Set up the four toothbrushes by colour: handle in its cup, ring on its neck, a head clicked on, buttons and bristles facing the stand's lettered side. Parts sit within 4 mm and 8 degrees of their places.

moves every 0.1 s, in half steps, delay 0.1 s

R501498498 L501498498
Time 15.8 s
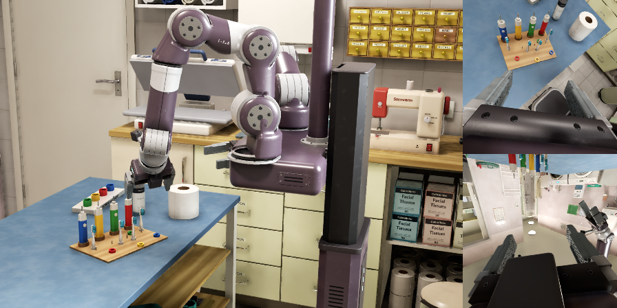C514 R486617714409507460541520411094e534556774 L446621640481573565592490538094e477513605

B500499502
B499498507
B497496515
B496494523
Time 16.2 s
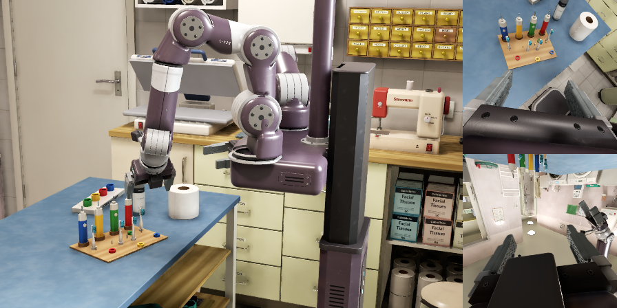C514 R485617713410507457544520412094e532556775 L447621638479573565591490541094e479513604

B496492529
B495490536
B493488543
B492486550
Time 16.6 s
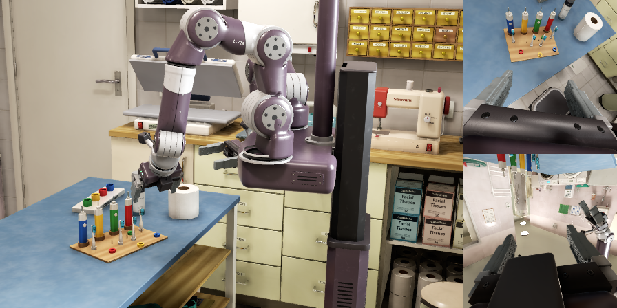C514 R482617709416507447554520418094e523556776 L454621630471573562585490551094e488513601

B491485556
B491483561
B491482565
B490481569
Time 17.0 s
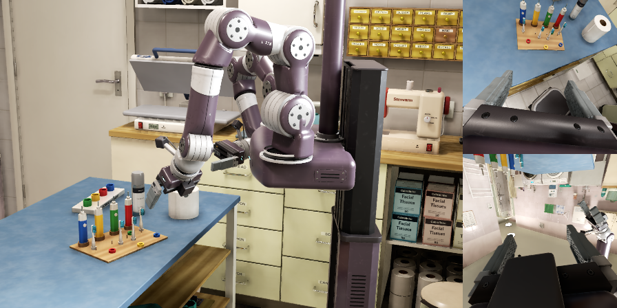C514 R479617704426507433566520428094e506556776 L464621621461573556576490565094e504513597

B489479573
B489478576
B489478580
B488478581
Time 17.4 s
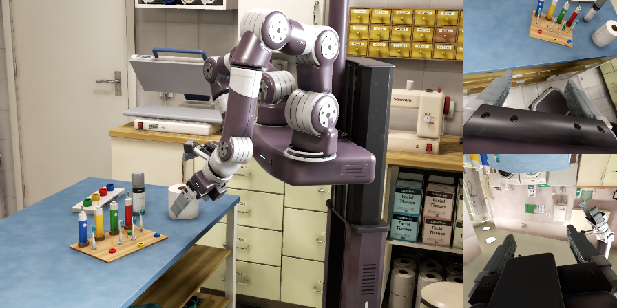C514 R476617695443507418581520445094e486556771 L481621611449573546559490580094e525513597

B488477582
B488477583
B488477583
B488477581
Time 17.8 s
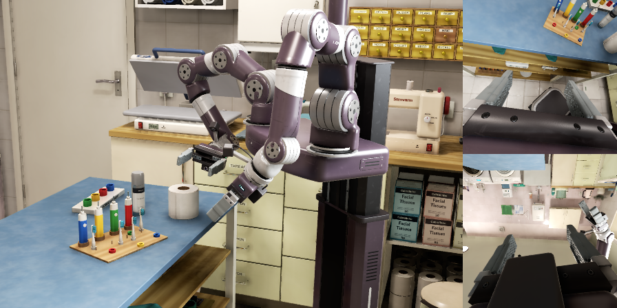C514 R476617684466507406592520468094e466556761 L501621604439573532537490593094e548513602

B489477579
L500500500 B489478577
B489479575
B489480571
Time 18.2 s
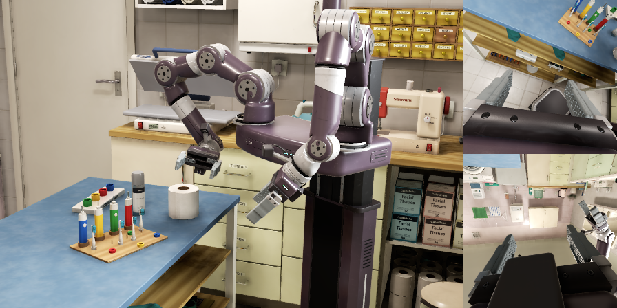C514 R477617675489507401598520490094e449556747 L521621603434573516514490599094e567513612

B490482567
B491483562
B492484558
B492486552
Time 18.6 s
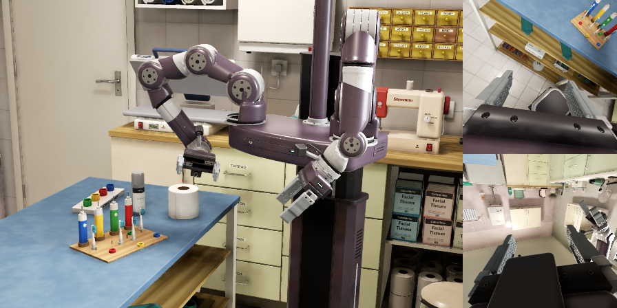C514 R480617668508507401598520509094e439556733 L537621606432573503494490599094e580513623

B493488545
B494489539
B495491532
B496493525
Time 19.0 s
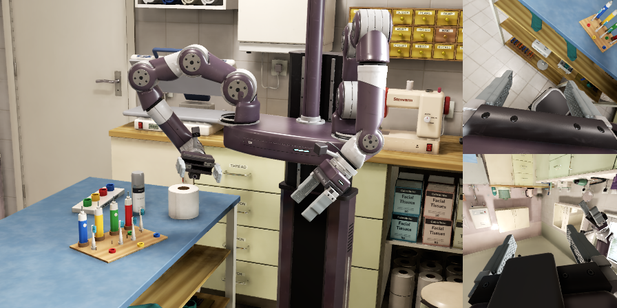C514 R483617663521507403595520522094e434556723 L547621609432573494481491598094e587513632

B497495518
B498497511
hold
hold
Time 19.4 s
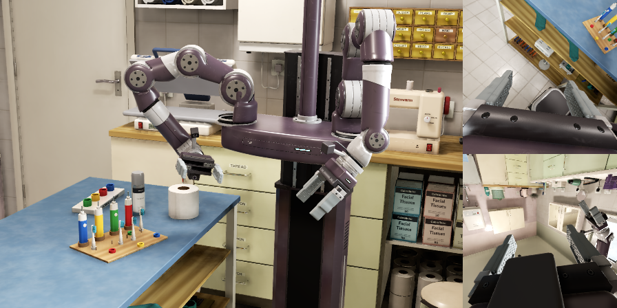C514 R484617662524507403595520525094e433556720 L550621610432573492478491597094e589513635

hold
R500502500501500503500
R494508499505502512500
R481520497511502528500
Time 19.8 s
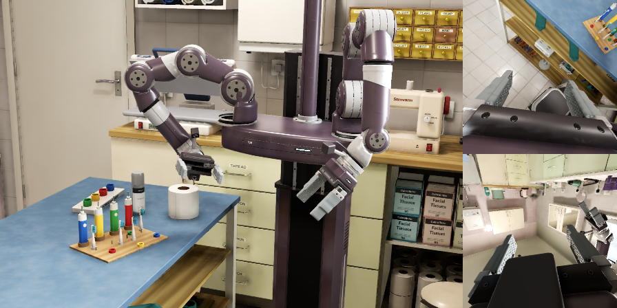C514 R482619662523511403594525525094e433555720 L550621610432573492479490597094e589513635

R470532498521502544500
R456544503529502559500
R443548507536500571500
R431550517543496579500
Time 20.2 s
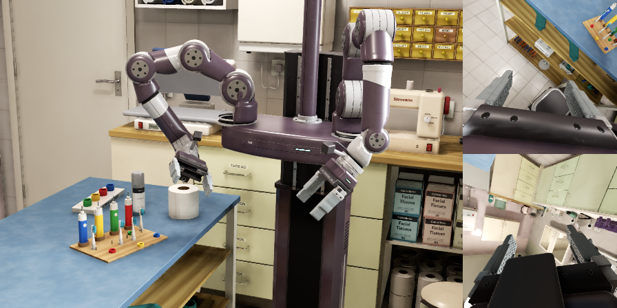C514 R471629663510541409573559535094e435545715 L550621610432573492478490597094e589513635

R424544532550490585500
R420534545558484586500e533422469 Le499500502
R420522559565478581500e541418467
R424508568568476574500e553418470
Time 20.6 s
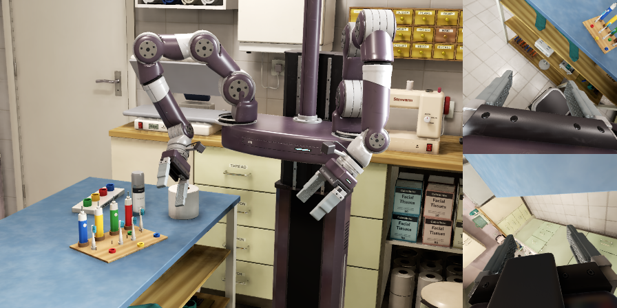C514 R456635672487571431529569566094e442529710 L550621610432573492479491597094e589513635

R436492571567474562500e561424472
R454480571565474550500e562430477
R466472568561476539500e562438479
R480470564556478527500e560446483
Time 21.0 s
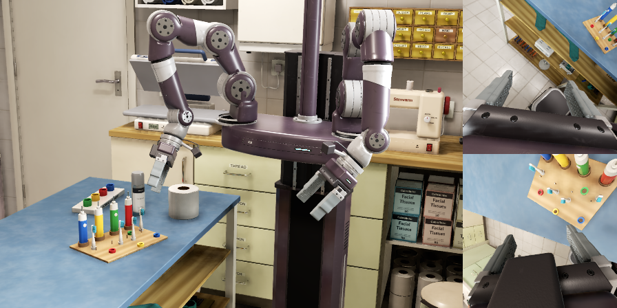C514 R445632687466587464491535593094e455514706 L550621610432573492478490597094e589513635

R491470554548482519500e556454490
R501474543539486512500e548464493
R506478532528488507500e538474496
R507484521519492503500e528482498
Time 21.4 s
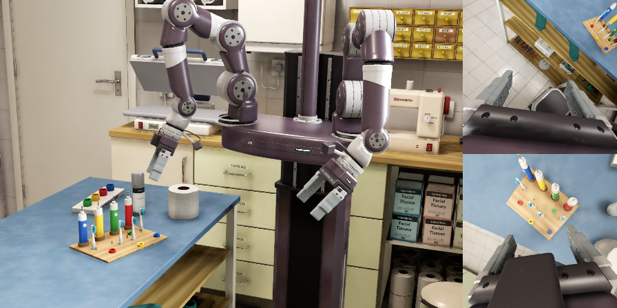C514 R444626697459590486476504597094e465506704 L550621610432573492479490597094e589513635

R505492513511496501500e515490496
Re505496498
R499498502502500501500
hold
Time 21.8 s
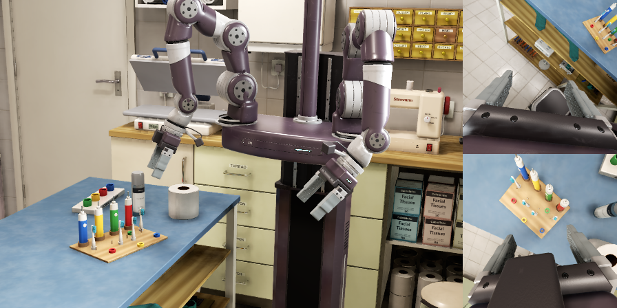C514 R444626698459591489474500597094e467505704 L550621610432573492479490597094e589513635

hold
R493496505501492498500e505496518
R480492513499482497492
R468488520499472497500e500492549 Le500500500
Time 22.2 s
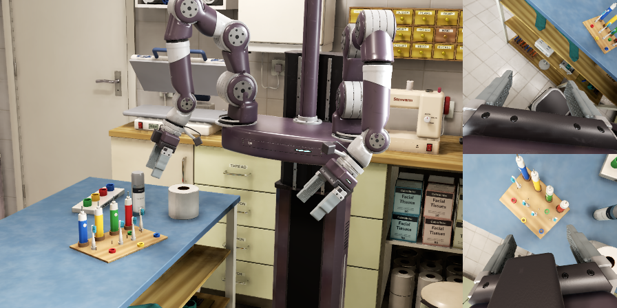C514 R441625699461591485465501594086e468504708 L550621610432573492479490597094e589513636

R459490524501466498478
R458498526501464498500
R458506526500464500478
R458522526500462500500
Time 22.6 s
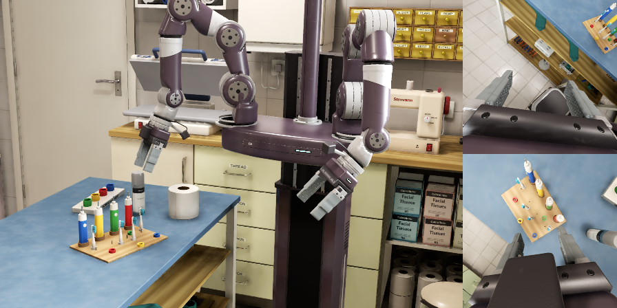C514 R432625705468591476441501581042e463504718 L550621610432573492479490597094e589513635

R459536524500462500494
R459546524500464500500
R462552523500466500500
R471546519500472500500
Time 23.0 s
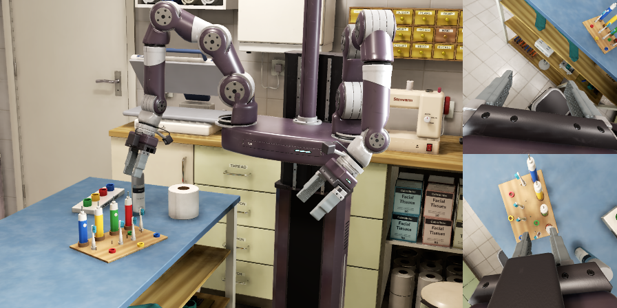C514 R423636710476592468422502562036e449514727 L550621610432573492479490597094e589513635

R480532514501480503500
R490516506
hold
hold
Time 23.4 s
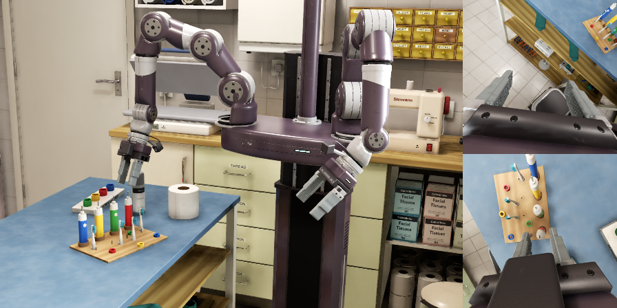C514 R421640711478591466418501557036e445519730 L549621610432573492479490597094e589513635

hold
R502498501
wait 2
R502496501
hold
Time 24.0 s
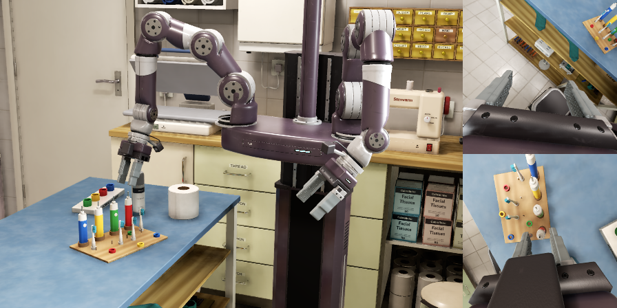C514 R421639712477591467418500557036e445519729 L550621610432573492479490597094e589513635

hold
hold
R504506497500494500500
R505518498500488500500
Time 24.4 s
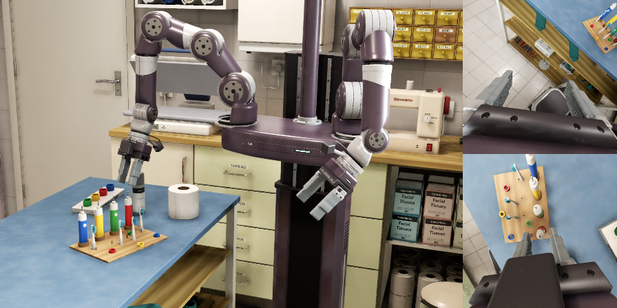C514 R421640711478592466417500556036e445519730 L550621610432573492479490597094e589513635

R505538498499486502500
R505554498499488502500
R504560500
R504558502
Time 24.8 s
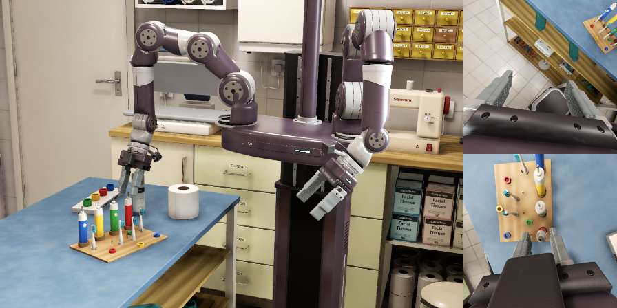C514 R422653711480591464412500548036e440530731 L550621610432573492479490597094e589513635

R504546502
R502530501
R502514501
hold
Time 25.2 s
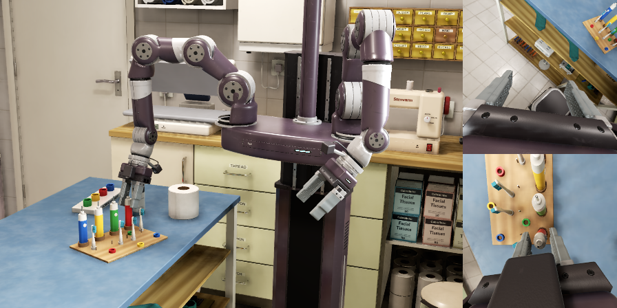C514 R422659711480591464413500549036e438537732 L549621610432573492479490597094e589513635

hold
R503496499500500500464
hold
R502498501
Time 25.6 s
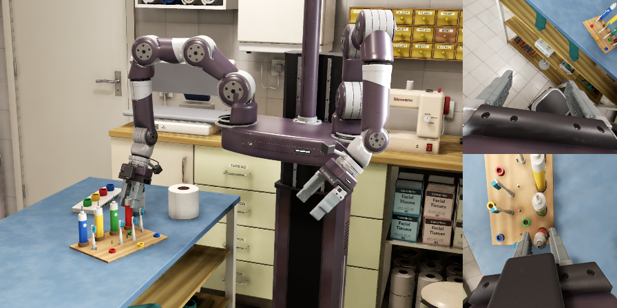C514 R422658711480591464413500549020e438537732 L550621610432573492479490597094e589513635

hold
R502494501
R502476501
R500454500
R502448501
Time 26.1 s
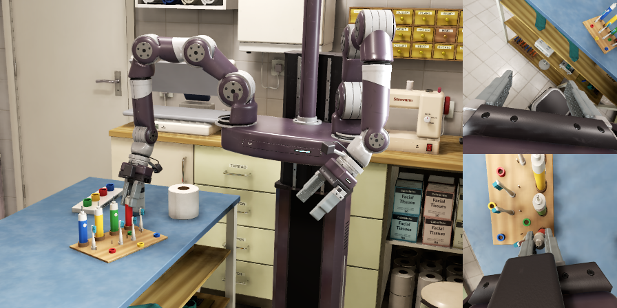C514 R422655711480591464413500549020e439532731 L549621610432573492478490597094e589513635

R503452499
R500470500
hold
hold
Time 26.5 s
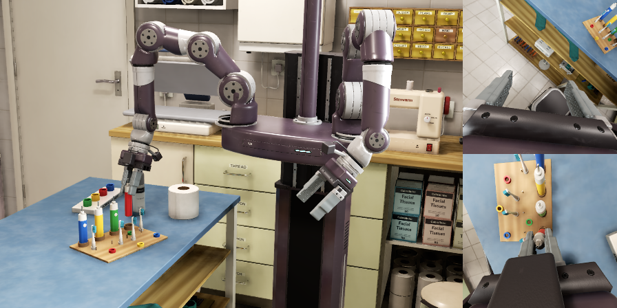C514 R422647711480591464413500549020e441526731 L550621610432573492479490597094e589513635

hold
R496494512504514497500
R489492526505528494500
R482490540507542490500
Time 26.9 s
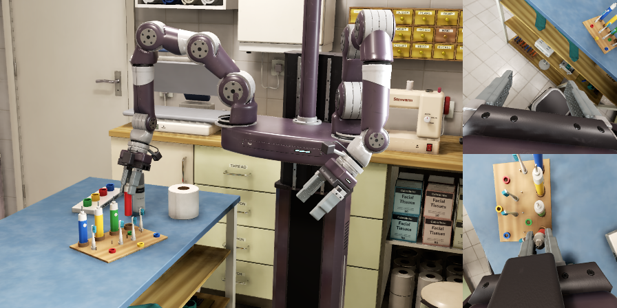C514 R421647713479592467416501555020e442525731 L549621610432573492479490597094e589513635

R474490552510554489500
R473490556510560489500
R472490557509562491500
R472492557508564493500
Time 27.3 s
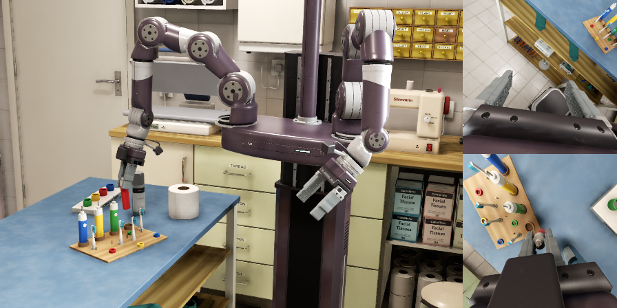C514 R414645726476596484450502587020e442522732 L550621610432573492479490597094e589513635

R472494557508564493500
R472496557509562495500
R473496560508564497500
R473496560508564497500
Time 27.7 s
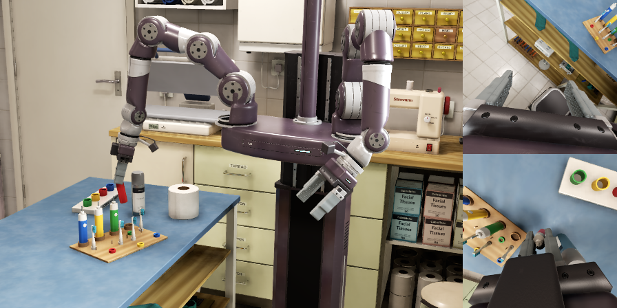C514 R409645737476597499490499599020e443523733 L549621610432573492479490597094e589513635

R473496560508564497500
R472496557507562499500
R472496557508564502500
R474496557508564502500
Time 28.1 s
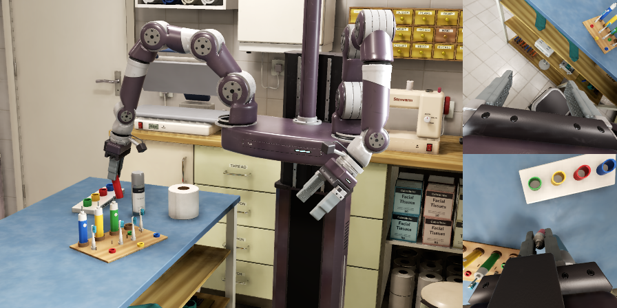C514 R402645751482597516543493590020e445529734 L550621610432573492479490597094e589513635

R474496557508564502500
R474498558510564503500
R474498558511562505500
R476500557510562507500
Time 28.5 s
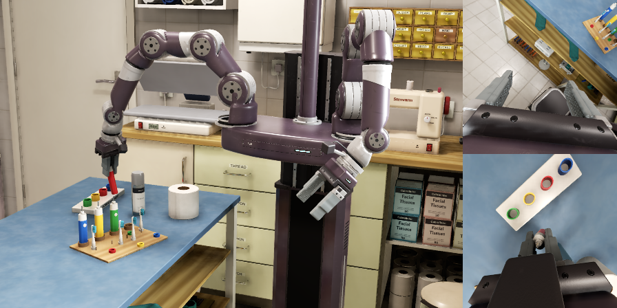C514 R397645762491596527576490564020e442536736 L550621610432573492479490597094e589513635

R474500557509562509500
R474500557510562512500
R475500555510562512500
R475502555510560512500
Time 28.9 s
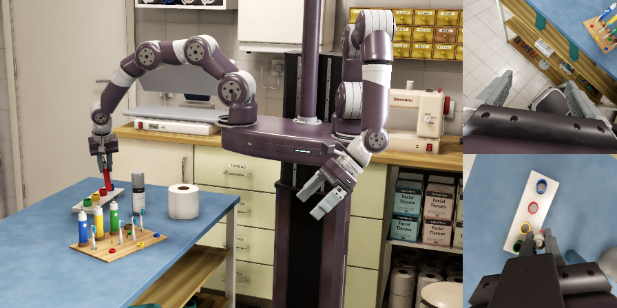C514 R391646776501593536599493515020e438545740 L549621610432573492479490597094e589513635

R476502553509556513500
R481502542507546512500
R489502528506532510500
R493500514504516506500
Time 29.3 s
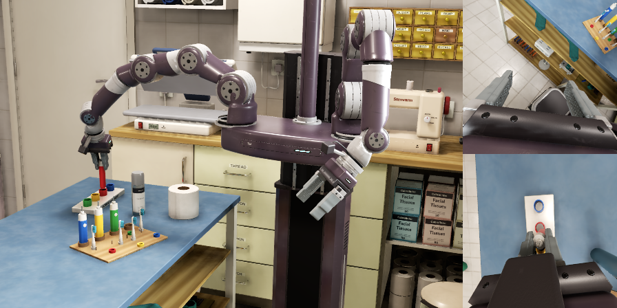C514 R386647785507591540598501480020e436555743 L549621610432573492479491597094e590513635

hold
R502496501502500501500
R503496499
hold
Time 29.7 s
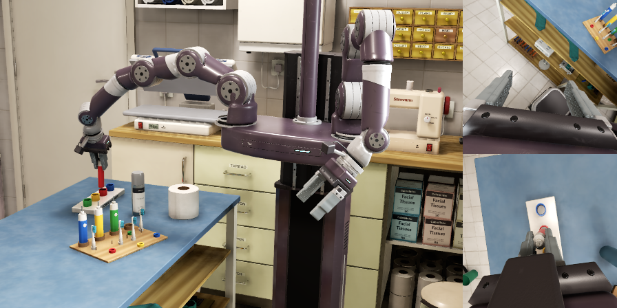C514 R386647786507591541597503478020e436555743 L550621610432573492478490597094e590513635

R503500499
R505504503500502500500
R509510504499504497500
R508510502
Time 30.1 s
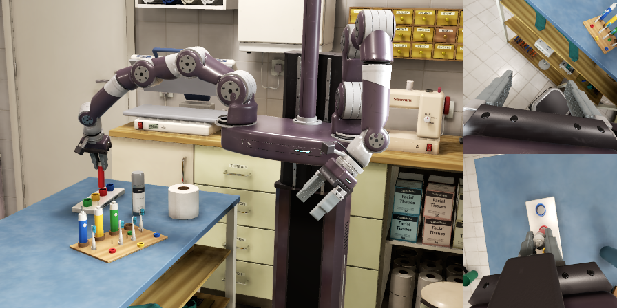C514 R386648786508591540597502476020e435557744 L550621610432573492479490597094e590513635

R504508500500502500500
R504508500
R502512501
R502518501
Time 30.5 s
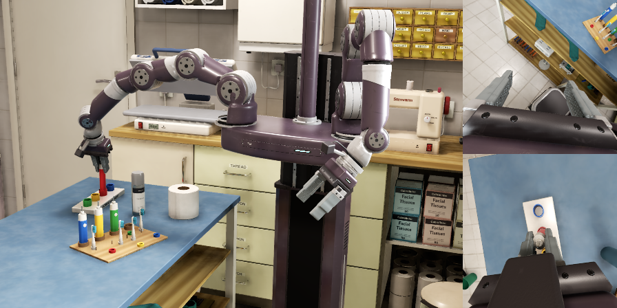C514 R387650786509591540597502476020e435559744 L550621610432573492479490597094e590513635

R503520499
R503516499
R503512499
hold
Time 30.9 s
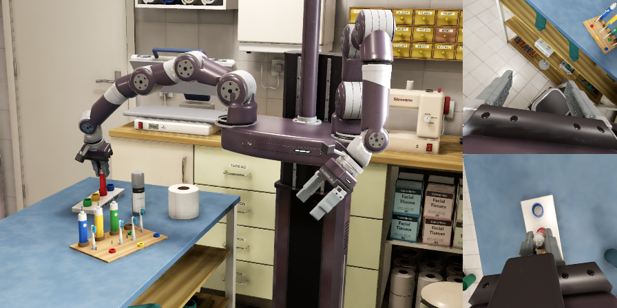C514 R387655786509591540597502475020e435563744 L550621610432573492479490597094e590513635

hold
hold
R500498500500500500500
hold
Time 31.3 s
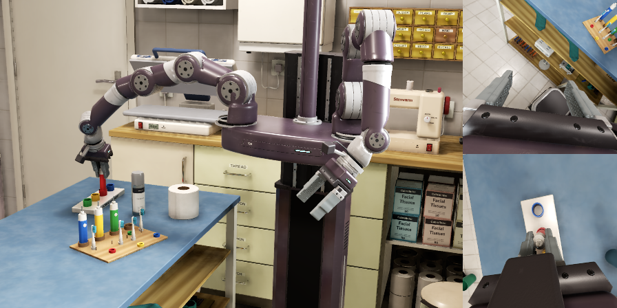C514 R387655786509591540597501476020e435563744 L550621610432573492478491597094e589513635

hold
hold
R502498501500500500515
R503500499
R503502499
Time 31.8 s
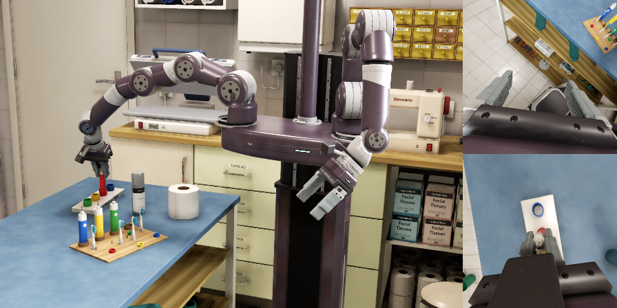C514 R387655786509591540597501476035e435563744 L550621610432573492479491597094e589513635

R503502499
R501498498
R501476498
R503452499499498502500
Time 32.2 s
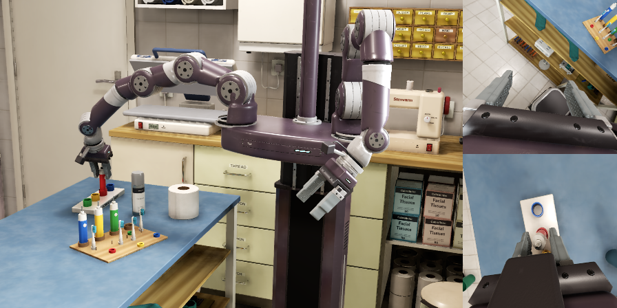C514 R386654786509591541597502476035e435562744 L549621610432573492479491597094e590513635

R508430484497494501500
R512414466496488498500
R521430439495478497500
R529460414493470496503
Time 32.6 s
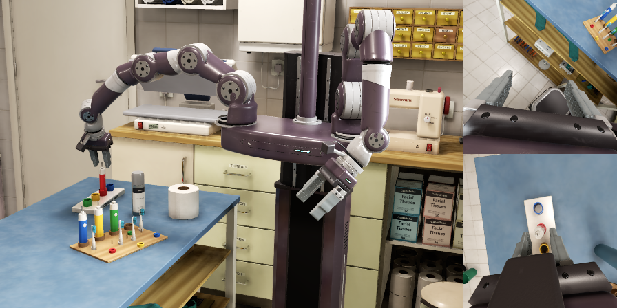C514 R388640781505592539598502483035e439544740 L550621610432573492478491597094e590513635

R531482401493466496500
R531494401495464497500
R533498402495462497500
R532500400495462497500
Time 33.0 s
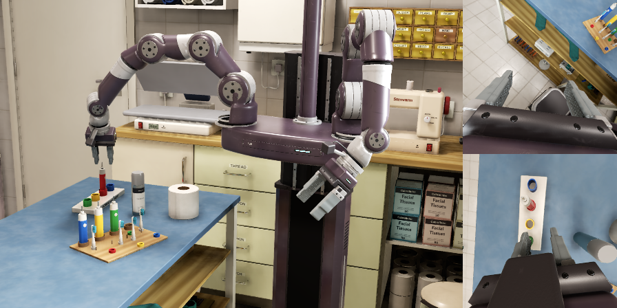C514 R395636758496593536599500513038e444532729 L549621610432573492478491597094e589513635

R532500398495464497500
R533500401496464498500
R533498402496462498500
R533498402496462498500
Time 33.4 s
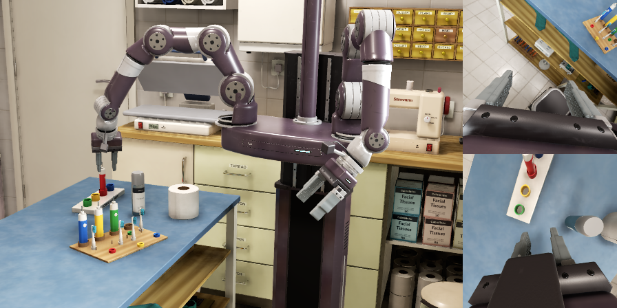C514 R401637739488594532593499536038e450527718 L549621610432573492478491597094e589513635

R532500400498462499500
R532502400499462502500
R533506401499464502500
R533508402502464501500
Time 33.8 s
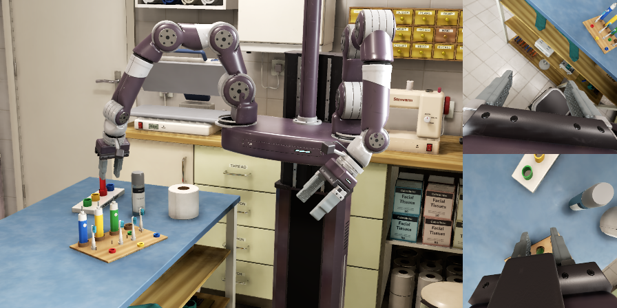C514 R408637714478594527577500563038e457525707 L550621610432573492478490597094e589513635

R526508419502468501500
R519506443500478500500
R511504468500488500500
R505502489
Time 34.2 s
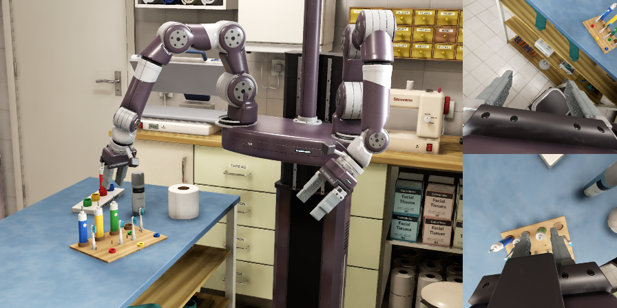C514 R412638701473593524565499576038e461526700 L550621610432573492478490597094e589513635

R503500499498498499500
hold
hold
R501510503500506500500
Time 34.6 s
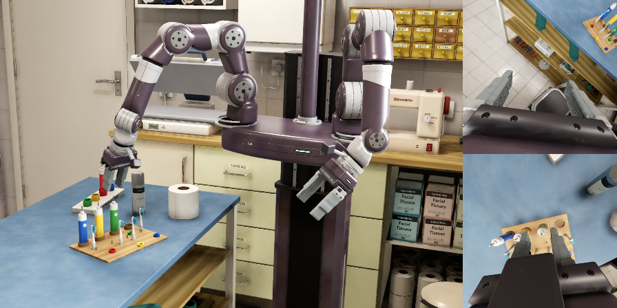C514 R412639701473593523565500576038e461526700 L550621610432573492479490597094e589513635

R503524504500512500500
R501542503499510502500
R501558503499506502500
R501562503
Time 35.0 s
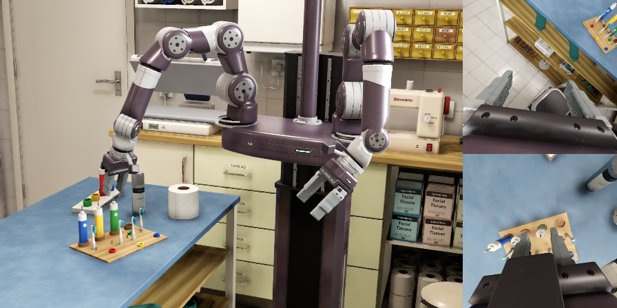C514 R412646701474593525569500572038e458534699 L550621610432573492478490597094e589513635

R502558501
R502544501
R502530501
R502514501
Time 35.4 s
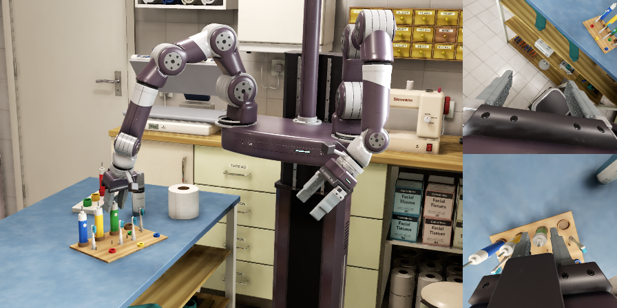C514 R412658701475593525570500571038e456543698 L550621610432573492478490597094e589513635

R502502501500500500500
hold
R502498501500500500462
hold
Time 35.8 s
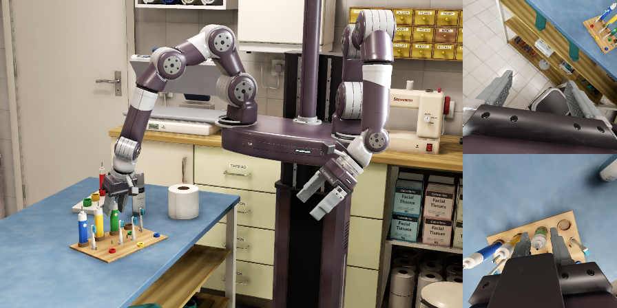C514 R412659701475593525570500571027e456544698 L550621610432573492479490597094e589513635

hold
hold
R500494500
R500474500
R500454500
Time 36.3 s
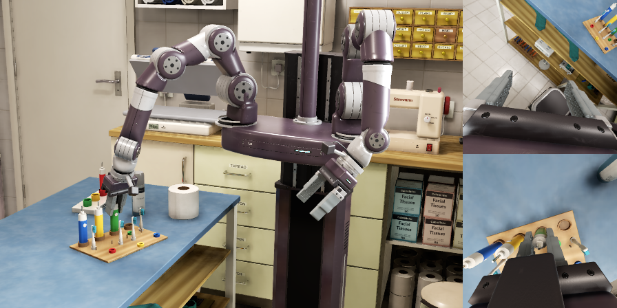C514 R412657701475593525570499571025e456542698 L549621610432573492478490597094e589513635

R502446501
R504452502
R501470503
R501490503
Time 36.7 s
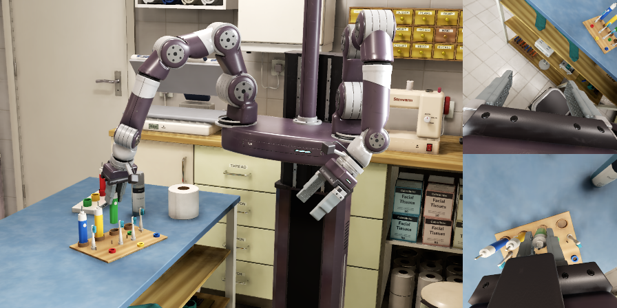C514 R412648701474593525570500572025e458534699 L550621610432573492479490597094e589513635

hold
hold
R490492520500494500500
R477488542499488497500
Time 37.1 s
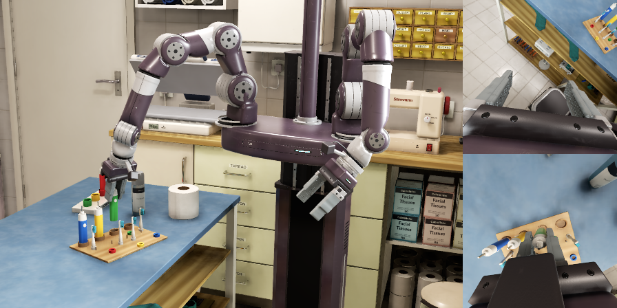C514 R411647703474593525569499573025e458533700 L550621610432573492479490597094e589513635

R463486566500482496500
R453488582501478494500
R449490586500476491500
R450496589498476490500
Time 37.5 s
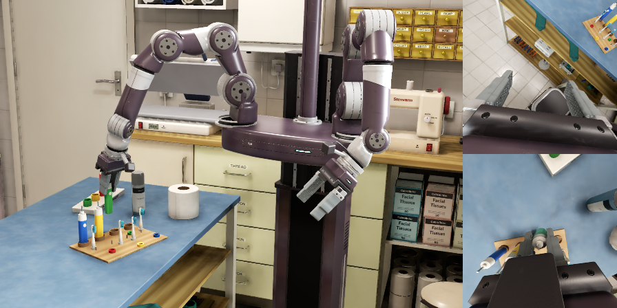C514 R402645719476595520556497583025e450530712 L550621610432573492479490597094e589513635

R450500589497474492500
R447504590498474495500
R447504590496474498500
R448504588497474501500
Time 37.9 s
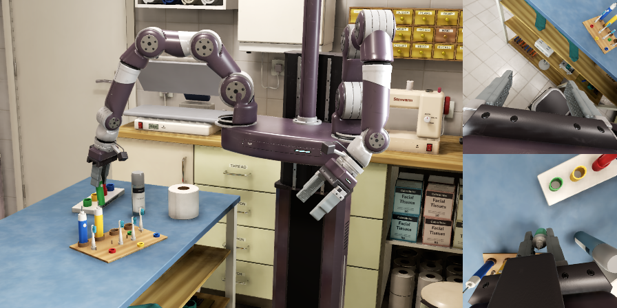C514 R390646738478597513539497592025e438531727 L549621610432573492479490597094e589513635

R449504580502476510500
R454504571503478517500
R464502556505484518500
R474500539505490516500
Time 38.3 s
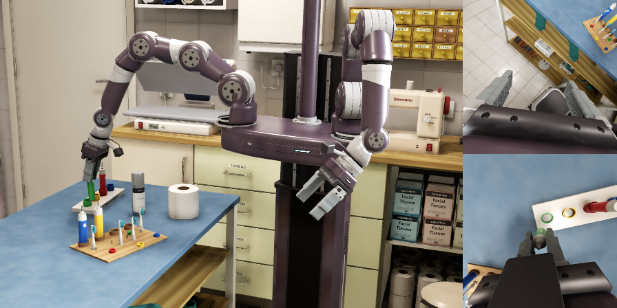C514 R381648752469595510525498597025e435536738 L549621610432573492479490597094e590513635

R488498521504494511500
R496498507
hold
hold
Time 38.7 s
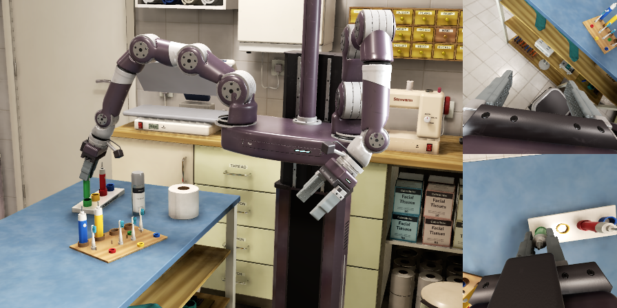C514 R378648756463592511522497598025e435537740 L550621610432573492479490597094e590513635

R503502499498498499500
R503506499497496496500
R503510499
R503514499
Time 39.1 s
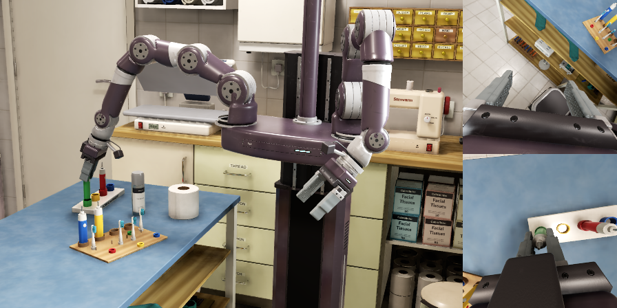C514 R378649756465593509520498598025e435538740 L549621610432573492479490597094e589513635

R503518499
R503520499
R501516498
R503512499
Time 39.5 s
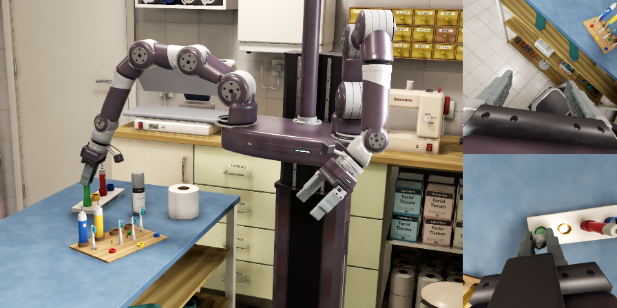C514 R378654756465593509520498598025e434542740 L549621610432573492479490597094e589513635

R503504499
hold
hold
hold
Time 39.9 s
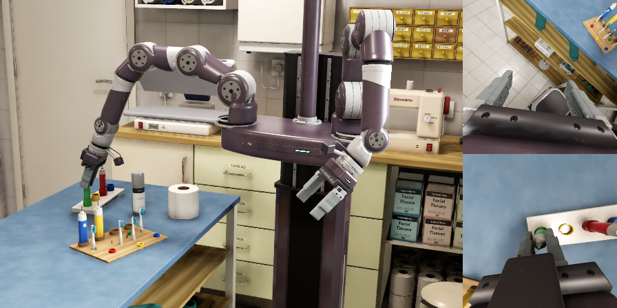C514 R378655756465593509520498598025e434543740 L550621610432573492479490597094e589513635

R502498501500500500515
hold
hold
hold
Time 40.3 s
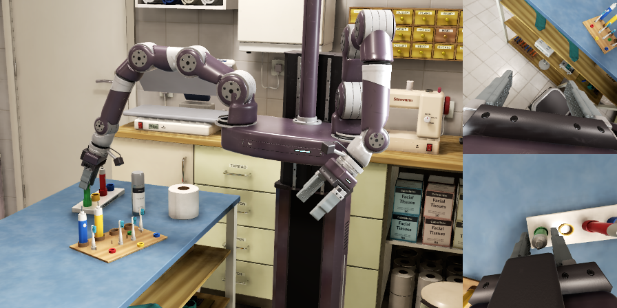C514 R378655756465593509520498598040e434543740 L549621610432573492479490597094e589513635

R503484499
R503460499
R504436491500496500500
R511418472499488497500
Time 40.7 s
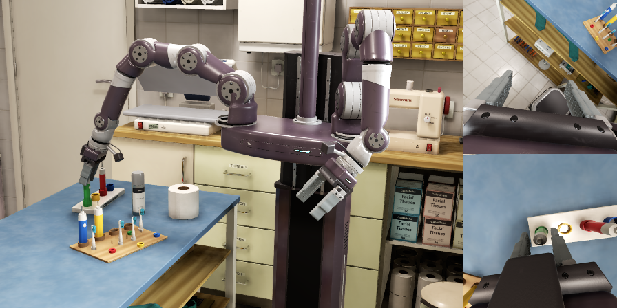C514 R378648755465593509519498598040e436536739 L549621610432573492478491597094e589513635

R519426452500478496500
R526450435500468496500e518450473
R528476425498464495497e512470470
R530492421497462496500e509482469
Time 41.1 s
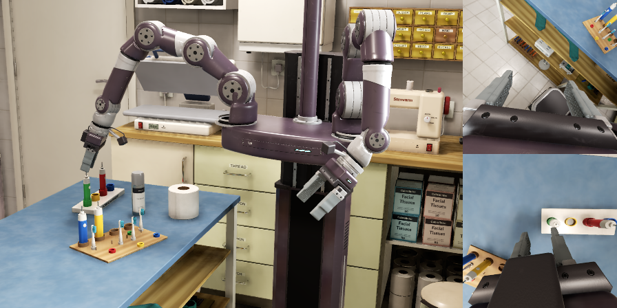C514 R383636742466594501498498600037e440525733 L550621610432573492478490597094e589513635

R530498421497462496500
R529498423496462498500
R530498421496462498500
R533496420496462500500
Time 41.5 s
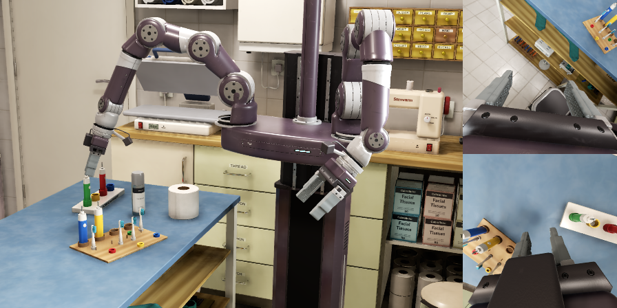C514 R389636725469595491470500595037e443523726 L549621610432573492478491597094e589513635

R532498422496462500500
R530500421496462503500
R530500421496462503500
R532500422496464504500
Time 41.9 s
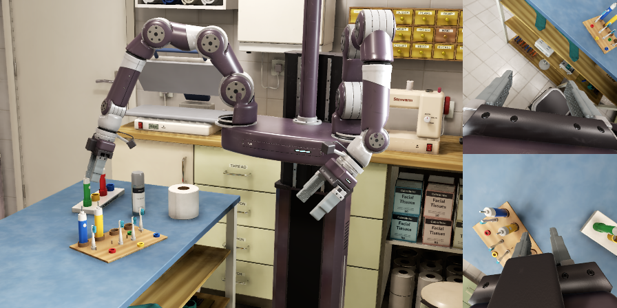C514 R396637706472594479441501581037e448523719 L549621610432573492478490597094e589513635

R532502422496464504500
R531502424495464506500
R526504435495468506500
R520504450496476504500
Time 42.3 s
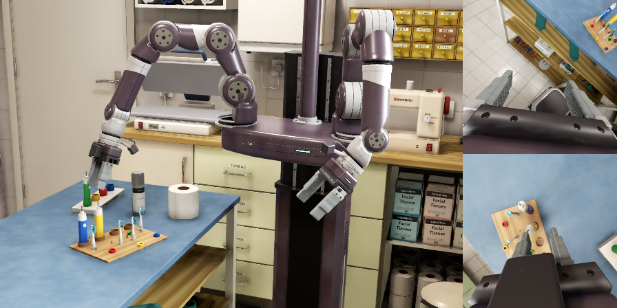C514 R402638690475592470423500564037e453526713 L550621610432573492478490597094e589513635

R513500469496484503500
R506498487
hold
hold
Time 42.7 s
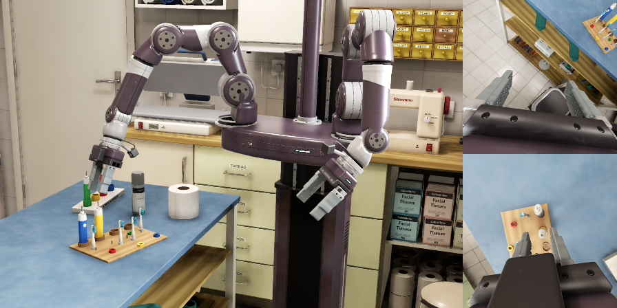C514 R403638687476591467420500560037e454527712 L550621610432573492479490597094e589513635

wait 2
R500508500500506500500
R500522500500512500500
R500544500499512502500
R499560502501508503500
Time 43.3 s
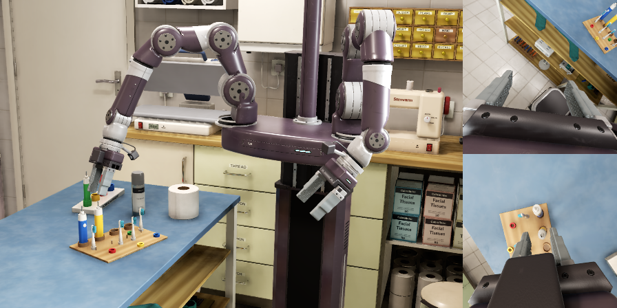C514 R403643687473591469424500565037e453532711 L550621610432573492478490597094e589513635

R501566503502504501500
R502560501500502500500
R502546501
R504532502
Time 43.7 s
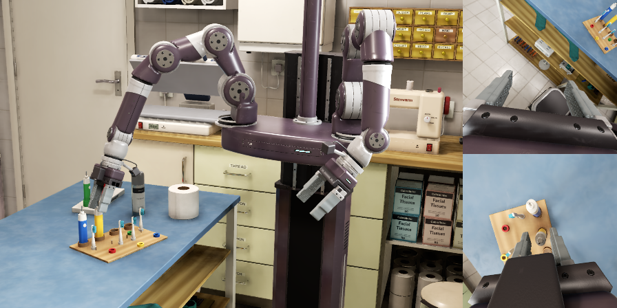C514 R403657687473591470426500567037e452544710 L549621610432573492478490597094e589513635

R504514502
hold
hold
R502498501500500500463
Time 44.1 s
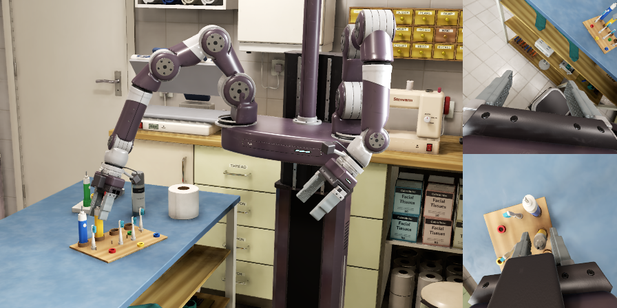C514 R403659687473591470426500567037e452546710 L550621610432573492479490597094e589513635

hold
hold
hold
R501494503
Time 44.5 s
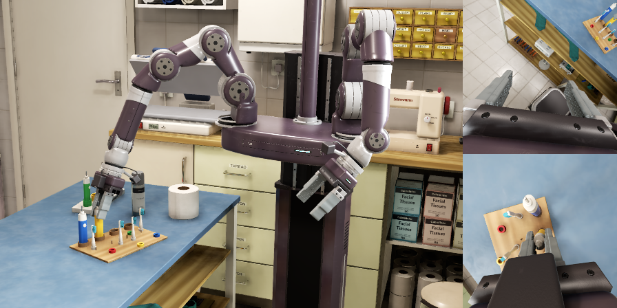C514 R403659687473591470426500567020e452546710 L550621610432573492479490597094e589513635

R501476503
R502454501
R502446501
R502450501
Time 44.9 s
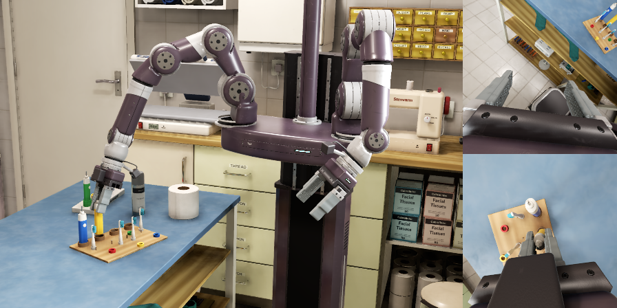C514 R403651687473591470426500567020e453539711 L549621610432573492479490597094e589513635

R502470501
hold
R500498500
hold
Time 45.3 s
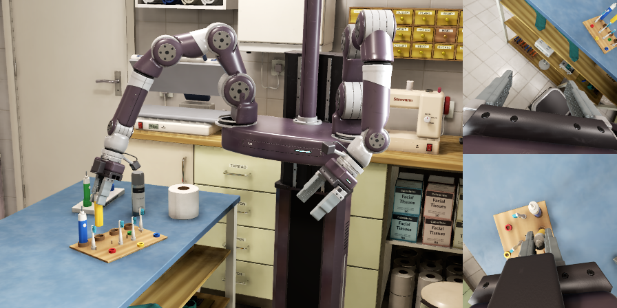C514 R403648687473591470426500567020e453536711 L549621610432573492479490597094e589513635

R501498503500502500500
R498494517500514496500
R495490533499528488500
R490490551500542482500
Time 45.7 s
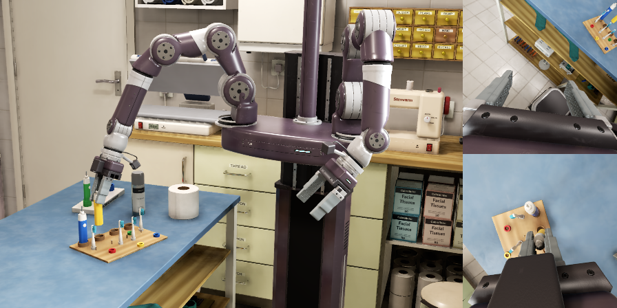C514 R402647691474592472433503574020e451534712 L550621610432573492479490597094e589513635

R486488564502554479500
R486490569503560477500
R485492571503562479500
R485492571504564482500
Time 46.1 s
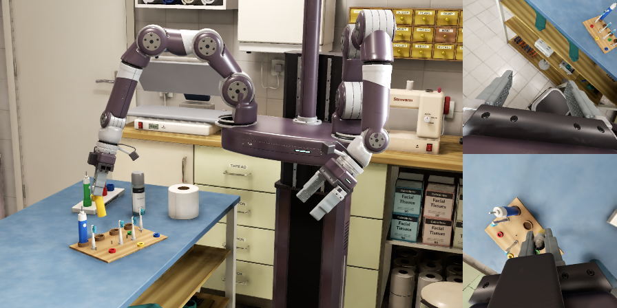C514 R398645707481597485478510597020e440527716 L549621610432573492479490597094e589513635

R487492572506564483500
R487496572508564484500
R486496573509564487500
R485494575512564490500
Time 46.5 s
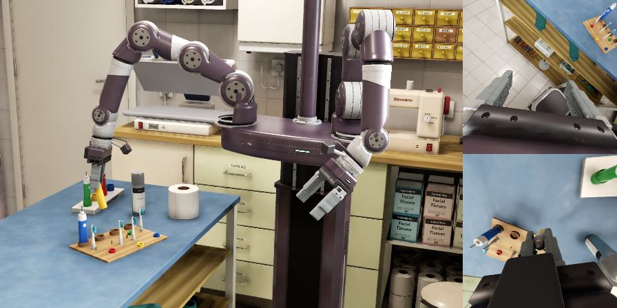C514 R394644723488599498527505596020e435526722 L549621610432573492479490597094e589513635

R485494575512564493500
R484494573513564495500
R485494571513564497500
R486494573514566498500
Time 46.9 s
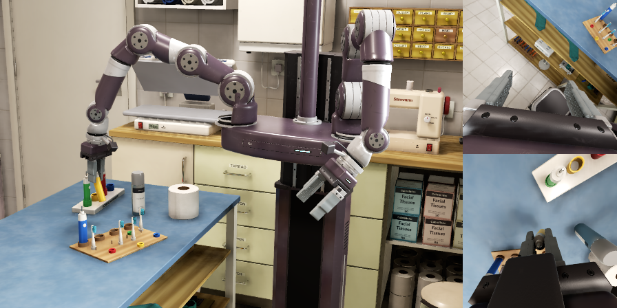C514 R391643737494599510564497577020e434529727 L549621610432573492479490597094e589513635

R484496573516566499500
R485498571517564502500
R486500569518562504500
R486504569519562507500
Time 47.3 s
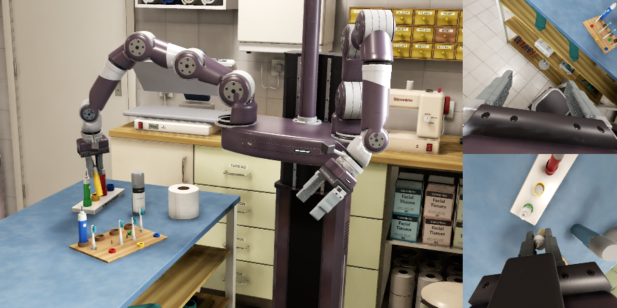C514 R388643752501597523593490536020e432536731 L549621610432573492479490597094e589513635

R486508569520562510500
R487512567522560511500
R487514563522558511500
R489512550519546512500
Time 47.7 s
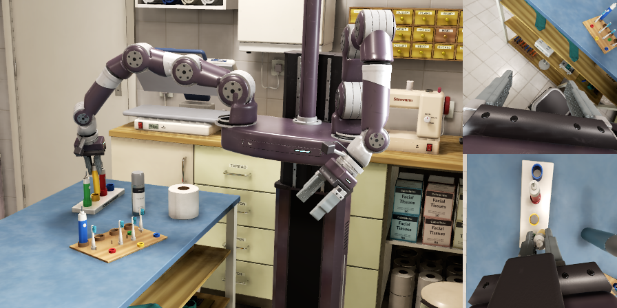C514 R384646767508593535599495490020e430546736 L549621610432573492479490597094e589513635

R494508535513532509500
R498504517508516506500
hold
hold
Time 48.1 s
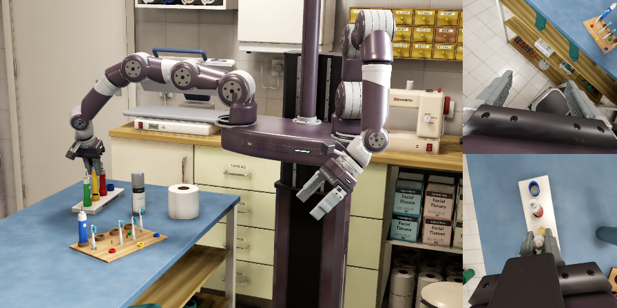C514 R383648771509591540597501475020e429551737 L550621610432573492479490597094e590513635

R502496501500500500500
hold
R502498501
R502504501
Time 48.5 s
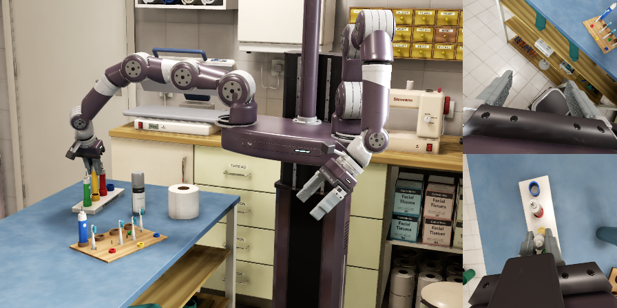C514 R383648772510591540597501475020e429551737 L549621610432573492479490597094e589513635

R502508501501500498500
R502512501
R500514500
R502518501
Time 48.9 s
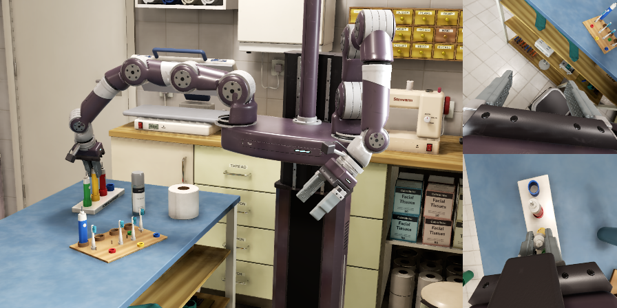C514 R383651772511591540597500475020e428554737 L550621610432573492478490597094e589513635

R504522500
R502516501
R502512501
hold
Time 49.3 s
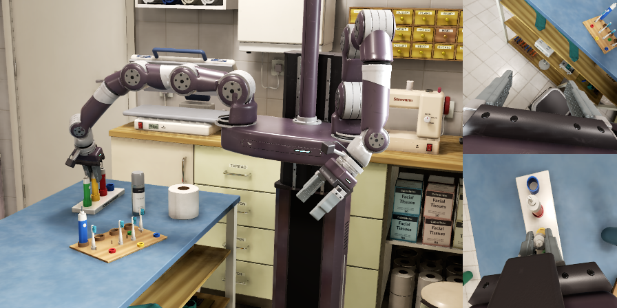C514 R383655772510591540597500475020e428558737 L550621610432573492479490597094e589513635

hold
hold
R502498501
hold
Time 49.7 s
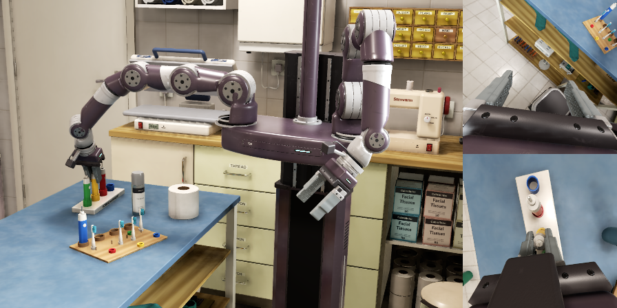C514 R383655772511591540597500475020e428558737 L549621610432573492478490597094e589513635

hold
hold
R502498501500500500515
R502500501
R503502499
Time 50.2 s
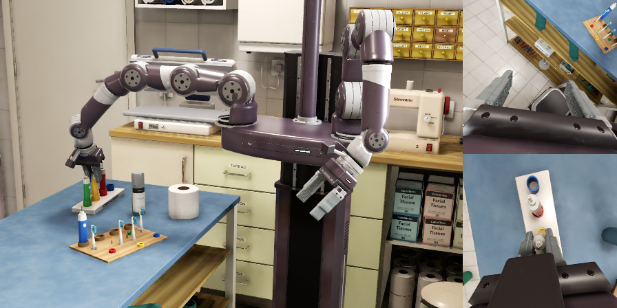C514 R383655772511591540597499475035e428558737 L549621610432573492479490597094e589513635

R503500499
R503496499
R502480501
R503458499
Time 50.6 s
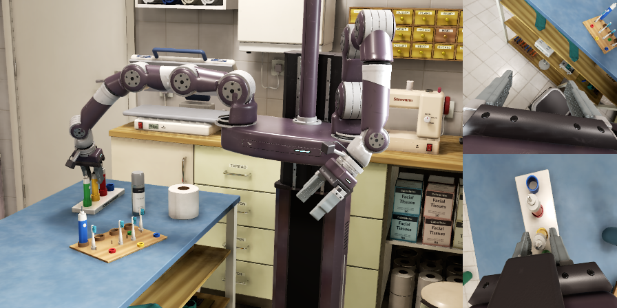C514 R383654772511591540597500475035e428557737 L549621610432573492479490597094e589513635

R504434488500498500500
R505420476498492499500
R509430451496484500500
R511452423496474500500
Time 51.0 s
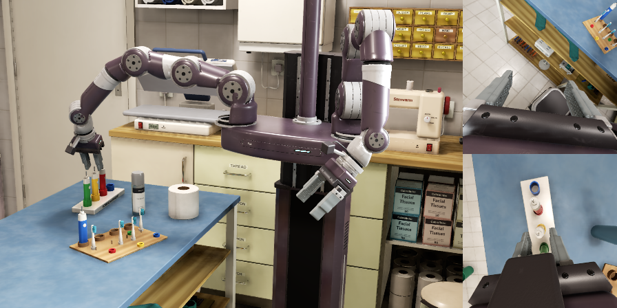C514 R384640766507592539598500482035e430542733 L550621610432573492478491597094e590513635

R511474405496468500500
R511490401496468500503
R514498400496468500500
R515500398497466501500
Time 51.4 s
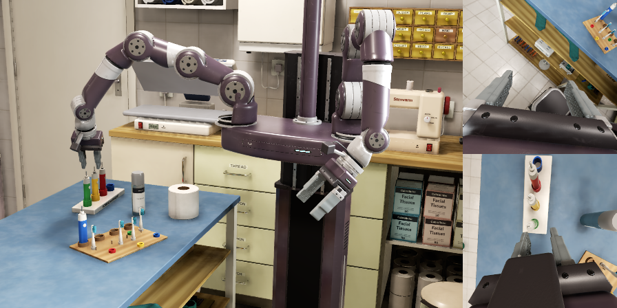C514 R386636745498593538600500506038e433532722 L549621610432573492478491597094e589513635

R512500399498466499500
R514500400498466499500
R513498397499466502500
R515498398499466502500
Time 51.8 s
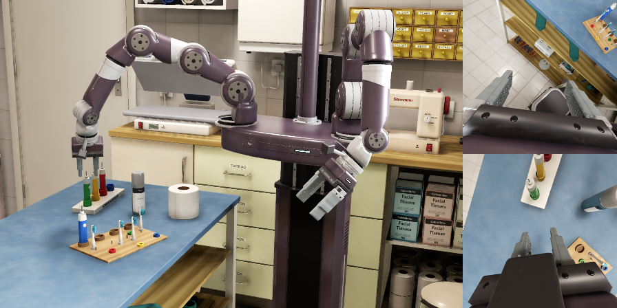C514 R388637723488593536595501531038e436528708 L549621610432573492478491597094e589513635

R514498400501466503500
R513500402502466501500
R514500400504466502500
R513502402504466502500
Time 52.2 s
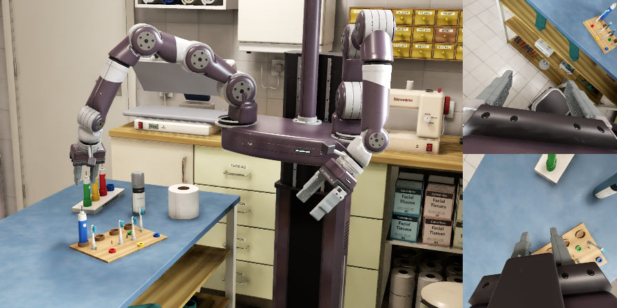C514 R390637701477591533584501555038e440527695 L549621610432573492478490597094e589513635

R513504402505466503500
R513504406505468503500
R510504425504474502500
R507504445504482502500
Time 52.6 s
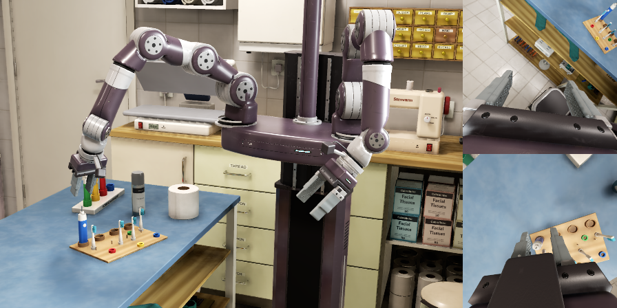C514 R393638681468590531569499573038e444529683 L550621610432573492478490597094e589513635

R505502471501490503500
R503500490
hold
hold
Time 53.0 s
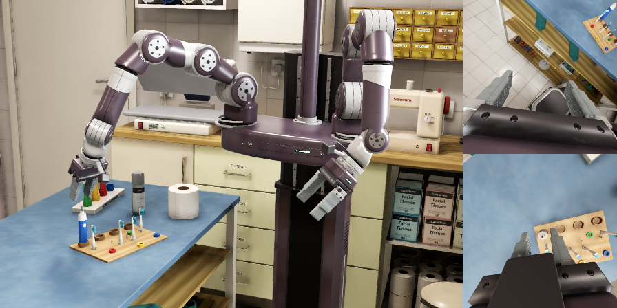C514 R393638677466589530565499576038e445530680 L550621610432573492479490597094e589513636

hold
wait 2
R503498504
hold
hold
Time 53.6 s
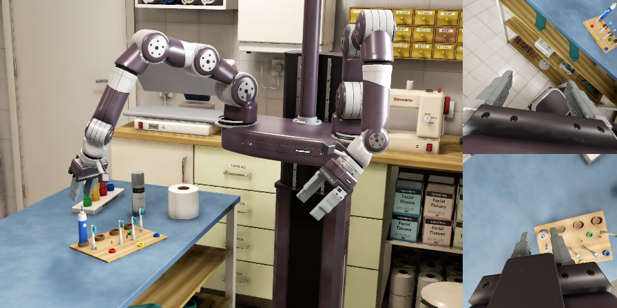C514 R393638678466589530566499576038e445530681 L550621610432573492479490597094e589513635

hold
R502522501500502500500
R504548500
R504568500500502500500
R502576501500502500500
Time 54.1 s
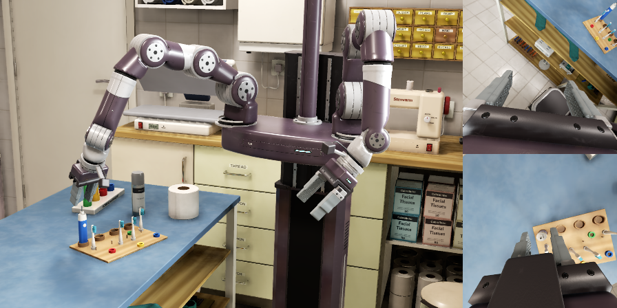C514 R393648677467589531567499574038e443538679 L550621610432573492478490597094e589513635

R502564501
R504542502
R504520502
hold
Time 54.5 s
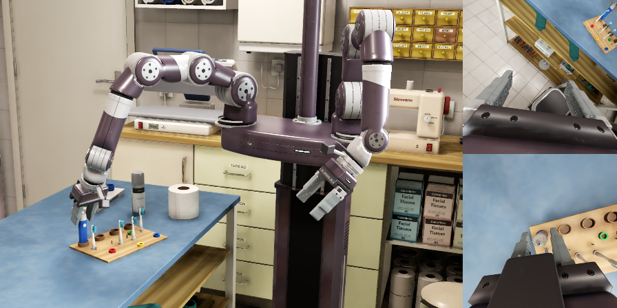C514 R393658677467589531567499574038e441547678 L549621610432573492478490597094e589513636

R502498501
R502498501500500500462
hold
hold
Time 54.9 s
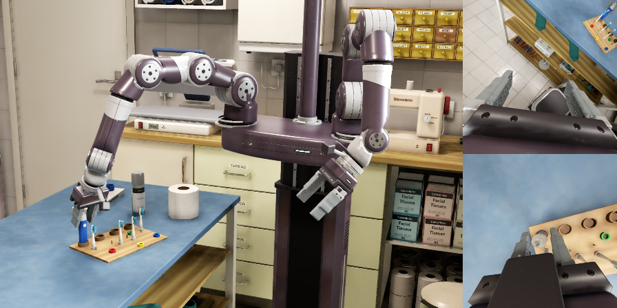C514 R393658677467589531567499574025e441547678 L550621610432573492479490597094e589513635

hold
R502494501
R502474501
R502454501
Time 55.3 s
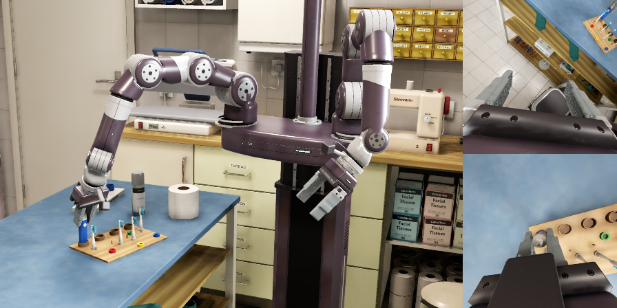C514 R393656677467589531567499574025e442545678 L549621610432573492479490597094e589513635

R502446501
R502450501
R501468503
hold
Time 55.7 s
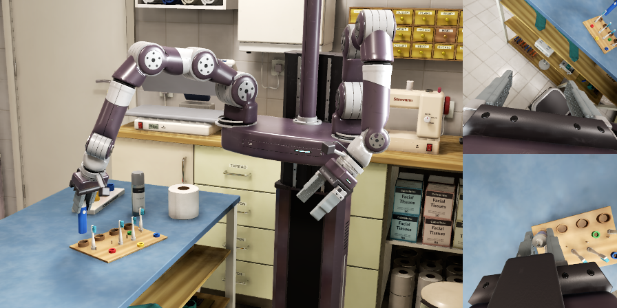C514 R394647678467589531567499574025e443537679 L550621610432573492479490597094e589513635

R500498500
hold
R502496505
R503492526499498493500
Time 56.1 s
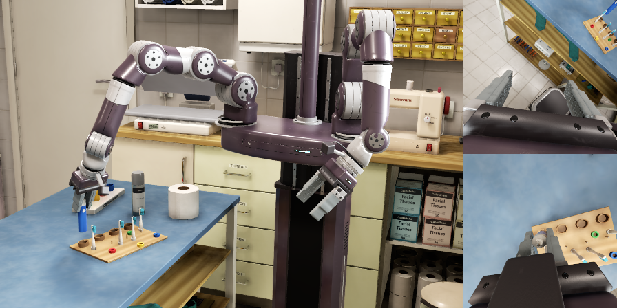C514 R393647678468589531567498574025e443537679 L550621610432573492479490597094e589513635

R505488549498496486500
R509486578497496479500
R512488597497494474500
R517492606495492473500
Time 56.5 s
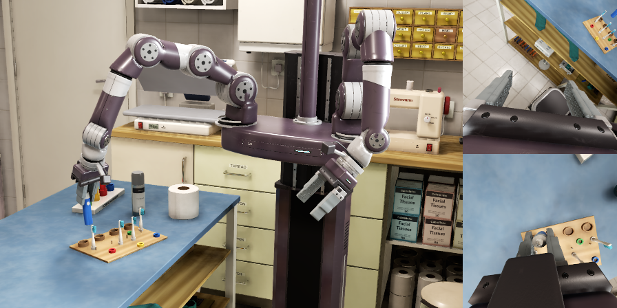C514 R395645693480594528563490577025e439532691 L550621610432573492479490597094e589513635

R517494606492490476500
R519498605488490479500
R519502603486490482500
R517502602486488488500
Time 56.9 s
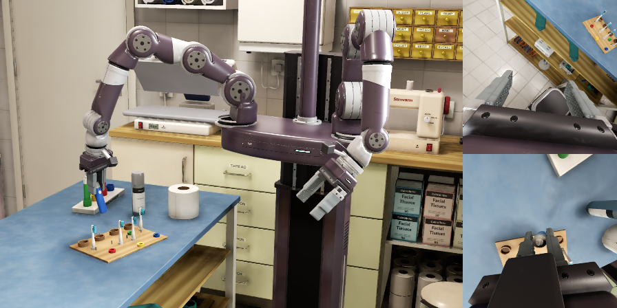C514 R398645716494598518556488582025e435528710 L549621610432573492479490597094e589513635

R519502603483488494500
R517500602484488501500
R514498603487486505500
R513498605489486508500
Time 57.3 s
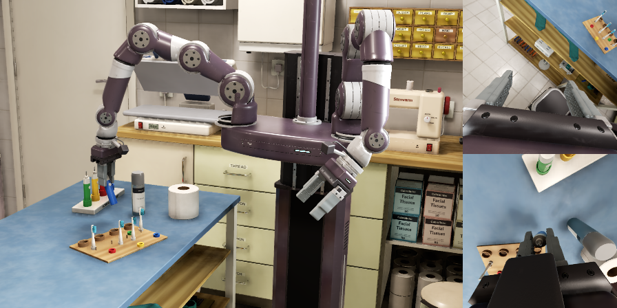C514 R401646739494600505548498588025e436527730 L549621610432573492479490597094e589513635

R514500603490486511500
R513500605495486515500
R512500606498486517500
R510498605503488517500
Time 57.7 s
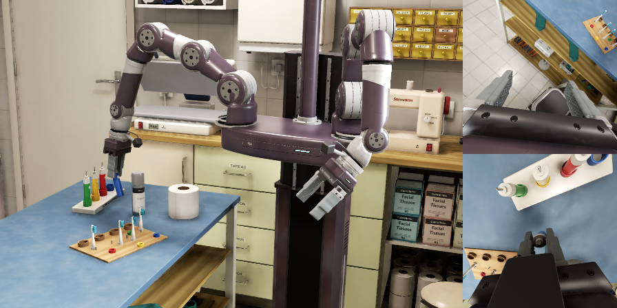C514 R404647765481598499538508592025e442528749 L550621610432573492479490597094e589513635

R508498606506488519500e532514567
R497500606511488519500e526520560
R480502604514488520500e520528550
R456504594518488522500
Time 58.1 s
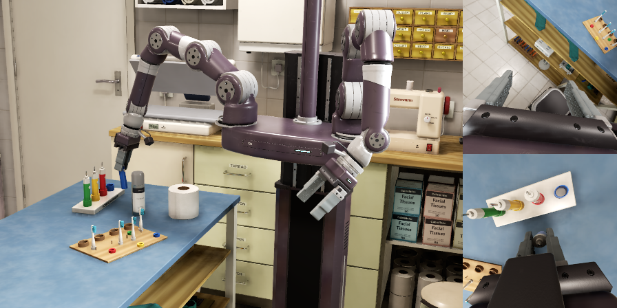C514 R401647788467594504528506596025e448533763 L550621610432573492478491597094e589513636

R437504583521490521500
R438500559516492517500
R449498535512494512500
R470496516508496506500
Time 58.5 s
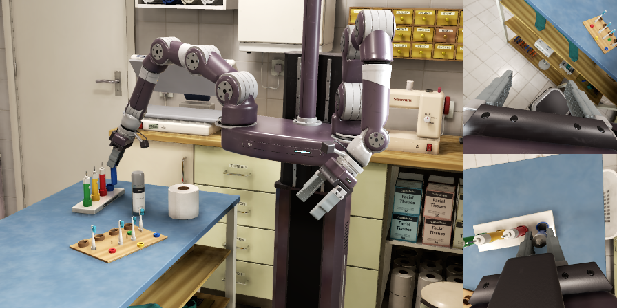C514 R390648800457589512524498597025e448542767 L549621610432573492479491597094e589513636

hold
hold
hold
hold
hold
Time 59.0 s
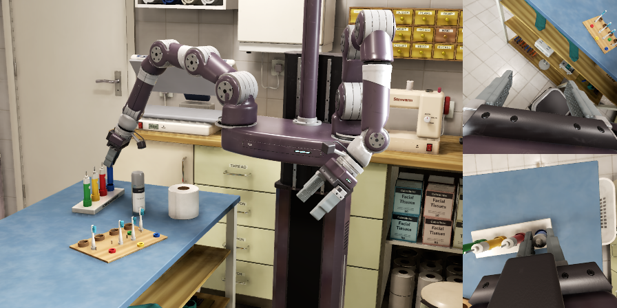C514 R389648800457589512523498597025e447542766 L550621610432573492479491597094e590513636

R500498496
R501498494
hold
hold
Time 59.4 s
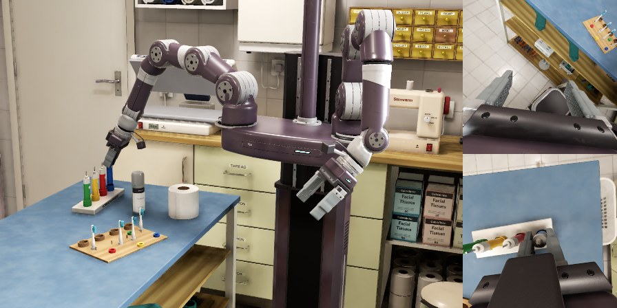C514 R389648800457589512523498597025e447542766 L550621610432573492479491597094e589513636

hold
R503502499501500503500
R502506501
R502508501
R503514499
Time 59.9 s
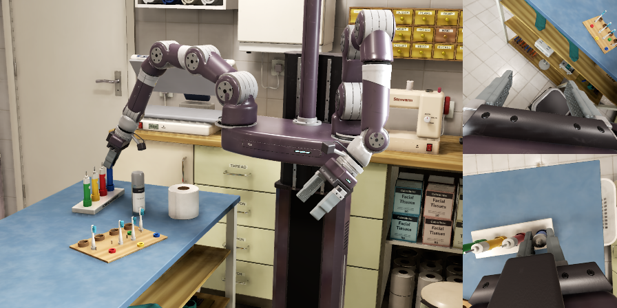C514 R389650800456589513523498597025e448544766 L550621610432573492479491597094e589513636

R501518498
R501518498
R501516498
R501512498
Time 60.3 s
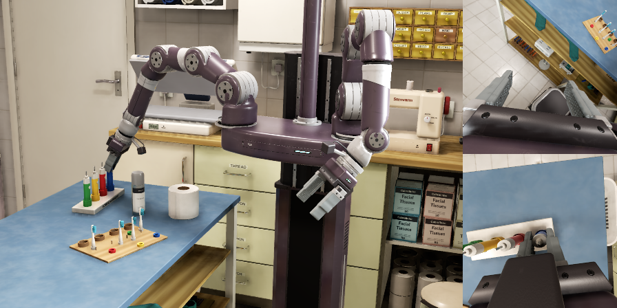C514 R389654800456589513523498597025e447548767 L550621610432573492479491597094e589513636

hold
R503500499
hold
hold
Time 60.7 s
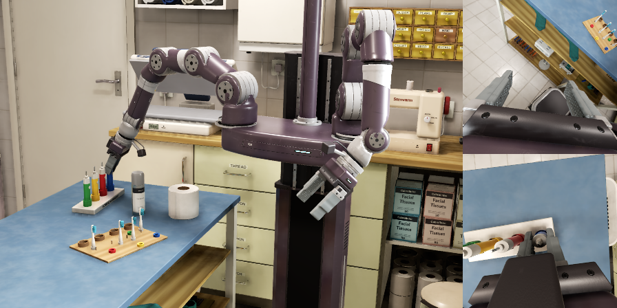C514 R389655800455589513523498597025e447549767 L550621610432573492478491597094e589513636

R501500498501500498515
hold
hold
R503498499
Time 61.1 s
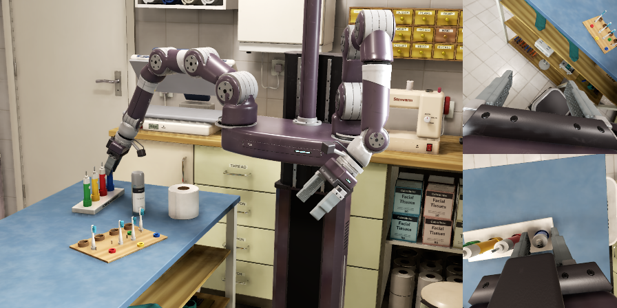C514 R389655800456589513523497597040e447549767 L549621610432573492479491597094e589513636

R503486499
R503464499
R505440489
R509420473499500497500
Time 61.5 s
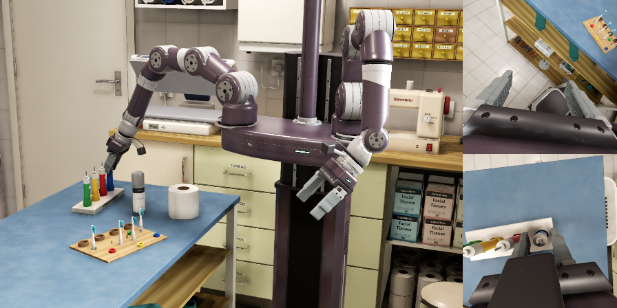C514 R389648799456589513523497597040e448542765 L550621610432573492478491597094e589513636

R515428447499502493500
R521458421500502487500
R524486402501502485500
R524502398501504489500
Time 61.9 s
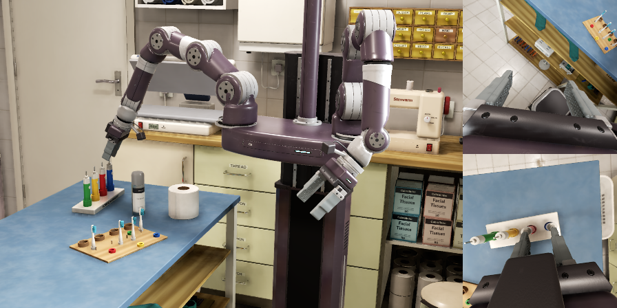C514 R393638784463592514524495597040e446528756 L550621610432573492478491597094e589513636

R523508400501504494500
R524508405
R525508408501502498500
R525508403500504500500
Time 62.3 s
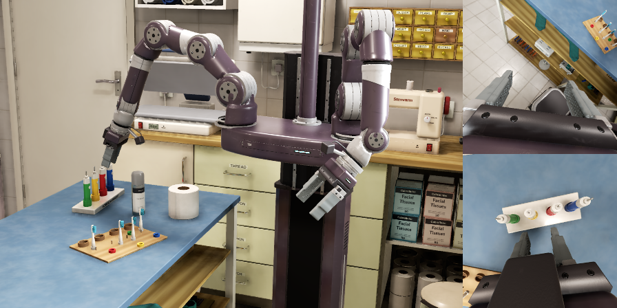C514 R397640763466593516527493596040e447526742 L550621610432573492478491597094e589513636

R523510400501502503497
R521510399501502503500
R521508399501502503500
R520508401500502504500
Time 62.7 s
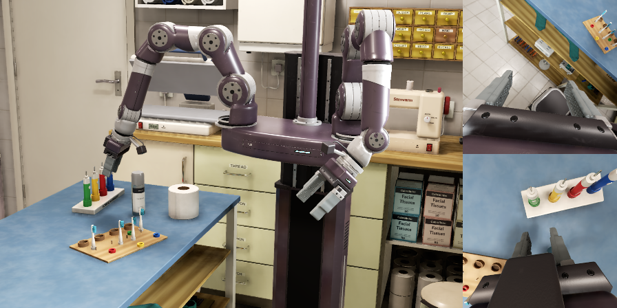C514 R402642741465592518529492595037e451527727 L550621610432573492478491597094e589513636

R520508401
R521508399498502504500
R520508401497502505500
R521508399497502505500
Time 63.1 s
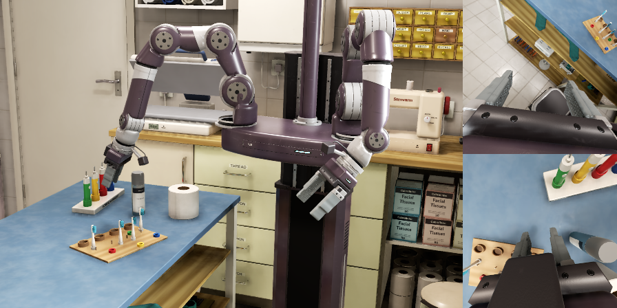C514 R406645719462591519531493595037e453528712 L550621610432573492478491597094e589513636

R521508399497500505500
R520510401498500504500
R518510400496502503497
R519508398496502504497
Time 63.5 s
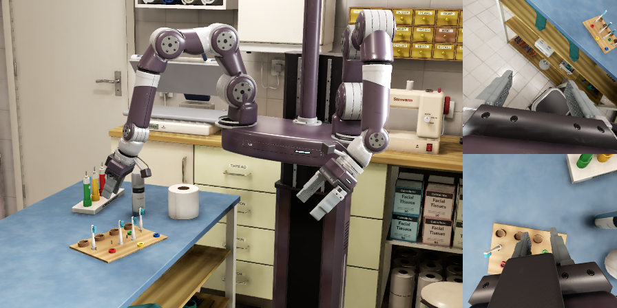C514 R410647700459589519532495595035e455530696 L550621610432573492478491597094e589513636

R519508398496500504500
R519512398495500502500
R518520404
R517542415497500501500
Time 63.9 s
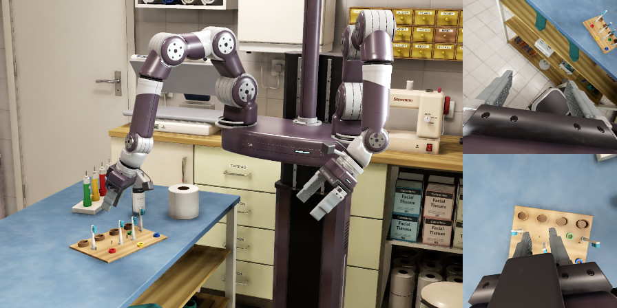C514 R414650675457589517534498594034e458534680 L550621610432573492478490597094e589513636

R512556435497500501500
R507556463
R502542487
R501522498
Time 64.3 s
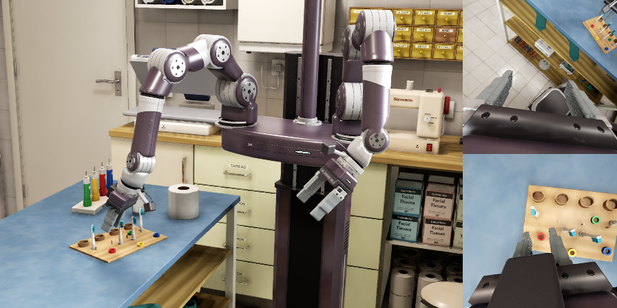C514 R416661666457589517534498594034e458546672 L550621610432573492478490597094e589513636

R500504500497500501500
hold
hold
hold
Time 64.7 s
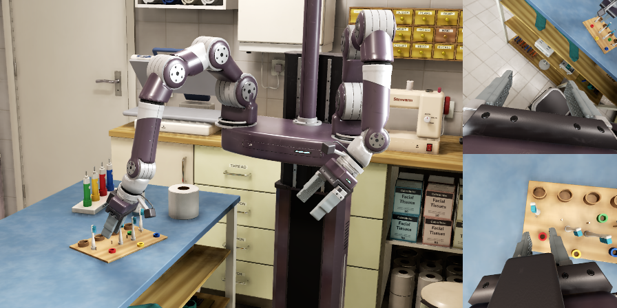C514 R416662665457589516534499594034e458546672 L550621610432573492478490597094e589513636

hold
R500500504
R499498506
R500498504
hold
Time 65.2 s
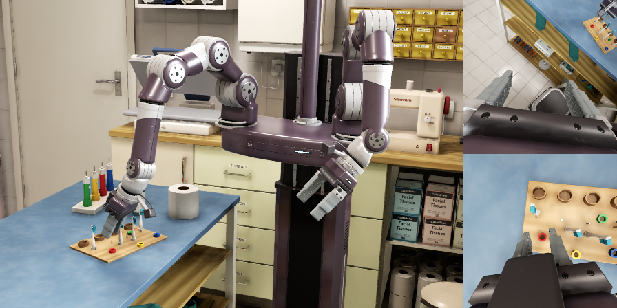C514 R416662666457589516534500594034e458546673 L550621610432573492479490597094e589513636

hold
R502502501
R502516501
R502532501499500497500
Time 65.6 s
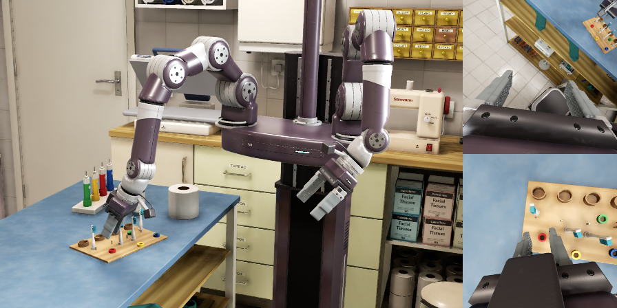C514 R416665666457589516534499594034e458548672 L550621610432573492479490597094e589513636

R502542501
R502542501
R502532501
R502522501
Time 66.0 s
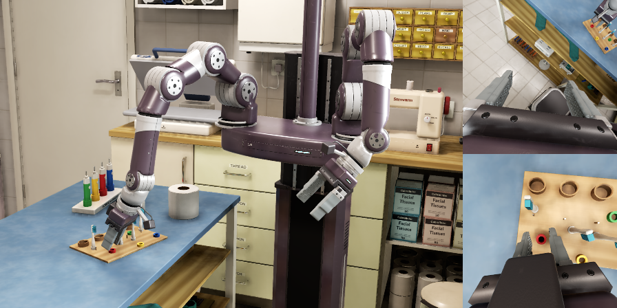C514 R416673666458589516534499594034e456556672 L550621610432573492478490597094e589513636

hold
hold
R502498501
R502500501500500500466
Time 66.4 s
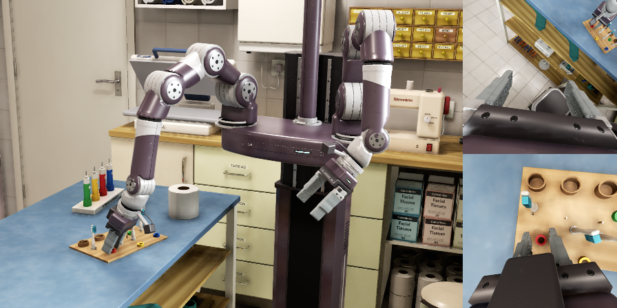C514 R416674666458589516534499594034e456557672 L550621610432573492479490597094e589513636

hold
R501498503
hold
hold
hold
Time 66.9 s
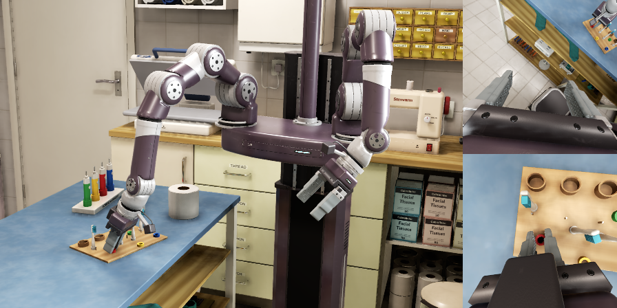C514 R416674666458589516534499594019e456557672 L550621610432573492479490597094e589513636

R500474504
R498446513
R496422527500504500500
R491408540500508500500
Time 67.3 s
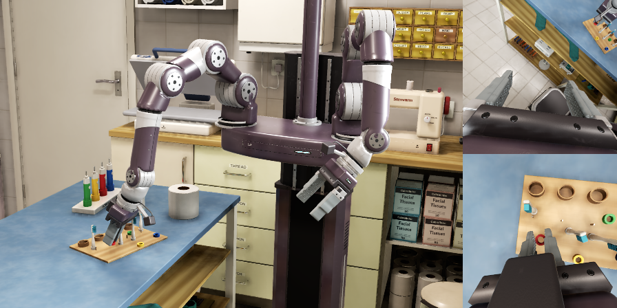C514 R415662670458589516535500594019e456548674 L550621610432573492479490597094e589513636

R489404550498508499500
R487408558499508497500
R483422574499510497500
R479440588499512497500
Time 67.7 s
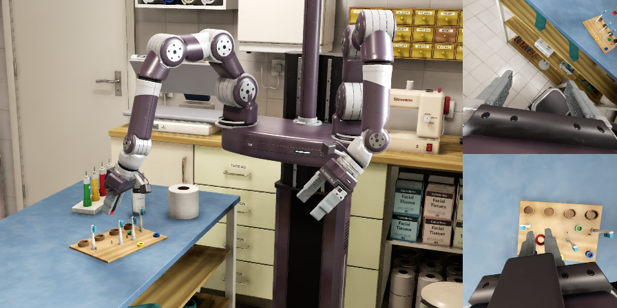C514 R412644683460590516541501591019e456529685 L550621610432573492479490597094e589513636

R476462598496514498500
R475480606496514498500
R474490607496514500500
R474492607496516500500
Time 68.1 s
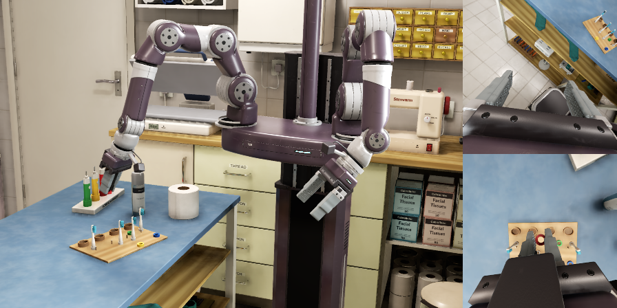C514 R406640706463592517550504586019e453524701 L550621610432573492479490597094e589513636

R474492607496516500500
R474492607497514501500
R474494607497514501500
R474494607496514503500
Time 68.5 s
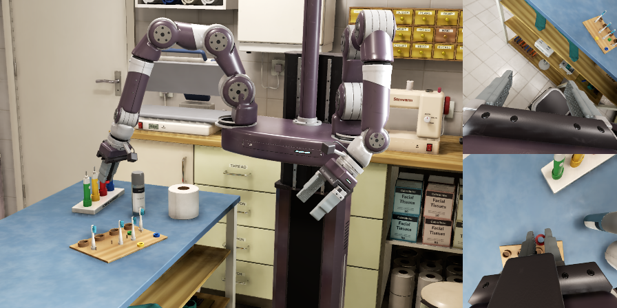C514 R401639726465592517558507581019e450523717 L550621610432573492479490597094e589513636

R473492609498514504500
R473492609499516502500
R474492607499516502500
R472492607501516503500
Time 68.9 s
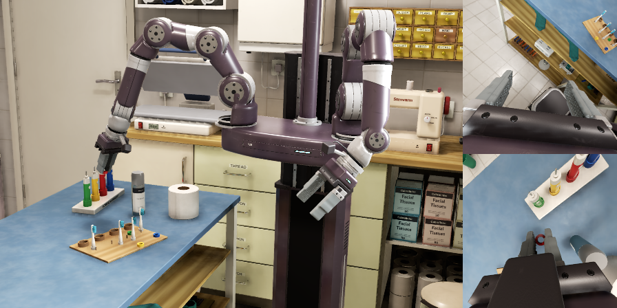C514 R395638749466592519567509574019e446523732 L550621610432573492479490597094e589513636

R472492607503516504500
R473494609505516503500
R473498609512516499500
R476502607518518495500
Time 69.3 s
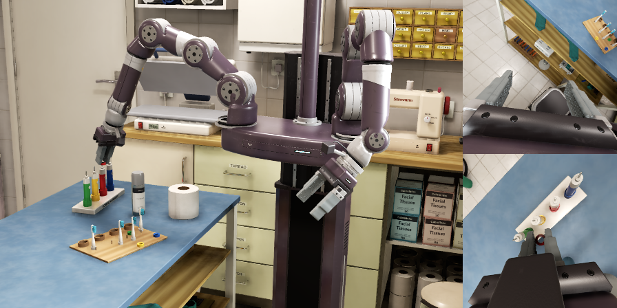C514 R389637773468591526575507566019e441526744 L550621610432573492479490597094e589513636

R482502587516516495500
R486500560511510496500
R491498531
R497498510503502499500
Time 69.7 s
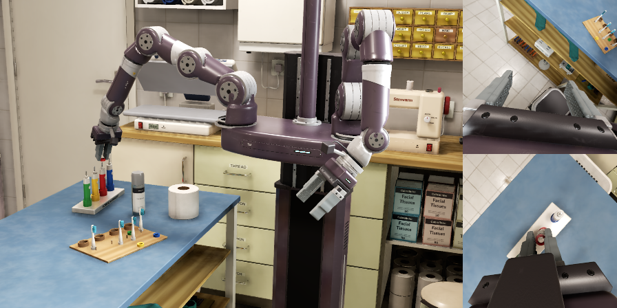C514 R386638787473590536580500560019e439531749 L550621610432573492479491597094e590513636

hold
hold
hold
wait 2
R504496497
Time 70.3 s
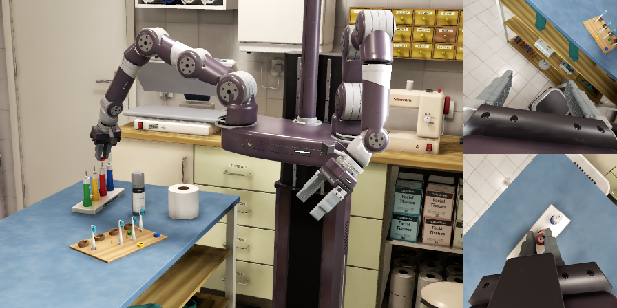C514 R386638787474589536580499559019e439532749 L550621610432573492479491597094e589513636

hold
hold
hold
R500510500
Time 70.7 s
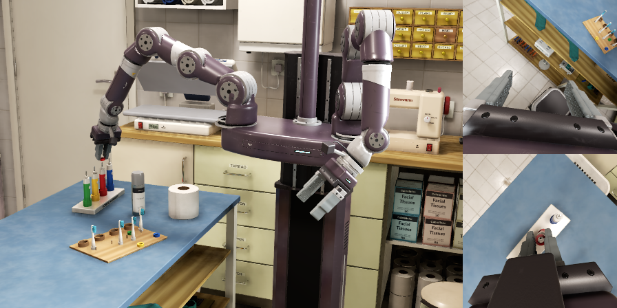C514 R386638786474589536580499559019e439532749 L550621610432573492479491597094e589513636

R499520497501500503500
R501522498
R503520499
R502516501
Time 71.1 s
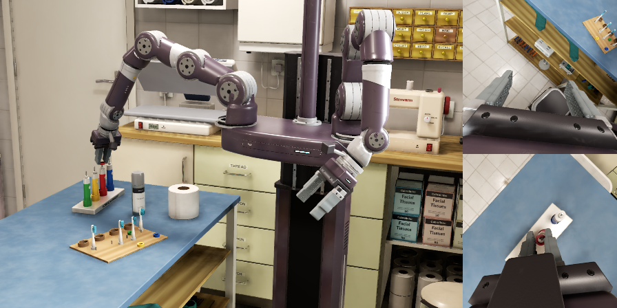C514 R385643786473589537580500559019e438535749 L550621610432573492479491597094e589513636

R502512501
R502512501
R503512499
R503514499
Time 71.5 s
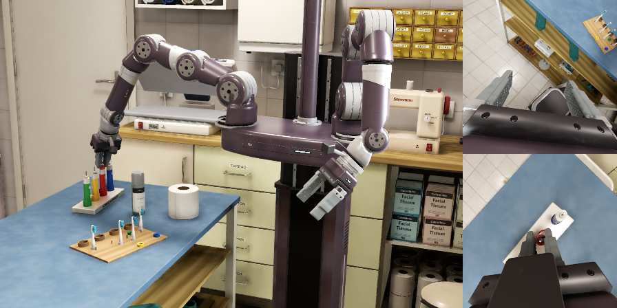C514 R385646786473589537580500559019e437538749 L550621610432573492478490597094e589513636

R500514500
hold
hold
hold
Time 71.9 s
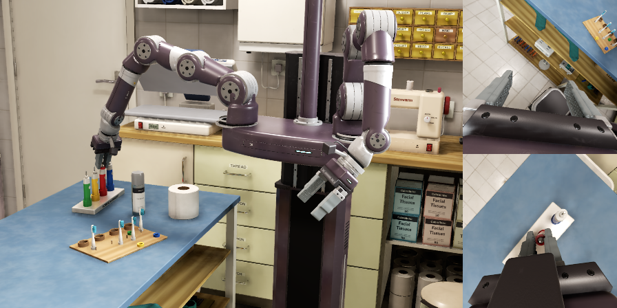C514 R385646786473589537580500560019e437539749 L550621610432573492479490597094e589513636

R500506500
R502500501499500497515
R502498501
R503498499500500500500
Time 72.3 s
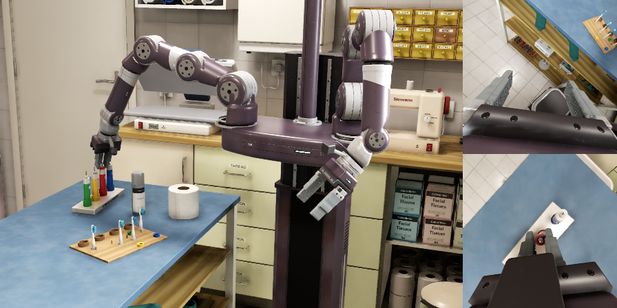C514 R385646786474589537580499560034e437538749 L549621610432573492478491597094e589513636

hold
R504492497
R504476496
R509456487500498500500
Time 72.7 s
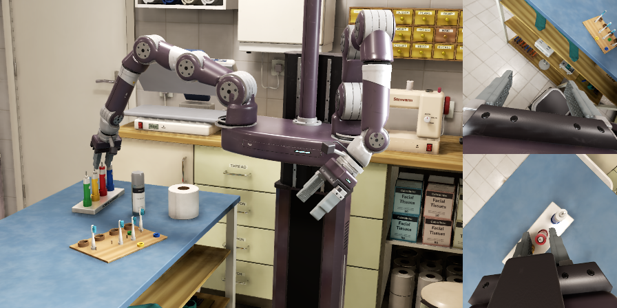C514 R386644786473589537580499560034e437536749 L550621610432573492479491597094e589513636

R522440464498492499500
R537436443498488499500
R548446425499484497500
R553464415497482496497
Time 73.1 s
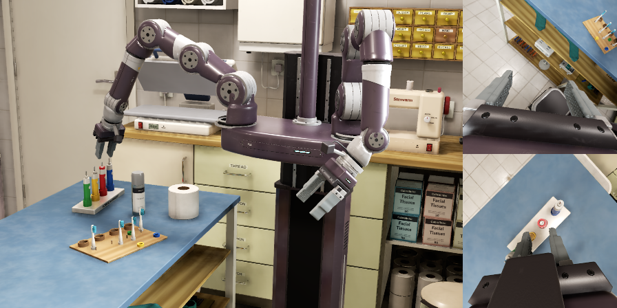C514 R393631773471589534574499568034e443522743 L550621610432573492478491597094e589513636

R553486410497482496500
R556504409497482496500
R557514408497480496500
R557518408497480496496
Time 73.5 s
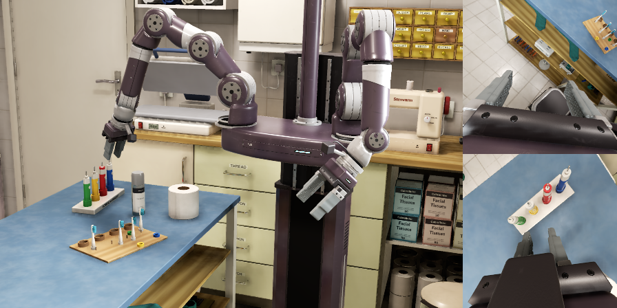C514 R405632753468590528563498577027e448515733 L549621610432573492478491597094e589513636

R557518408496480498500
R557518408496480498500
R555520411498480499500
R555522411498480499496
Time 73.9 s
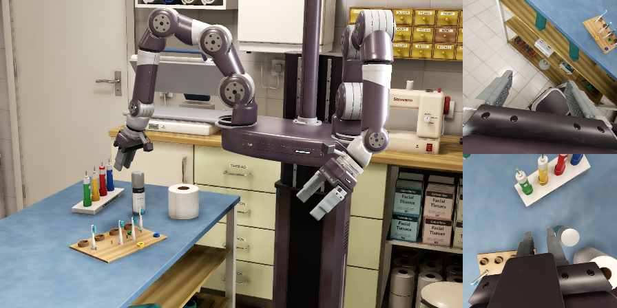C514 R415635736465591523553499585027e452516722 L550621610432573492478491597094e589513636

R553528410496482498500
R551536414498482499500
R549546419498482499500
R542550427497482501500
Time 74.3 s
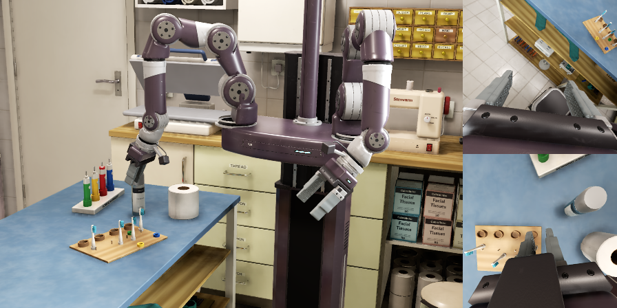C514 R426643717463591518541499591023e453522708 L550621610432573492478491597094e589513636

R535546443497486501500
R524534461498492499500
R514518480498496499500
hold
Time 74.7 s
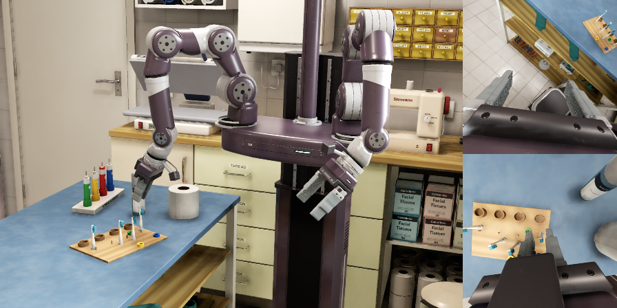C514 R431651708462591515535499594023e453529700 L550621610432573492478490597094e589513636

R502500501
hold
hold
hold
R502514501
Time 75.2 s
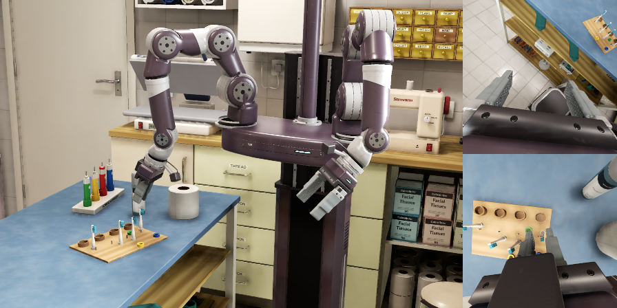C514 R431651708462591514535500594023e453530700 L550621610432573492479490597094e589513636

R501532503
R501544503
R501548503500500500500
R502540501
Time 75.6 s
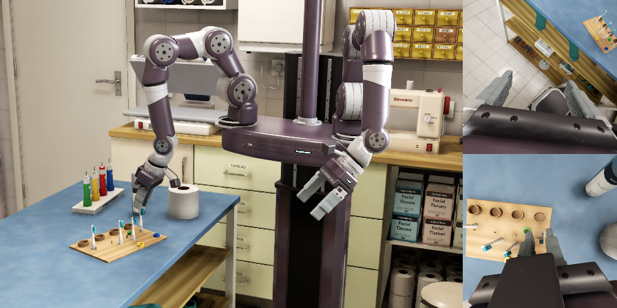C514 R431659709462591515535500594023e449539699 L550621610432573492478490597094e589513636

R502526501
R500512500
R502502501
hold
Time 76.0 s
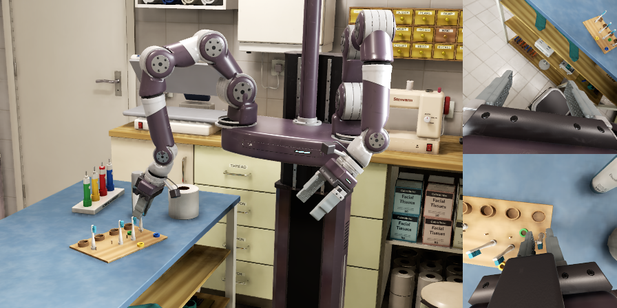C514 R431664709462591515535500594023e448543699 L550621610432573492479490597094e589513636

R502498501500500500477
hold
hold
hold
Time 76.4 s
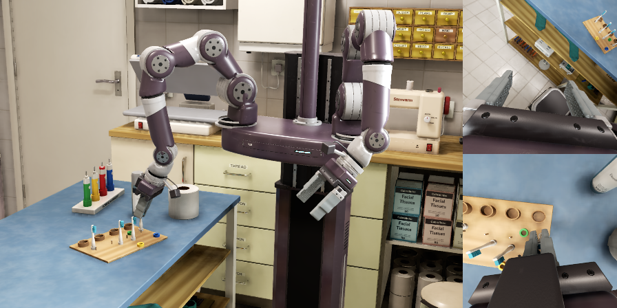C514 R431664709462591515535499594009e448543698 L550621610432573492479490597094e589513636

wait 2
R499474502
R495450506499500502500
R476442526500498500500
R456442549502498496500
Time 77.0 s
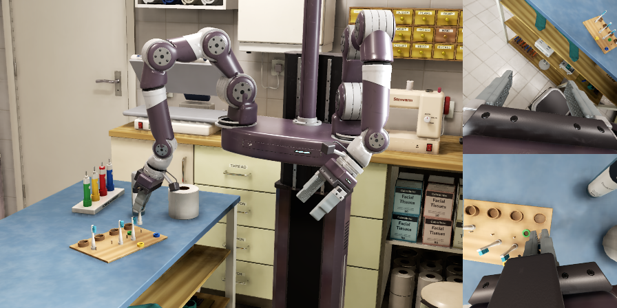C514 R427654712462591514534500594009e449534703 L550621610432573492479490597094e589513636

R444444564500498496500
R441446569500496496500
R444450573502496496500
R449454577502498496500
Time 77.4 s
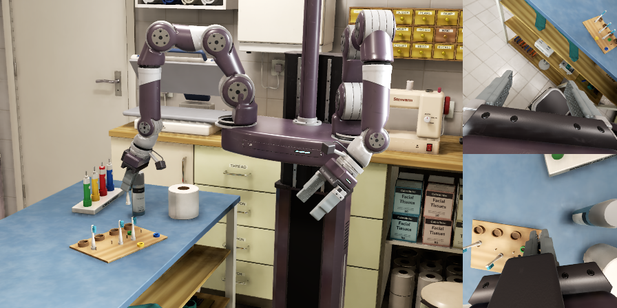C514 R416644725465593513531499595009e450523718 L550621610432573492479490597094e589513636

R452458583502498496500
R457464588502496496500
R460468590501496498500
R459468591500496500500
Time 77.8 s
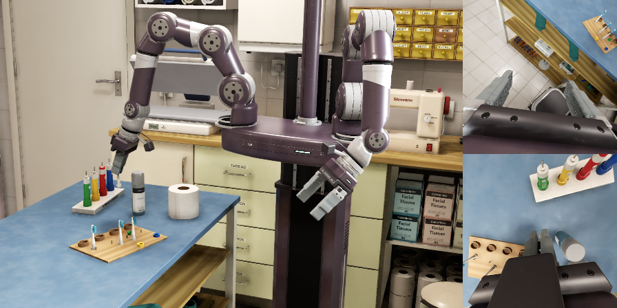C514 R404635747467594512528498596009e451518732 L550621610432573492479490597094e589513636

R461468592502496501500
R461468592501496503500
R462472591501496503500
R458476591502496505500
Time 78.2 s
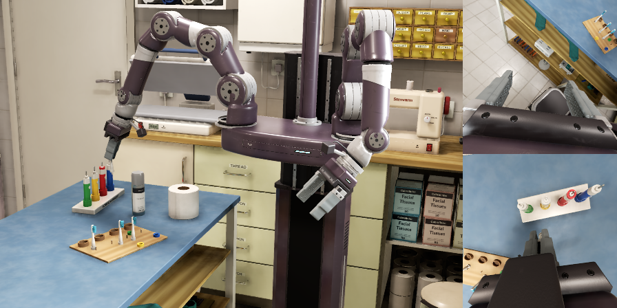C514 R395629767465593511525498597009e452519743 L550621610432573492479490597094e589513636

R456484590501496507500
R456492585499496506500
R462498568500498504500
R473500547502498505500
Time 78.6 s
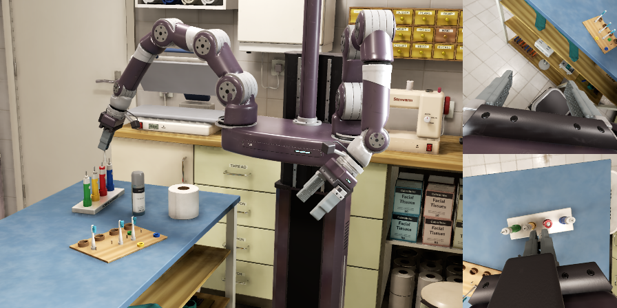C514 R387628783462592509522500597009e451526752 L550621610432573492479490597094e589513636

R487500522
hold
hold
hold
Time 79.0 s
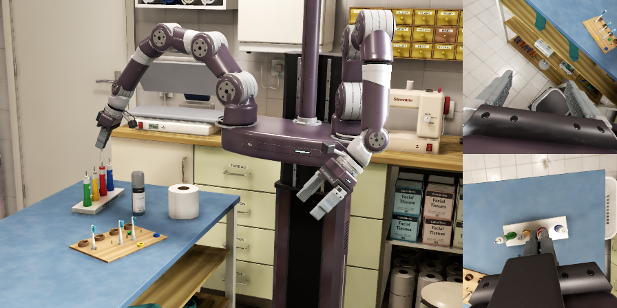C514 R385628786460591509522499598009e451528754 L550621610432573492479490597094e589513636

hold
hold
R502502496
R500506496
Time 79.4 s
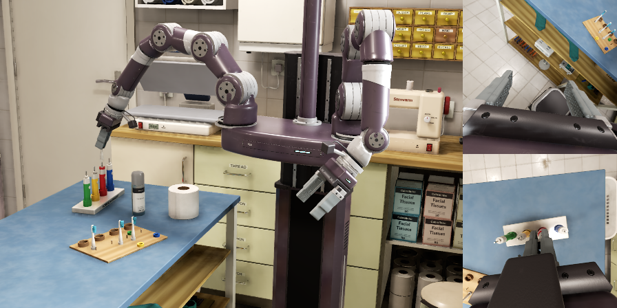C514 R385629785460591509522499598009e450528754 L549621610432573492479491597094e589513636

R502510496
R501512498
R503514499
R503518499
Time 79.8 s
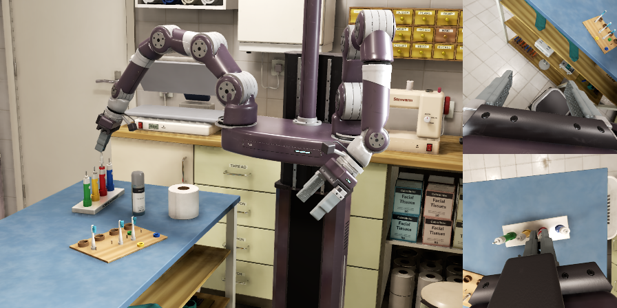C514 R385632785460591510522499598009e450530754 L550621610432573492479491597094e589513636

R501528498
R498534499
R501530498
hold
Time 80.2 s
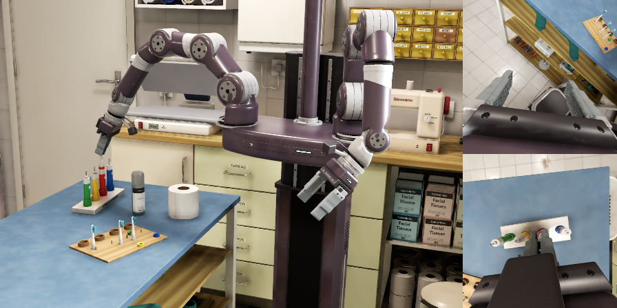C514 R385634785459591510522499598009e449533755 L550621610432573492479490597094e589513636

hold
hold
R502510496499500497500
R504502497499500497515
R501500498
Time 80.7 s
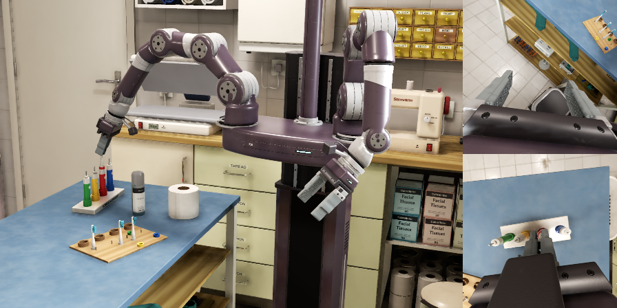C514 R385634785460591510522499598017e449533754 L550621610432573492478490597094e589513636

hold
hold
R504490497
R503470499
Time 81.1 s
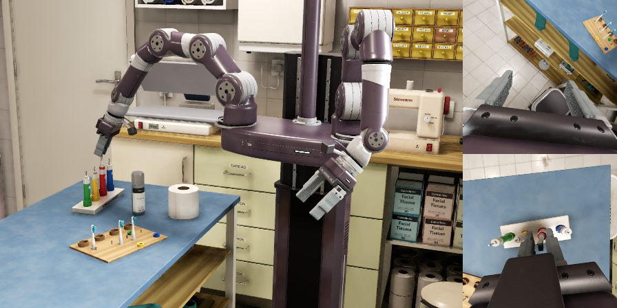C514 R385634785461591510522499598024e449532754 L550621610432573492479491597094e589513636

R504452493501502498500
R519448467501506494500
R535456433500508487503
R545476413502512483500
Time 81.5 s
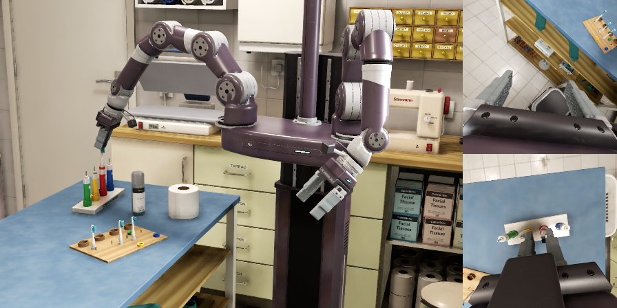C514 R389624778465593511525498597025e452521748 L550621610432573492478491597094e589513636

R550498404503514484500
R549510401503514490500
R549512401502514496500
R549512401502512501500
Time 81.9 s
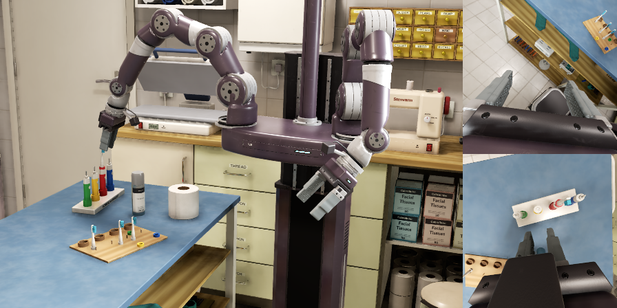C514 R399625757474595517535493593027e454515735 L549621610432573492478491597094e589513636

R549512401501512503503
R549512400501512503500
R548512399501512503500
R548512399500512504500
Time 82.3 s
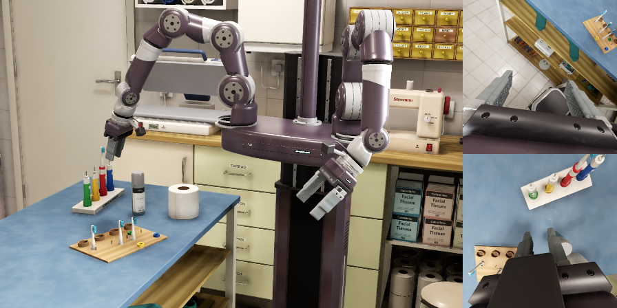C514 R407627738473594521543492590030e464517721 L550621610432573492478491597094e589513636

R547512400500512504500
R549514401497512505500
R549514401497512505503e526508452
R547514400497512505500e509500446 Le499500497
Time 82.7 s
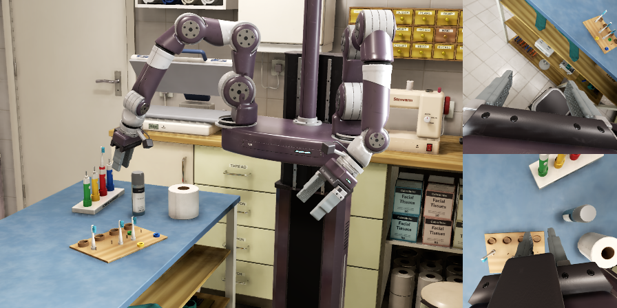C514 R418630714470592524552494585033e473520710 L550621610432573492478491597094e589513636

R544516401497510505500e510508447
R545528404496510503500e510520447
R544540410496510503500
R538560423496510503500
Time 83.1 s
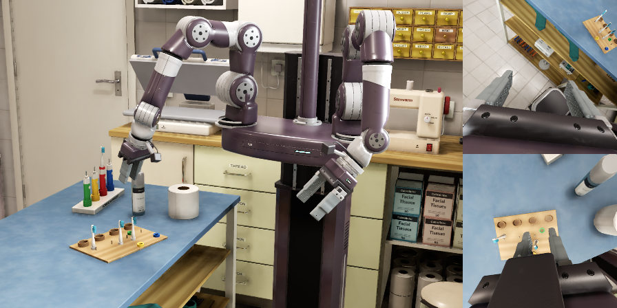C514 R427636694469591526559497581033e475524698 L550621610432573492478491597094e589514636

R533578434495508502500e488562443
R527590444496506500500
R522594455497504501500
R518576469497502501500
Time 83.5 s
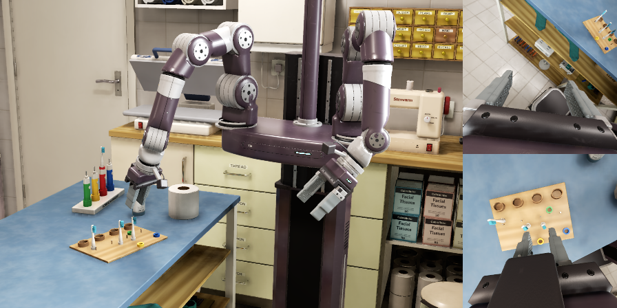C514 R433652682469591527563499577033e472540686 L550621610432573492478490597094e589514637

R515554478498502499500
R510528489
hold
hold
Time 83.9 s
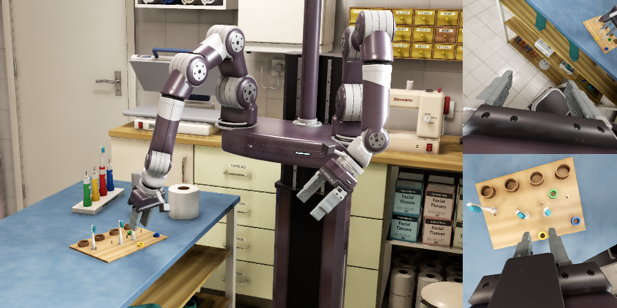C514 R435662678470591527564499577033e472546683 L550621610432573492478490597094e589514637

hold
hold
hold
R499500502
hold
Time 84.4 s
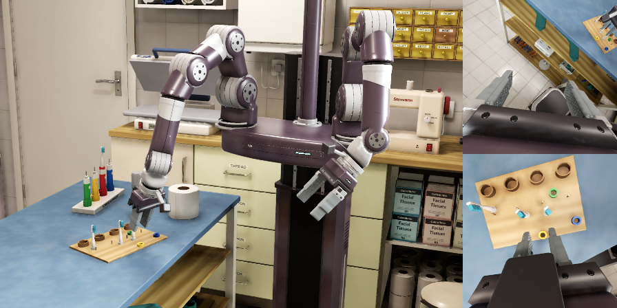C514 R435662678470592527564499577033e472546683 L550621610432573492479490597094e589514637

hold
hold
R503516504499500502500e496512496 Le501500498
R505536507
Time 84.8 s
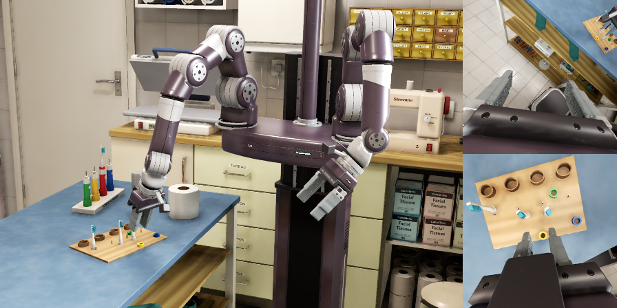C514 R435663678469591526564499577033e471548683 L550621610432573492479490597094e589514636

R504546506499500502500
R501544503
R500534500
R502522501
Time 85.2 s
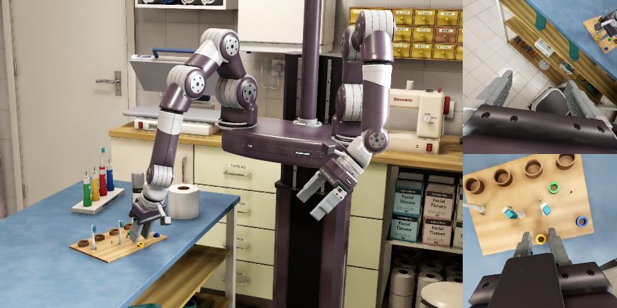C514 R435674679469591527564500576033e470556682 L550621610432573492478490597094e589514636

R502512501
hold
hold
R500498500500500500468
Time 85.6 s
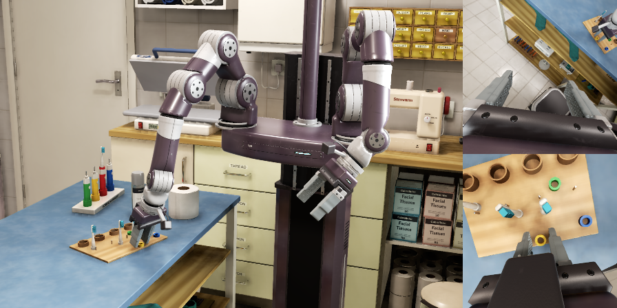C514 R435675679469591526564500577033e470558682 L550621610432573492478490597094e589514636

hold
R501498503
hold
hold
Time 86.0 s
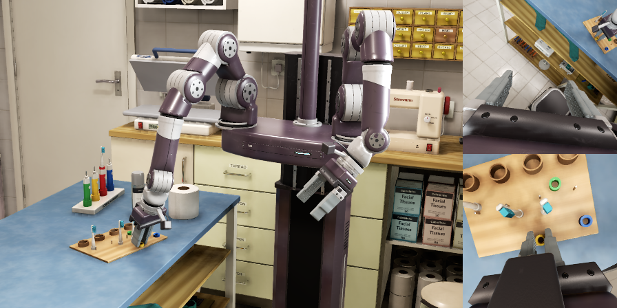C514 R435675679469591526564500577019e470558681 L550621610432573492479490597094e589514636

hold
R502474501e501476498
R501446503
R498420504
R496406513
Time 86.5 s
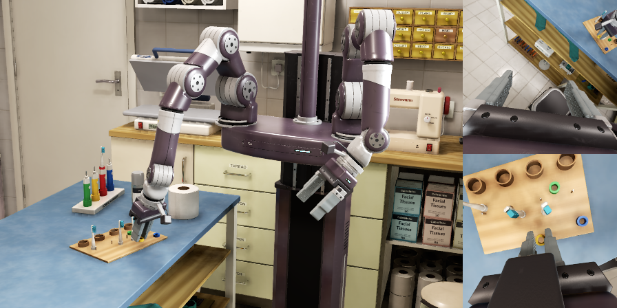C514 R435667679469591526564500577019e472548683 L550621610432573492479490597094e589513635

R485406535
R470422557
R457446574
R450468587502504501500
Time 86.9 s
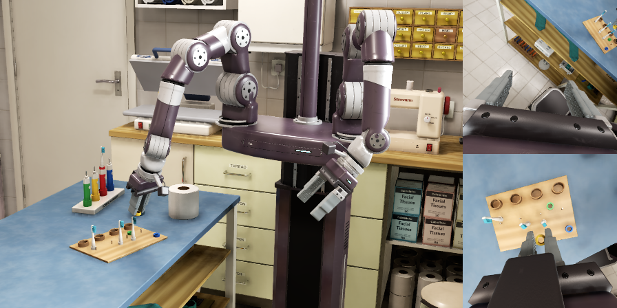C514 R430649687469592525564501577019e471533693 L550621610432573492479490597094e589513635

R447478594
R449482595502502501500
R449484595502502501500
R446484596502502501500
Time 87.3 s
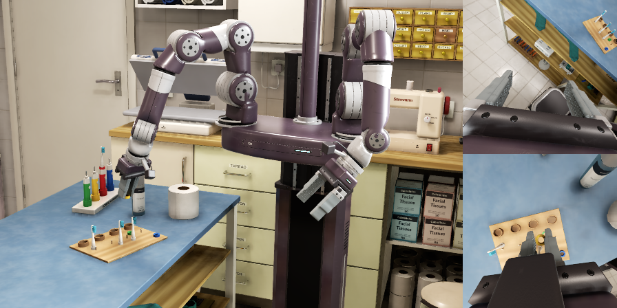C514 R417644710469592526565500576019e466530705 L550621610432573492479490597094e589513635

R447484594502502501500
R447484594502502501500
R447484594502502501500
R446484596
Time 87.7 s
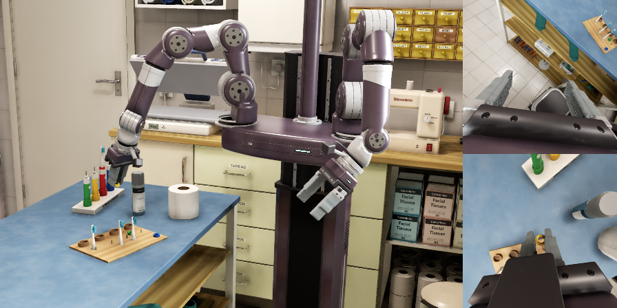C514 R407641727470592526566500575019e459529716 L550621610432573492479490597094e589513635

R448484597502504501500
R449484595
R447486594
R446488596
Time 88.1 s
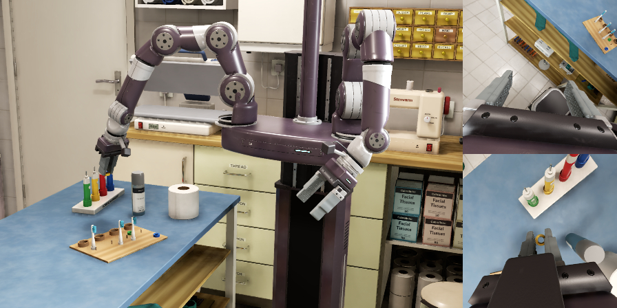C514 R394638750471592527567500574019e450528728 L550621610432573492479490597094e589513635

R447494594501502503500
R450498589
R459500574502502501500
R472502553
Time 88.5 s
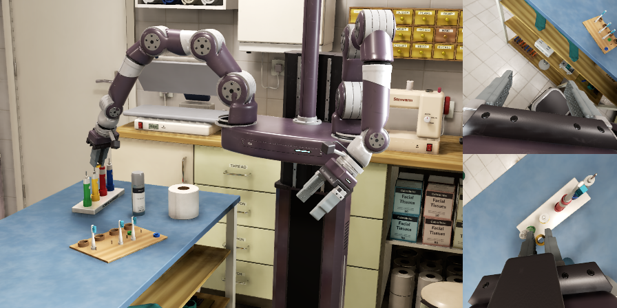C514 R384638767471592527568500573019e442532739 L549621610432573492479490597094e589513635

R486500529
hold
hold
hold
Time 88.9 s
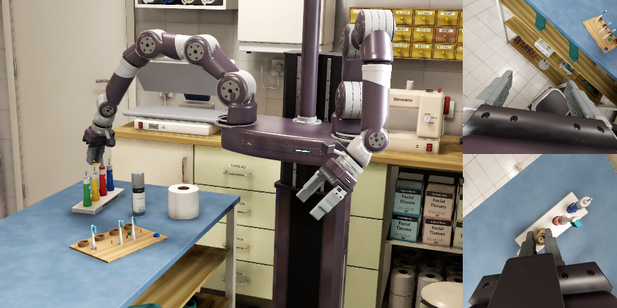C514 R382638772470591528569500573019e441533741 L550621610432573492479490597094e590513635

hold
R500500500
R500504500
R501512498500502500500
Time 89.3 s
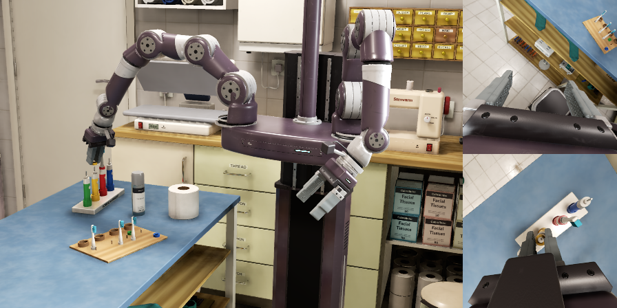C514 R381639772471591528569500573019e441534741 L549621610432573492479491597094e589513635

R504520497
R504522497
R501520498
R503516499
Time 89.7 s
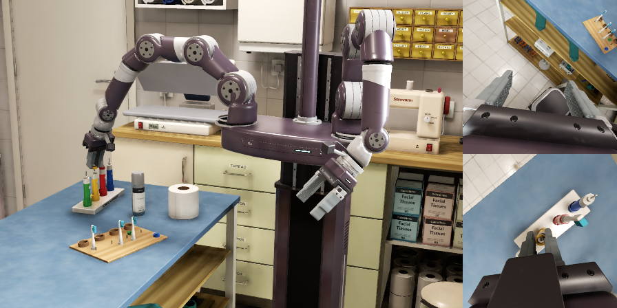C514 R381644771471591528569499572019e440538741 L550621610432573492479490597094e589513635

R502510501
R502510501
R502514501
R502514501
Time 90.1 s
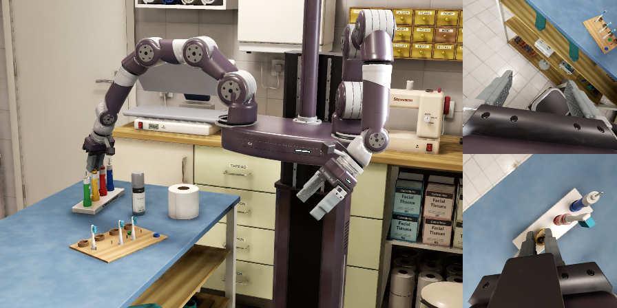C514 R381646772471591529569500572019e439540741 L550621610432573492479490597094e589513635

R503514499
hold
hold
hold
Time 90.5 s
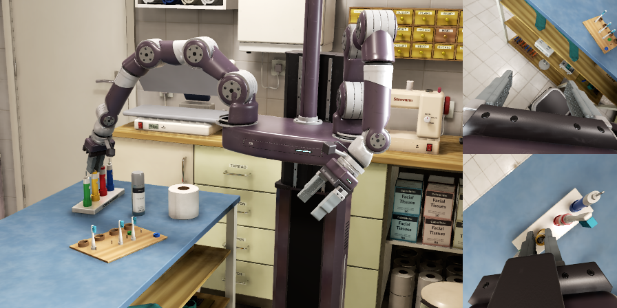C514 R381646772470591529569500572019e439541741 L550621610432573492479490597094e589513635

R502506501
R503500499498500499515
hold
hold
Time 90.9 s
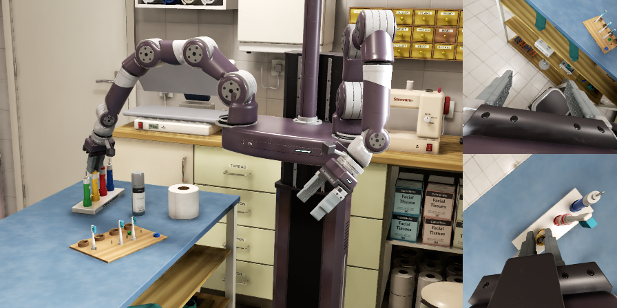C514 R381647772471591528569500572034e439540741 L550621610432573492478491597094e589513635

hold
R503492499
R503474499
R503454495
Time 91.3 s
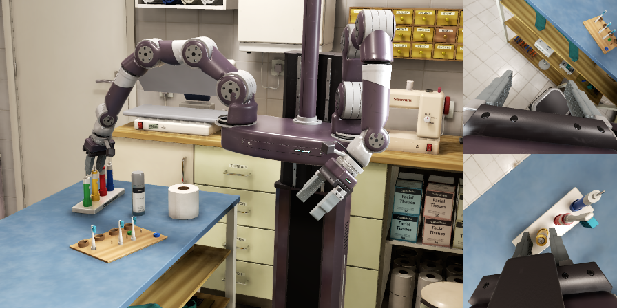C514 R381645772471591528569500572034e439538741 L550621610432573492479491597094e589513635

R509448469500498500500
R516454436500496500497
R518476413500494500500
R522502401498494499500
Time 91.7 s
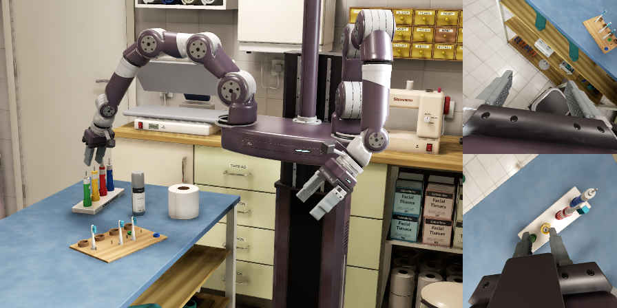C514 R383636762470591528568500574031e443530734 L550621610432573492478491597094e589513635

R522514397498494499500
R521518399498494499500
R523518400500494500500
R524516398500494500496
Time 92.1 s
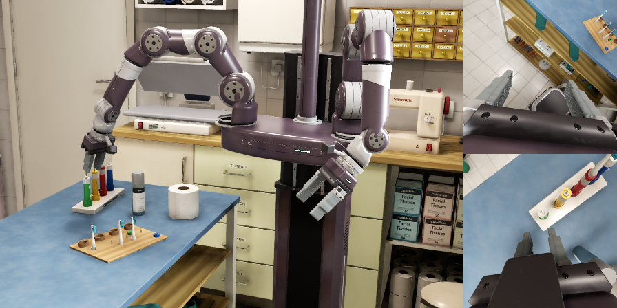C514 R387639741469591526564500577031e446531721 L549621610432573492478491597094e589513635

R524516398498494499500
R523516400498492499500
R523516400498492499500
R522516401498494499500
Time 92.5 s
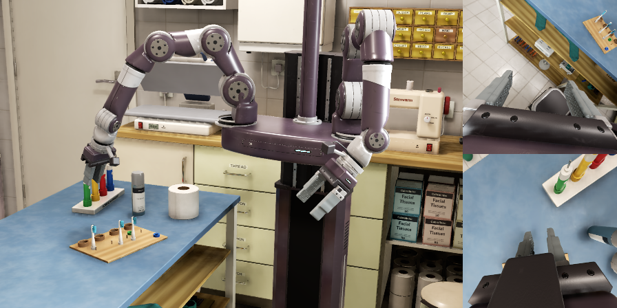C514 R392643718468591525560499580027e449534708 L550621610432573492478491597094e589513635

R522518401498494499500e506514443
R522516401497494501496e505514440
R520516401499494502500
R523516400500492500500
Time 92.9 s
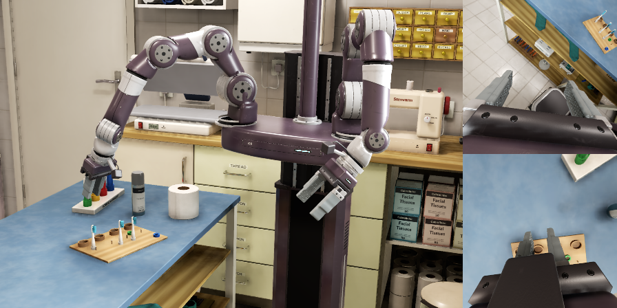C514 R396646697467591524557500582023e451537695 L549621610432573492478490597094e589513635

R522514401498492499500
R519512407498494499500
R515510425497496501500
R512508448497496501500
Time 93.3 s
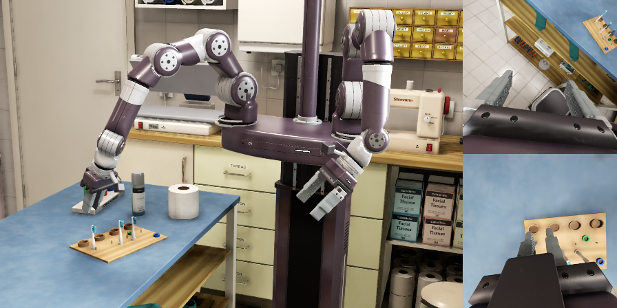C514 R400650676466591522553499585023e454541684 L550621610432573492478490597094e589513635

R508502475
hold
hold
hold
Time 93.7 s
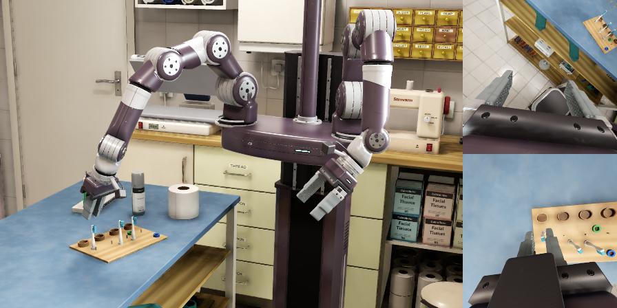C514 R401651671465591521552500585023e454542682 L550621610432573492479490597094e589513635

R501514503
R502532501500498500500
R504544502
R504548502500498500500
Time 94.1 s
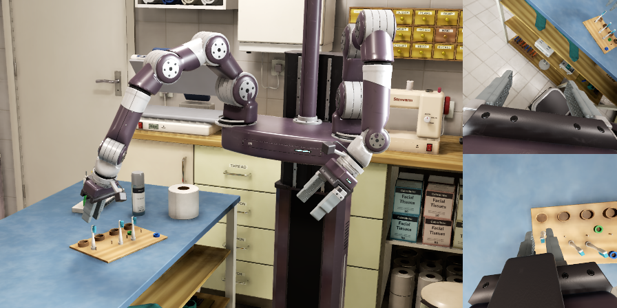C514 R401656671465591521551500586023e453547681 L550621610432573492478490597094e589513635

R503542504
R501528503500500500500
R502514501
hold
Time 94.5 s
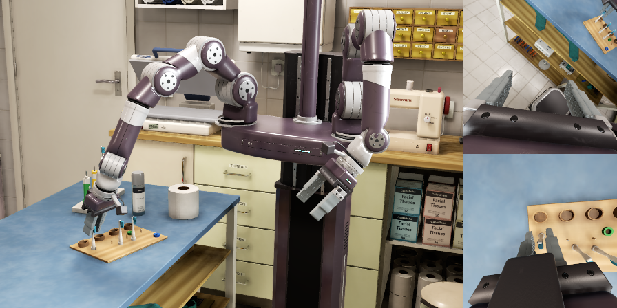C514 R401664671466591521551499586023e452554681 L550621610432573492478490597094e589513635

hold
R502496501500500500477
hold
hold
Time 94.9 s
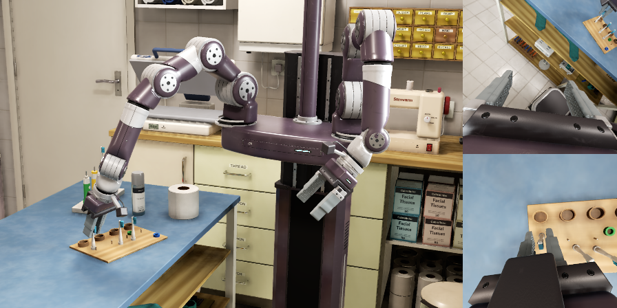C514 R402664671466591521551499586009e452554681 L550621610432573492479490597094e589513635

hold
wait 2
R501476503
R499452511
R494442539500496500500
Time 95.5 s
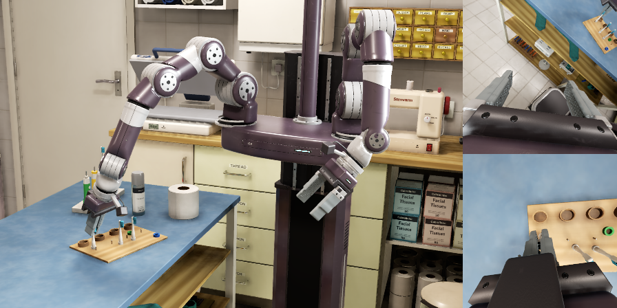C514 R401659671465591521551500586009e453549682 L549621610432573492479490597094e589513635

R490442571501494498500
R486448587502494496500
R483456594503494495500
R482462596501494494500
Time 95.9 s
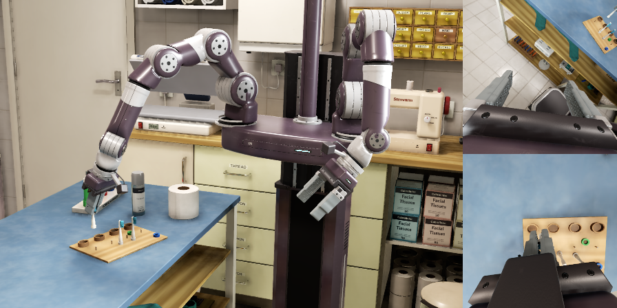C514 R398648689466592519546498589009e452537694 L550621610432573492479490597094e589513635

R481464598501492494500
R483466598501492494500
R484468599501494494500
R483468598500492496500
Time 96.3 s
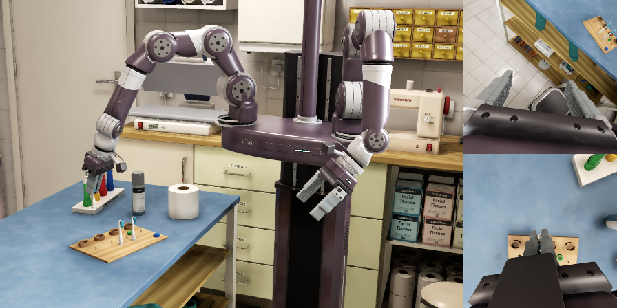C514 R395642707470594517541497591009e448529707 L550621610432573492479490597094e589513635

R483468598498492495500
R483470598498492495500
R481470598497492496500
R481468598497492496500
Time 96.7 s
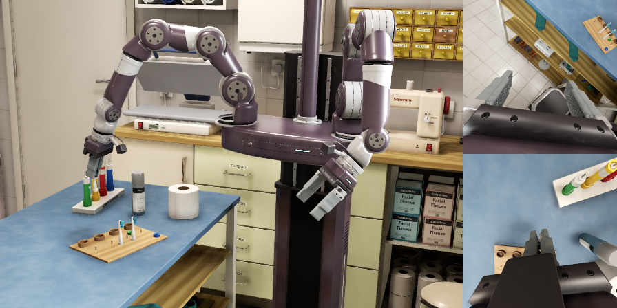C514 R390635731472595513535498594009e443522722 L550621610432573492479490597094e589513635

R481468598498492499500
R480470599497490501500
R480474599498490504500
R480480599502490510500
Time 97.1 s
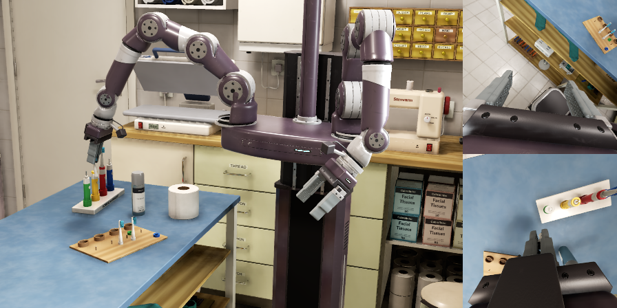C514 R386629750472596509529500596009e443520737 L549621610432573492479490597094e589513635

R477488596505490516500
R482496578507492517500
R489500555505496512500
R496498527504498506500
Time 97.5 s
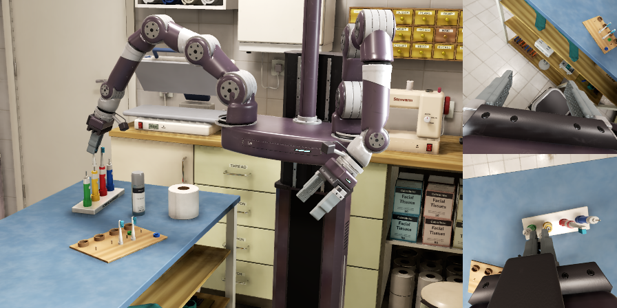C514 R381628770462592510524500597008e445523746 L550621610432573492479491597094e589513635

hold
R501498498
hold
hold
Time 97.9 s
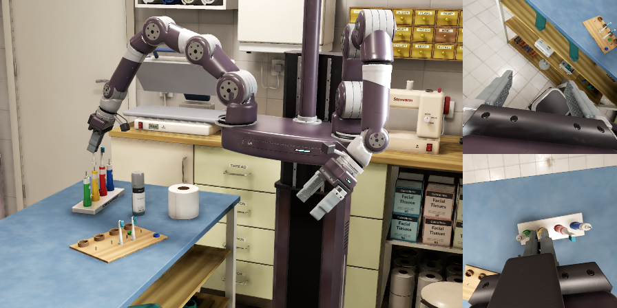C514 R381628771461591510523499597008e445523747 L550621610432573492478491597094e589513635

hold
R504496497
hold
hold
hold
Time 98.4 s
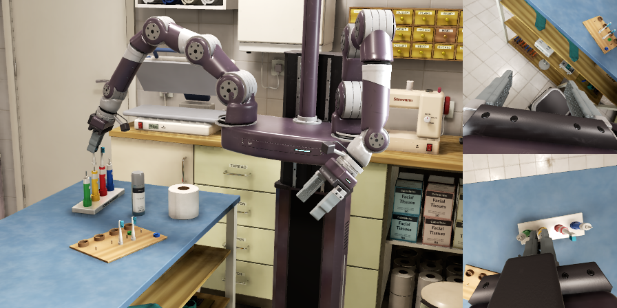C514 R381628771461591510523499597008e445523747 L550621610432573492479490597094e589513635

R501498498
hold
R503500499
R503504499497500501500
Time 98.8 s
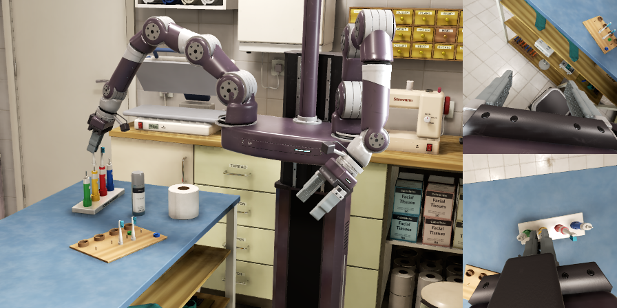C514 R381628770461591510523499597008e445523746 L550621610432573492479491597094e589513635

R503508499
R503510499
R503512499
R503516499
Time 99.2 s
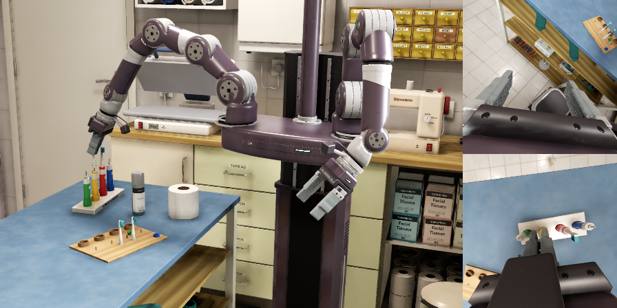C514 R381631770461592509523500597008e444525747 L550621610432573492478491597094e589513635

R501522498
R500530500
R500528500
R501524498
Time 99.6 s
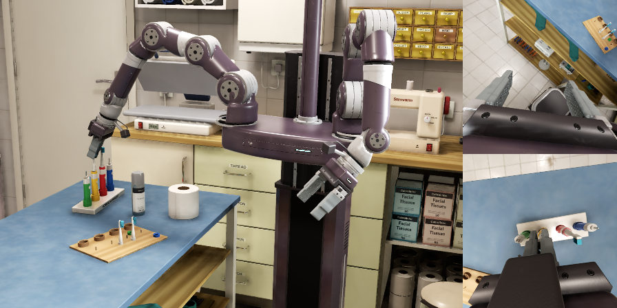C514 R381634771460591509523500597009e443528748 L550621610432573492479490597094e589513635

hold
hold
hold
R501510498
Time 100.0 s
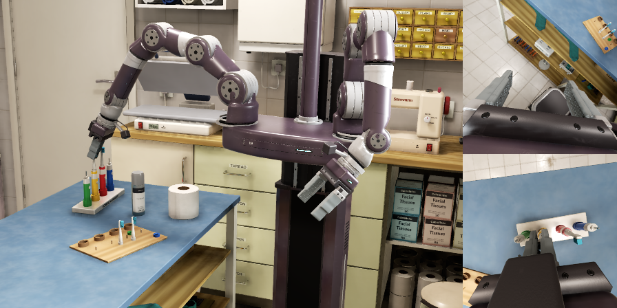C514 R381634771460591510523500597008e443528748 L550621610432573492479490597094e589513635

R504500497499500497515
R501498498
hold
R503496499
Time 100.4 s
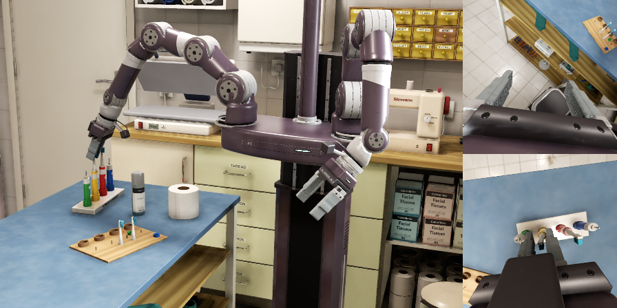C514 R381634770461592509523500597023e443527747 L549621610432573492478491597094e589513635

R504492500
R504474500
R507456495
R525456472500508500500
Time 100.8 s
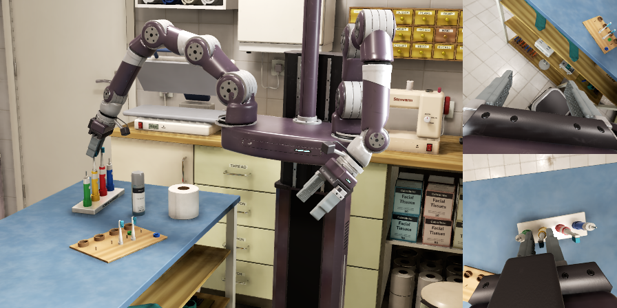C514 R382628770461592510524500597023e445523747 L549621610432573492478491597094e589513635

R542464451500516500503
R541484453500514500500
R531502469499510497500
R522510478499508497500
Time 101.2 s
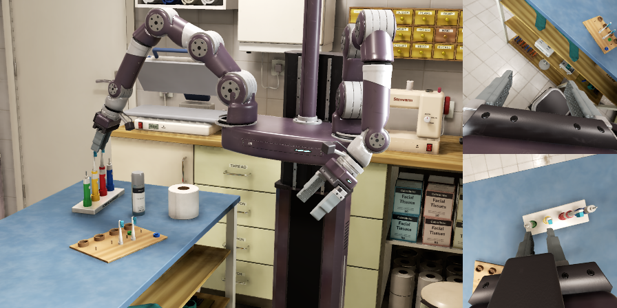C514 R390625761462592513533500594026e448516741 L550621610432573492478490597094e589513635

R518510478498508499500
R520508477501508498500
R524506474501508498500
R530510466504510497500
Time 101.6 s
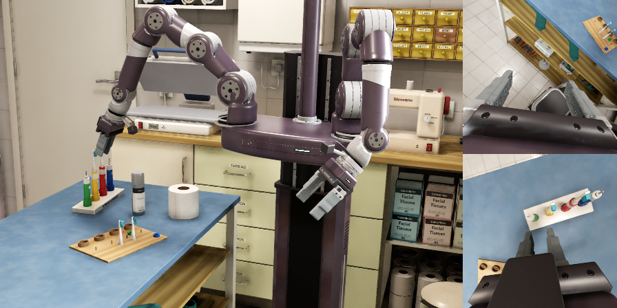C514 R393627756463592513537502593026e447514739 L549621610432573492478491597094e589513635

R540516455504516497500e490496466
R548524448502518496503
R556526441501520498500
R563528431500522500504
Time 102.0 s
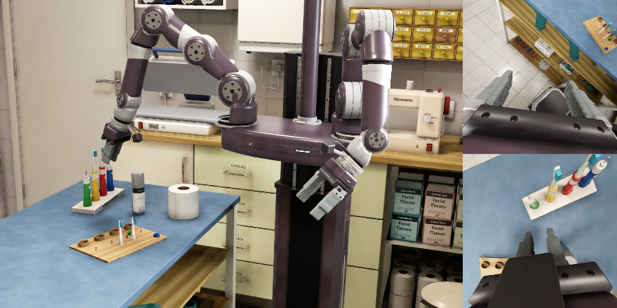C514 R405633743467592520551499586031e445514730 L549621610432573492478491597094e589513636

R568530426502524501500
R568532426502524501500
R568534426502522501500
R566534425500522500500
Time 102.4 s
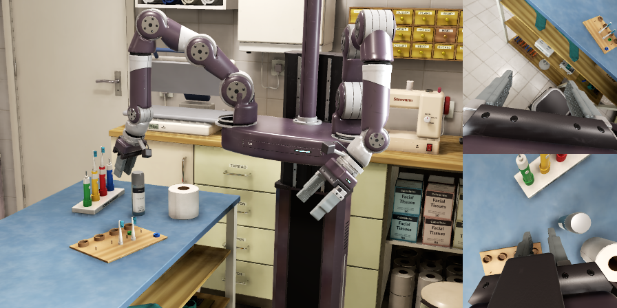C514 R420641727470591528566499575030e442518714 L550621610432573492478491597094e589513636

R565532427500524500503
R567532428501524503500
R566538430501522503500
R563544431501522503500
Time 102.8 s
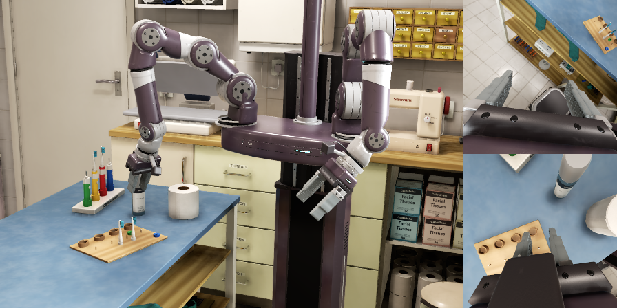C514 R432647713474591533577499564033e443527692 L550621610432573492478491597094e589513636

R557550434501520503500
R554556440501518503500
R544550451502516501500
R533538465500512500500
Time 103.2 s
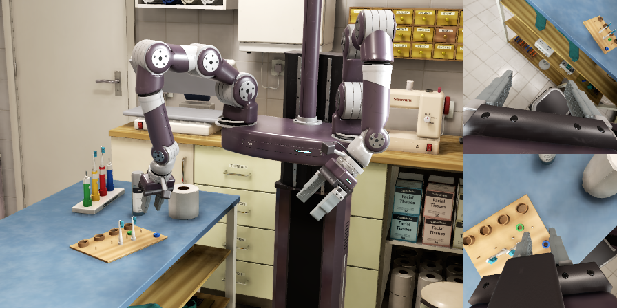C514 R443659700477589539585499552033e449539671 L550621610432573492478490597094e589513636

R518520482
R504506496
R500500500
Re508500506
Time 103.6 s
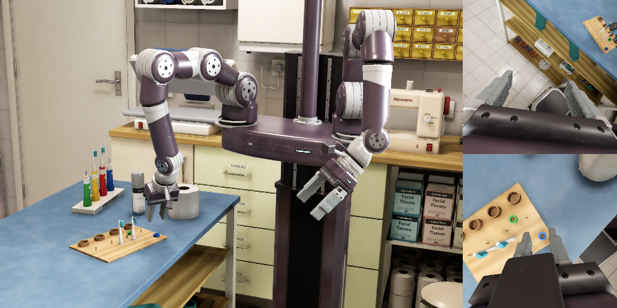C514 R445662698478589539586500550033e451542668 L550621610432573492479490597094e589513636

Re512500508
Re512500508
hold
hold
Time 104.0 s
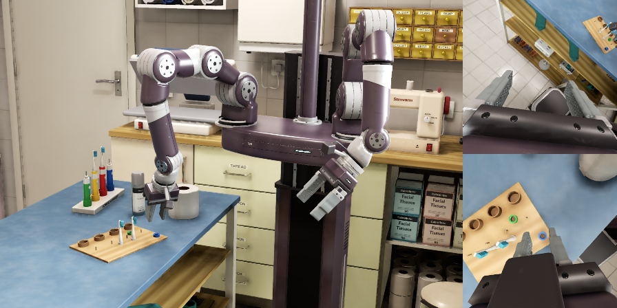C514 R445662698478589539586500550033e452542669 L550621610432573492479490597094e589513636

hold
Re509498504
Re509500504
Re509500504
R501500503
R500500504
Re506502505
Re510502507
hold
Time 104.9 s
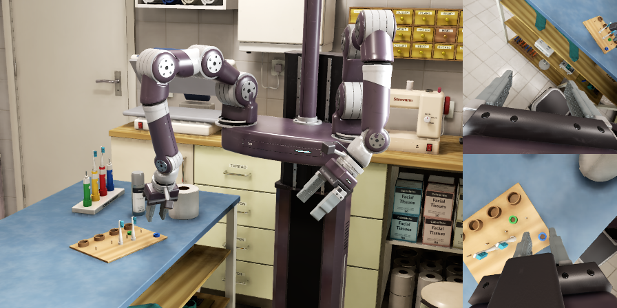C514 R445662698478589539586499550033e452542670 L550621610432573492479490597094e589513635

Re507502504
Re510502507
Re510502507
hold
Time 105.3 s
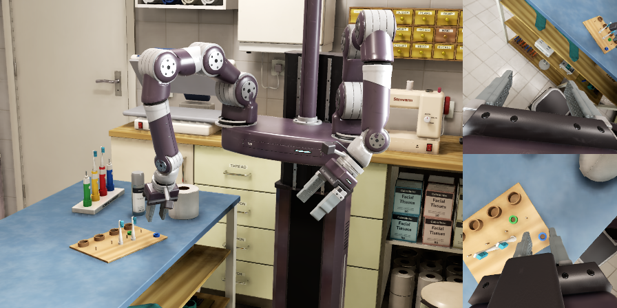C514 R445662698478589539586500550033e453542671 L550621610432573492479490597094e589513635

Re505502503
Re507502504
Re505502503
hold
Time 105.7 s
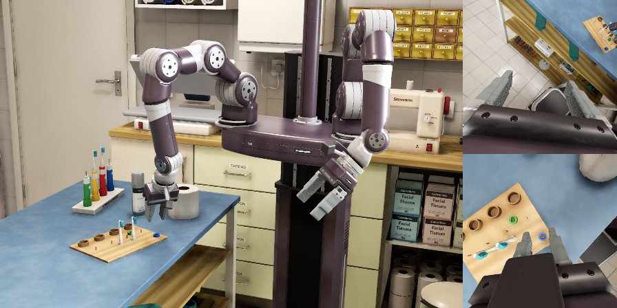C514 R445662698478589539586500550033e453542671 L550621610432573492479490597094e589513635

hold
R501518503
R501538503
R501544503
R502542501
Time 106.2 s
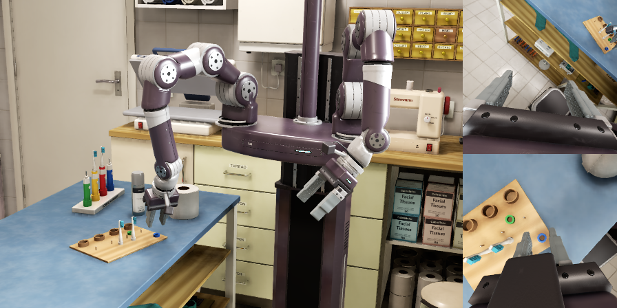C514 R445669698478589539586499550033e452549670 L550621610432573492478490597094e589513635

R502534501
R502522501499500502500
R502510501
R502502501500500500500
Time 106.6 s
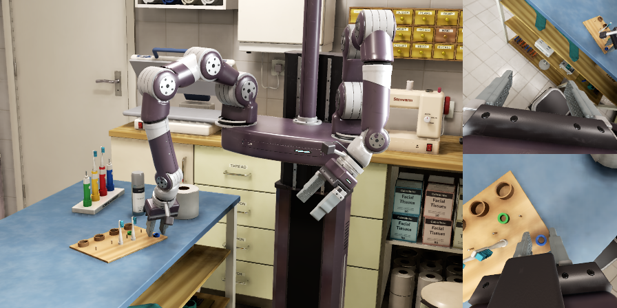C514 R445674698477589539587500550033e452555670 L550621610432573492478490597094e589513636

hold
R502498501500500500467
hold
hold
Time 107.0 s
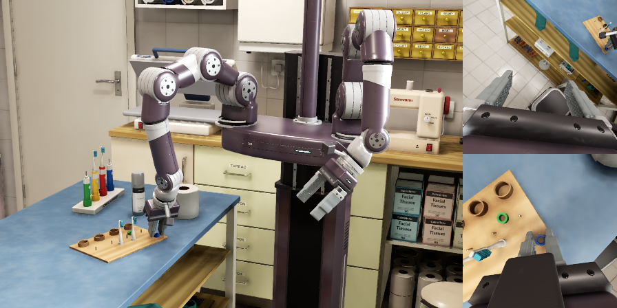C514 R445674698477589540587500550019e452555669 L550621610432573492479490597094e589513636

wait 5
R500498500
hold
hold
hold
R499476506
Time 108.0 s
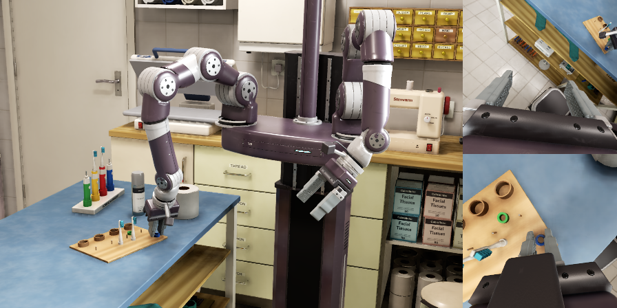C514 R445674698477589540587500550019e452555669 L550621610432573492479490597094e589513636

R496450512500498500500
R491428522499496497500
R483412534499494497500
R479408543499492497500
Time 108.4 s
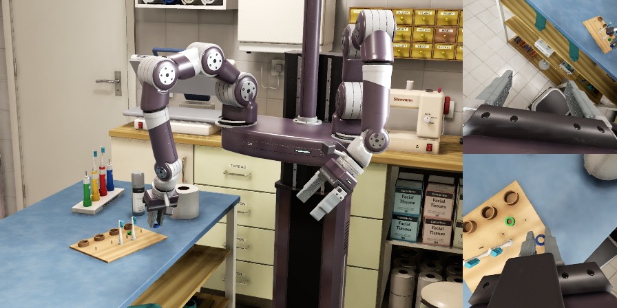C514 R443660702477590537585499553019e451539677 L550621610432573492479490597094e589513635

R477410547499490497500
R473418556498488495500
R467430566498486495500
R460446576496484496500
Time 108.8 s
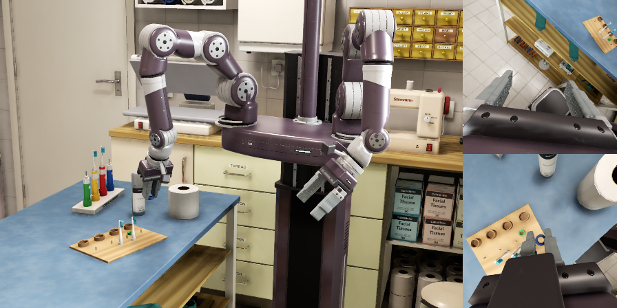C514 R437642714477592533580498561019e450521695 L550621610432573492479490597094e589513635

R457458583494482495500
R455468587494482495500
R454472589493480496500
R452472588492480498500
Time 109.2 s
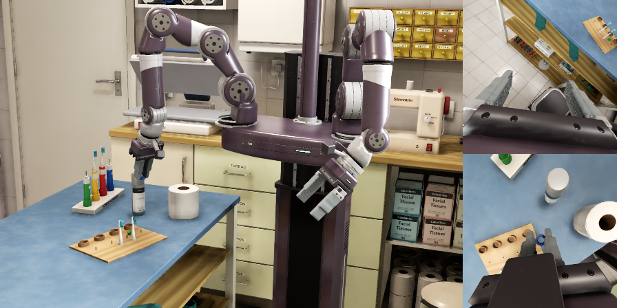C514 R428636729477594525571499570019e450512718 L550621610432573492479490597094e589513635

R452472588494480499500
R452474588496480503500
R452474588497480505500
R452472588499480506500
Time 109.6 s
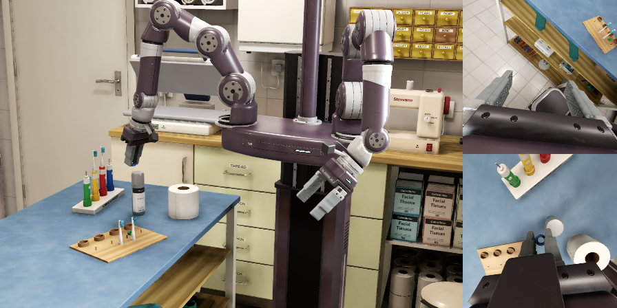C514 R417630748473595516559503580019e454510735 L550621610432573492479490597094e589513635

R452472588501480507500
R454472589504480506500
R454472589505480507500
R452476588506482510500
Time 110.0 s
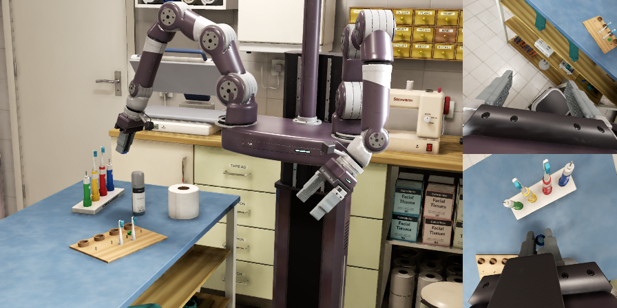C514 R406624768467594512546504589019e459513745 L550621610432573492479490597094e589513635

R450484587506482510500
R450504587509482509500
R455528583509484509500
R461552570508486506500
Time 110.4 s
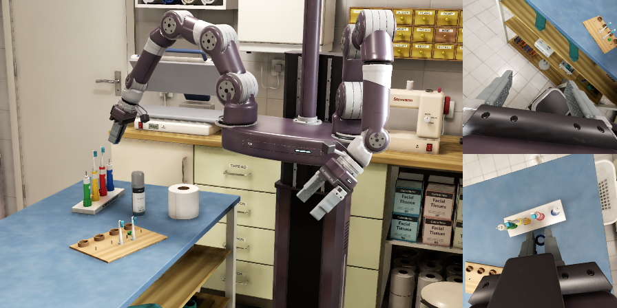C514 R394625790459591511531502595019e457524755 L550621610432573492479490597094e589513635

R467566557506488505500
R476558539504492504500
R486544524503494504500
R493522510
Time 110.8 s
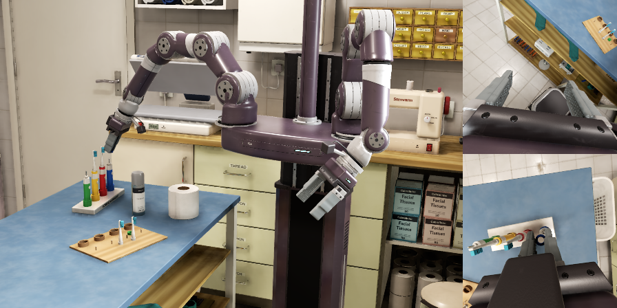C514 R389637800456589511523500597019e454539762 L549621610432573492479491597094e589513635

hold
hold
hold
hold
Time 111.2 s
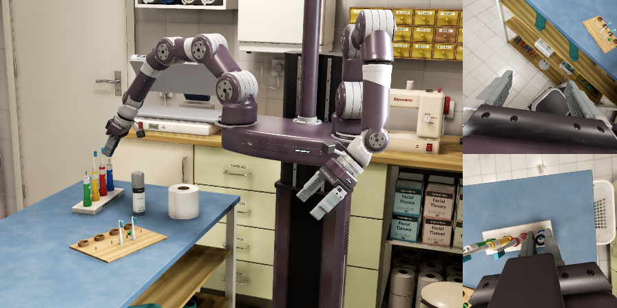C514 R388638800456589511523500597019e453540762 L550621610432573492479491597094e589513635

hold
R502498496
R502498496
hold
R501498498
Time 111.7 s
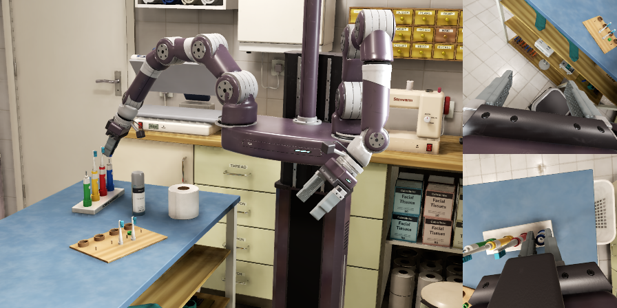C514 R388638800456589511523500597019e453540762 L550621610432573492479491597094e589513635

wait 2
R501506498
R502516496
R502520496
R503522499
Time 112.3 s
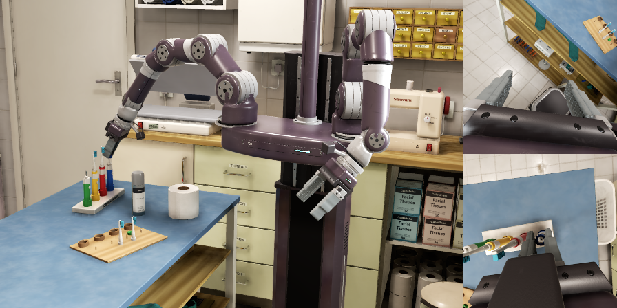C514 R388642800456589511523500597019e453542762 L550621610432573492479491597094e589513635

R503518499
R501512498
R501510498
R503512499
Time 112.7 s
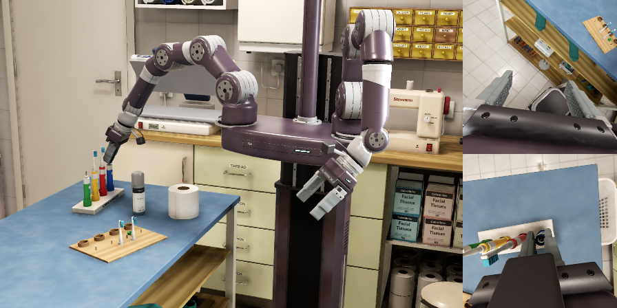C514 R388645800456589511523500597019e452545763 L550621610432573492479491597094e589513635

R503514499
R500512500
R501512498498500499500
hold
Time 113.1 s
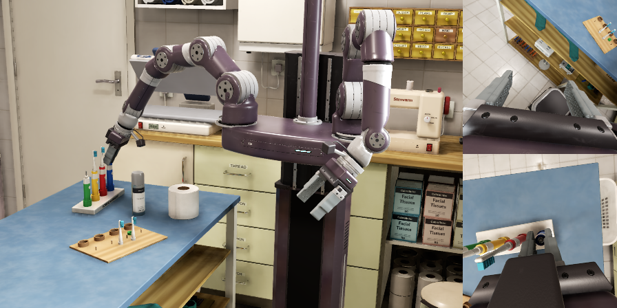C514 R388646800456589511523500597019e452547763 L550621610432573492479490597094e589513635

hold
R502504496
R502498496500500500515
hold
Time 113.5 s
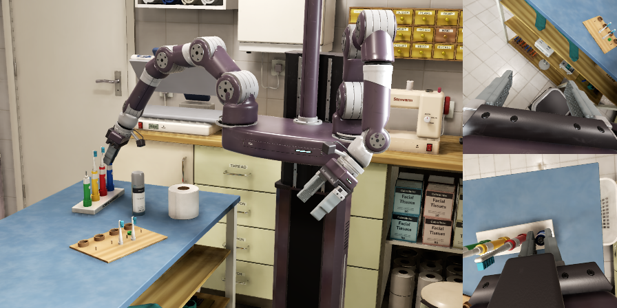C514 R388646800456589511524500597031e452547763 L550621610432573492478491597094e589513635

hold
hold
R503492499
R503472499
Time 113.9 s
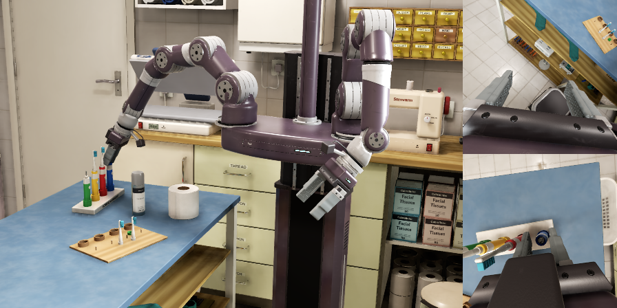C514 R388646800456589511523500597034e452546763 L550621610432573492479491597094e589513635

R503446499
R503420495
R506406487
R515418461499500497500
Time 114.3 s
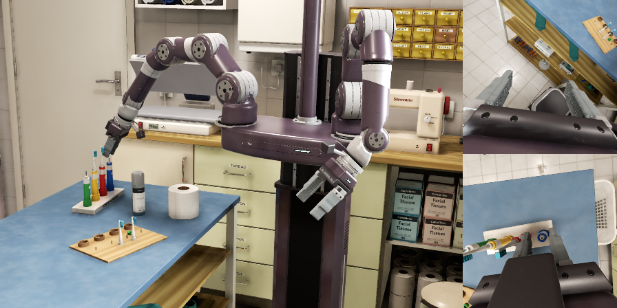C514 R389631799455589511524500597034e455534760 L550621610432573492478491597094e589513635

R525440432499500497497
R533476411
R535506401
R537522398
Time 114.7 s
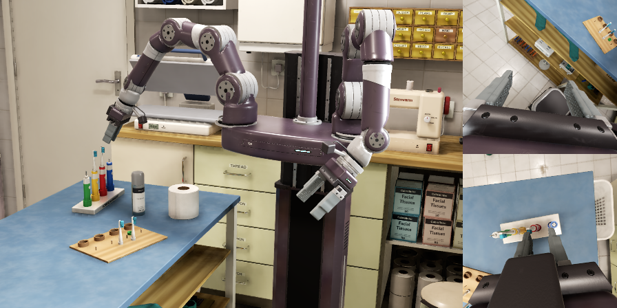C514 R395624781456589511524499597031e460522749 L550621610432573492478491597094e589513636

R537526398497498496500
R539526399
R538524400499500497497
R538524400
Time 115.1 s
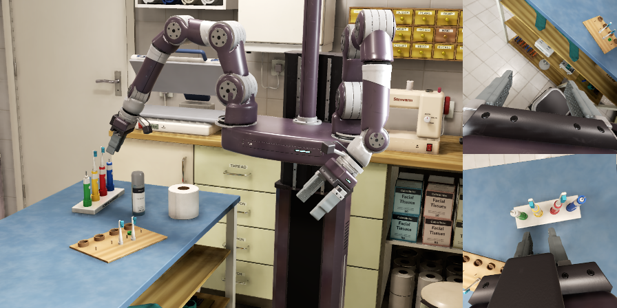C514 R403630759457590511524499597028e465522737 L550621610432573492478491597094e589513636

R536524400
R536524400
R538524400496500498500
R537524402
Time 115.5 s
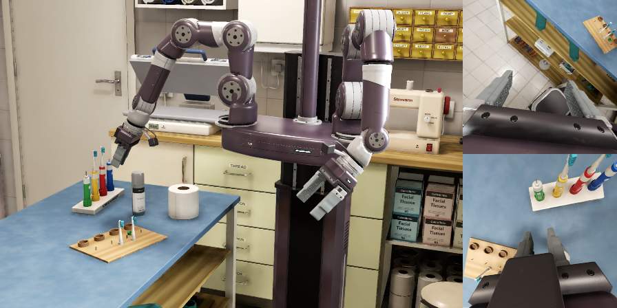C514 R410635738458590511524500597028e470525725 L550621610432573492478491597094e589513636

R535524401499498497496
R535524401499498497500e500508451
R536526400e490504448 Le500500500
R535526401
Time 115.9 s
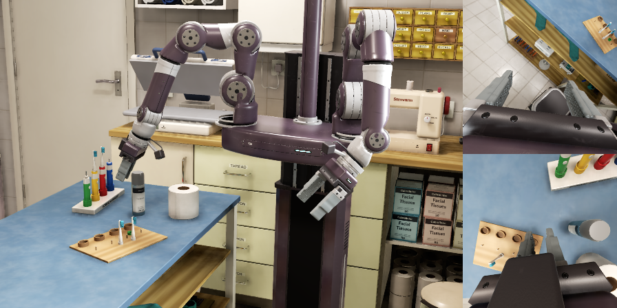C514 R417640719459591511524499597024e470526714 L550621610432573492478490597094e589513636

R533528401
R534532403496500498500
R533534407
R525528426
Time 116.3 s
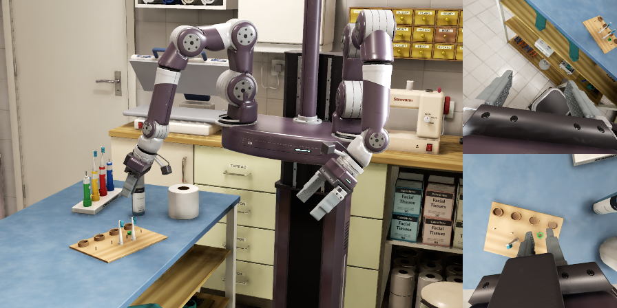C514 R425647698460591511524499597024e469530700 L550621610432573492478491597094e589513636

R518520449499498497500
R509510473
hold
hold
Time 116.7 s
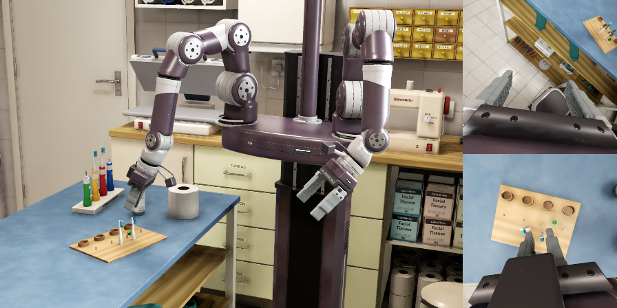C514 R428651689461591510523499597024e468532694 L550621610432573492478490597094e589513636

R502498501
R502502501
R500516500
R501530503
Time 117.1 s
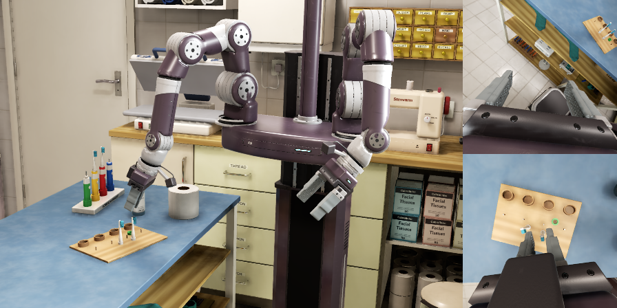C514 R428652689461591510523499597024e468534694 L550621610432573492479490597094e589513636

R501544503497500501500e489540495
R501550503e480542490
R501542503
R502528501
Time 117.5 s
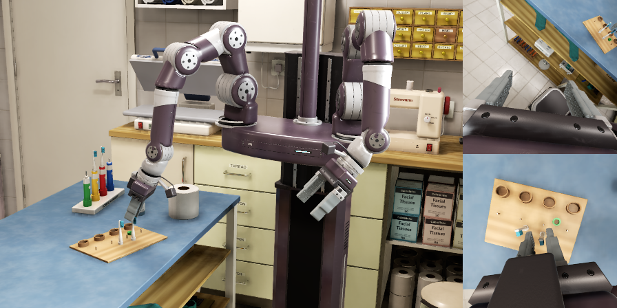C514 R428662689461592509523500597024e465543693 L550621610432573492478490597094e589514636

R502512501
hold
hold
R502498501500500500476
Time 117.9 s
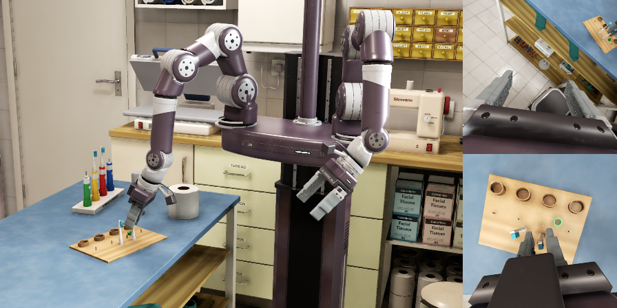C514 R428664689460591509523500597024e465544693 L550621610432573492479490597094e589514636

hold
hold
hold
hold
hold
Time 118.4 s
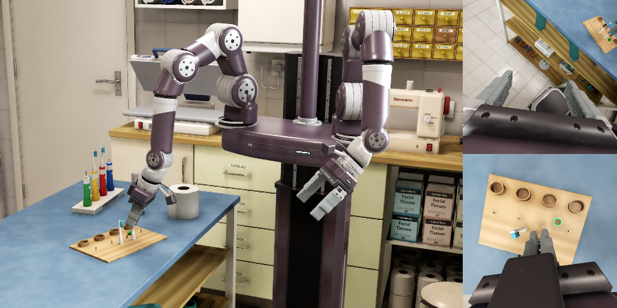C514 R428664689461591509523500597009e465544693 L550621610432573492479490597094e589514636

hold
hold
R501498503
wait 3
R501474503
R498448508
R490432533
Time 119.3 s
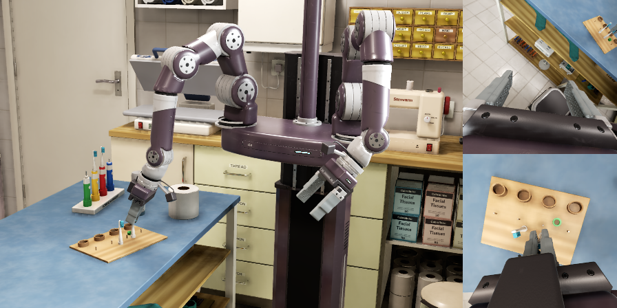C514 R427657691460591509523501597009e466539694 L550621610432573492479490597094e589514636

R480426559
R474430576
R470440588
R468454596
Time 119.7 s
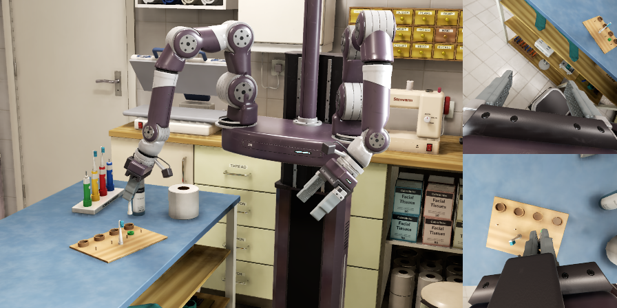C514 R422644705461592508523501597009e467526707 L550621610432573492479490597094e589514636

R467464599
R466472601
R465476603
R465480603
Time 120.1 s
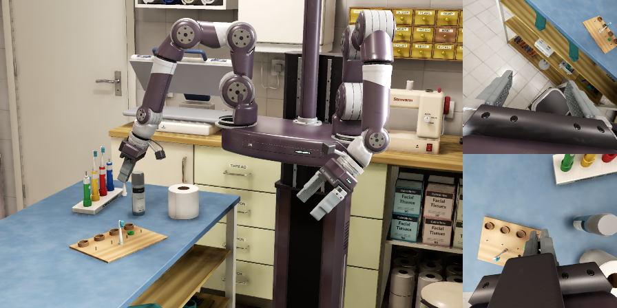C514 R414637729461592508523501597009e468523720 L550621610432573492479490597094e589514636

R466480606
R467480604
R465478603
R465478603
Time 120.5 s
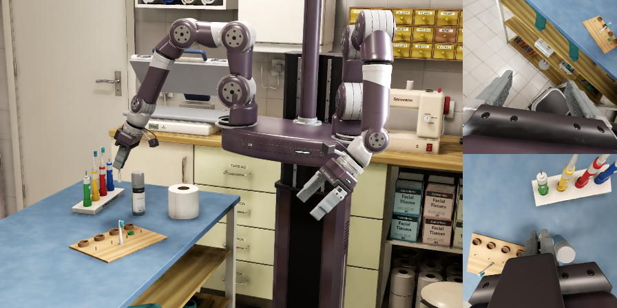C514 R406633751461592508523501597009e467524732 L550621610432573492479490597094e589514636

R465478603
R467478604
R467480604
R466482601
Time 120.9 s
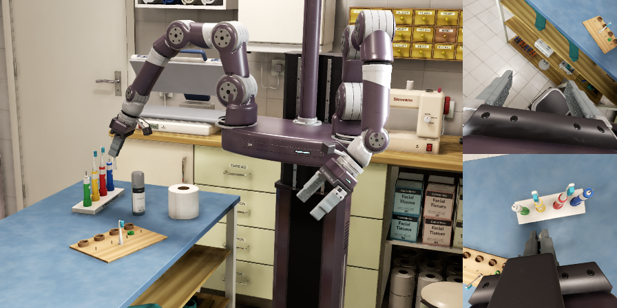C514 R399629770461592508523501597009e463526743 L550621610432573492479490597094e589514636

R465484603
R465490603
R467496598
R475500579
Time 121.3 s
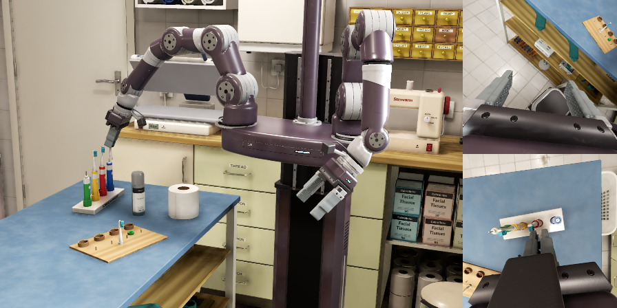C514 R390627795461592508523501597009e458533755 L550621610432573492479490597094e589514636

R482502556
R490500529
hold
R503496499
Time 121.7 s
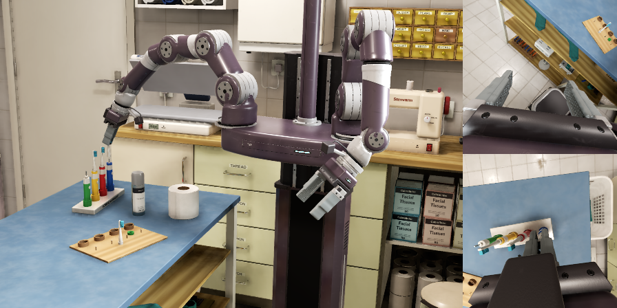C514 R388628800461591509523500597009e456538759 L550621610432573492479491597094e590514636

hold
hold
hold
R499498497
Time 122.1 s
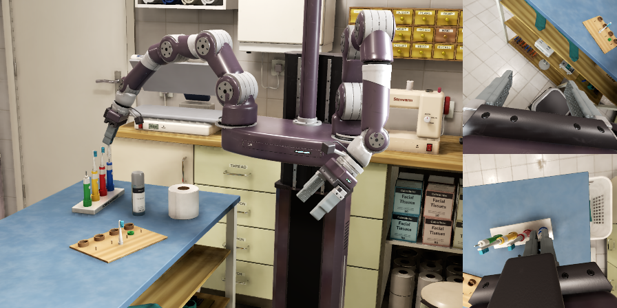C514 R388628800461591509523500597009e456538759 L550621610432573492479491597094e589514636

hold
hold
hold
R504502497500502500500
R505506498
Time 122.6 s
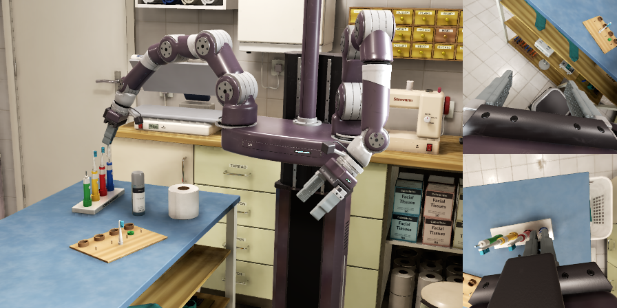C514 R388628800461592509524500597009e456538759 L550621610432573492479491597094e589514636

R505510498502502501500
R503510499
R502514496
R503518499
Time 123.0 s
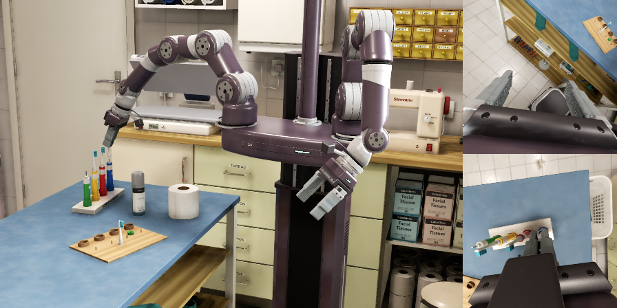C514 R388631800460591510525500597009e456539759 L550621610432573492479491597094e589514636

R503526499
R500532500
R501526498
hold
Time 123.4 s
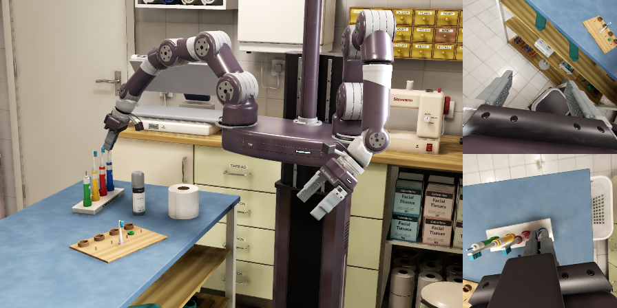C514 R388634800460591511525500597009e455542760 L550621610432573492479490597094e589514636

hold
R499520497
R501518498
R502508496
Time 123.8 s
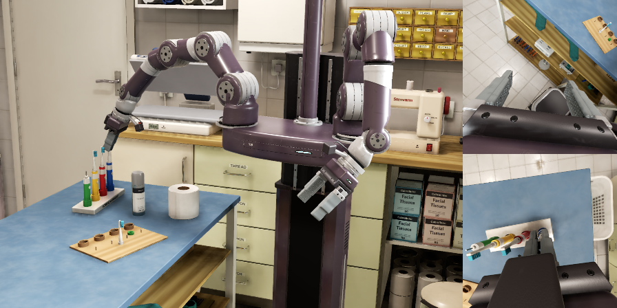C514 R388634800460591511525500597009e455542759 L550621610432573492479490597094e589514636

R502500496499500497515
R501498498
hold
hold
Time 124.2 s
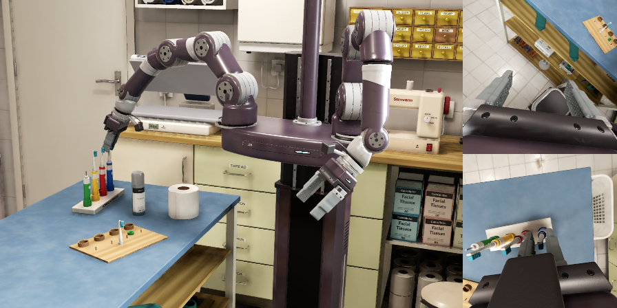C514 R388634800461592510525500597024e455541759 L549621610432573492479491597094e589514636

R504490497
R504474497500498500500
R504458496499494497500
R508452484500482496500
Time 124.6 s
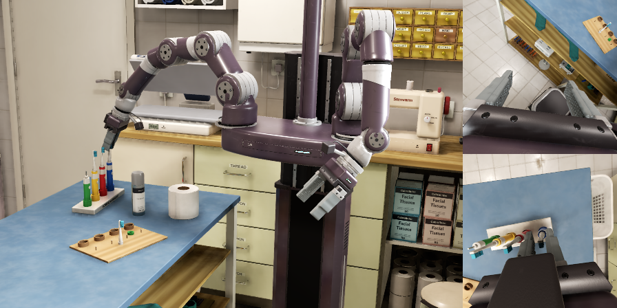C514 R389629799461592509523500597024e456538759 L550621610432573492478491597094e589514636

R512458466502472492500
R520476445502468492500
R526496428502466492500
R529510418502466492500
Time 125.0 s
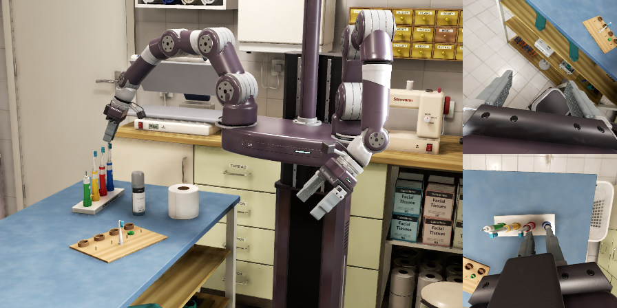C514 R393624789465594502500497600024e459531754 L550621610432573492478491597094e589514636

R529518414501466494500
R532520413499464493500
R533520411499464493503
R532520413498466495500
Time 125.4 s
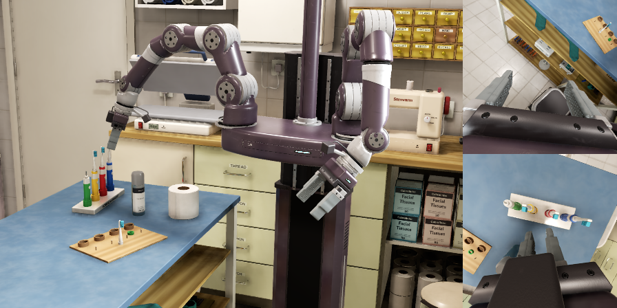C514 R399628770470595495473497596027e461528746 L550621610432573492478491597094e589514636

R532520413497466496500
R533520411497464496500
R533520411497464496500
R533520411496466498500
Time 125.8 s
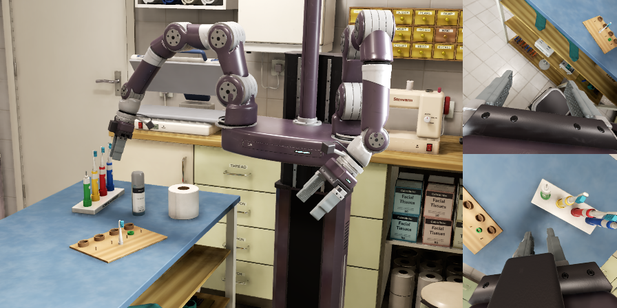C514 R406633751475596486449499586027e462527739 L550621610432573492478491597094e589514636

R533520411496466498500
R533518411496464500500
R533518414496464500500
R531520415495466502500
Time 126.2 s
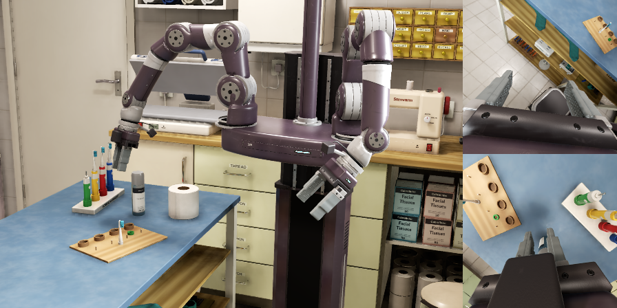C514 R412637734480596479431501572027e464528732 L550621610432573492478491597094e589514636

R531522415495466502500
R531528419495466502500
R529536423492466503500e488522474
R526544430491466505500e483532480 Le502500496
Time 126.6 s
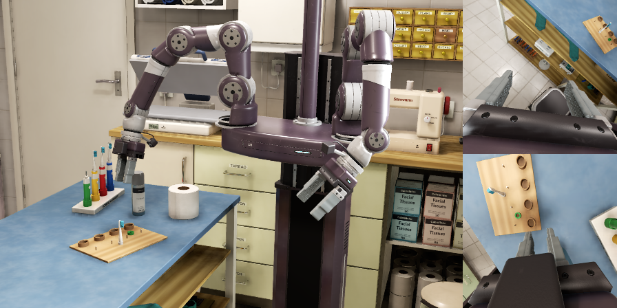C514 R419644714486595471413502549027e464531726 L550621610432573492478490597094e589513636

R523552435493466505500
R523562440493466505500e471548481
R521564448493468505500e463550484 Le500500496
R514552462493474505500
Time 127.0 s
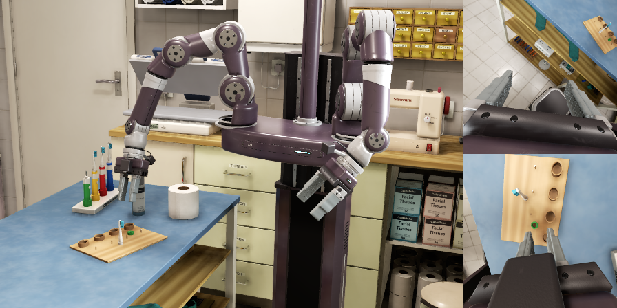C514 R424657701491593463403501526027e458541721 L550621610432573492479491597094e589513635

R509536473496482504500
R506518487496492503500e491516496
Re491502500
hold
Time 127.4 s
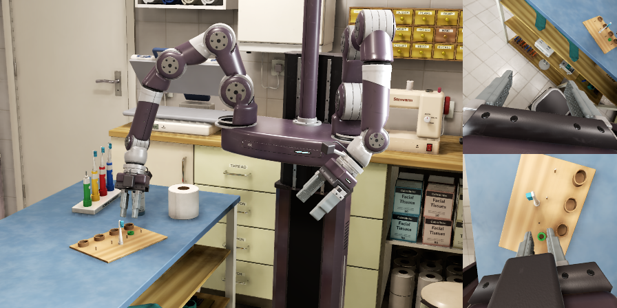C514 R425662697493591460401500517027e456546720 L550621610432573492479490597094e589513635

hold
hold
hold
R502518501
R503536504
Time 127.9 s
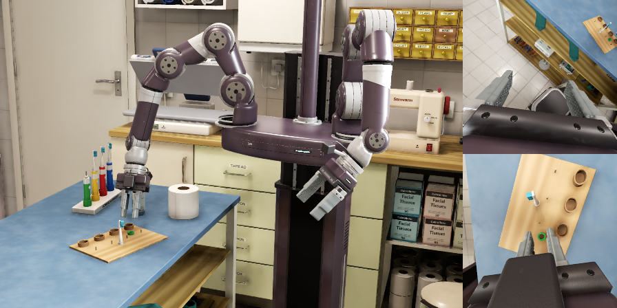C514 R425664697493591460402500518027e456547720 L550621610432573492479490597094e589513635

R503544504502498501500
R501544503
R502536501
R502522501
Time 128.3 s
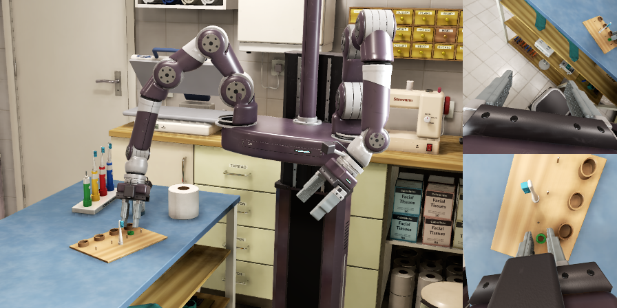C514 R425673698493592460401500517027e454556721 L549621610432573492479490597094e589513635

R502508501
R502500501
hold
R502498501500500500474
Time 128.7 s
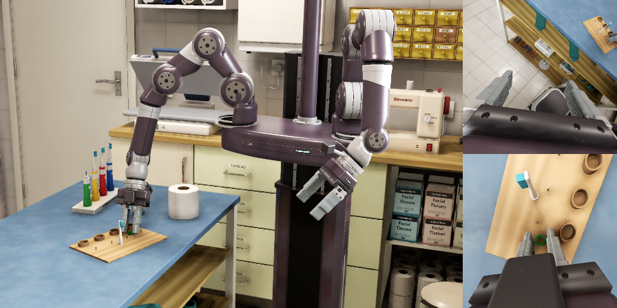C514 R425675698493592460401499517027e454557721 L550621610432573492479490597094e589513635

hold
hold
hold
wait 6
R497482505500506500500
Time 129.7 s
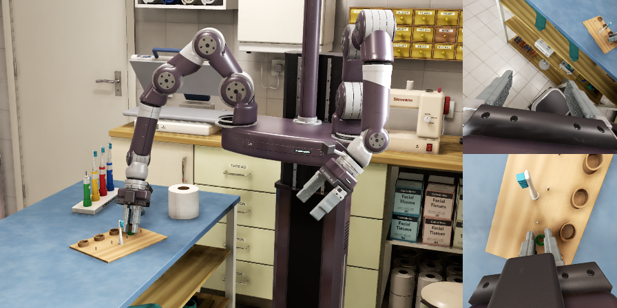C514 R425675698493592460401500517019e454557721 L550621610432573492479490597094e589513635

R492466512501512498500
R486464520502520492500
R480470528504528488500
R475474532504534487500
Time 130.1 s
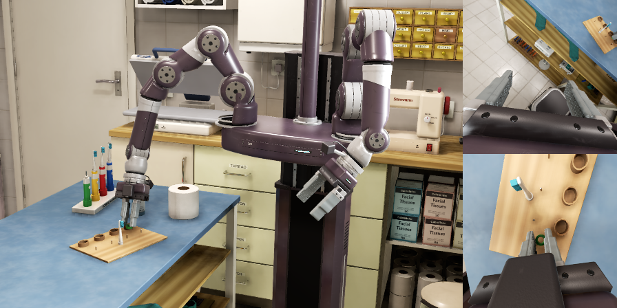C514 R422668702491593463405504531019e453550722 L550621610432573492479490597094e589513635

R474476534504536488500
R474476534505534489500
R477476533507534490500
R478476531507534490500
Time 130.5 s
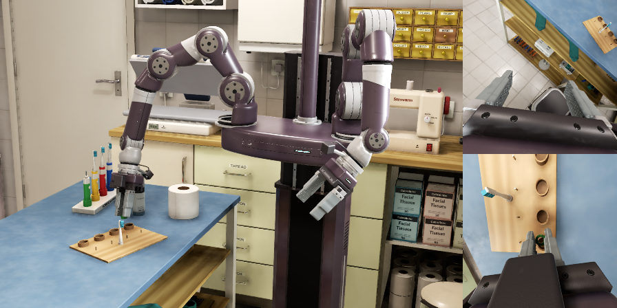C514 R416663709490595469417510556019e449545725 L550621610432573492479490597094e589513635

R475474532506536492500
R474474534506536492500
R474476534506536492500
R475476532507536495500
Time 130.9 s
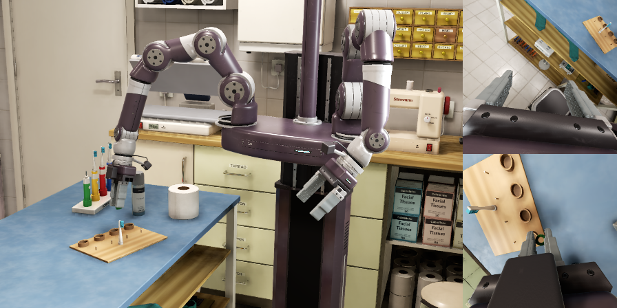C514 R410657717489597476436511576019e445539727 L550621610432573492479490597094e589513635

R475476532509536495500
R475474532508536497500
R477474533506536496500
R477474533507536499500
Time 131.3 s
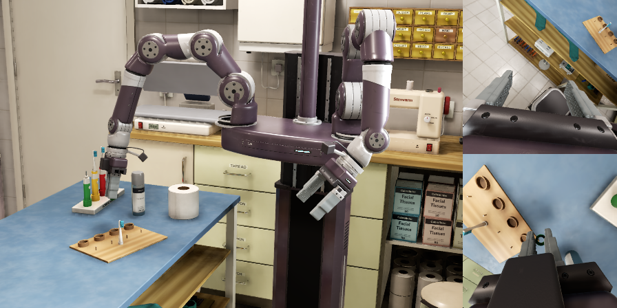C514 R404652724487598485460508591019e442533729 L550621610432573492479490597094e589513635

R474476534507536499500
R474476534506536501500
R477476533508536502500
R477474533507536504500
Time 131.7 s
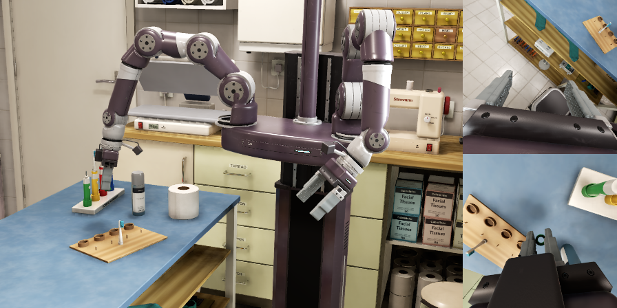C514 R399648731484598493483504598019e439529730 L549621610432573492479490597094e589513635

R477474533506536505500
R476476535506536505500
R474478534506538505500
R474480534506538505500
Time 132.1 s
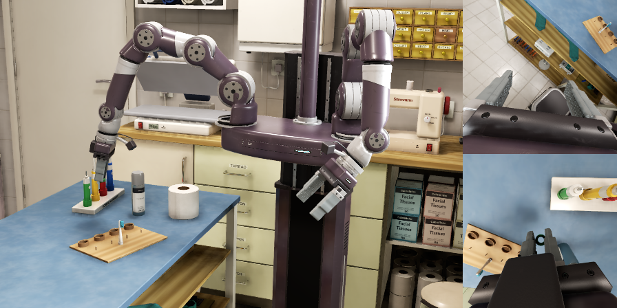C514 R393642738480598503510499600019e439526731 L550621610432573492479490597094e589513635

R474482534507536508500
R473484536506536510500
R475486537505536512500
R475488537505536512500
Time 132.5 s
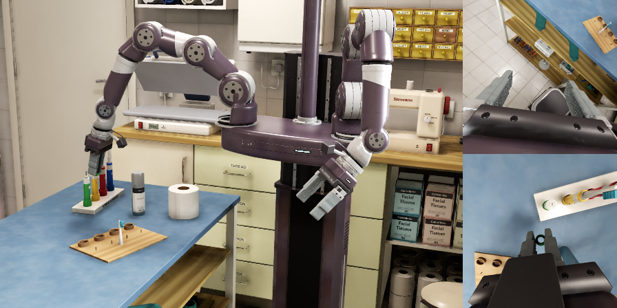C514 R386639747476596514540496592019e439527731 L549621610432573492479490597094e589513635

R473490536505536512500
R473494536505534513500
R474496534505532513500
R480498528504526511500
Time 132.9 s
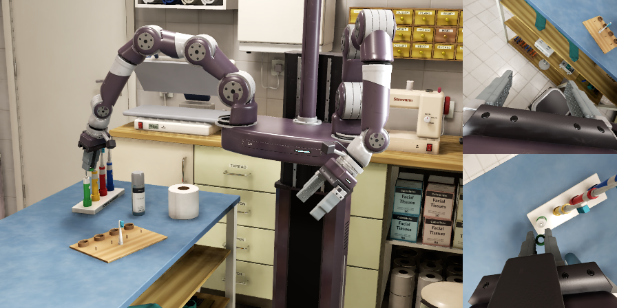C514 R381638754473593523560498580019e439531732 L549621610432573492479490597094e589513635

R486498520503520508500
R494498513
R500498504501502503500
hold
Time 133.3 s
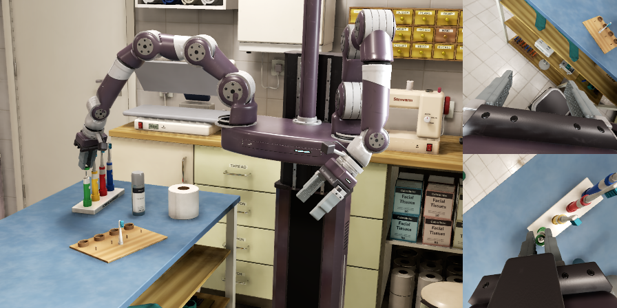C514 R378638758472592528569499572019e439533732 L549621610432573492479490597094e589513635

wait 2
R503498499
hold
R504496497
hold
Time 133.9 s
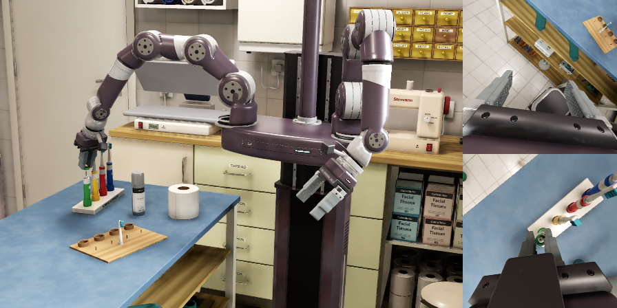C514 R378638757471592528569500573019e439533732 L549621610432573492479490597094e589513635

hold
hold
R502508501500502500500
R501518498
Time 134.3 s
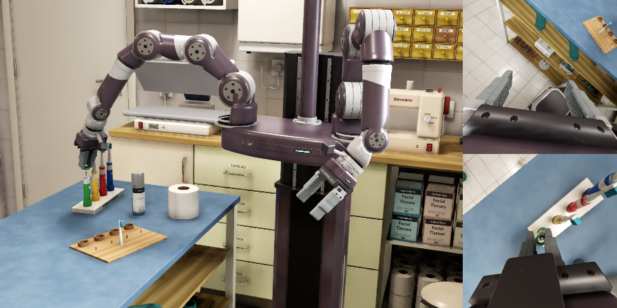C514 R378640757472592528570499572019e439534732 L550621610432573492479490597094e589513635

R499522497
R501520498
R502516501
R502512501
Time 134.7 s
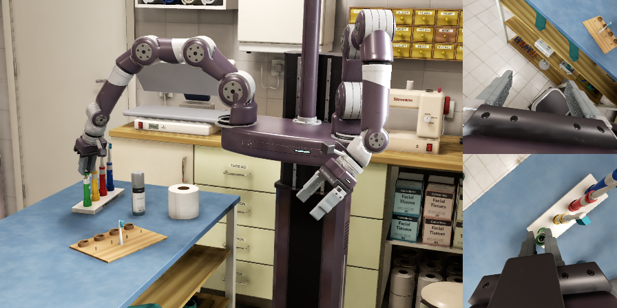C514 R378644757471592528569499572019e437538732 L549621610432573492479490597094e589513635

R504512500
R503512499
R502512501
R502512501
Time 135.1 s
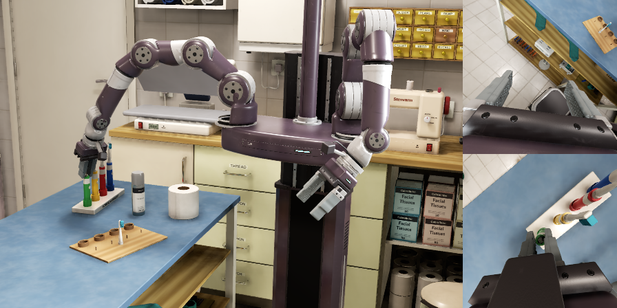C514 R378646757471591528569499572019e437540732 L550621610432573492479490597094e589513635

hold
hold
hold
R502506501
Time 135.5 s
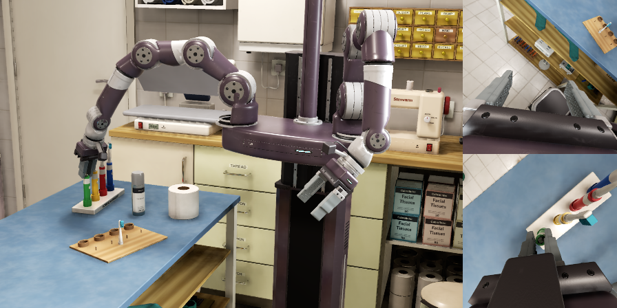C514 R378646757471591529569500572019e437540732 L550621610432573492479490597094e589513635

R502500501498500499515
hold
hold
hold
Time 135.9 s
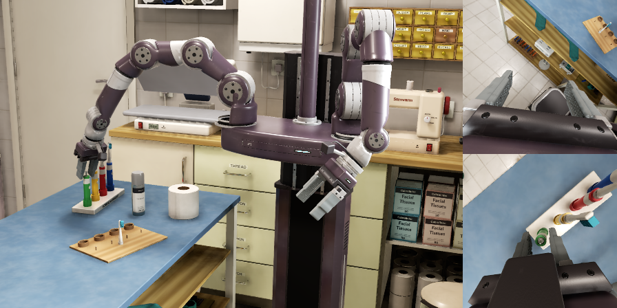C514 R378647757472592528569500572034e437540732 L549621610432573492478491597094e589513635

R505492498
R504476496
R508456488500496500500
R520442468501492498500
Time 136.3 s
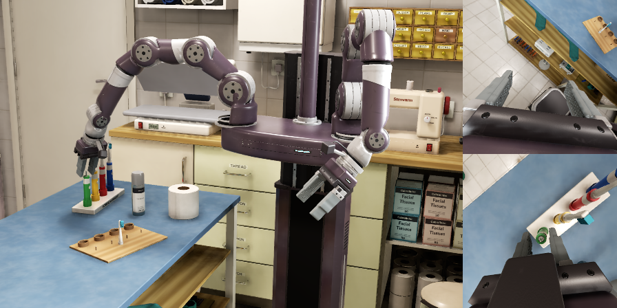C514 R378642756471592528569500573034e438536732 L549621610432573492478491597094e589513635

R531438446499488497500
R542448429499484497500
R547464418497482496497
R550488413497480496500
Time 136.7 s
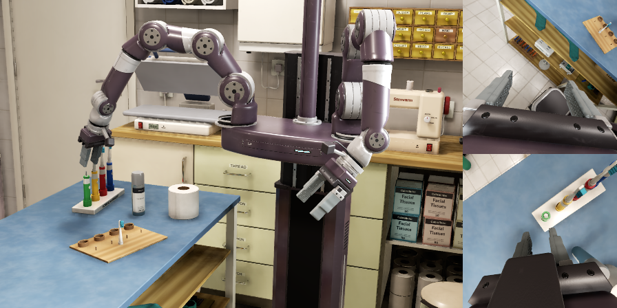C514 R387631739469592523559499581031e446523724 L550621610432573492478490597094e589513635

R550508413498480495497
R550520413497480496500
R551528414497480496500
R551530414499478497500
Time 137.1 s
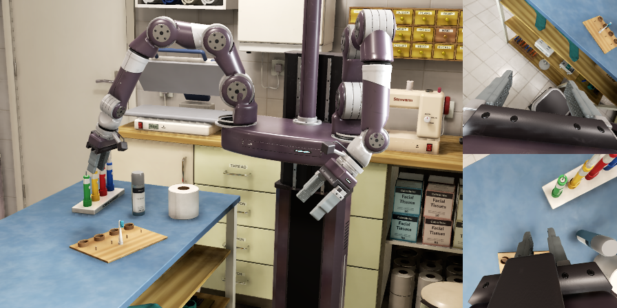C514 R398635720468593518545498589030e452523715 L549621610432573492478491597094e589513635

R551528414498478499496
R551528414496480498500
R549528415496480498500e521516457
R549530415498480499500
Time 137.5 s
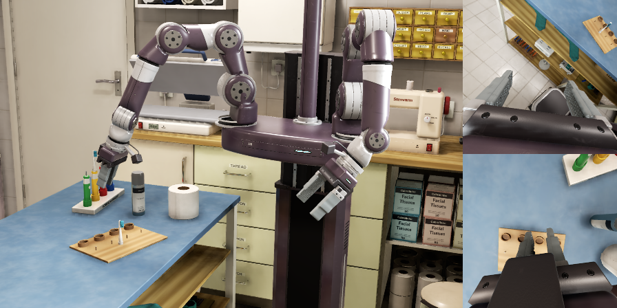C514 R407641704466593513533499594026e458527706 L550621610432573492478490597094e589513635

R548532417498480499500
R548534417498480499500
R545534422498480499497
R537528438498484499500
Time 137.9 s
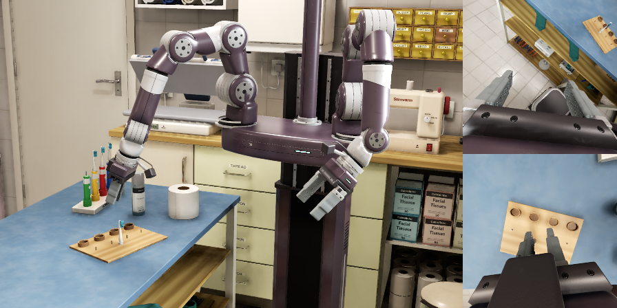C514 R416648686465593508519499598023e465533697 L550621610432573492478490597094e589513635

R525520459497490501500
R514510480497494501500
R505502494
hold
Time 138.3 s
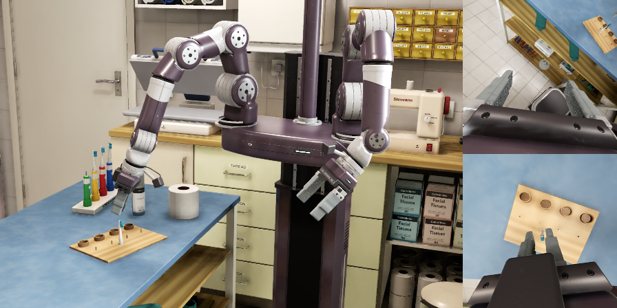C514 R420651680464593505514500599023e467536694 L550621610432573492479490597094e589513635

hold
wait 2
R501498503
R500498504
hold
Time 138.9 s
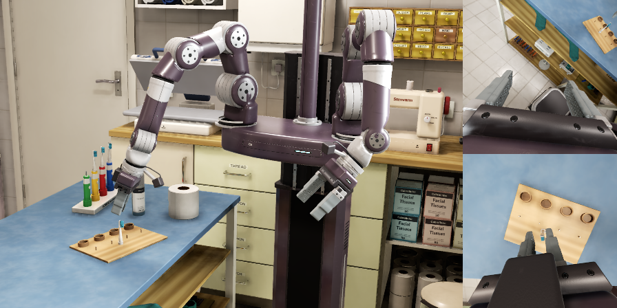C514 R419651681464593505514500599023e467536694 L550621610432573492479490597094e589513635

hold
hold
R504514502
R504532502
R502544501e491540491
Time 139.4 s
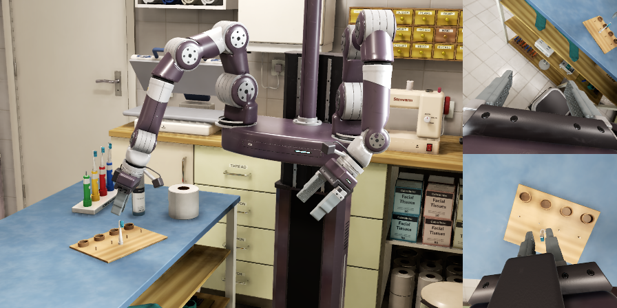C514 R420655681465593505514500599023e467539694 L550621610432573492479490597094e589513635

R504550502500498500500
R503542499
R502528501500500500500e492522494
R502512501
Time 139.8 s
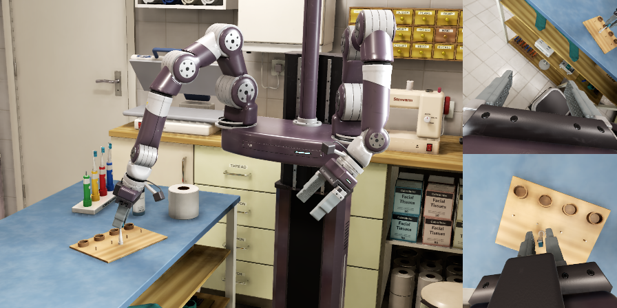C514 R420664681465593505513499599023e464547693 L550621610432573492478490597094e589513635

hold
hold
R501498503500500500478
hold
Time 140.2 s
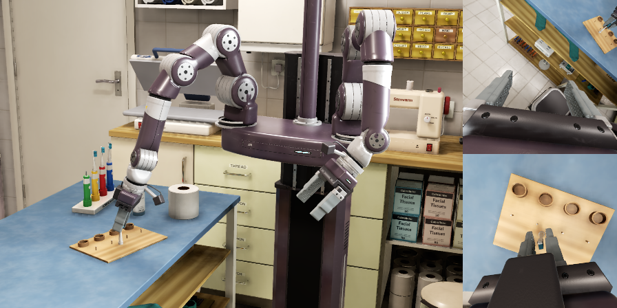C514 R420664680465593505514499599020e464547692 L550621610432573492479490597094e589513635

R502498501
R502498501
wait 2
R501476503499500502500
R496454507498500504500
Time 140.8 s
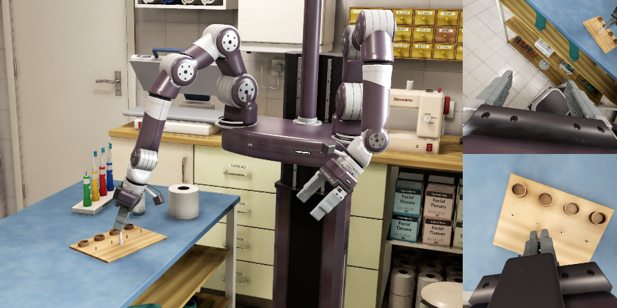C514 R420664681465593505514499599009e465546693 L550621610432573492479490597094e589513635

R484444532501502503500
R471444559506504501500
R461448574508504497500
R458452582509504495500
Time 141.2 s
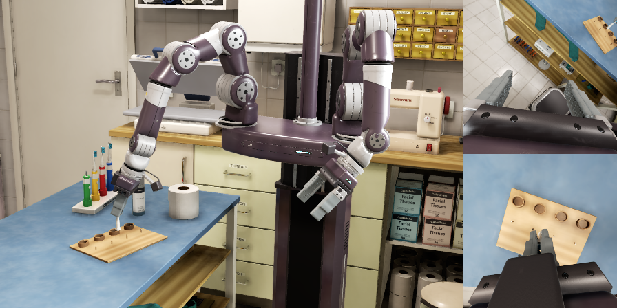C514 R415652689464593507515498599009e462535699 L550621610432573492479490597094e589513635

R457458583509506495500
R456460585507506495500
R458462586505504494500
R458462586504504496500
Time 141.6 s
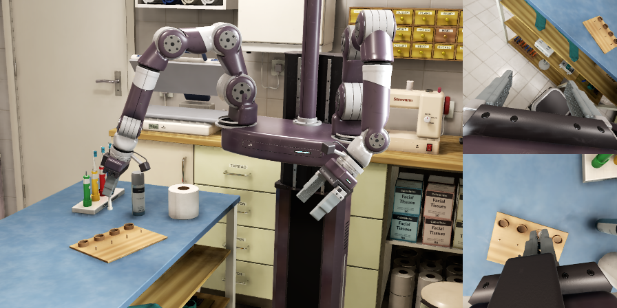C514 R406643707468594513518493598009e453526708 L550621610432573492479490597094e589513635

R457462583504504496500
R456462585502504496500
R457464583499504497500
R455464583498504499500
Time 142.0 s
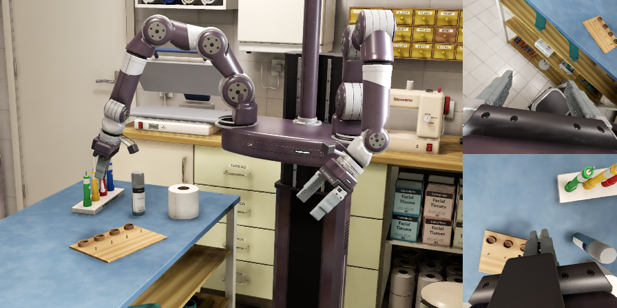C514 R395634728472595514521492597009e444519719 L550621610432573492479490597094e589513635

R452464583498502504500
R450468584496502507500
R450476584494502508500
R451484581494500508500
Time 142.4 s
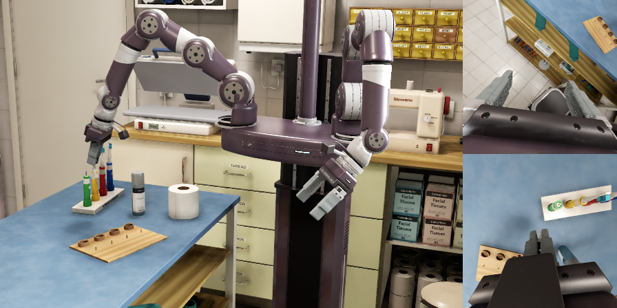C514 R386629743470595512523495597009e442518731 L549621610432573492479490597094e589513635

R461492566496500509500
R473498545498500508500
R487498522
hold
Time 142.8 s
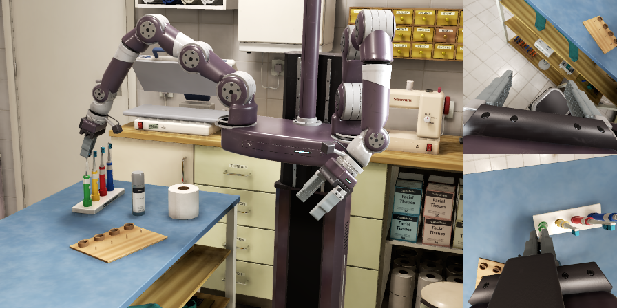C514 R378628756466594509523499597009e441522738 L549621610432573492479491597094e589513635

hold
hold
hold
hold
R503502499498502499500
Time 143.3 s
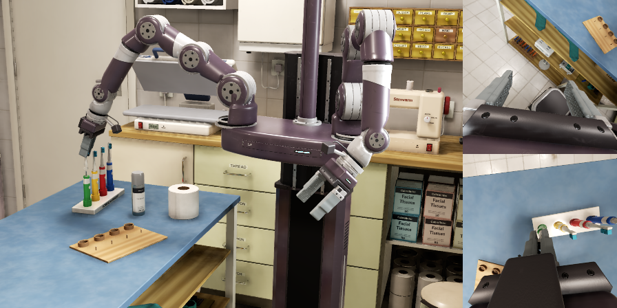C514 R378628756466593509523499597009e441522738 L549621610432573492478490597094e589513635

R501506498
R501510498499502502500
R503512499
R503514499
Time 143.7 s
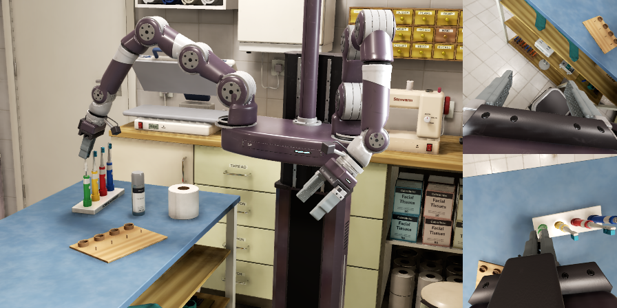C514 R378630756466593509524500597009e440523738 L550621610432573492479490597094e589513635

R503518499
R503526499
R500530500
R500526500
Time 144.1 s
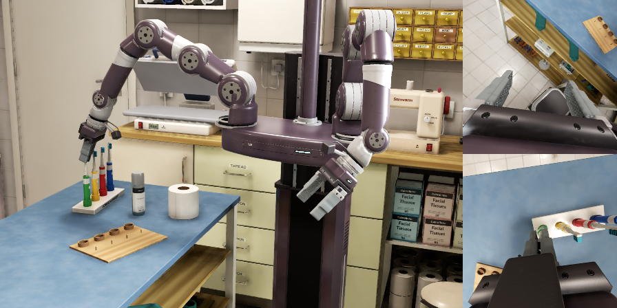C514 R378634756465593509525500597009e438526739 L550621610432573492479490597094e589513635

hold
hold
hold
R503510499
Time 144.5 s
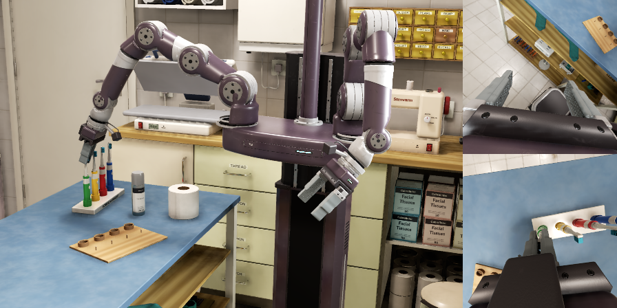C514 R378634756465593509525500597009e438527739 L550621610432573492479490597094e589513635

R503500499499500497515
R500498500
hold
hold
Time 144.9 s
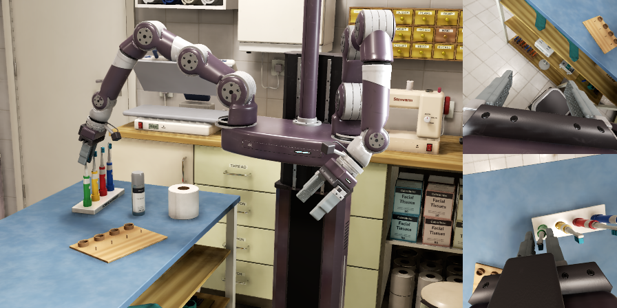C514 R377634756466594509525500597024e439526739 L549621610432573492478491597094e589513635

R505492498
R507480499
R513466497500500500505
R538458490
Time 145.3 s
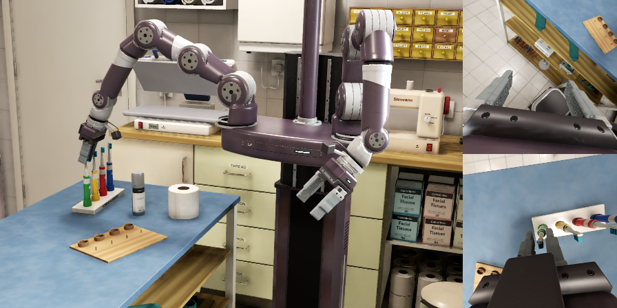C514 R378631756466594509525500597024e440523738 L549621610432573492478490597094e589513635

R565458481500500500512
R578468478
R579478476
R563492482
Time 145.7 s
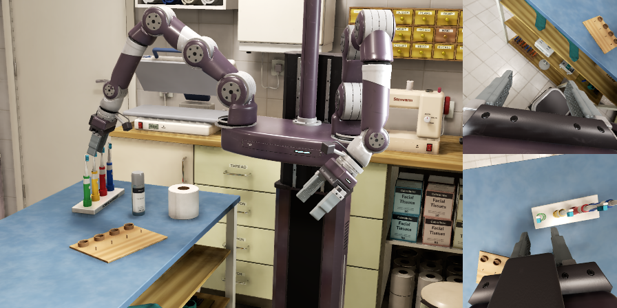C514 R394623751465593509525500597040e449511736 L550621610432573492478490597094e589513635

R544502488
R525504494
hold
hold
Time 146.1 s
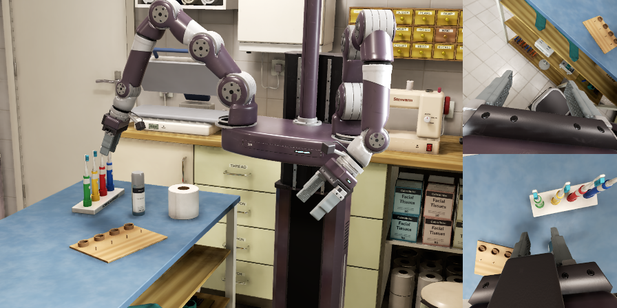C514 R399624749466594509525499597040e451509735 L550621610432573492478490597094e589513635

hold
hold
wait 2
R504500500
hold
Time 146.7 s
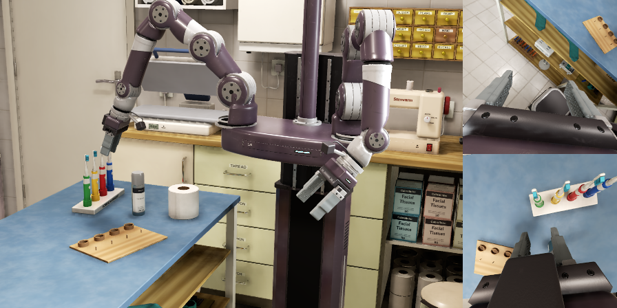C514 R400624749466594509525500597040e451510735 L549621610432573492479490597094e589513635

R503498499
hold
R503498499500500500500
hold
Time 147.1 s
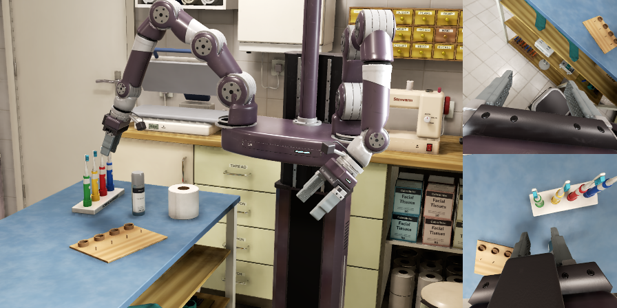C514 R400624749466594509525500597040e452510735 L550621610432573492479490597094e589513635

hold
hold
hold
hold
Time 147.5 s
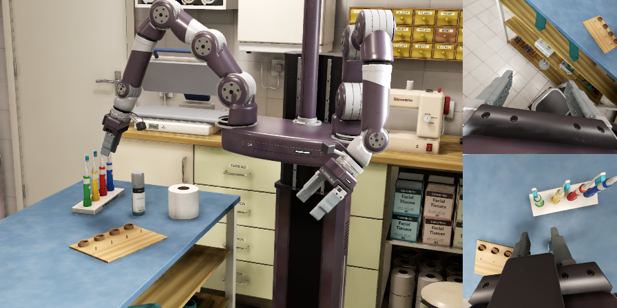C514 R400624749466594509525500597040e452510735 L550621610432573492479490597094e589513635

hold
hold
hold
hold
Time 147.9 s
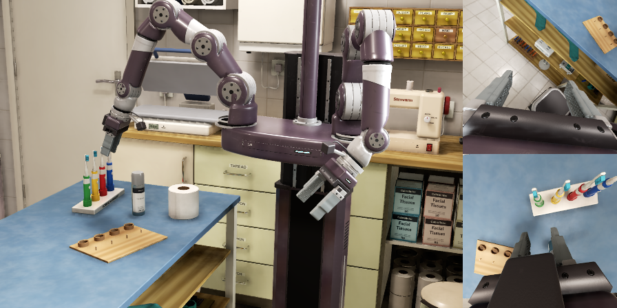C514 R400624749466594509525500597040e452510735 L550621610432573492479490597094e589513635

done
